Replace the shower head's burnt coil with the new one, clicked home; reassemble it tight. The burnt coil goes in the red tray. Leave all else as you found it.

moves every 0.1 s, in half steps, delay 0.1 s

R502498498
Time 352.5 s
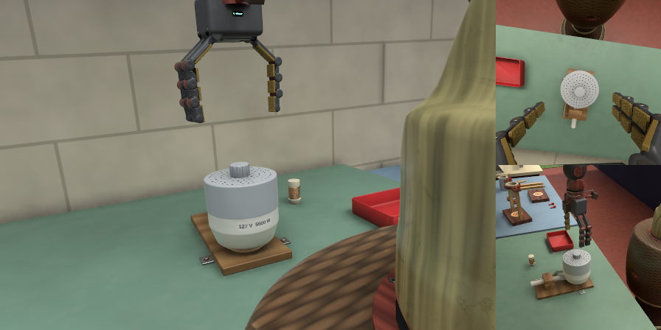C514 R493517389500600499415500448132e524384312

R500508496500504500500
R500522496500512500500
R498536494500518500500
R496544492502522502500
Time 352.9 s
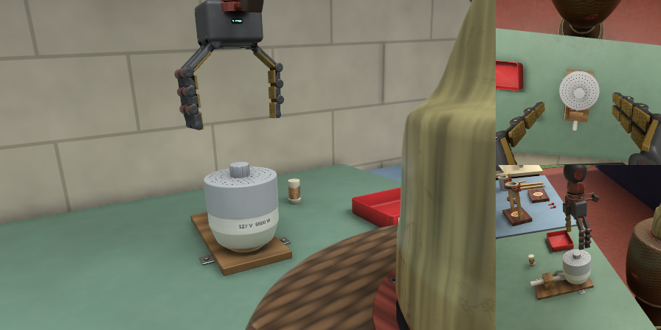C514 R493521388501600499412500453132e524385313

R498540492502520502500
R500526494500514500500
R500512496500508500500
hold
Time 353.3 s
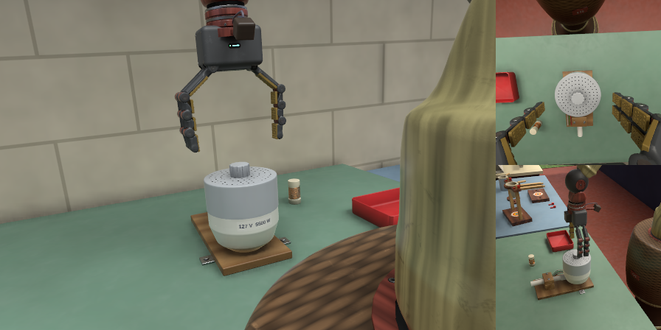C514 R492528387500600500406500465132e522387317

R502500498
hold
hold
hold
R502498498
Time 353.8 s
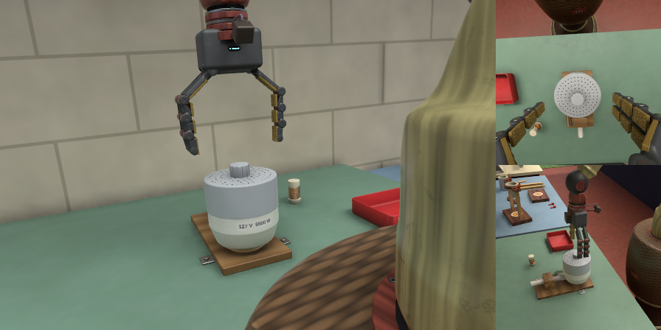C514 R492529387500600500406500465132e522387317

hold
R504496496
R504494496
hold
R502496498500502500500
hold
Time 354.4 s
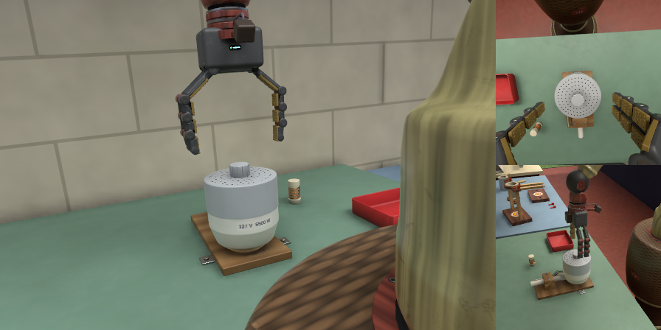C514 R493529387500600500406500465132e522387317

R500502500
R500522500
R502544500
R502564500
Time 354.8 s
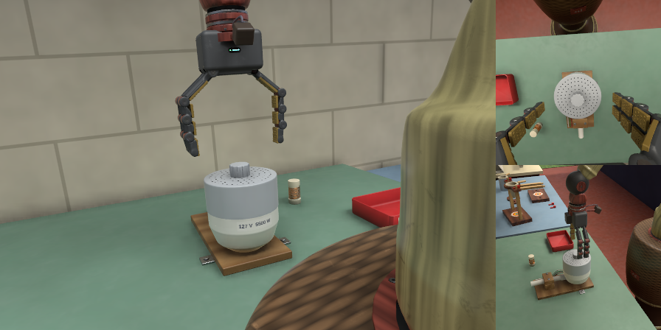C514 R492531387500600500406500466132e521388318

R500570502
R500558498
R502536498
R502516498
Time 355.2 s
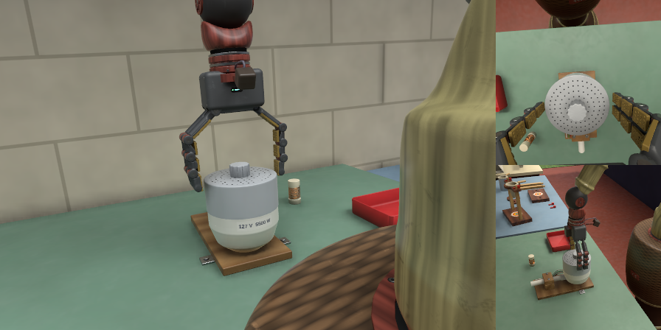C514 R492545388501600499406500466132e517394327

hold
hold
R502496498502500502480
hold
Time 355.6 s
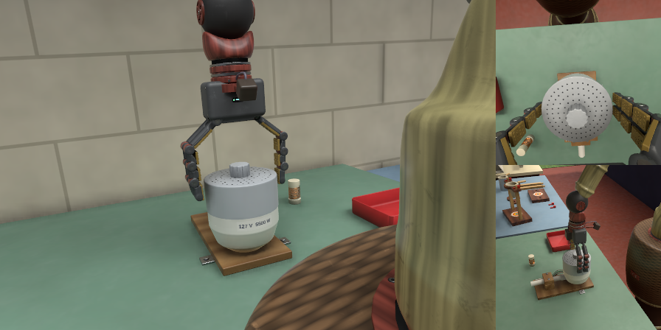C514 R492547387500600500406500466132e517395329

R502496498500500500500
hold
hold
hold
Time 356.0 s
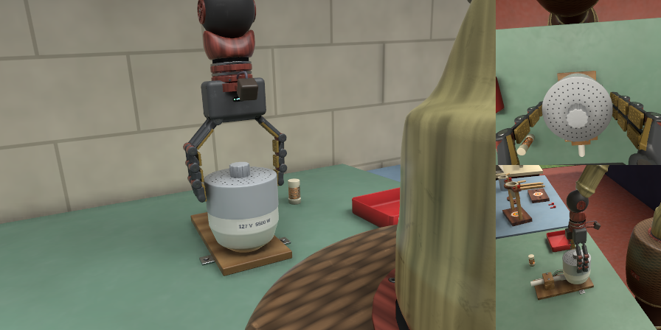C514 R493547387500600500406500466124e517394328

hold
hold
hold
hold
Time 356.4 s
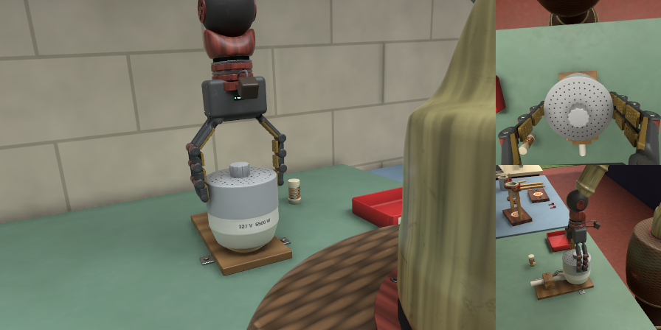C514 R493547387500600500406500466120e517394328

R498502498500472502500
R500502498500440500500
R500502500500414500500
R500502500500402500500
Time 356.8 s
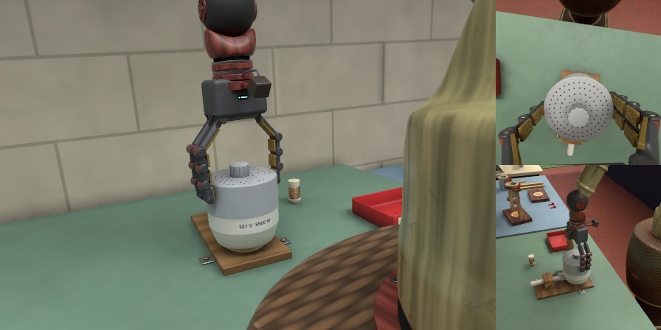C514 R493547388500600500419500442120e517394328

R500502498500396500500
R498502498500394500500
R498502496500394500500
R498502496500396498500
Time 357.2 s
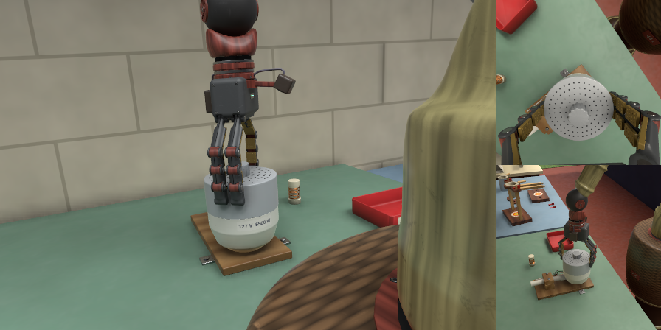C514 R493546388500600500483500402120e518394328

R498502496500396498500
R498502494500394500500
R498502494500394500500
R498502492500396500500
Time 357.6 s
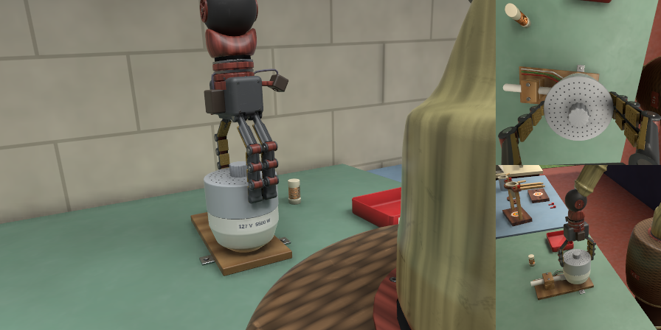C514 R493546388500600500557500418120e517394329

R498502492502396500500
R501502490502398500500
R501502490502410500500
R503502490500428500500
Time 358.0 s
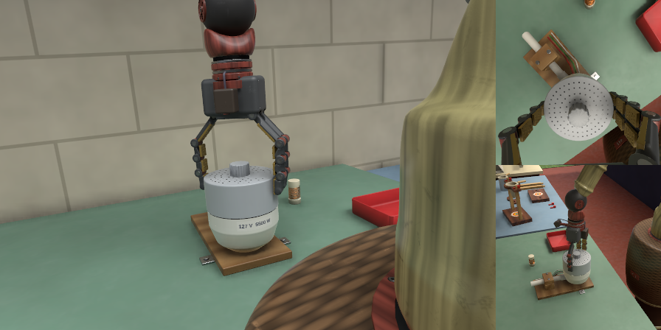C514 R493546389500600500598500479120e517394328

R503502490500458500500
hold
hold
hold
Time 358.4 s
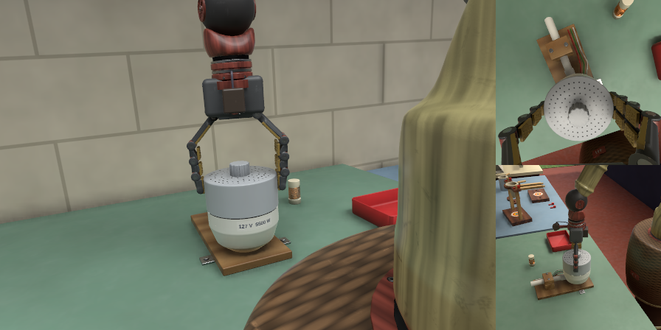C514 R493546389500600501600500504120e517394328

R503502490498500500512
hold
hold
hold
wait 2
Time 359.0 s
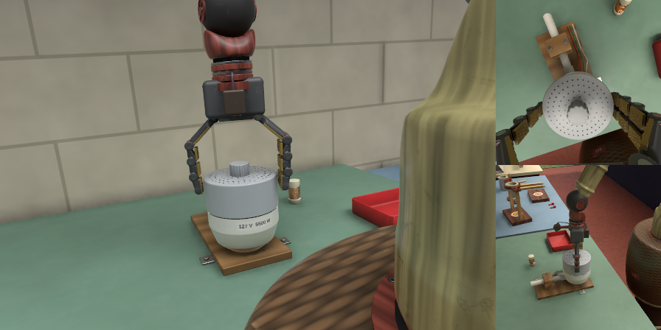C514 R493547387500600500600500504131e517394328

R502498500500514500500
R502498502500542500500
R500498500500570500500
R500496500500590500500
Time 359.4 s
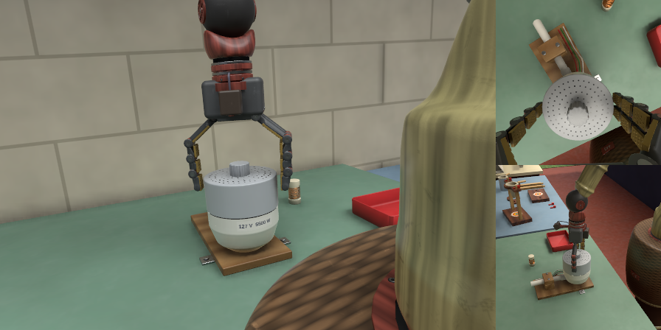C514 R493547388500600500599500483132e517395328

R502496498500600500500
R502498498500604502500
R502498498500606502500
R502498498500606500500
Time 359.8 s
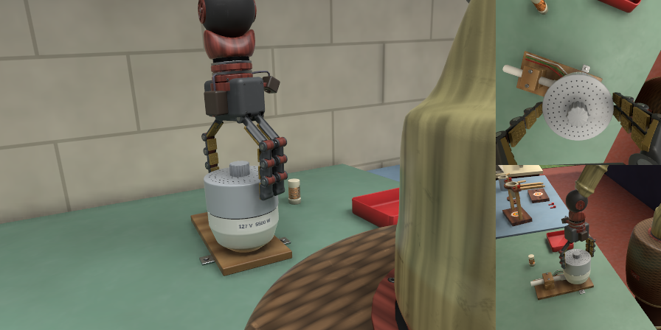C514 R493547388500600500561500420132e517395328

R502496500500604500500
R500496500500604500500
R500496500500604500500
R502498498500604502500
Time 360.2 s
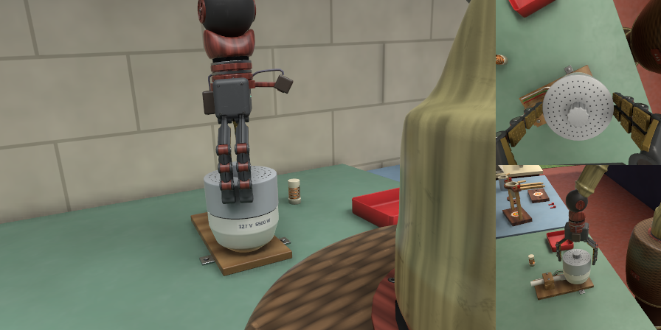C514 R493547388500600500486500401132e517395328

R502498498500604502500
R502498498500604500500
R502496498500604500500
R502496498500604502500
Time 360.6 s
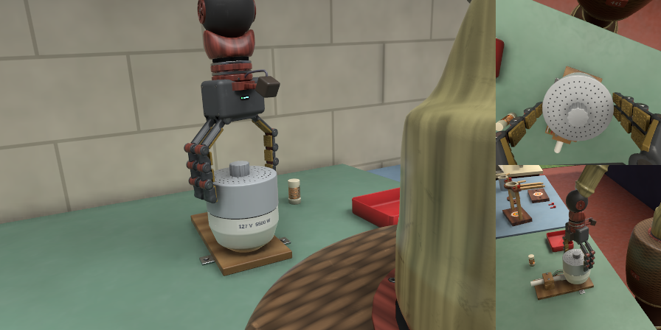C514 R493547388500600500421500439132e517395328

R502496498500604502500
R502498498500604500500
R502498500500604500500
R500496500500604502500
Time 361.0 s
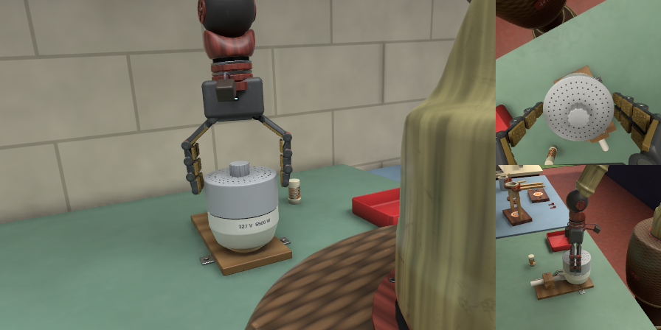C514 R493547388500600500401500513132e517395328

R500496498500606502500
R502496498500606502500
R502498498500604500500
R502498498500604500500
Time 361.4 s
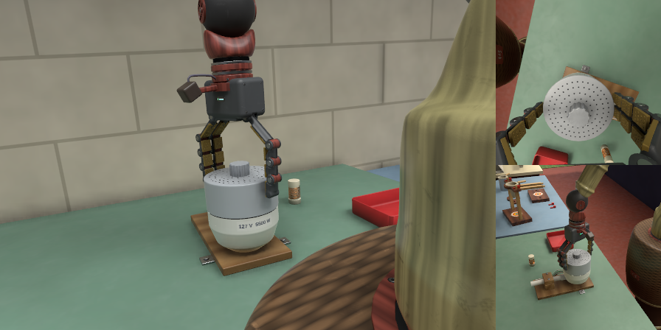C514 R493547388500600500440500580132e517395328

R500498498500604500500
R502496498500604502500
R502496498500596502500
R502496498500582500500
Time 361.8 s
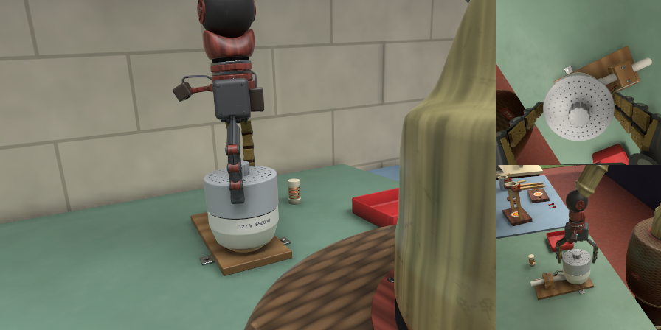C514 R493547388500600500513500599132e517395328

R500498500500556500500
R500498500500524500500
hold
hold
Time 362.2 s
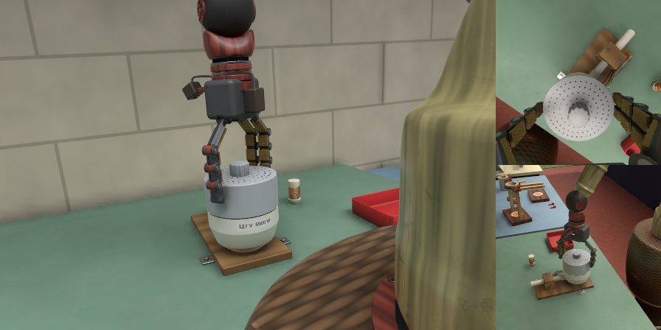C514 R493547388500600500545500589132e517395328

R502496498500500500483
hold
hold
hold
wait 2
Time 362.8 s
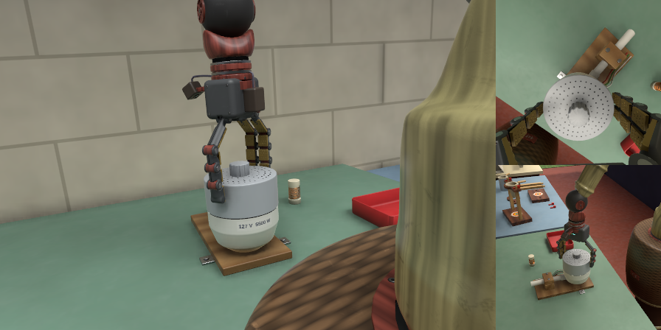C514 R493547388500600500545500589128e517395328

hold
hold
hold
hold
R502498496500484500500
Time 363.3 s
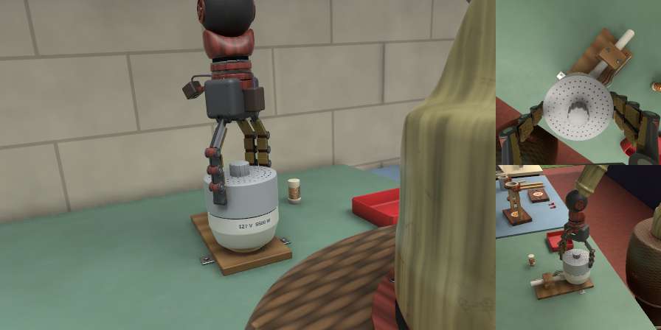C514 R493547388500600500545500589120e517395328

R502498496500456500500
R502498496500430500500
R502498496500410500500
R502498496500398500500
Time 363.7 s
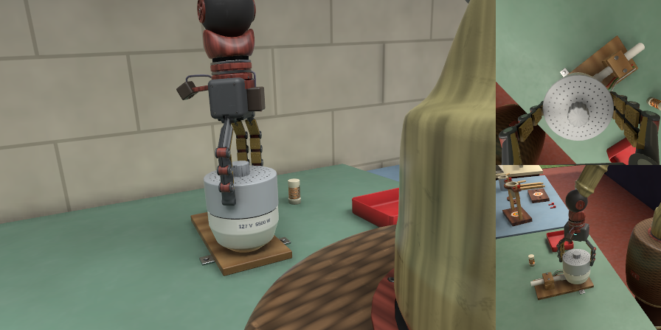C514 R493546388500600500517500599120e517395328

R502498496500394500500
R502498496500394500500
R502498496500396500500
R502498496500396500500
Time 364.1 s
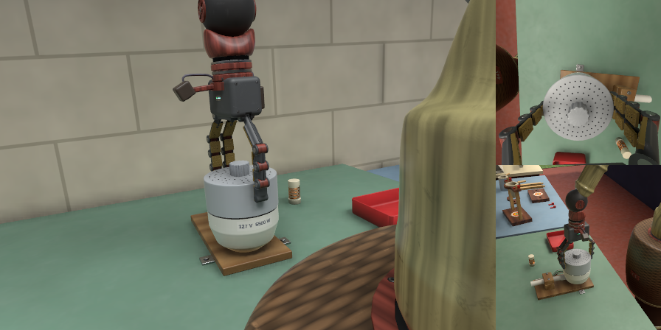C514 R493546388500600500444500583120e518395328

R502498498502394500500
R502498498502394500500
R502498498502394500500
R502498498502396500500
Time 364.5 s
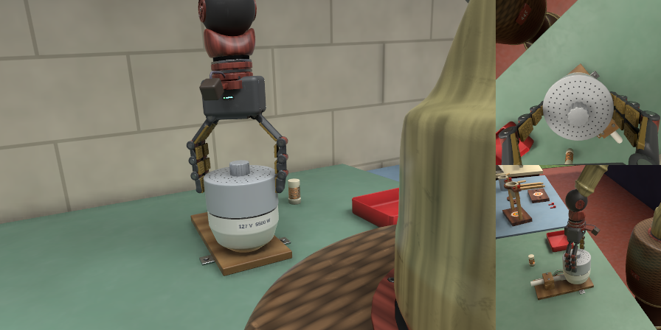C514 R493546388500600500404500528120e518395328

R502498498502396500500
R502498498500396500500e495500510
R502498498500394498500
R502498498502394498500
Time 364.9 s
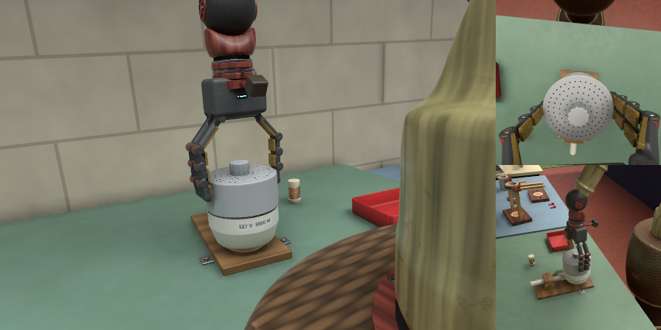C514 R493546388500600500417499444120e518394328

R502498498502396498500
R502498498502396498500
R502498498502396498500
R500498498502396500500
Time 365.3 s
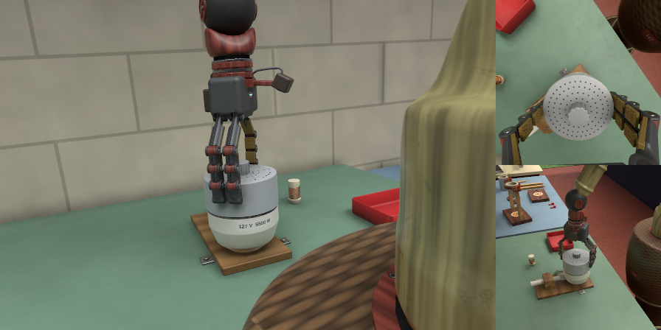C514 R493546388500600499481499402120e518394328

R500498498502396500500
R500498498502394500500
R500498498502394500500
R500498496502396500500
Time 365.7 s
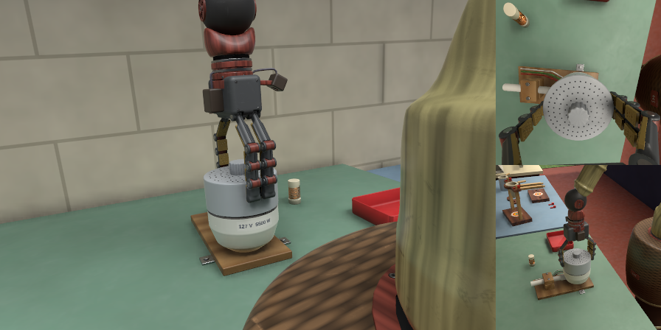C514 R493546388500600499556499417120e517394328

R500498496502396500500
R500498496502404500500
R500498496502418502500
R500498496502444502500
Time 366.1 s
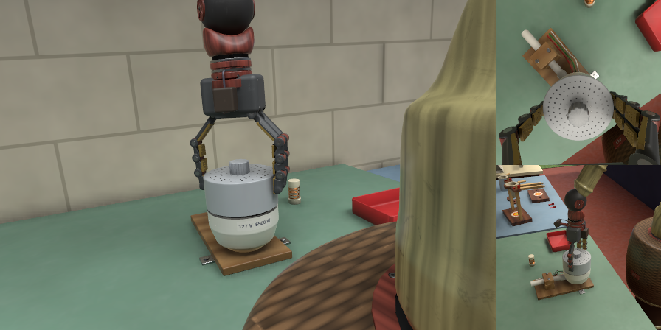C514 R493546388501600499598499479120e517394328

R500498496502474502500
hold
hold
R500498496502502502512
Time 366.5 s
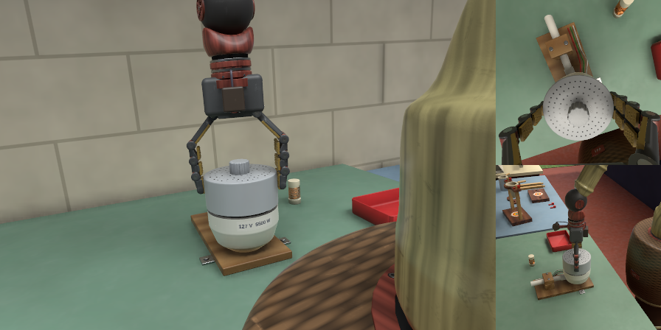C514 R493546388501600499600499505120e517394328

hold
hold
hold
hold
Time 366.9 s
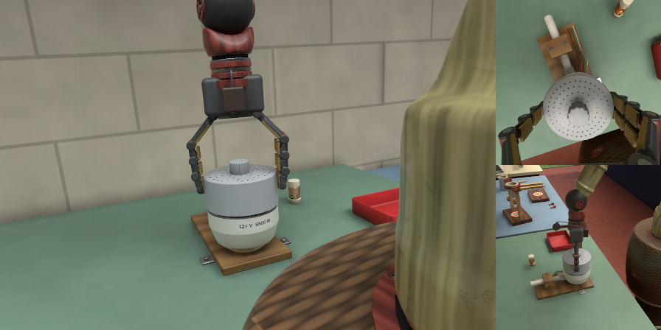C514 R493546388501600500600499504122e517394328

R502496500
R502498500500504500500
R502498500500528500500
R502498500500556500500
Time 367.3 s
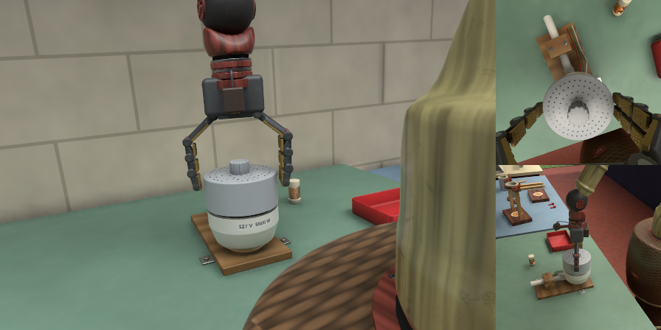C514 R493546388500600500600500501132e517394328

R502496498500582500500
R500496498500596502500
R500496498500602502500
R502498498500604500500
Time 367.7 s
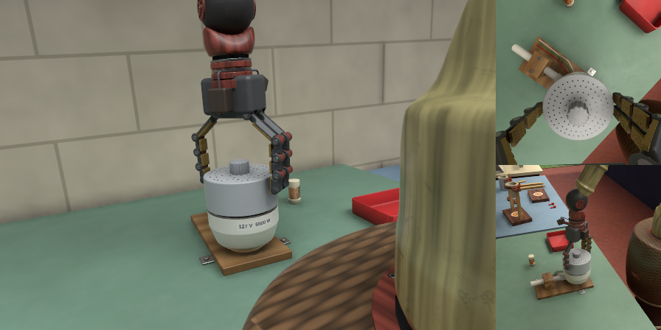C514 R492546388500600500581500442132e518394328

R502498500500604500500
R502498500500604500500
R502496498500604500500
R502496498500604502500
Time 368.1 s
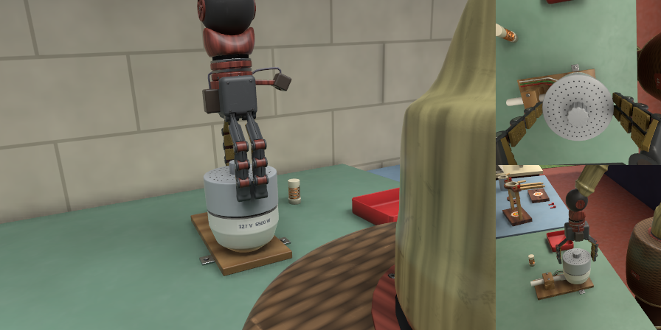C514 R493546388500600500517500401132e518394328

R502498498500604502500
R502498498500604500500
R500498500500604500500
R500496500500604502500
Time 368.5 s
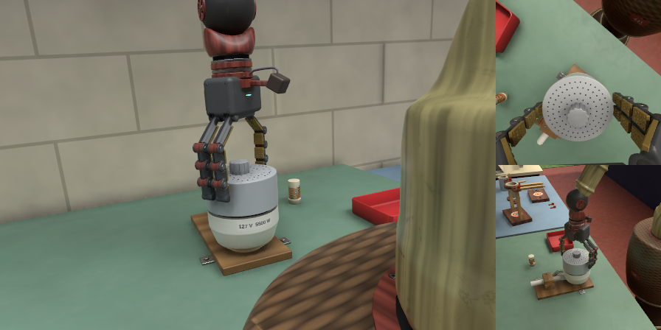C514 R493546388500600500451500413132e518394328

R502496498500604502500
R502496498500602500500
R502498498498602500500
R502498498500604502500
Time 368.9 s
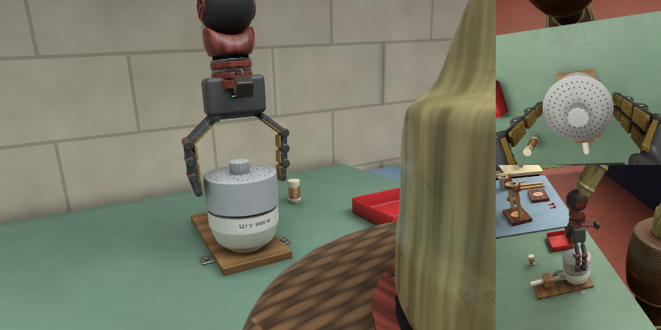C514 R493546388500600500402500482132e518394327

R502498498500604502500
R502496498500604500500
R502496500500604500500
R500496500500604502500
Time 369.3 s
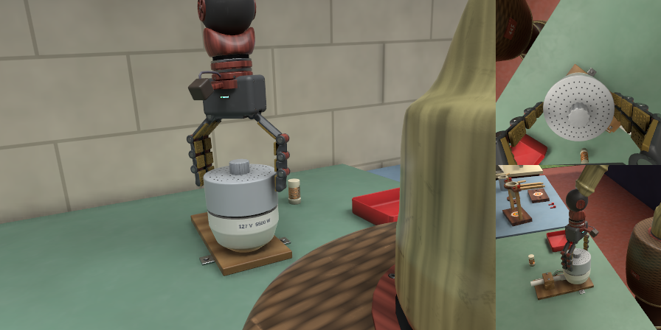C514 R493546388500600500418500557132e518394328

R500498498500604502500
R502498498500604500500
R502498498500602500500
R502496498500600500500
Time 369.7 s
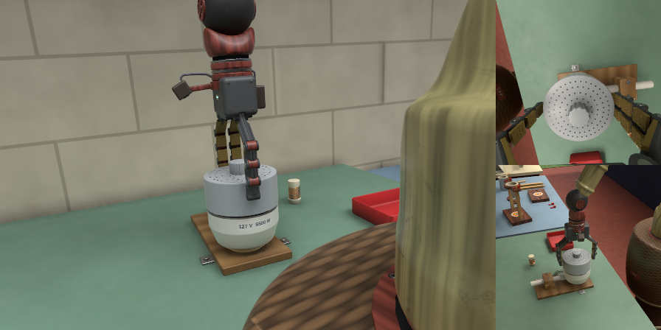C514 R493546388500600500481500598132e518394328

R502496498500588500500
R500496498500570500500
R500498498500540500500
R502498500500514500500
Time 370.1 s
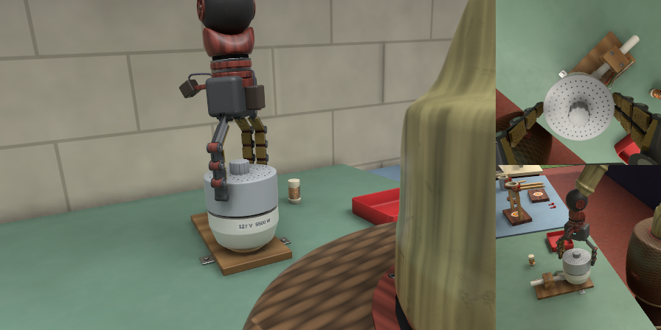C514 R493546388501600500540500592132e518394328

hold
R502496498500498502483
hold
hold
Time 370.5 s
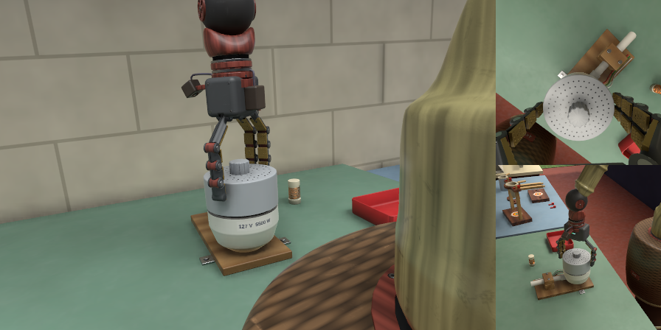C514 R493546388500600500542500591132e518394328

hold
hold
hold
hold
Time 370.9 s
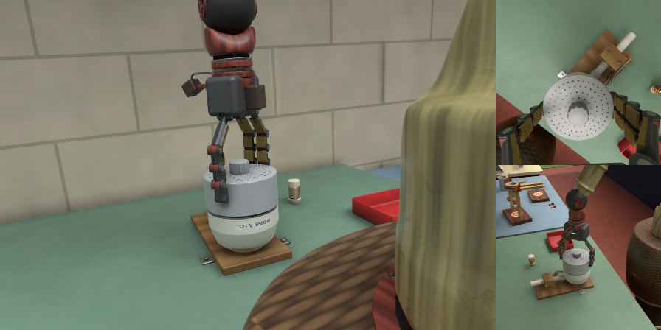C514 R493546388500600500541500591120e518394328

hold
R500498498500496500500
R500498498500472500500
R500496498500442500500
R500496498500414498500
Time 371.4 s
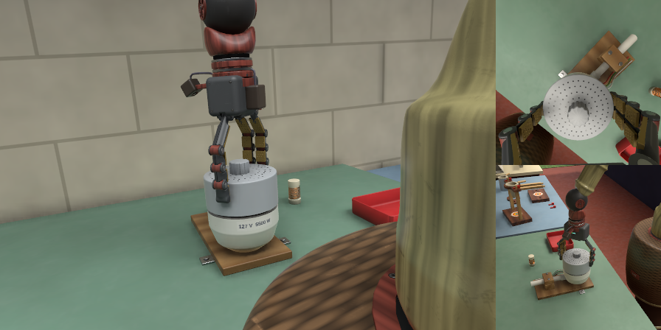C514 R493546388500600500534500594120e518394327

R500496496502398498500
R500496496502392500500
R500496496502392500500
R500496496502392500500
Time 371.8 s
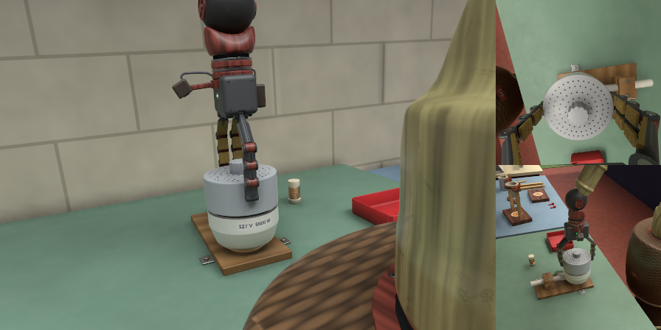C514 R493546388500600500464500593120e518394327

R500496496502390500500
R500496496502390500500
R500496496502392500500
R500496496502392500500
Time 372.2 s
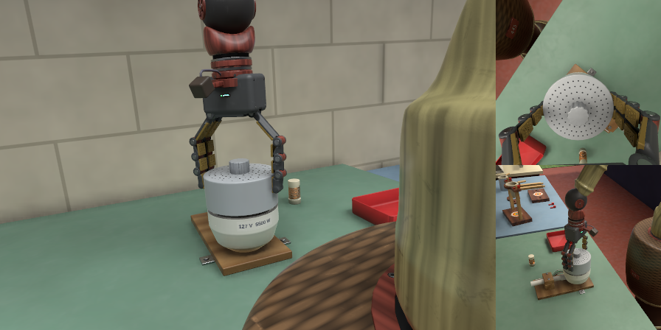C514 R493545388500600499407500537120e518394327

R502496496502390500500
R502496496502390500500
R502496496500392500500
R502496496500392500500
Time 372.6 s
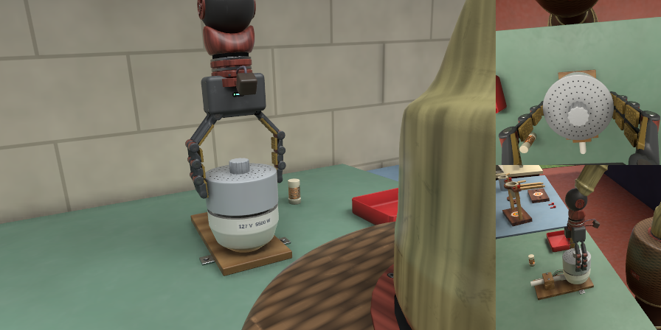C514 R493545388500600500405500467120e518394327

R502496496500392500500
R502496496500390500500
R502496496500390500500
R502496496502392500500
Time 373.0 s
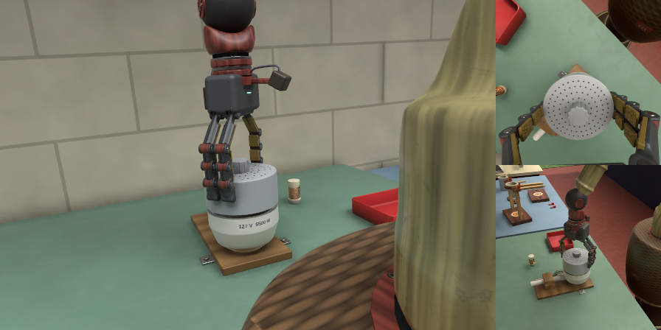C514 R493545388500600500468500405120e518394327

R502496496502394500500
R502496498502406500500
R502496498502426500500
R502496498502458500500
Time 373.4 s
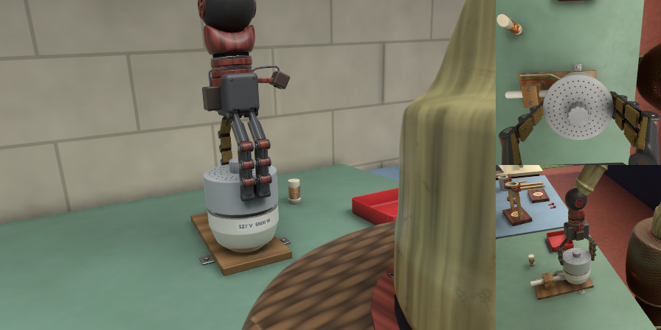C514 R493545388500600499543499410120e518394327

hold
R502498498502498500500
hold
R502496498502498500500
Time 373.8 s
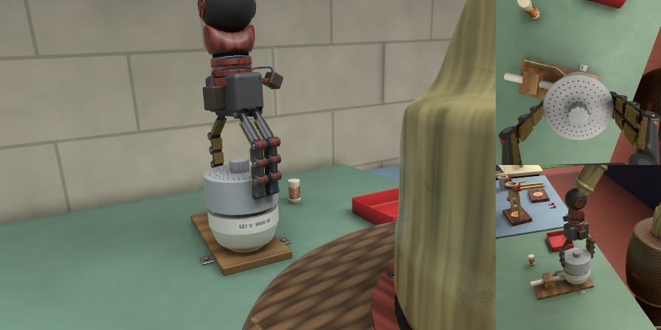C514 R493545388500600499560499420120e518394327

R502496498502486500500
R500494500502468500500
R500492500502444500500
R500490500502432500500
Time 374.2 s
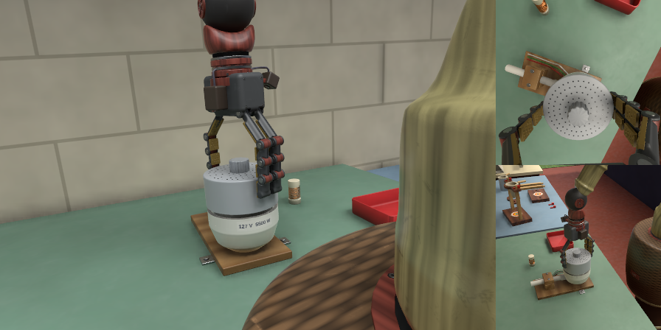C514 R493545388500600499573499431120e518394327

R500490500502454500500
R502494498502482500500
R502498498
hold
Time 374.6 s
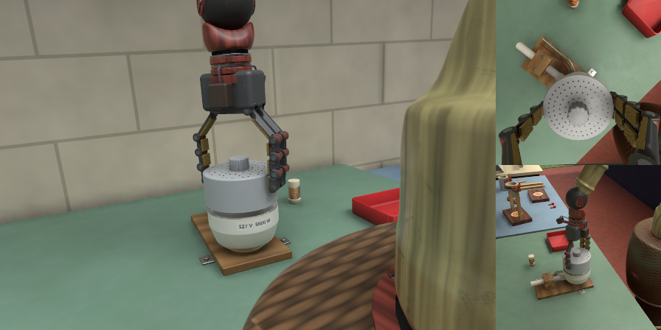C514 R493544388500600500589500454120e518394326

hold
hold
R502494500
hold
hold
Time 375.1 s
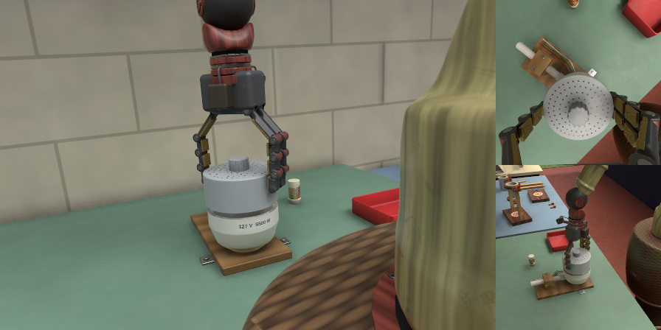C514 R492544388500600500589500454120e518394326

hold
R500476498500498500500
R500450498500496500500
R498420496500492500500
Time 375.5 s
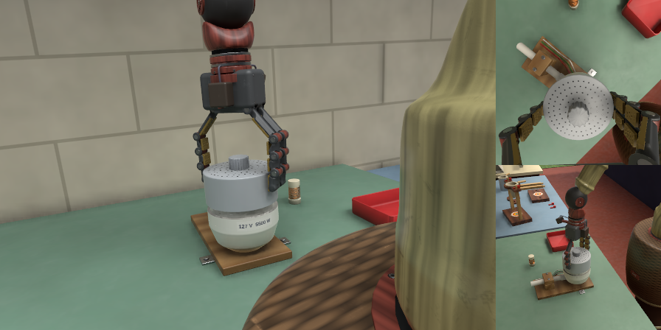C514 R492543388500600500589500455120e518393325

R493412490498488500500
R465430476498484500500
R438464461498482500500
R422504452500484500500
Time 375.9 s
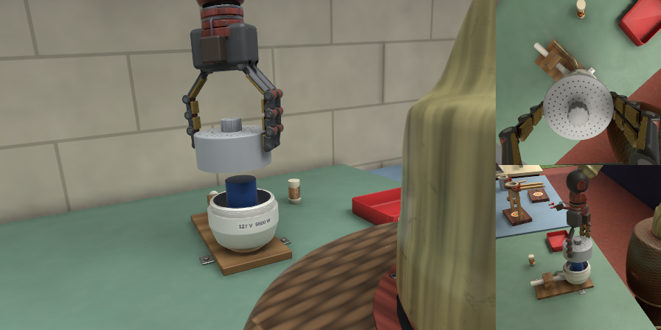C514 R489527386500600500593500462120e521387315

R421530450500486502500
R423544448498488502500
R425544448498488502500
R427548450500488502500
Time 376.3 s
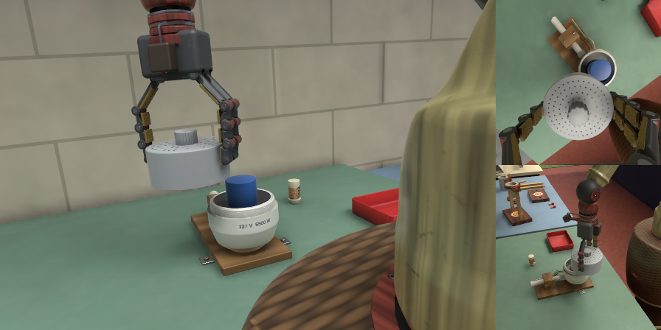C514 R472531376501600500596499472120e514389314

R430556452500486502500
R446572463500486502500
R463586476500488504500
R485596487500488504500
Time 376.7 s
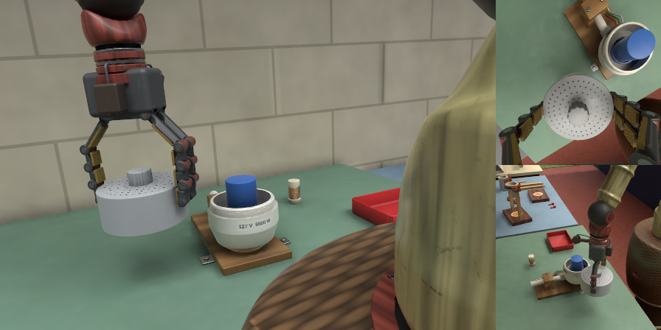C514 R457544367502600500598498482120e503394318

R496590496500488502500
R504572498500492502500
R504550498500496502500
R504532498
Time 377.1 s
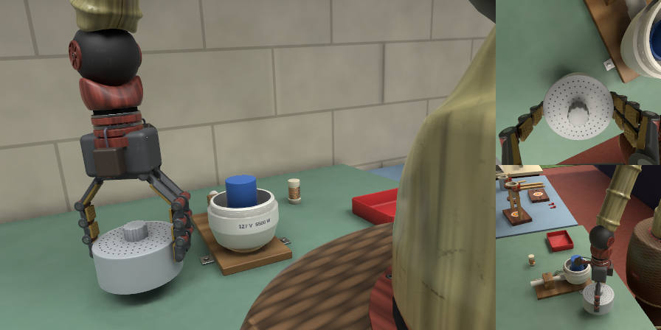C514 R455563365501600499599499490120e493404326

R504524498
R504512500
hold
hold
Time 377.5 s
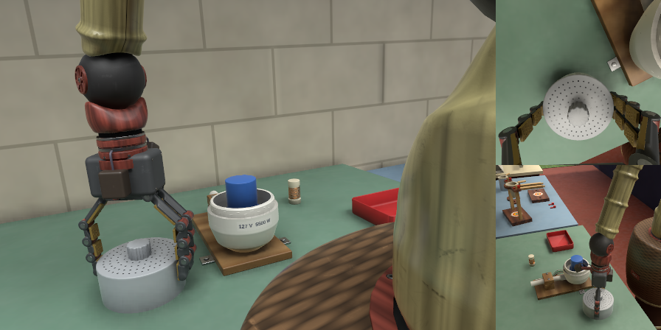C514 R455568365500600499600500491120e491408329

R502500498500500500512
hold
hold
hold
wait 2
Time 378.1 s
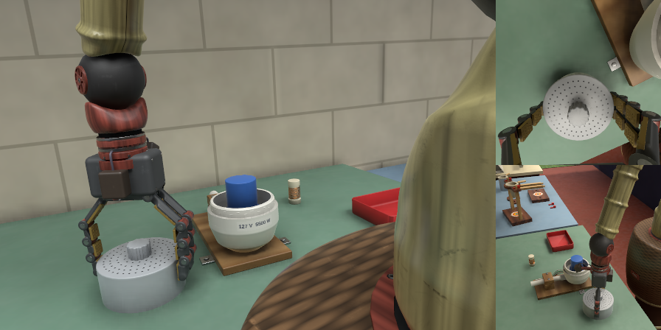C514 R455569365500600499600500490122e491408329

hold
hold
hold
hold
R502474500502502500500
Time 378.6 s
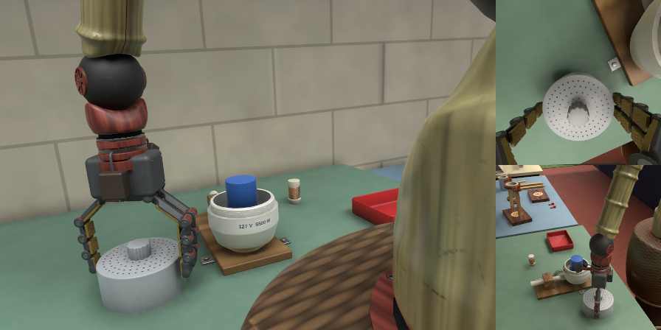C514 R455569365500600499600500490132e491408329

R502450500502504500500
R502422500500508502500
R504408498498510500500
R506396502500512500500
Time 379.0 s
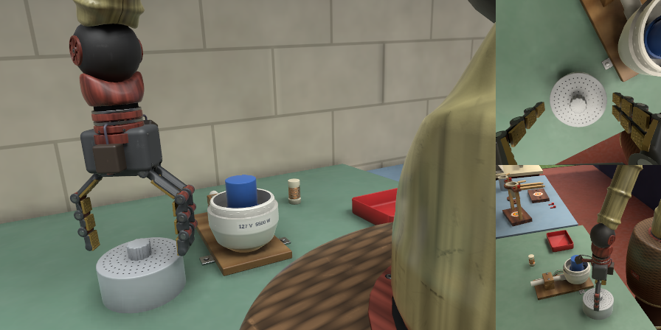C514 R455557365500600500599500486132e495402324

R512398505500512500460
R527404515498512500460
R547414526498512498460
R564432539498512500500
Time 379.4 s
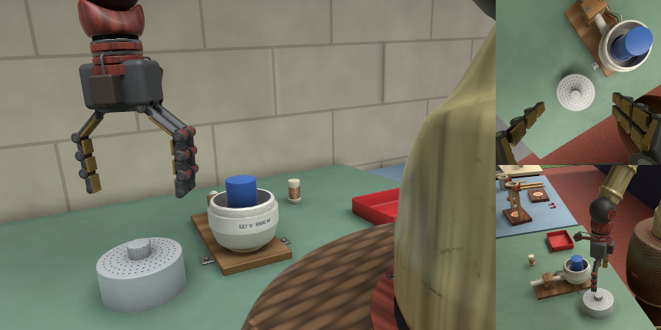C514 R459537367500600500597500477130e506392315

R578450548500512500460
R585462551500512498460
R587466553500512498460
R587468553500512498500
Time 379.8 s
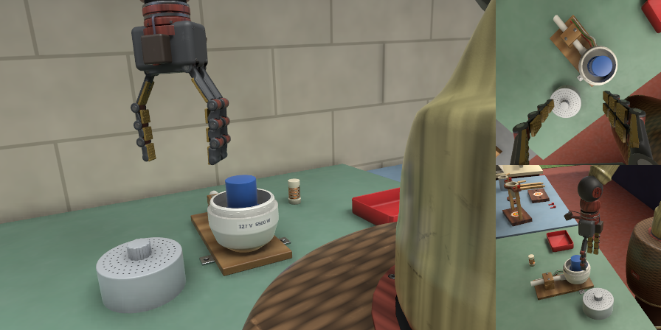C514 R475527377499600500595501469098e516387312

R587478551500512498500
R572516540500514498500
R553554529500516498500
R527576515500514498500
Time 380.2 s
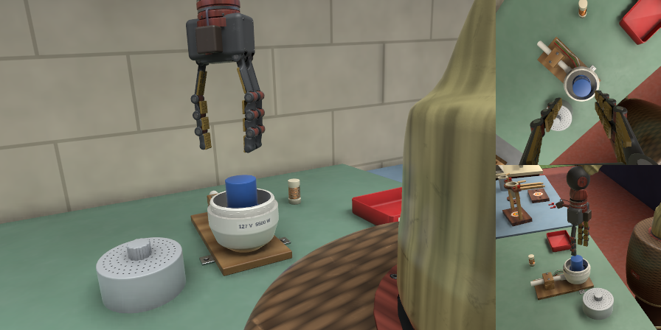C514 R490527386499600499591501459072e522387314

R510576507502510498500
R502562498
R502542496
R502520496
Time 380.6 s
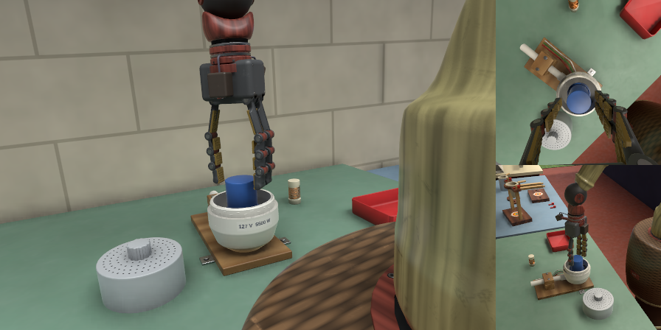C514 R492541388500600499589500454072e519392324

hold
hold
R502498500500500500473
hold
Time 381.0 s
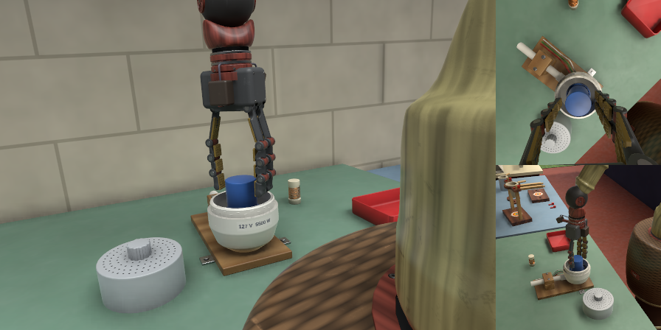C514 R493543388500600500589500454072e518393326

hold
R500496498
hold
hold
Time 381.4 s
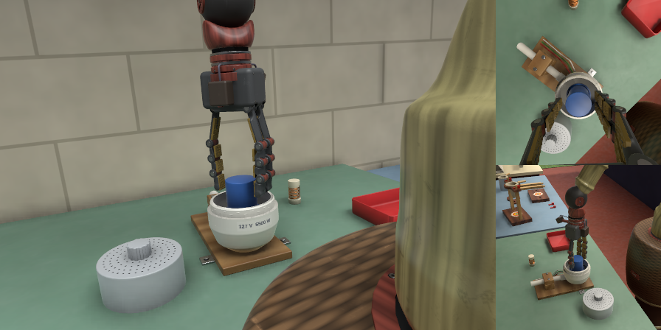C514 R492543388500600500589500454067e518394326

hold
hold
hold
hold
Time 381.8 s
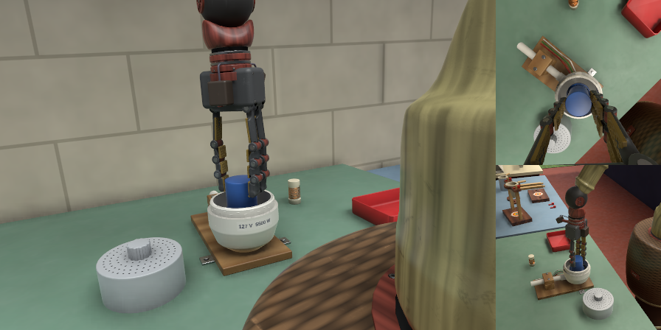C514 R492543388500600500589500454050e518394326

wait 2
R502476498500502500500
R502450498500506500500
R502422500500508500500
R504406498500510500500
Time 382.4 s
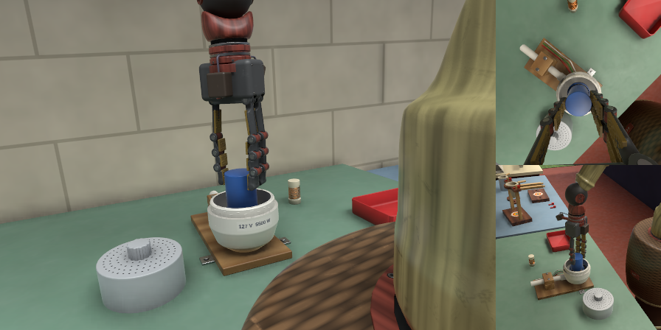C514 R492538388500600500588500452050e520391323

R510396505500512500500
R519406511498514500500
R543458526498516500500
R564516539500516500500
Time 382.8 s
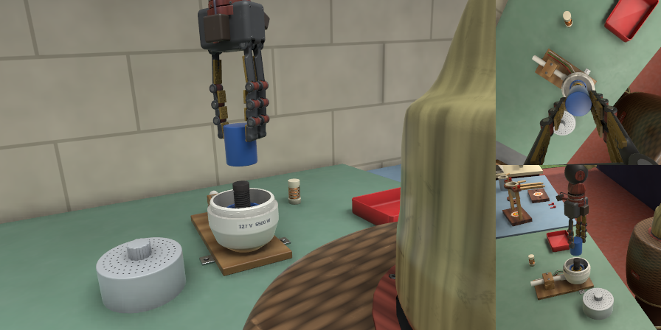C514 R494518389500600500583500445050e525385312

R574554544500514500500
R574564544500512498500
R572568540500510498500
R570568538502510498500
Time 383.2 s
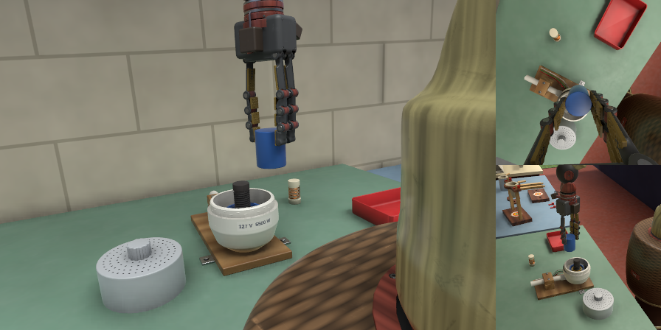C514 R508526398499600499577500437050e527388321

R568572538502512498500
R562574535502512498500
R543582524
R523586511
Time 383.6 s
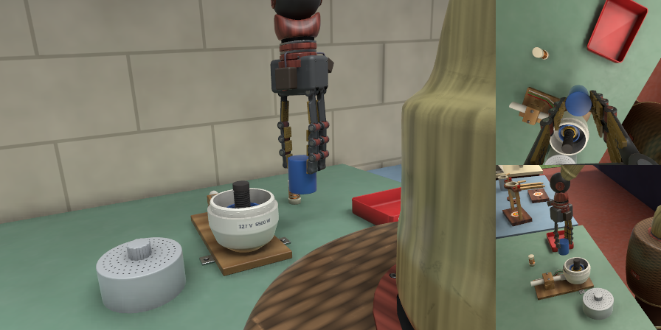C514 R522542406499600499572499430050e530396336

R510572503
R502550496
R500532496
R500524496
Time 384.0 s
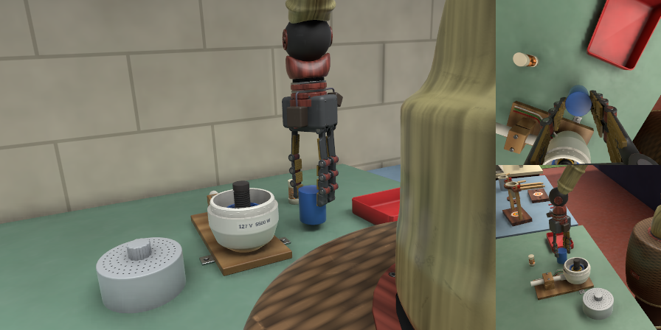C514 R525557408500600499571499430050e531404345

R500512498
hold
hold
R500498498502502500522
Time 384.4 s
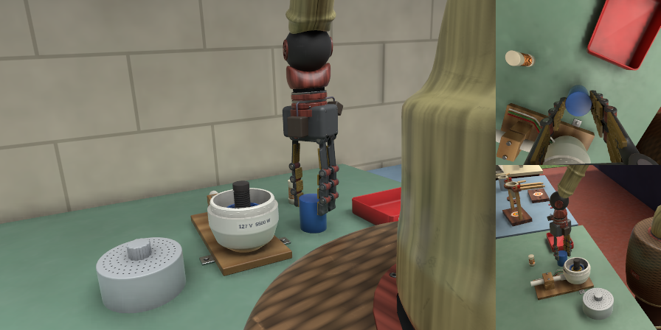C514 R525561408500600499571499430050e530406347

Re499500514
hold
R500500498500500500500
hold
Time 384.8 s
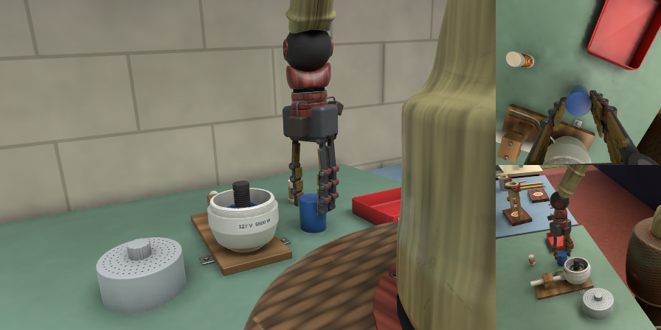C514 R525561408500600500571500429052e530406348

hold
hold
hold
R498496498
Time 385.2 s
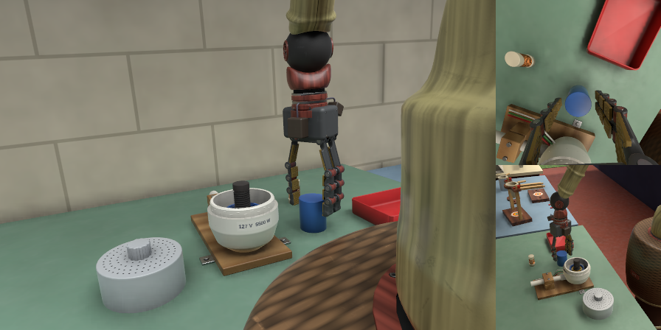C514 R525561408500600500571500429072e530406348

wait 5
R498496496
hold
hold
hold
R500474498500496500500
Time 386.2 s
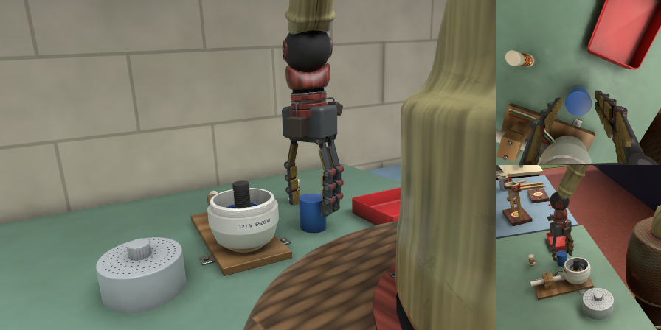C514 R525561408500600500571500429072e530406348

R498446496500492500500
R494414494500488500500
R487400487500486500476
R467400478500484500500
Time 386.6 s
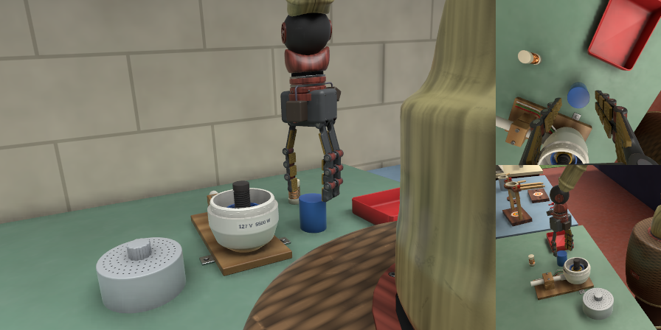C514 R524551407500600500574500433072e531400341

R446410465500484500500
R426428456498484500500
R417440450498484500500
R413450445498484502500
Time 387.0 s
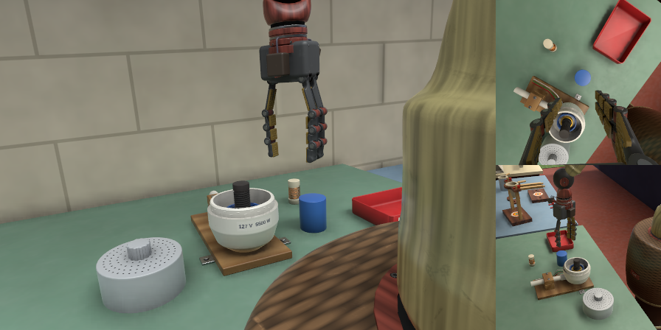C514 R514532401501600501582500442072e528391326

R415458445500484502500
R427496450498486502500
R440538461498488502500
R467574478
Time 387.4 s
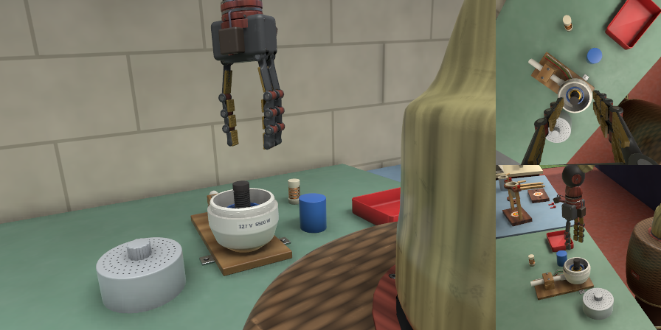C514 R497526390501600501587500452059e524387317

R488584493
R502572498
R504546498
R504520496
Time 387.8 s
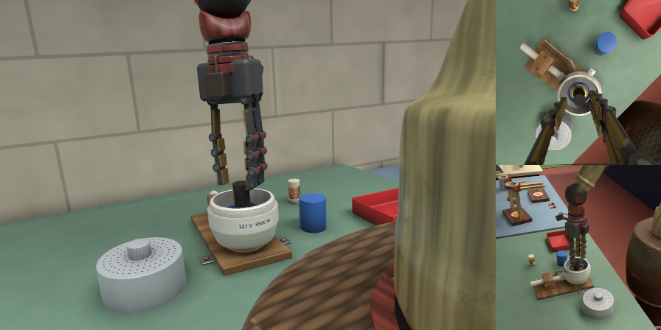C514 R492542388501600499589499454048e518393325

R502504496
hold
R500498500500500500466
hold
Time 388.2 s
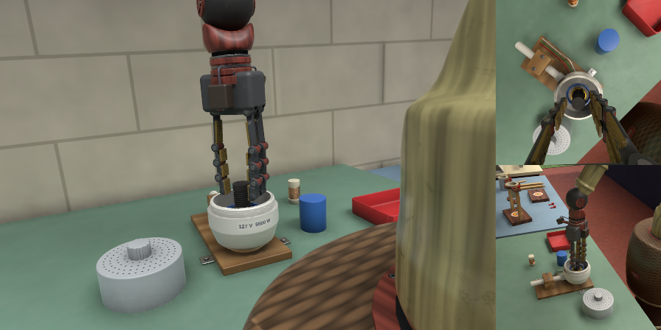C514 R492544388500600500589500454048e518394327

hold
hold
hold
hold
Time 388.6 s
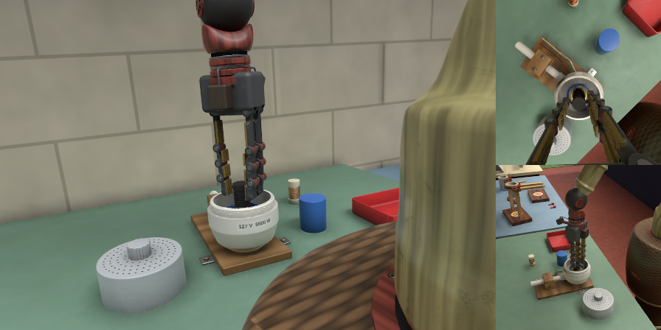C514 R492545388500600500589500454036e518394327

hold
hold
hold
hold
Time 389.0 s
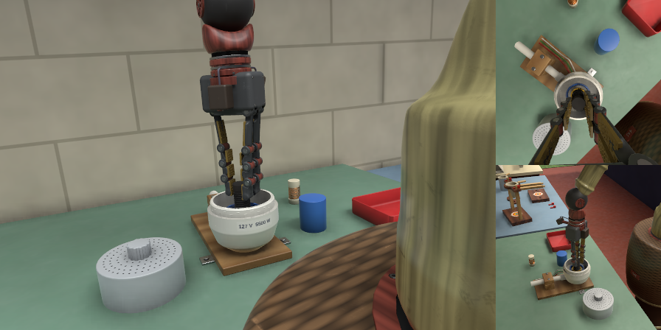C514 R492545388500600500589499454025e518394327

hold
hold
R500472500500504500500
R500444500500508500500
R506410498500514500500
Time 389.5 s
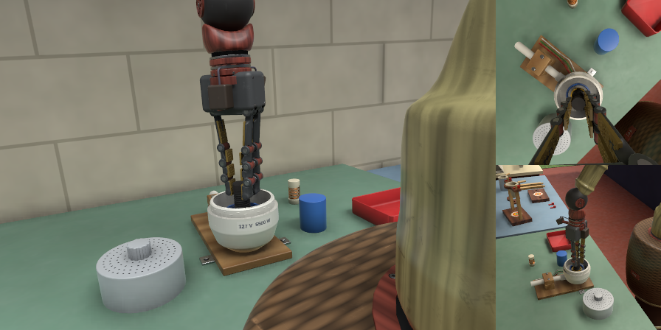C514 R492543388500600500588499453025e518393326

R518400501500520500500
R547420515500524500500
R579458528498526500500
R598498535498524500500
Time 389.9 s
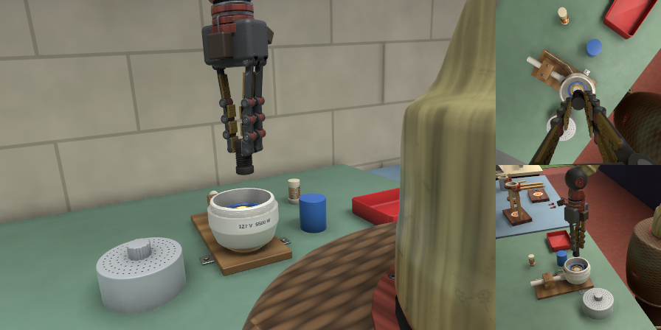C514 R496525389500600500581500441025e524386315

R606524538500520500500
R606538536500518498500
R606538534502518498500
R604536534502520496500
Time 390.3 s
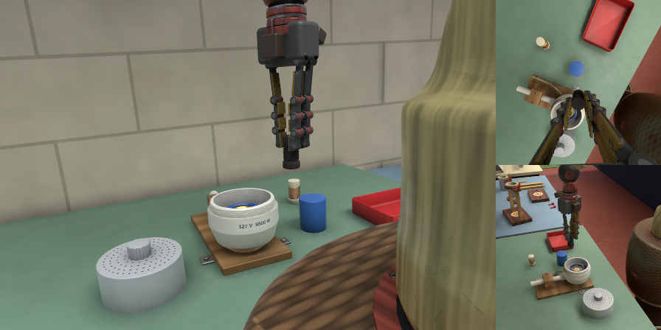C514 R517529397499600499571500429025e530388321

R604536532502520496500
R604536534500518498500
R604536534500518498500
R604536536502520498500
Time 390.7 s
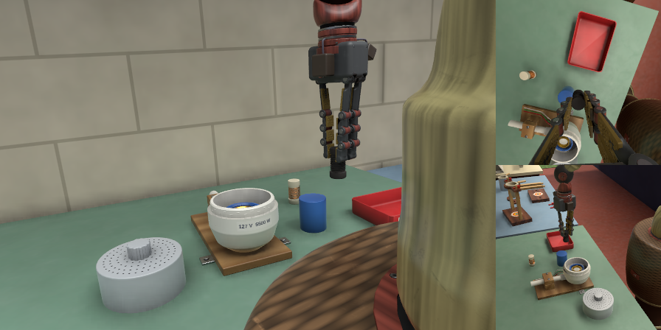C514 R539537404499600499560500420025e538393331

R602536533502520498500
R600536531502518498500
R596534531500516496500
R577526524500514496500
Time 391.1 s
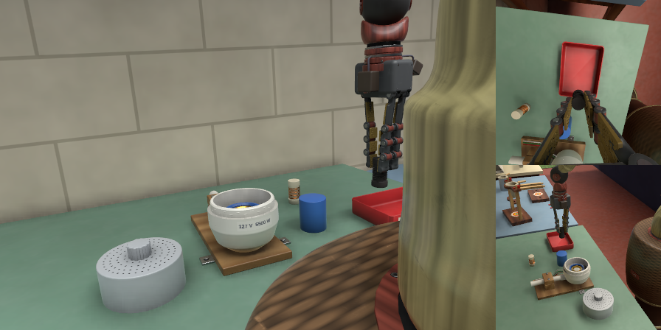C514 R561545412498600499548500412025e548400341

R553516517502510498500
R526506505
hold
R498496496500500498500
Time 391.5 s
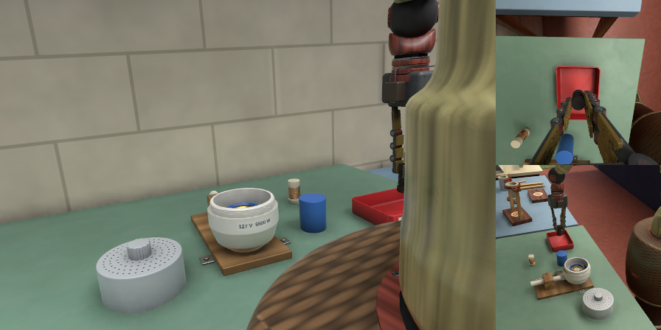C514 R573549417499600500542500409025e554404346

hold
R500498500
R500502498
R500516498
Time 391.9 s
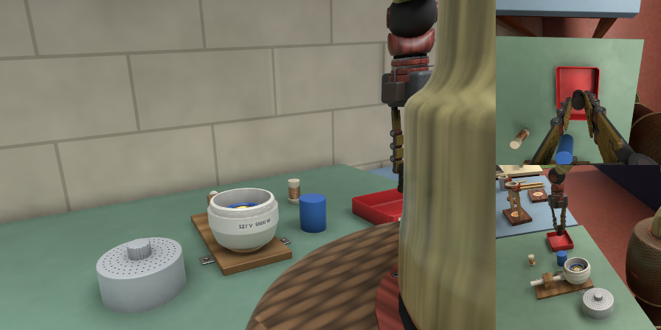C514 R573549416500600500542500409025e554404346

R500534496
R500542498
R498538498
R498528496
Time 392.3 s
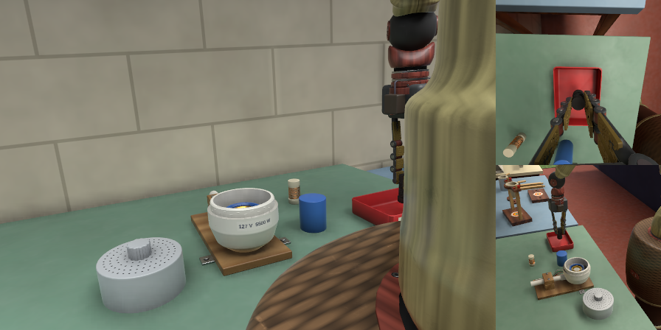C514 R573556417500600499542500409025e555408350

R498520496
R500508496
R500500498
hold
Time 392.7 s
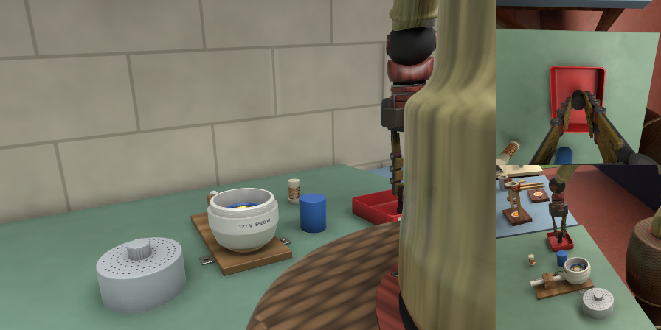C514 R573561416500600500542500409025e555411352

hold
R500498498500500500523
hold
hold
hold
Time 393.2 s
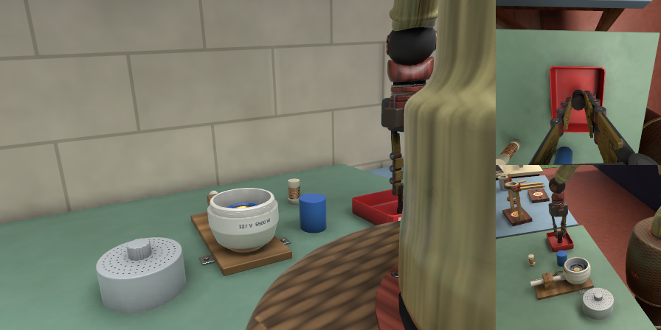C514 R573561416500600500542500409027e555411352

hold
hold
R498496498
hold
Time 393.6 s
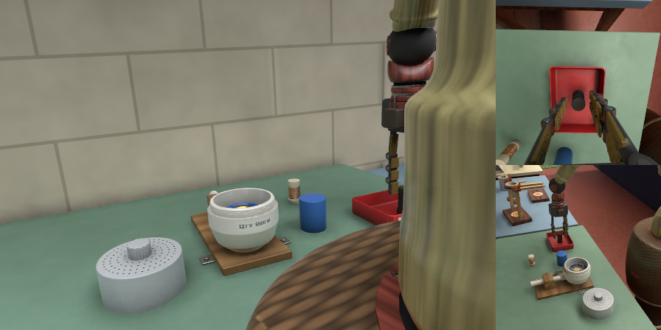C514 R573561416500600500542500409048e555411352

hold
hold
R500474498500498500500
R500448498500494500500
R496418500500490500500
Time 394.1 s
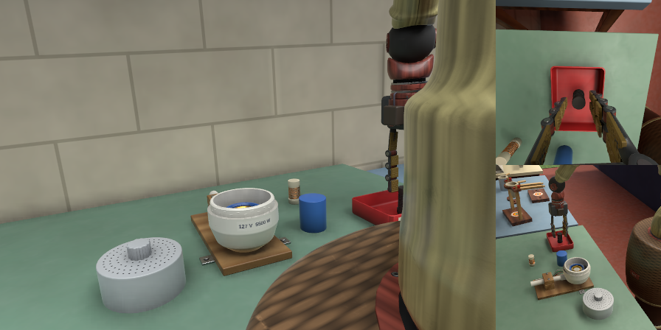C514 R573558417500600500543500410048e555410352

R486408501500486500500
R461420518500484500500
R434446533500482500500
R415482546500484500500
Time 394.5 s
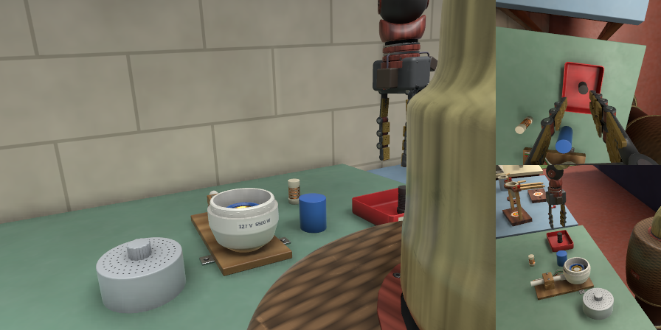C514 R568542419500600500552500415048e551402344

R407506549500486500500
R407520547500486502500
R407520545500486502500
R408518543500488502500
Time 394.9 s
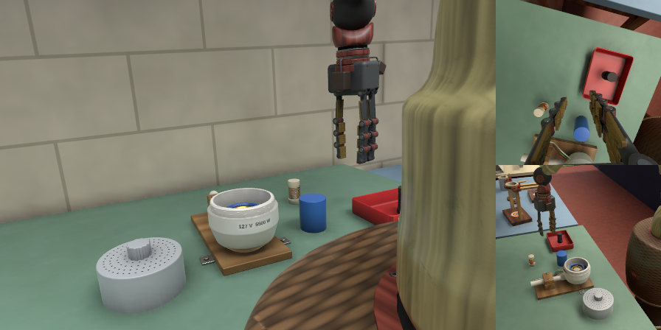C514 R548544430500600499561499421048e543404350

R407518545502488500500
R413518546502488500500
R420516540502488502500
R440512529502492502500
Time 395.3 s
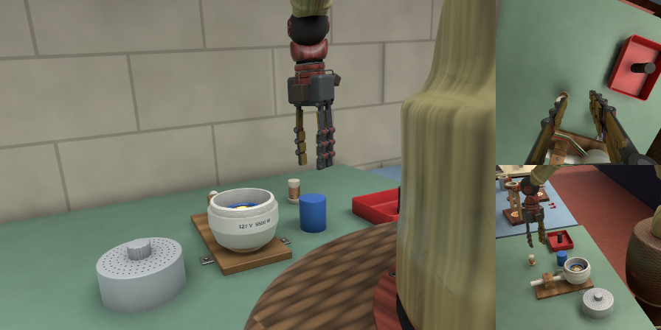C514 R529548441501600499568499427048e534411359

R461506518502494502500
R480502509
R492498504
hold
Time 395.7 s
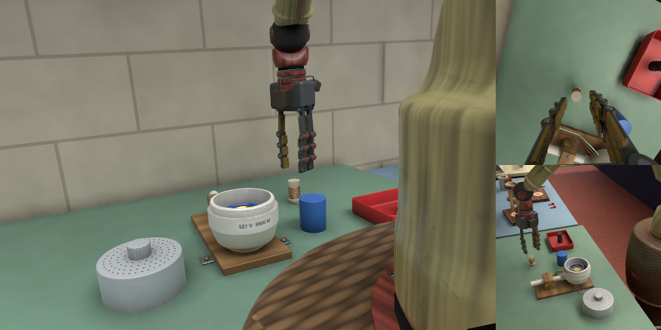C514 R522550445500600500571500429048e529415362

hold
R492510502
R486524505
R488538503
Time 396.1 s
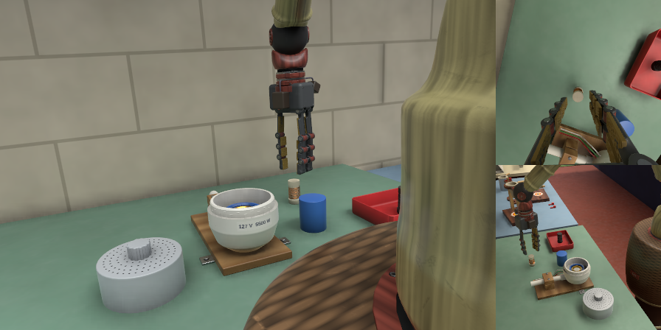C514 R521552445500600500571500429048e529416363

R494542502
R498538496
R500528496
R500512496
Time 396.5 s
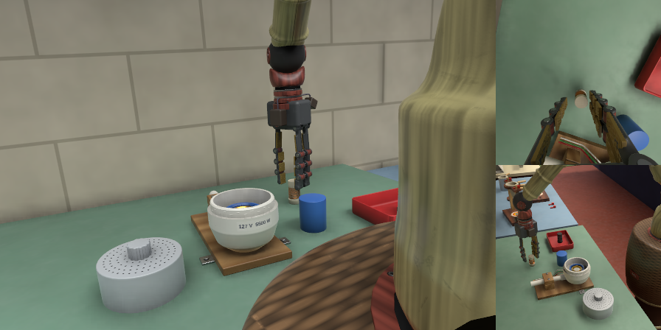C514 R520561446500600500571500429048e528421367

R500502496
hold
R500496496500500500466
hold
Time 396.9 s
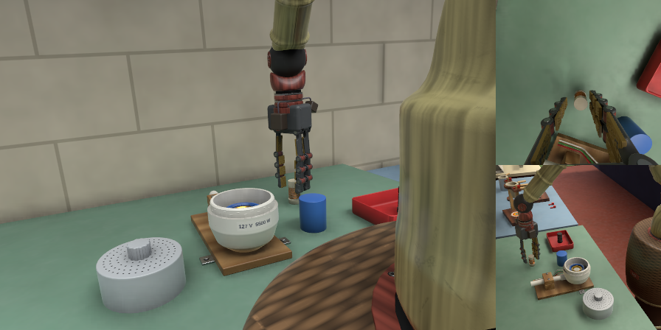C514 R520562446500600500571500429048e528422368

hold
hold
hold
R498496498
hold
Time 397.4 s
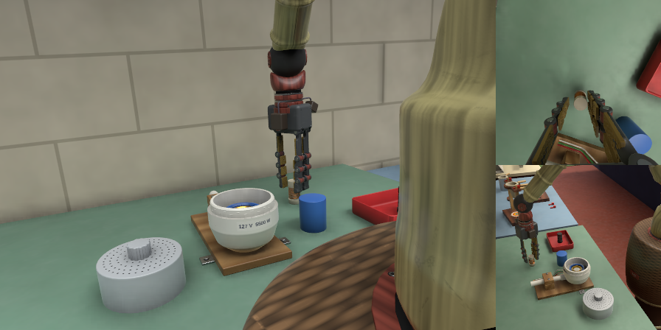C514 R520562446500600500571500429037e528422368

hold
hold
hold
hold
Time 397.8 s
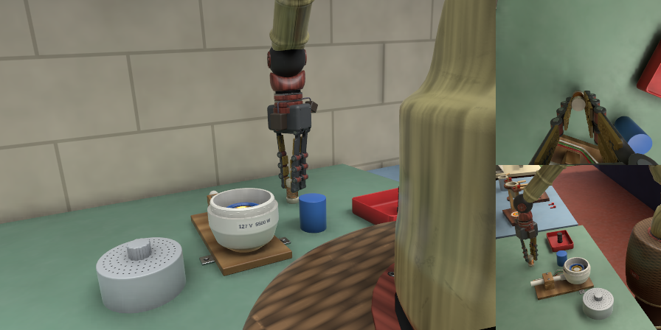C514 R520562446500600500571500429025e528423368

hold
R498472494500496500500
R495448486500494500500
R484428463500492500500
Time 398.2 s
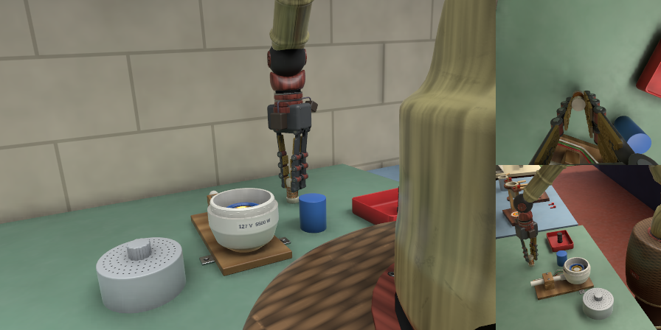C514 R520561446500600500572500430025e528421367

R471426436500488500500
R462430420500486500500
R461436412498488500500
R459442410498488500500
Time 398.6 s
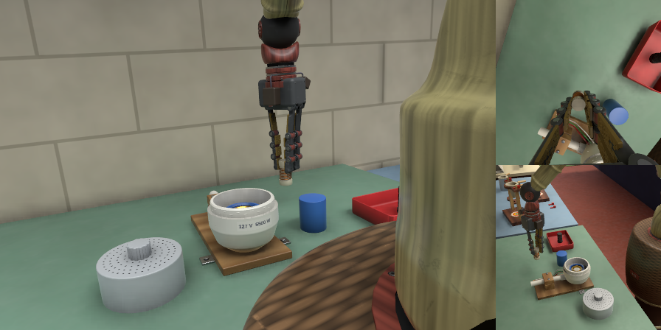C514 R514546434500600501577501436025e526408354

R459444410498488500500
R457444408498488500500
R457442408498488500500
R459442410498488500500
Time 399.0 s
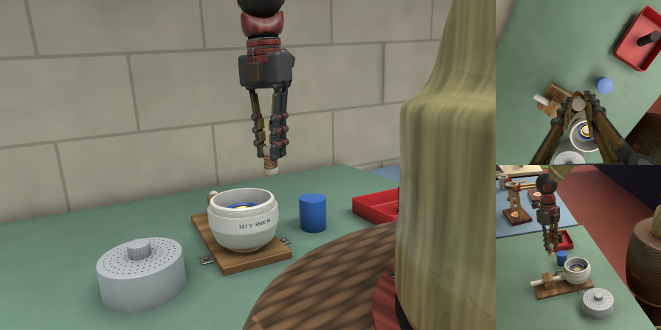C514 R505535415500600501582500443025e523396337

R459446410498488500500
R459464408496488502500
R461490412496488502500
R473538441498492500500
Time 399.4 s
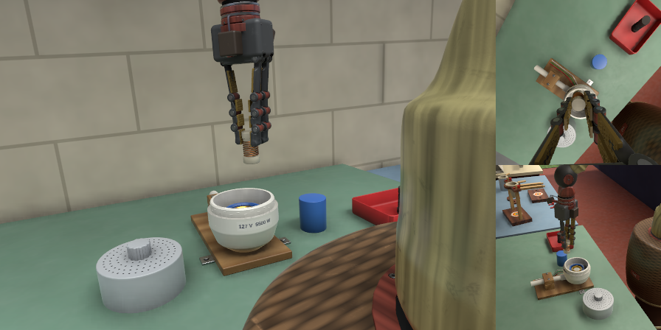C514 R496525396500600501587500451025e523388320

R485576471
R497580490
R500554500500500502500
R504522498
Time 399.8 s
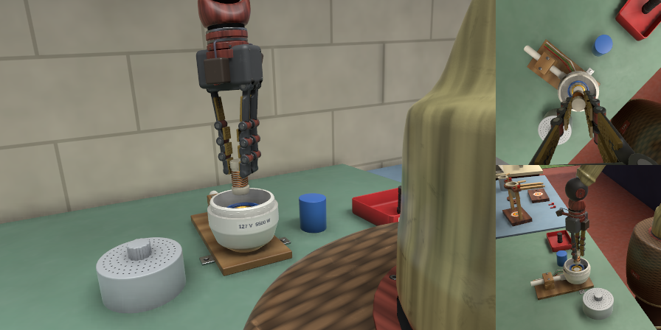C514 R492537388501600500589499454025e519391322

hold
hold
hold
hold
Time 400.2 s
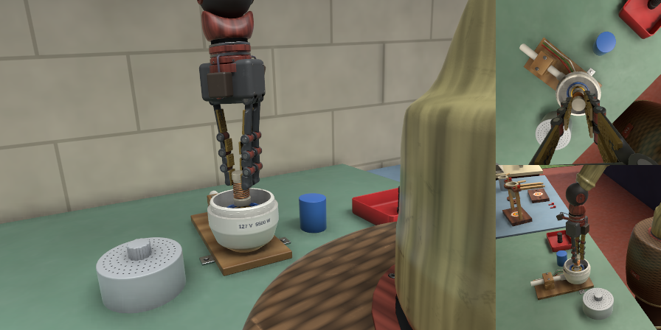C514 R493540388500600500589500454025e519392324

hold
R502498500
R502498500
R502498500
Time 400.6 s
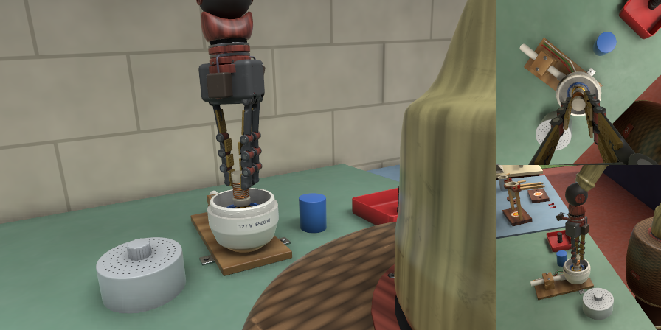C514 R492540388500600500589500454025e519392324

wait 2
R502506500
R502516500
R502520500
R502516500
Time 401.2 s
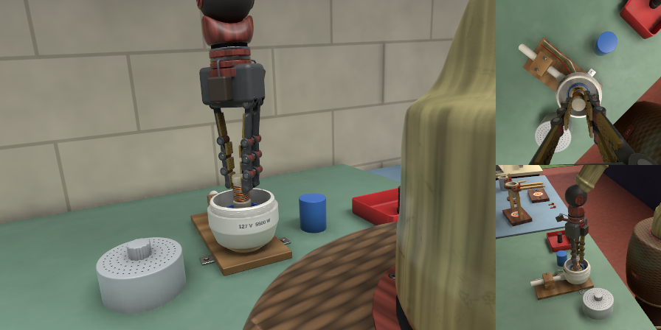C514 R492542388500600500589500454025e518393326

R502514500
R502516502
R502518502
R502524502
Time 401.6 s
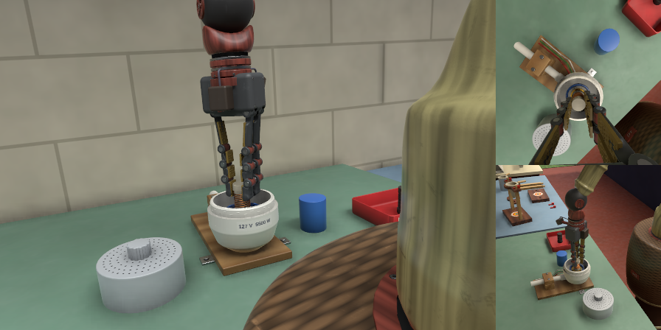C514 R493545388501600499589499454025e518395328

hold
R502526502
hold
hold
R502518502
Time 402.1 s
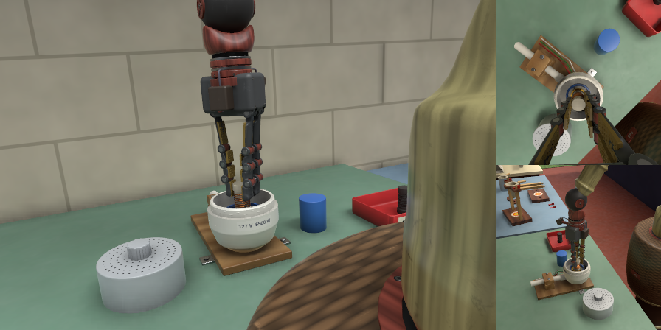C514 R493545388500600500589500454025e517395328

R502510502
R502504502
R502496502
hold
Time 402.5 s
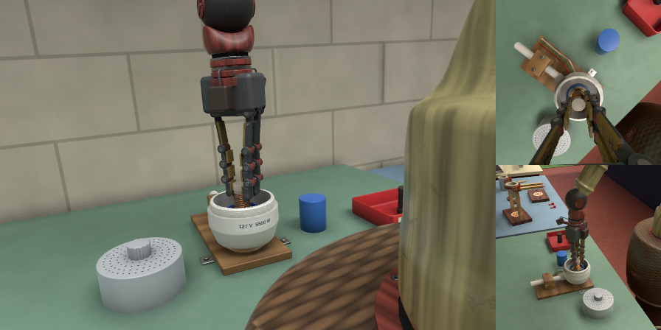C514 R493545388500600499589499454025e518395328

hold
R502496502500500500523
Re496494508
hold
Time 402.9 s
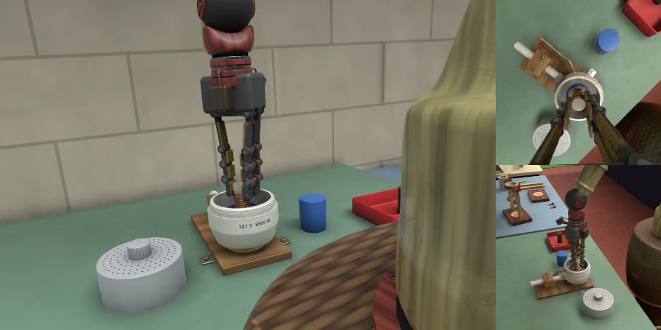C514 R493545388500600499589499454025e518395327

hold
hold
hold
hold
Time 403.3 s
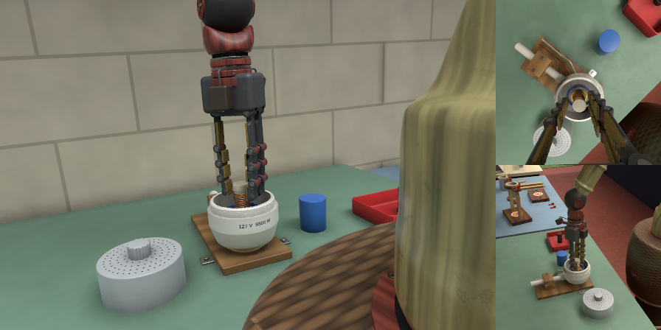C514 R493545389500600499589499454047e518394328

hold
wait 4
R502496496
hold
hold
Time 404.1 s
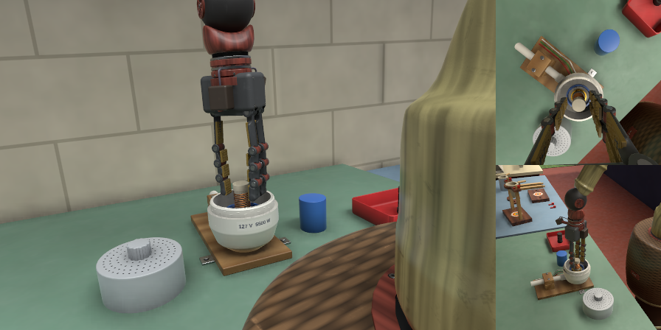C514 R493545388500600499589499454048e518394327

hold
R502478500502502500500
R502452500502506500500
R506426500500510500500
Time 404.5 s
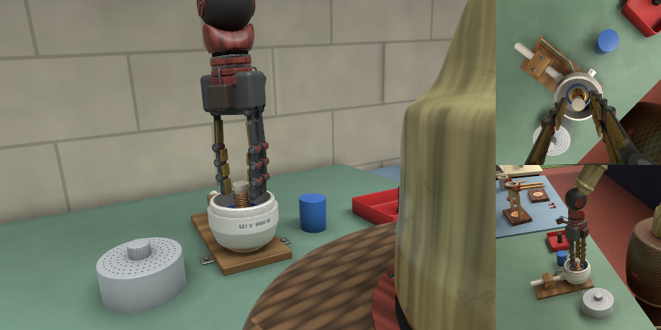C514 R493544388500600500588500453048e518393326

R514416505498514500524
R539442520500518500500
R566480538500520500500
R580520544498518500500
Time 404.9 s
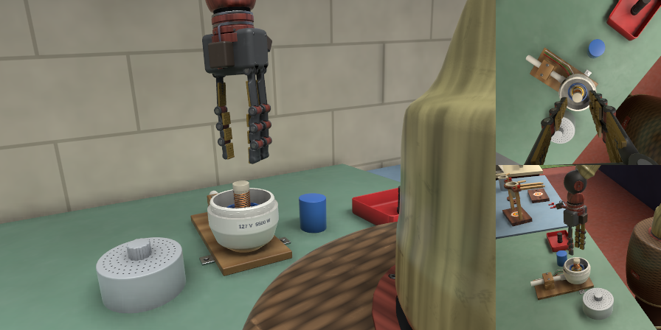C514 R496529390500600501583500445048e523388318

R580540546500514500500
R578552544500512500500
R576550540500514500500
R570546538502512498500
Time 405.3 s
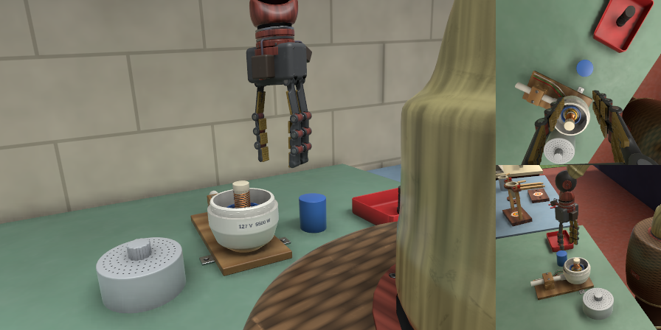C514 R512536400499600499576500435066e527392328

R562542533502510498500
R541536520502508498500
R520528509
R506516500
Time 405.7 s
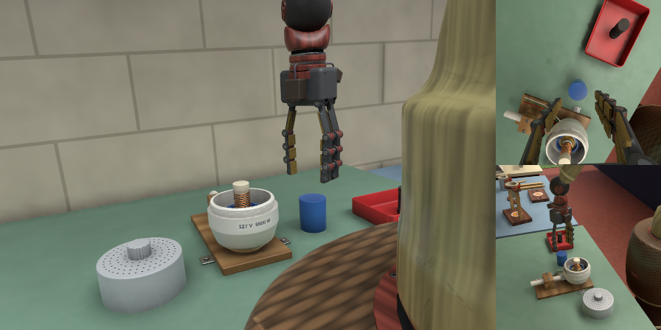C514 R525546407499600499571500429072e531398338

R500508498
hold
hold
hold
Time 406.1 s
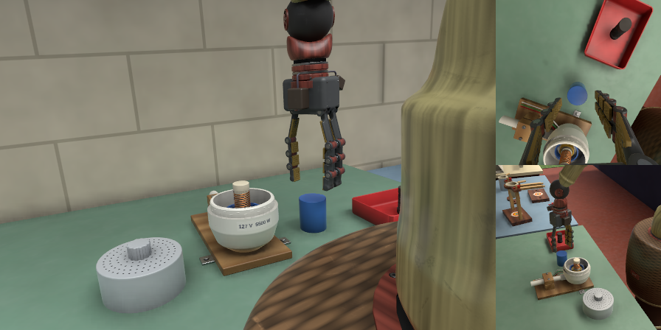C514 R526549408500600500571500429072e531399340

R500496496
hold
R498496496
R498496496
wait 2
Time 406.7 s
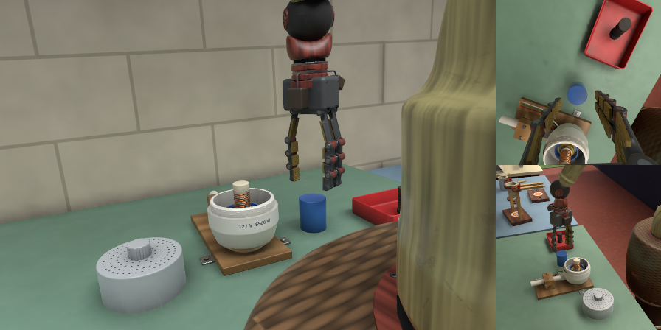C514 R526548407500600500571500429072e531399340

R500512498
R498528498
R498542498
R498544500
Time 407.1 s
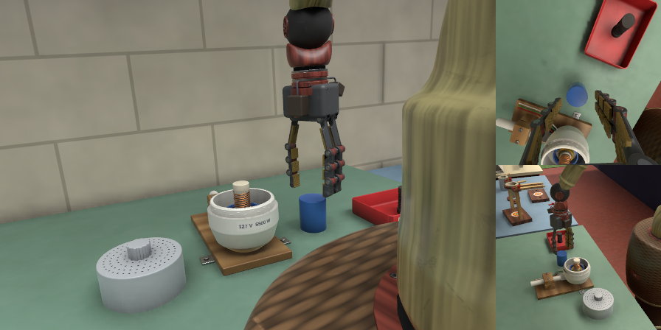C514 R525553407500600500571500429072e531401342

R500538498
R500526498
R500512496
hold
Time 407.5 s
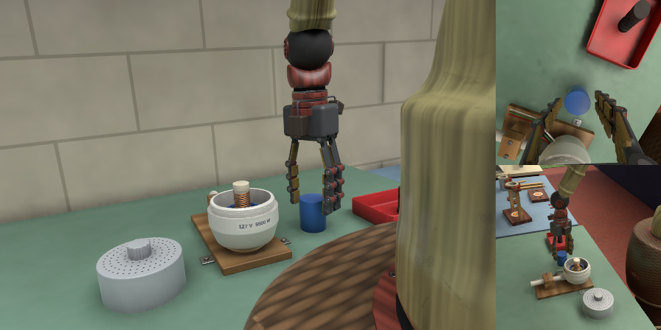C514 R525561408500600500571500429072e531405347

hold
R500496496500500500473
hold
hold
hold
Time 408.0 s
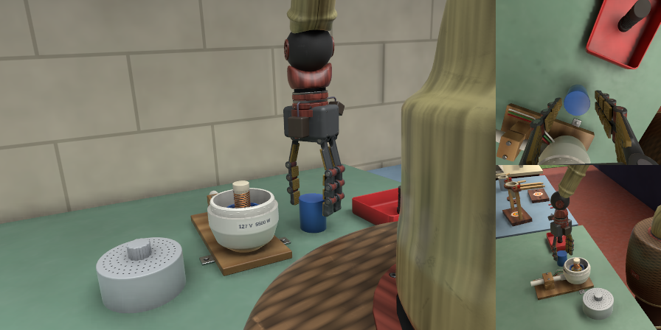C514 R525561407500600500571500429072e531406347

hold
hold
hold
hold
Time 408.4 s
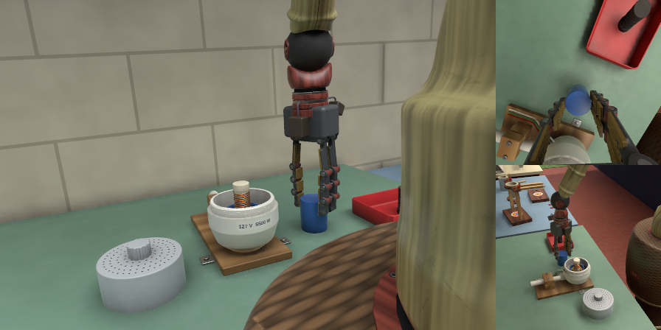C514 R525561407500600500571500429051e531406347

hold
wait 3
R498498500
hold
hold
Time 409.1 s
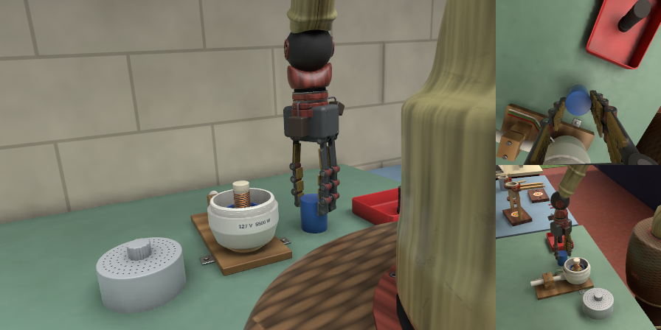C514 R525561408500600500571500429050e531406347

hold
R500476498500498500500
R500450498500494500500
R498420498500490500500
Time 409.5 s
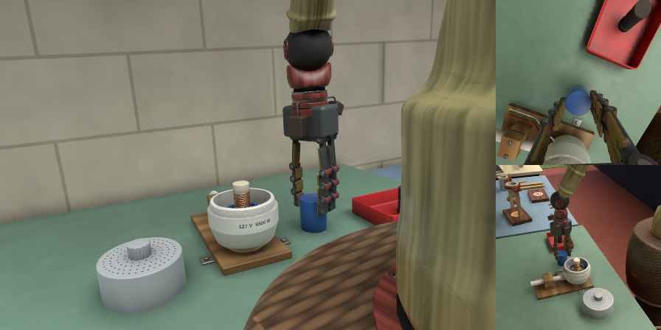C514 R525560408500600500571500430050e531405347

R494404492500488500500
R481400485500484500500
R463408476500484500500
R442424465498484500500
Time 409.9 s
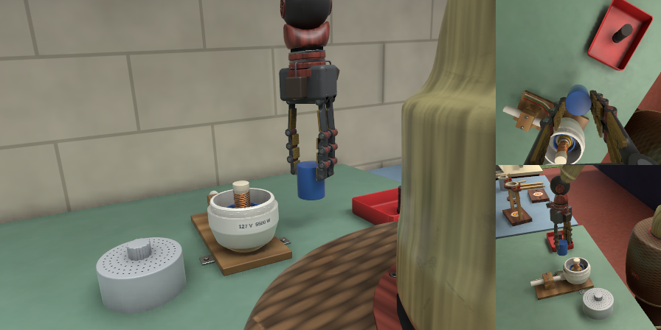C514 R524541406500600500577500436050e531395335

R424442454498484500500
R417454448498484500500
R415460447500486502500
R419464448500486502500
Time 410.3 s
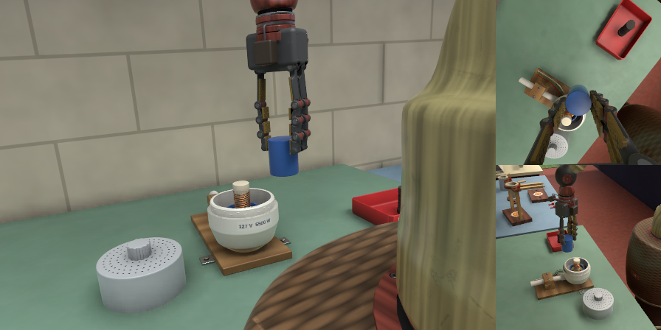C514 R511529399501600500583500445050e527389322

R424470452498486502500
R446492465
R471514480498496502500
R490518493
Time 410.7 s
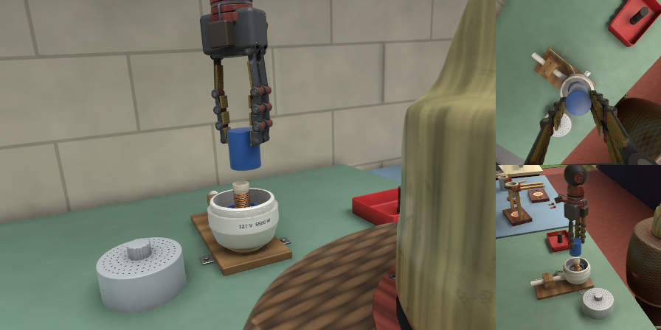C514 R494523388501600500588499453050e523386314

hold
hold
hold
hold
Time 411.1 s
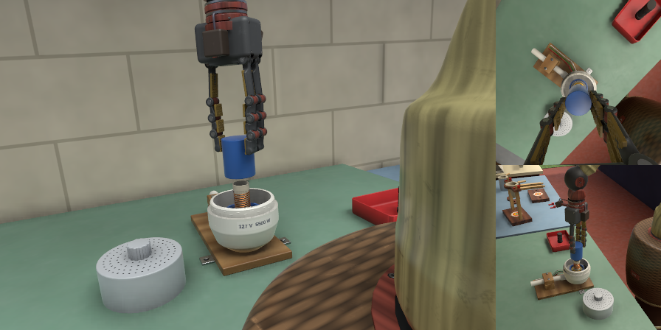C514 R492526388500600499589500454050e523387315

hold
hold
R502498500
hold
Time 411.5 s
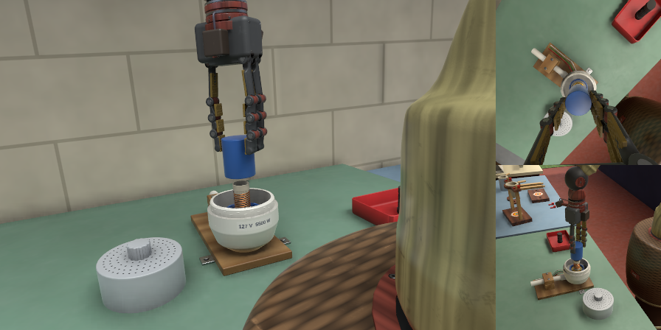C514 R492526388500600500589500454050e523387315

hold
hold
R502518498
R502538498
R500556498
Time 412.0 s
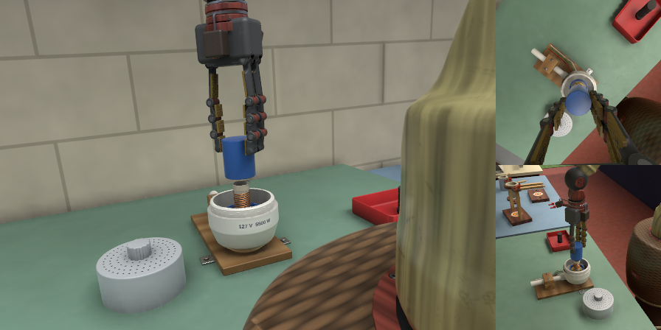C514 R492527388500600500589500454050e522387317

R500558500
R502548498
R502532498
R502520498
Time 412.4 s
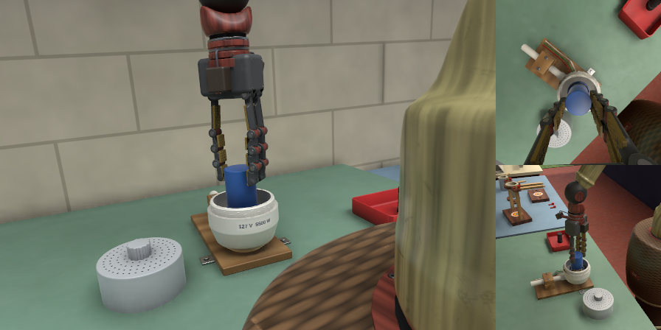C514 R492539388500600499589499454050e519392324

R502516498
R502508498
hold
R502500498
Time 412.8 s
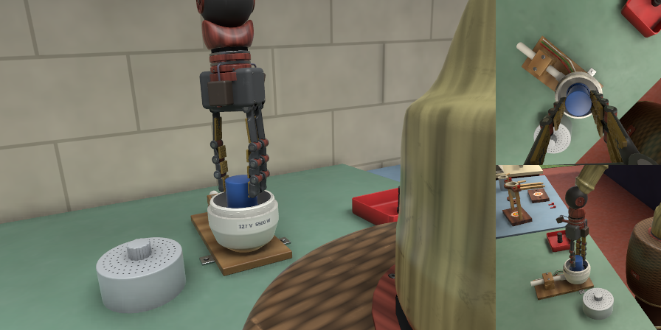C514 R492543388500600500589500454050e518393326

hold
R502500498500500500521
hold
hold
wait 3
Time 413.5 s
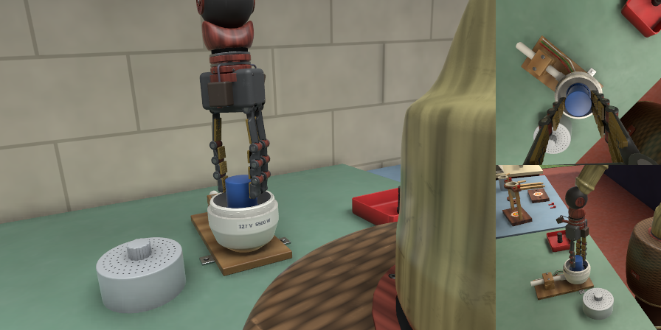C514 R492544388500600499589500454057e518394326

hold
hold
hold
hold
R502476498500496500500
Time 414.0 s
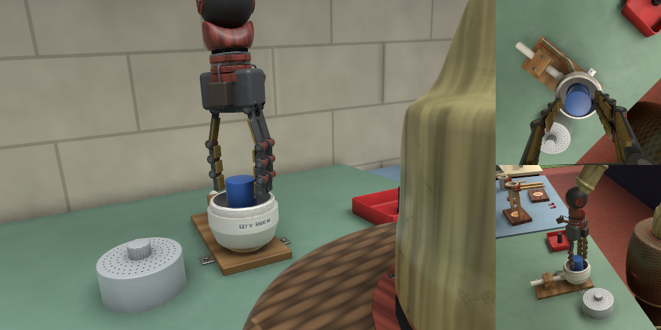C514 R492544388500600500589500454072e518394326

R500452498500494500500
R498424498502490500500
R492414492500486500540
R469428478500482500540
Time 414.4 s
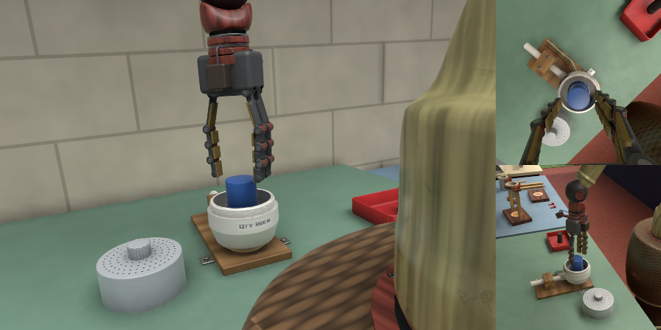C514 R492535388500600500591500458072e520390320

R442458463498480500540
R426498452498482500540
R421526450500484500540
R423542448500486502540
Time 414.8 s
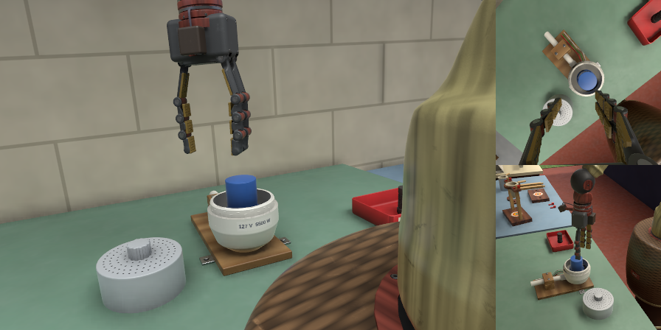C514 R482526381501600500595500470075e519387313

R423544448498486502540
R425546450498486502540
R428548452500486502534
R444558461500486502500
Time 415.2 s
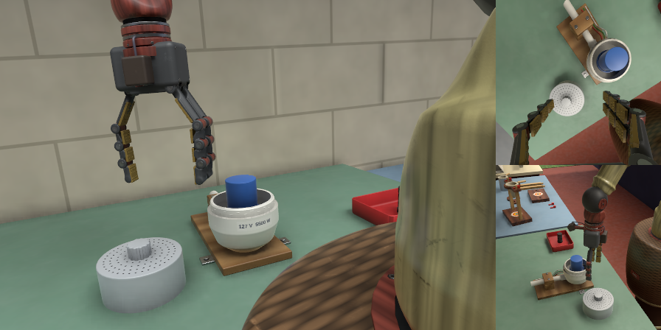C514 R464535371501600500598499480107e510390315

R461564474500488502500
R483556487500490502500
R496538494
R502518498500496504500
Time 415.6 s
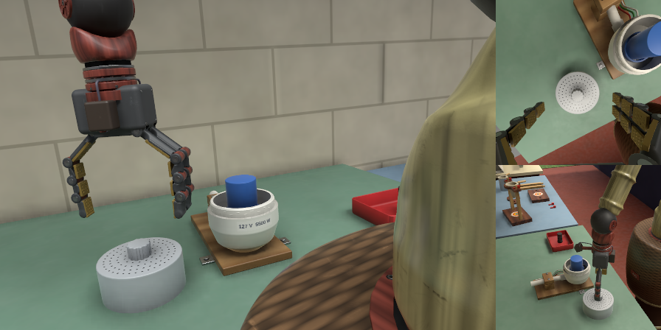C514 R455548365502600500599498489132e500396319

R502508498
hold
hold
hold
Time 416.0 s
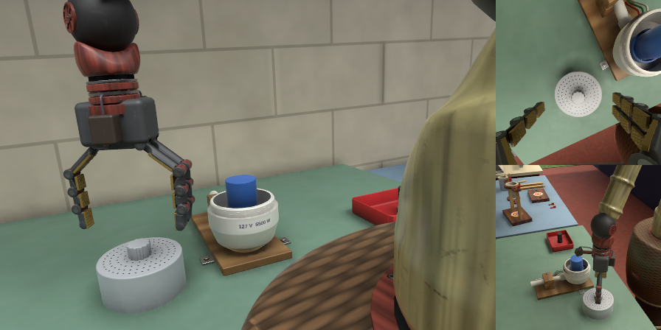C514 R455551365500600500600500491132e499397320

R502520500
R504542500
R502562500
R500566500
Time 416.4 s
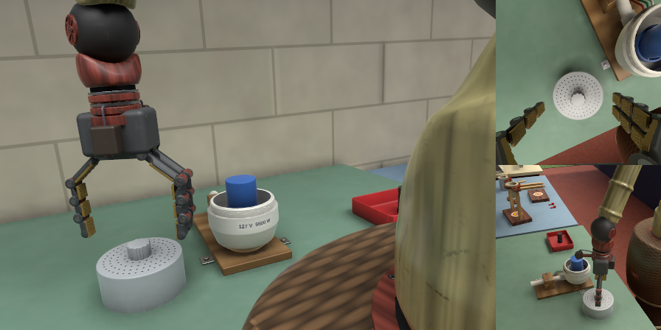C514 R455556365500600500600500491132e497400323

R502558498500500500500
R502538498
R504516498
hold
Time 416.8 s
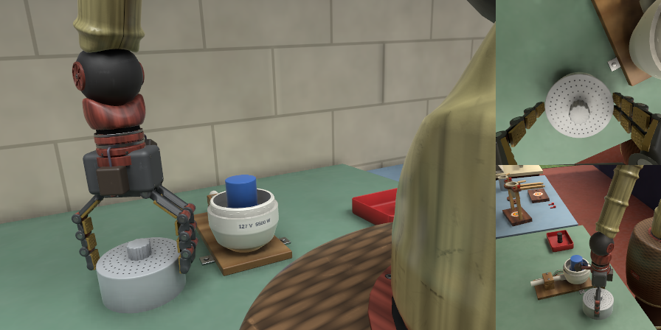C514 R454568365500600500600500491132e491407328

hold
R502498500500500500480
R502498500
hold
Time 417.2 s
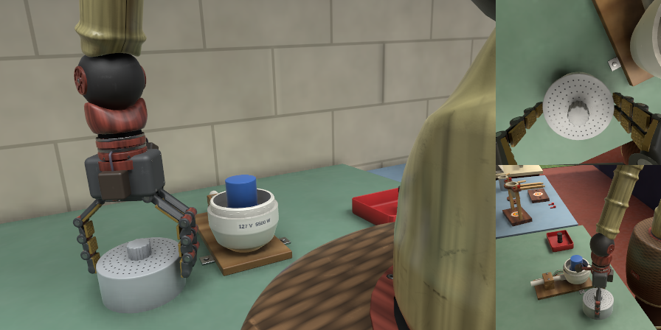C514 R455569365500600500600500491132e491408329

hold
hold
hold
hold
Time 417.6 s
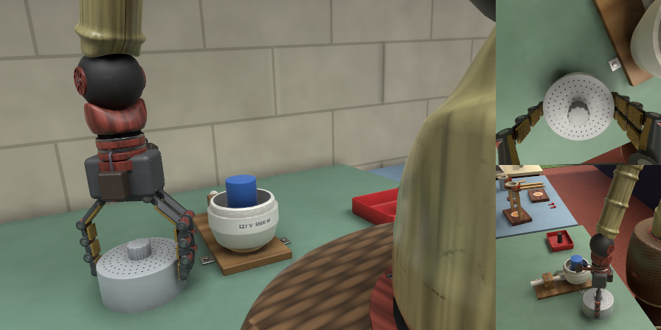C514 R455569365500600500600500491121e491408329

hold
hold
hold
R502474498
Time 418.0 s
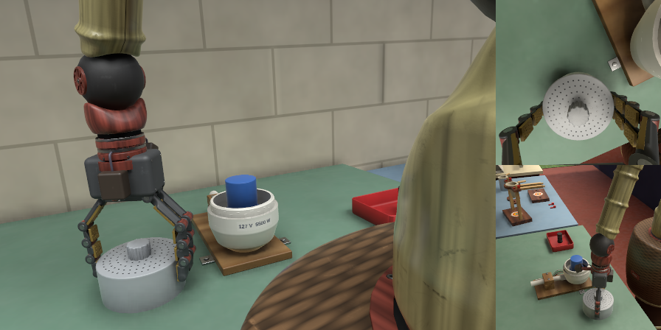C514 R455569365500600500600500491119e491408329

R504448498
R506418500500496500500
R512400505500496500504
R523394515500496500500
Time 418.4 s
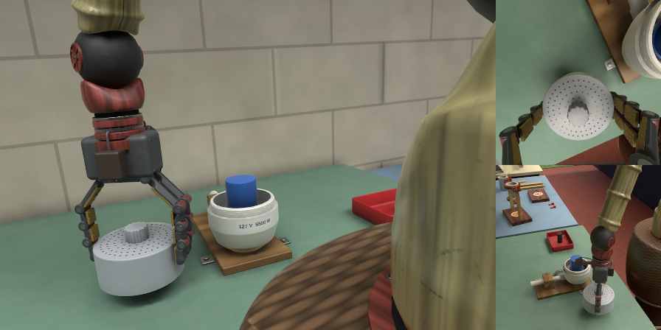C514 R455560365500600500600500492119e495402324

R541402524500496500500
R558414535498494500500
R570424544
R578434548500496498500
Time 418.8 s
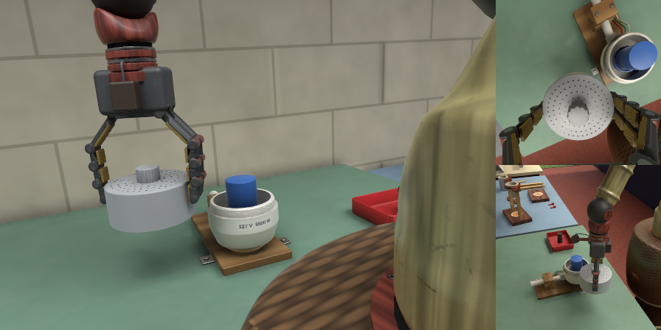C514 R463539369499600500600501495119e508391316

R580436548500496498500
R582438546500496498500
R582444548500496498500
R578476546502496496500
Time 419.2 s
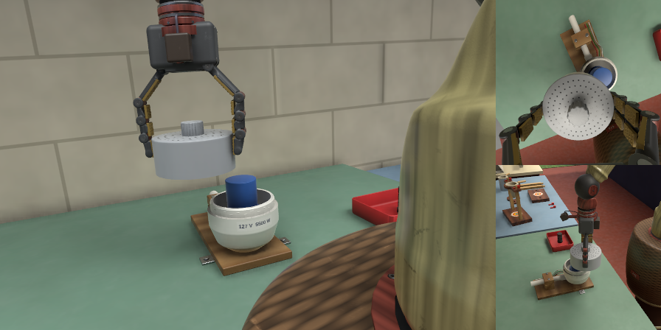C514 R477527378499600499600501498119e519386312

R570516542502496496500
R545560526
R519584511
R506576502
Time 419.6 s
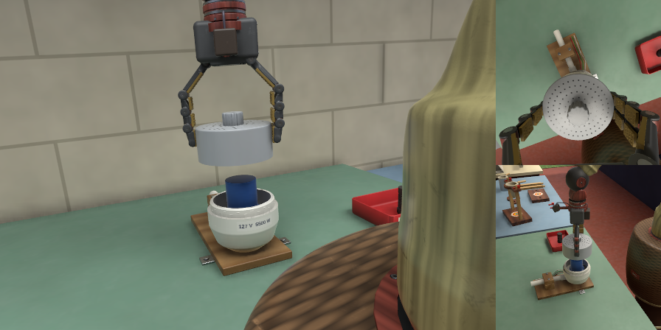C514 R492528387500600500600500501119e522388317

R500552498
R502524496
hold
hold
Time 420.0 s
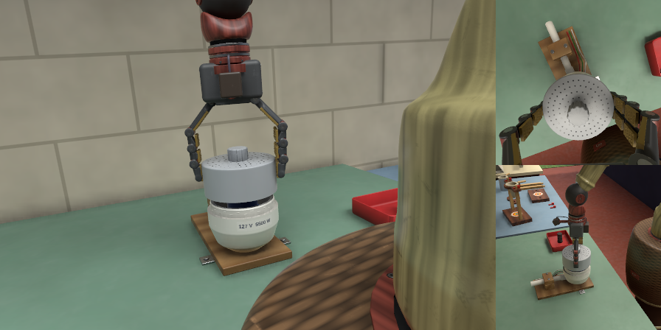C514 R493541388501600500600499501119e519392324

hold
R500510500
R500520500
R502524498
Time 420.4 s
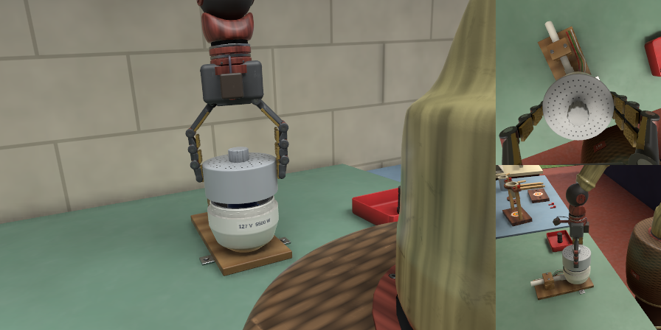C514 R493541388501600500600499501119e519393325

R502516498
R502506498
hold
hold
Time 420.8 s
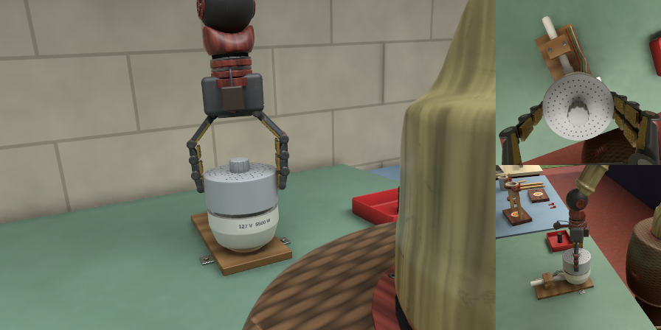C514 R493545388500600500600500501119e518394327

R500502500500528502500
R500502498500558502500
R500502498500582502500
R502502498500596502500
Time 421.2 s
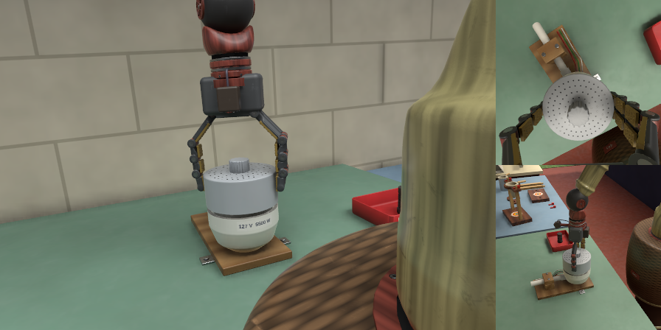C514 R493545388501600500598499480119e518394327

R502502498500602502500
R502502498500604502500
R502502498500604502500
R502502498500604502500
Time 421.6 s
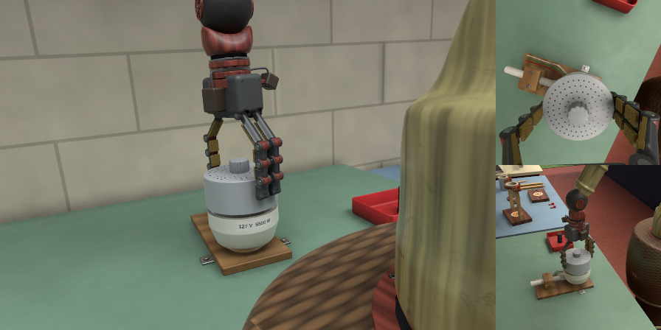C514 R492545388501600500560499420119e517395327

R502502498500604502500
R502502498502604502500
R502502498502604502500
R502502498500604502500
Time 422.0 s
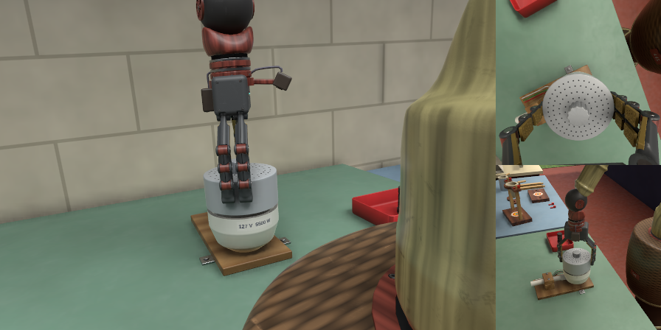C514 R492546388500600500487500401119e517395328

R504502496500604500500
R502502496500604500500
R502502496500604500500
R502502496500604500500
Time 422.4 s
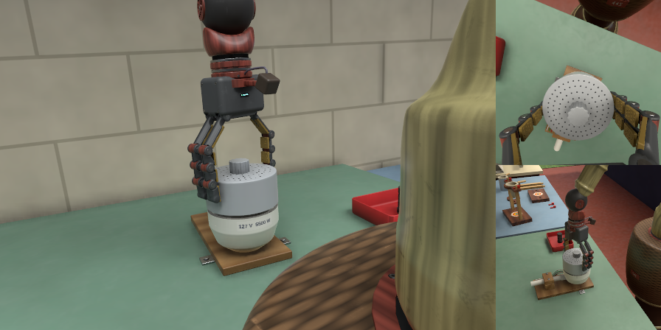C514 R492546388500600500421500438119e518395328

R502502496500604502500
R502502496500604502500
R502502496500604502500
R502502496500604502500
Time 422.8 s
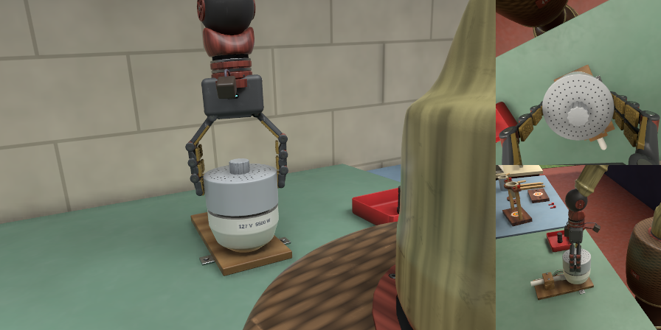C514 R493546388500600500401500511119e518395328

R500502494500604502500
R500502494500604502500
R500502496500604502500
R500502496500604502500
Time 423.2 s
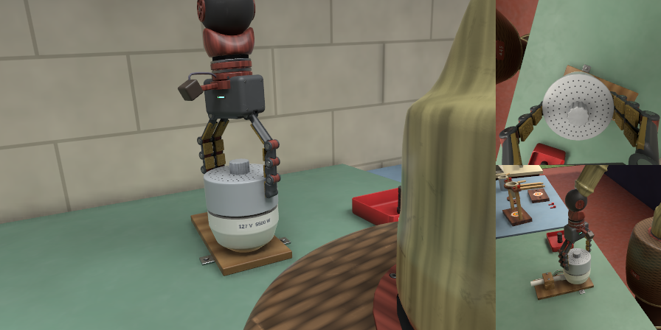C514 R493546388501600500436501577119e517395328

R500502496502604502500
R500502496502604502500
R500502496502604500500
R498502496500602500500
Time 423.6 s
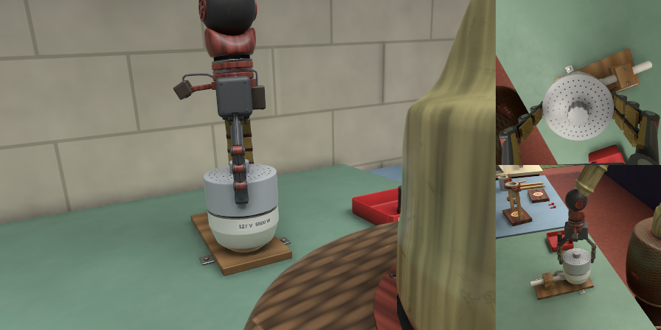C514 R493546388500600500508500600119e518395328

R498502496500588500500
R500502498500570500500
R500502498500542500500
hold
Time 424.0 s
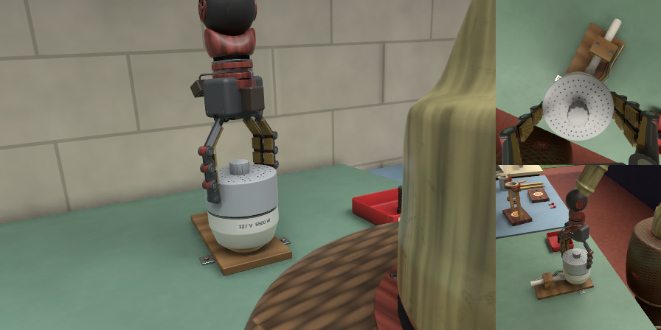C514 R493546388500600500562500578119e518395328

hold
Re493496510
hold
hold
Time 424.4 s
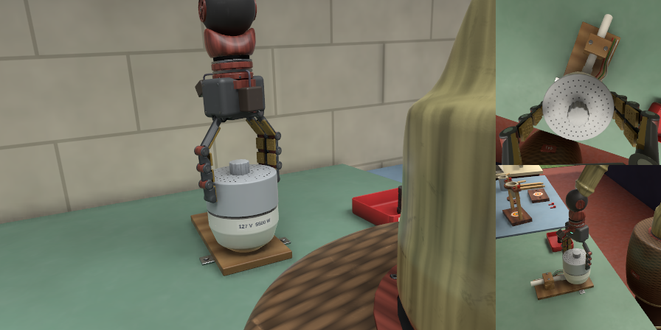C514 R493546388500600500571500570119e517395328

R500502498500500500513
hold
hold
hold
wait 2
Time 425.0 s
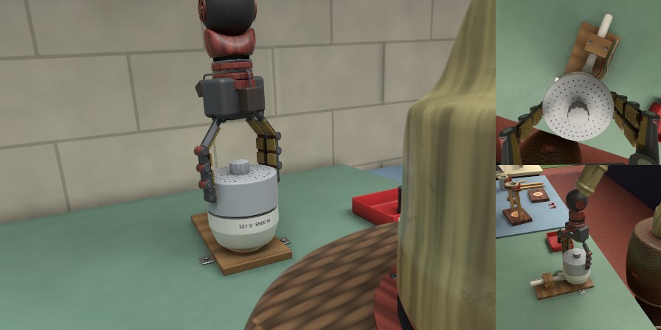C514 R493547388500600500571500570121e517395328

hold
hold
R502496498500496500500
R500496500500474500500
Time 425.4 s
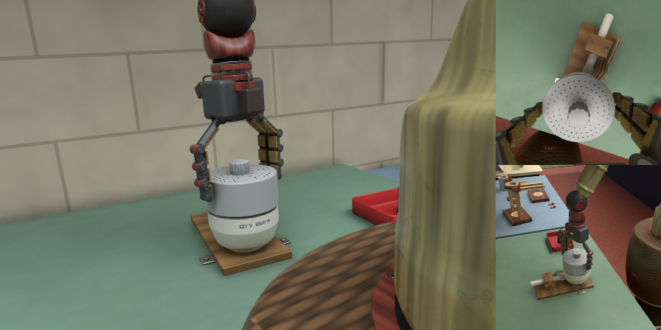C514 R493547388500600500571500570132e517395328

R500496500500446500500
R502498500500420500500
R502498498502406500500
R502498498502400500500
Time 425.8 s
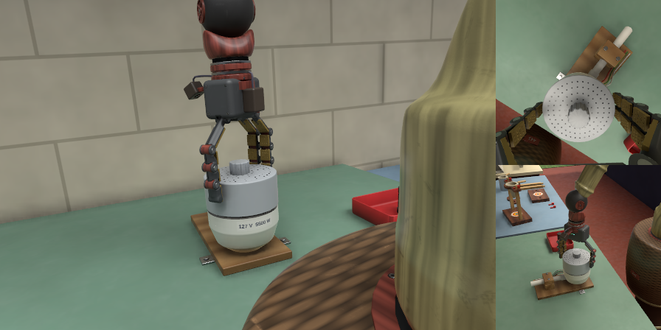C514 R493547388500600500541500591132e517395328

R502496498500398500500
R502496498500398500500
R502498500500400500500
R502498500500400500500
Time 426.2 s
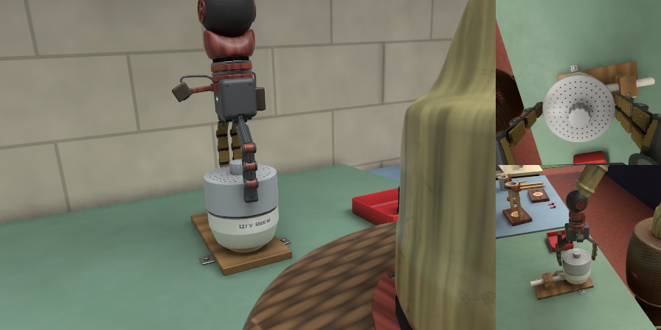C514 R493547388500600500467500595132e517395328

R502498498500400500500
R502496498500398500500
R502496498500398500500
R500496500500400500500
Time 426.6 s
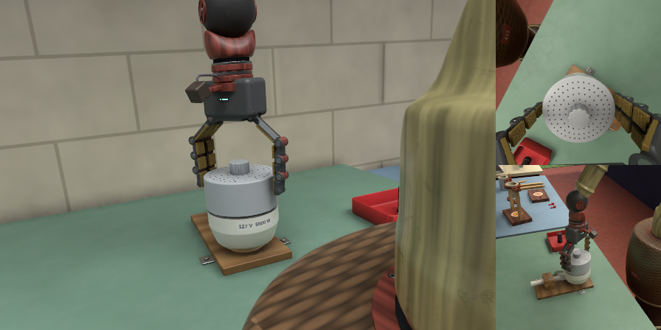C514 R493547388500600500411500546132e517395328

R502498500502400500500
R502498498502398500500
R502498498500398500500
R502496498500400498500
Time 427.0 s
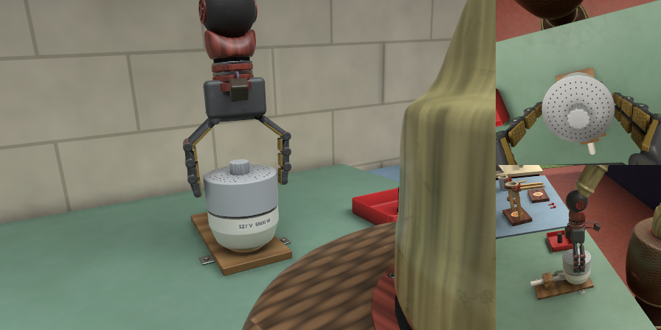C514 R493547388500600500404500473132e518395328

R502498500500402498500
R500498500500414500500
R500498498500432500500
R502496498502462500500
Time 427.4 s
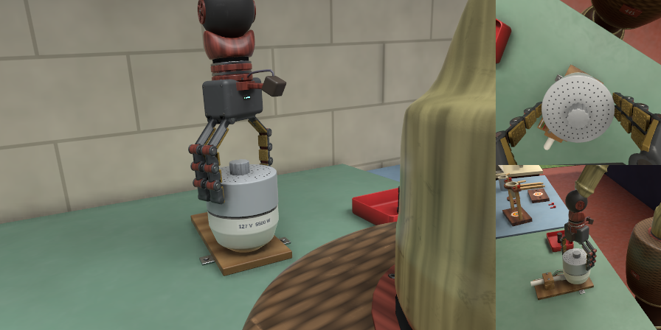C514 R493547388500600500445500416132e517395328

hold
R502496498500500500500
R502498498500500500483
hold
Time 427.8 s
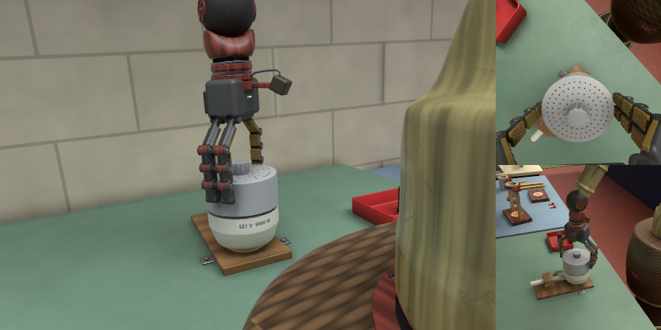C514 R493547388500600500461500408132e517395328

hold
hold
hold
hold
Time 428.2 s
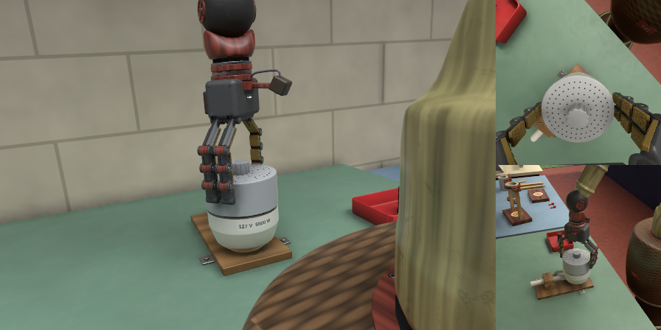C514 R493547388500600500461500408131e517395328

hold
hold
R500498498498504500500
R500498498498528502500
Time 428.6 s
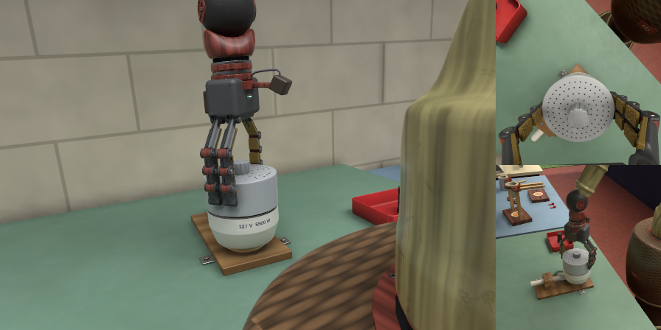C514 R493547388500600501461501408120e517395328

R500498498500554502500
R500498498500578502500
R500498498498594502500
R502498498500600502500
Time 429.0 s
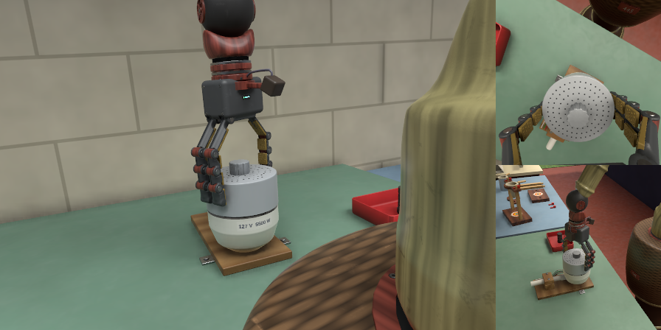C514 R493547388501600500430501428120e517395328

R502498498500602502500
R502498498500602504500
R502498498500600504500
R502498498500600504500
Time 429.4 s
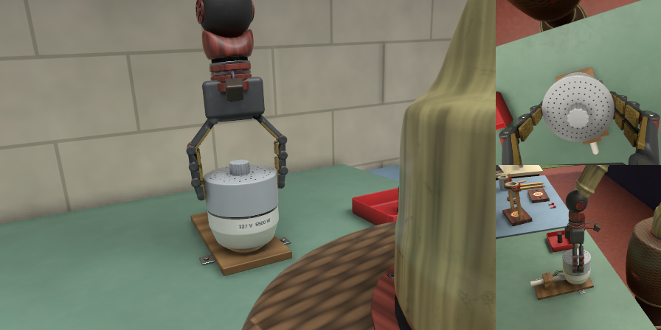C514 R493547388501600500400501496120e517395328

R502498498502602504500
R502498498502602504500
R502500498502600502500
R502500498502600502500
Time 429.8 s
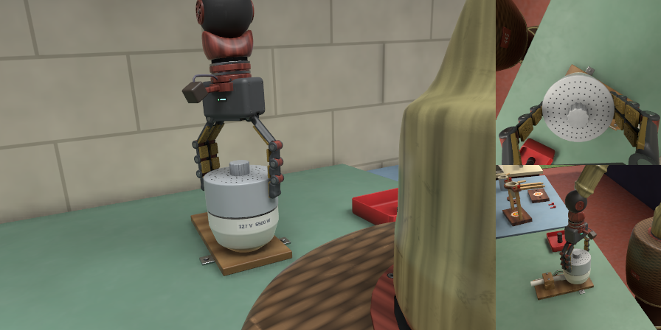C514 R493547388501600499425501566120e517395328

R502498498502602502500
R502498498504602502500
R502498498504602500500
R502498498502600500500
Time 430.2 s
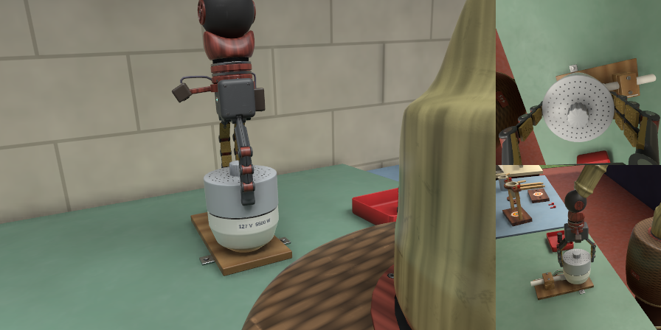C514 R493547388500600499491501600120e517395329

R502498498502598500500
R502498498502586500500
R502498496502568498500
R502498496502538498500
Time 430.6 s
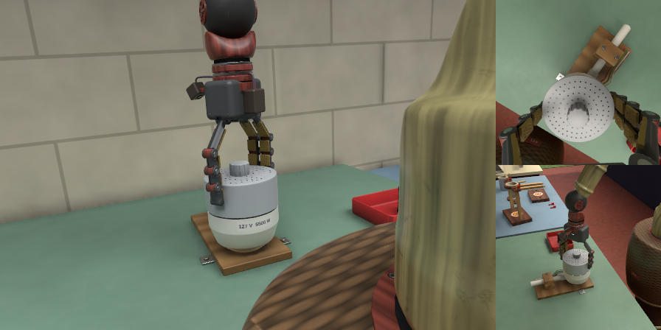C514 R493547388499600499558501581120e518395329

R502498496500514498500
hold
hold
R502498496502498498512
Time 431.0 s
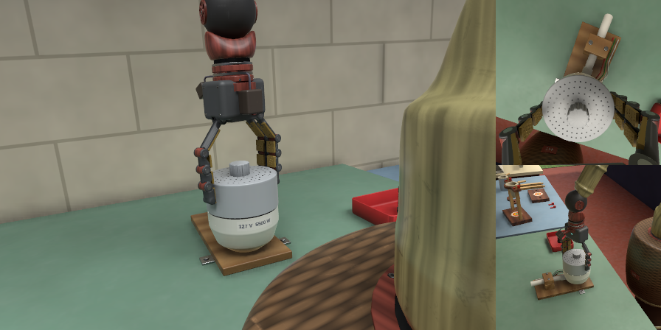C514 R493547388499600499572501570120e518395328

hold
hold
hold
hold
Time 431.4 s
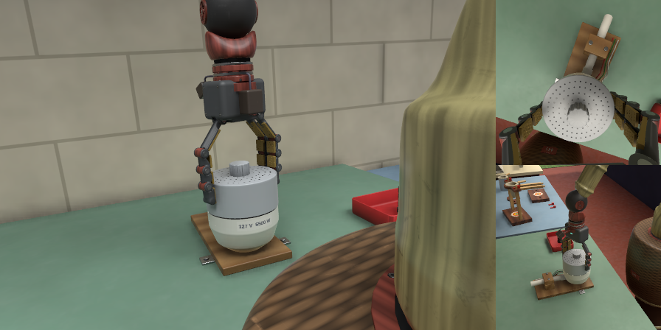C514 R493547388499600500572501570121e518395328

hold
R500498502500494500500
R500498500500472500500
R502498500500444500500
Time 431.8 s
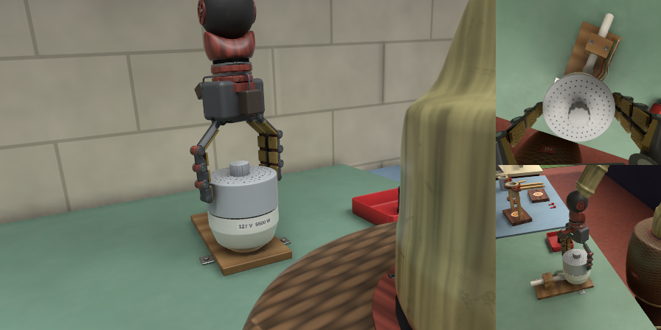C514 R493547388500600500570500571132e517395328

R502496498500418500500
R502496498500402500500
R502496498500396500500
R502498498500396500500
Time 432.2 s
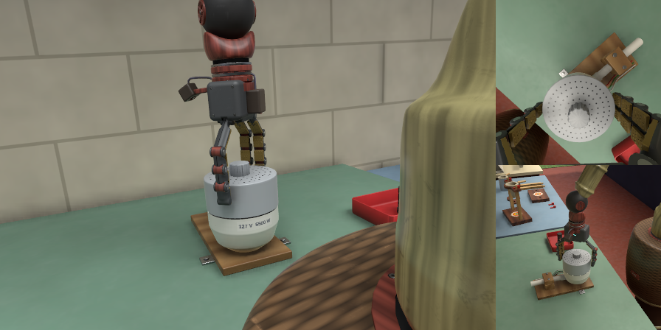C514 R493547388500600500522500598132e517395328

R502498500500396500500
R502498500500394500500
R502496498502394500500
R502496498502396500500
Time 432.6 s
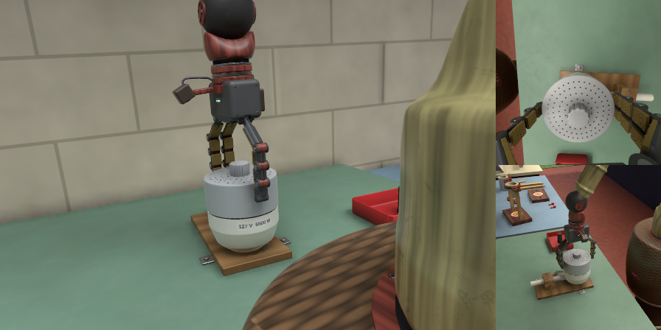C514 R493547388500600500446500584132e517395329

R502496498500396500500
R502498498500396500500
R502498500500396500500
R502498498500396498500
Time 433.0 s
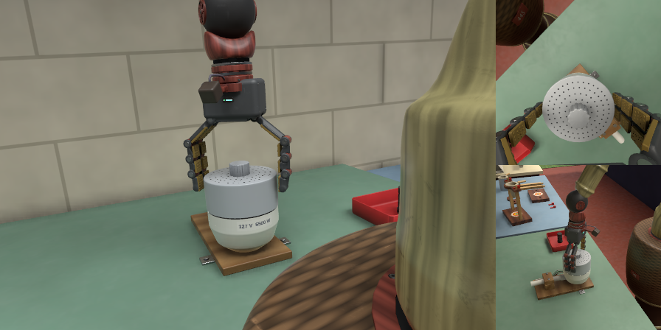C514 R493547388500600500402500522132e517395328

R502498498500394498500
R502498498500394500500
R502496500500396500500
R502496500500398500500
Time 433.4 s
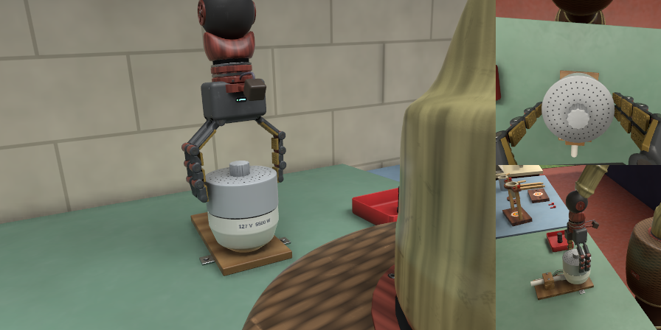C514 R493547388500600500416500446132e517395328

R500498498500410500500
R500498498500430500500
R502498498502460500500
R502496498
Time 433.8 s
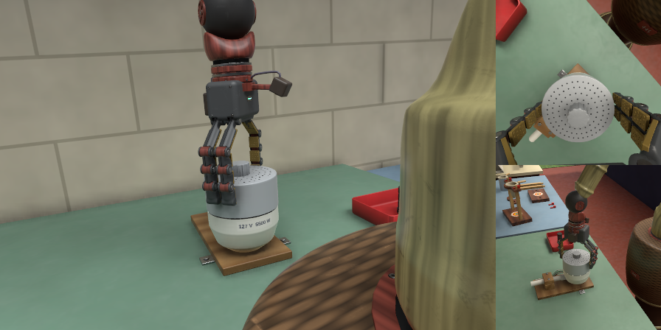C514 R493547388500600500467500406132e517395328

R502496498500498500500
R502496500500500500479
hold
R502498498
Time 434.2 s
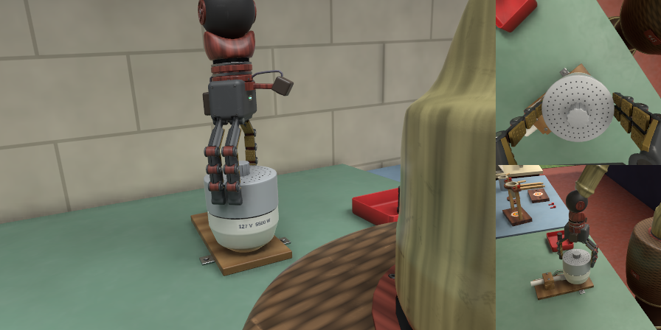C514 R493547388500600500474500404132e517395328

hold
hold
hold
hold
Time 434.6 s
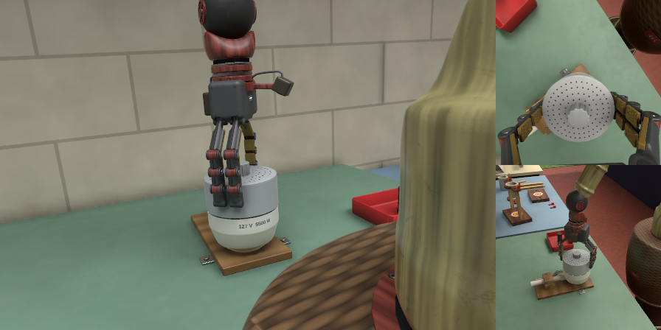C514 R493547388500600500473500404121e517395328

hold
R500498498500506500500
R500498498500528500500
R500498498500552500500
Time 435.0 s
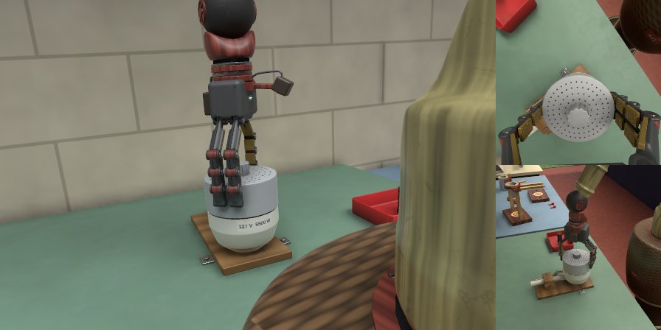C514 R493547388500600500472500404120e517395328

R500498498500576502500
R502498498500590502500
R502498498500596502500
R502498498500598502500
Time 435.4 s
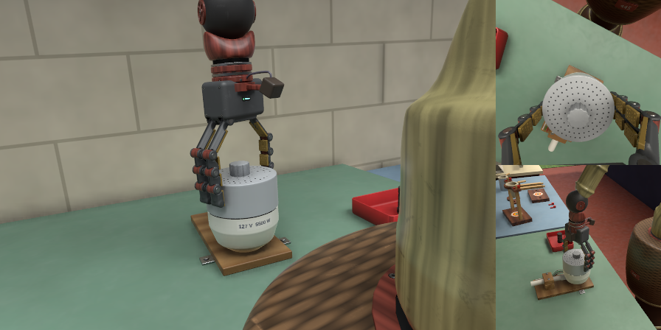C514 R493547388500600500428501431120e517395328

R500498498500598502500
R502498498500598502500
R502498498500598502500
R502498498500598502500
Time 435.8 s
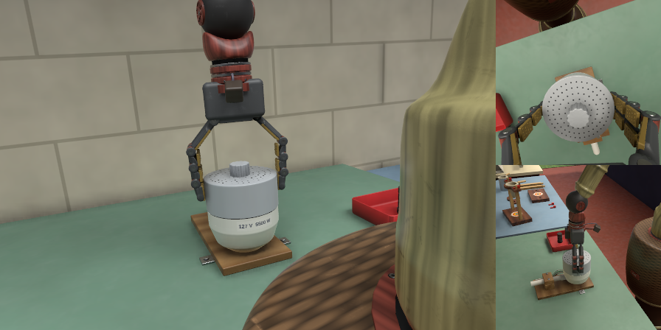C514 R493547388501600500400501497120e517395328

R502498498500596504500
R502498498500596504500
R502498498502598502500
R502498498502598502500
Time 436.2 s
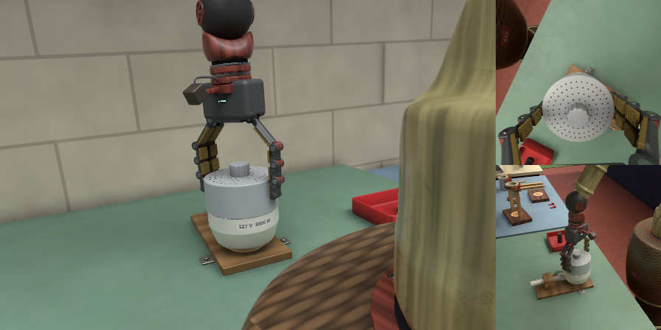C514 R493547388501600499424501564120e517396329

R502498498502598502500
R502498498502598502500
R502498498502598502500
R502498498502594502500
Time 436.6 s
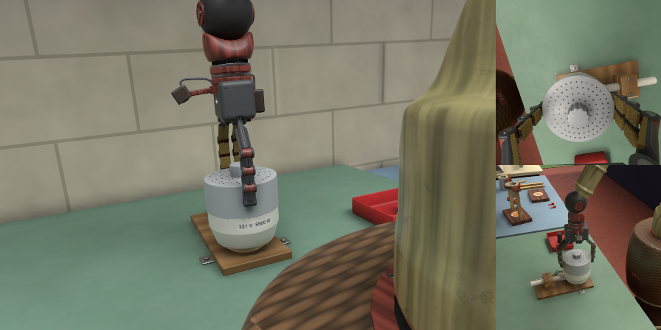C514 R493548388501600499487501599120e517396329

R502498498502580502500
R502498498502562500500
R502498498502550500500
R502498498502540500500
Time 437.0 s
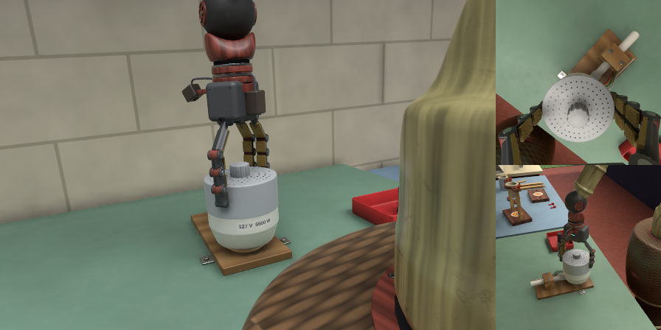C514 R493548388500600499545501589120e517396329

R502498498502532498500
R502498498502524498500
hold
hold
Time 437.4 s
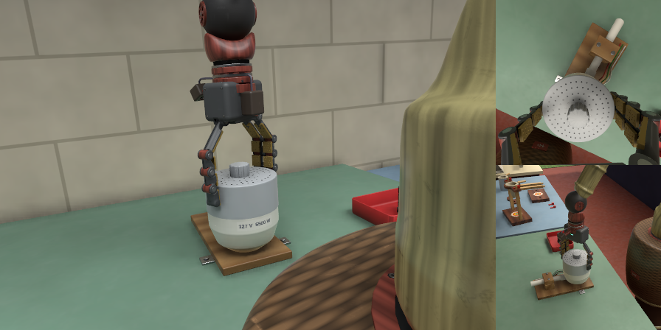C514 R493548388500600499562501579120e517396329

hold
R502498496502514500512
hold
hold
hold
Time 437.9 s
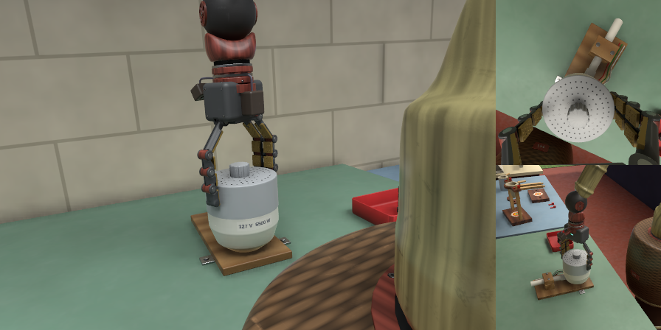C514 R493548388499600500563501578121e517396329

hold
hold
R502484502
R502460500
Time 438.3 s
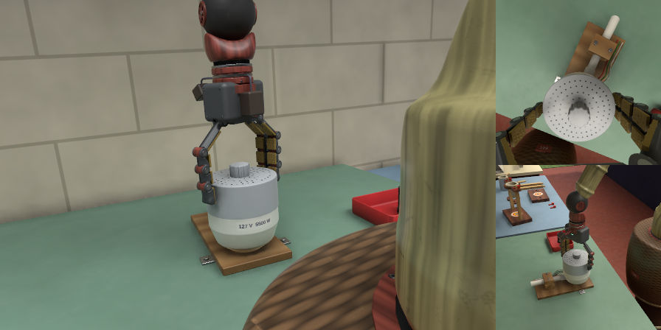C514 R493548388500600500566500575132e517396328

R502430498500500500500
R502404494
R507392480
R516396461
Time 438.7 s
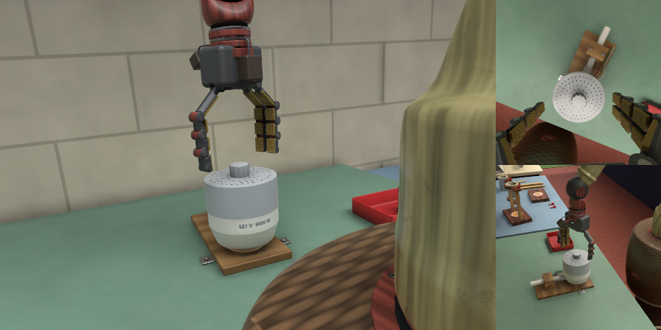C514 R493532387500600501566500575132e521390320

R527410441
R532424428
R530442429
R523460447
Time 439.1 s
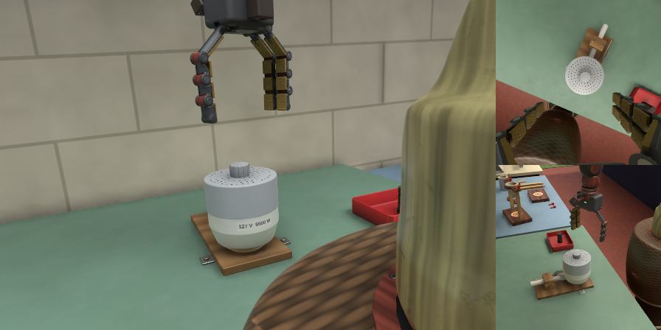C514 R498514374500600501567499575132e529382299

R516476469
R509488484
R504494494
hold
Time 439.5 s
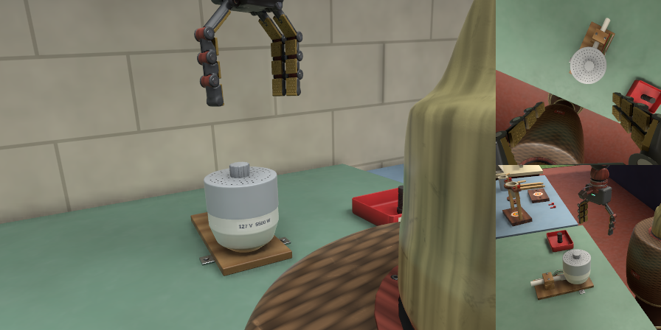C514 R501510369500600501566500575132e533380289

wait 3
R502496498
hold
hold
R504498498
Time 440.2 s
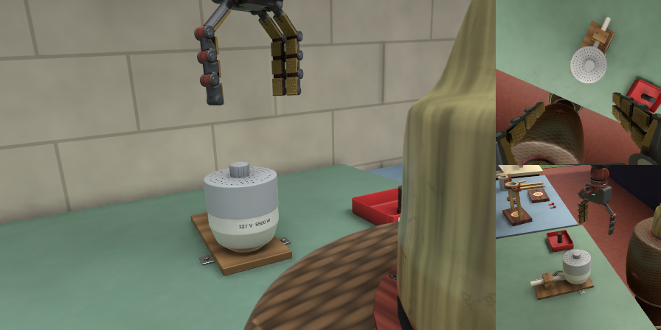C514 R501510368500600500566500575132e533380289

hold
hold
hold
hold
hold
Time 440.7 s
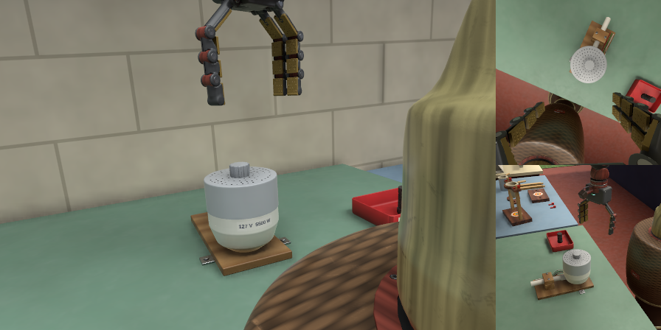C514 R501510368500600500566500575132e534380289

hold
hold
hold
hold
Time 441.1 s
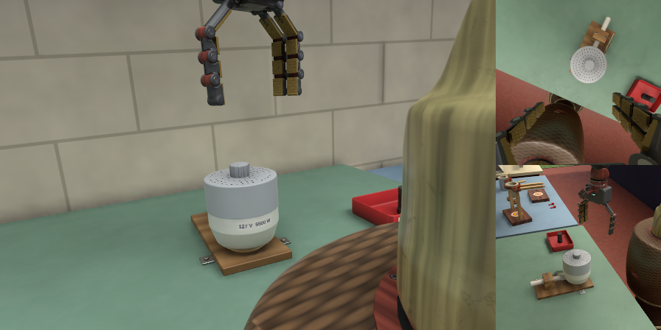C514 R501510368500600500566500575132e534380289

done
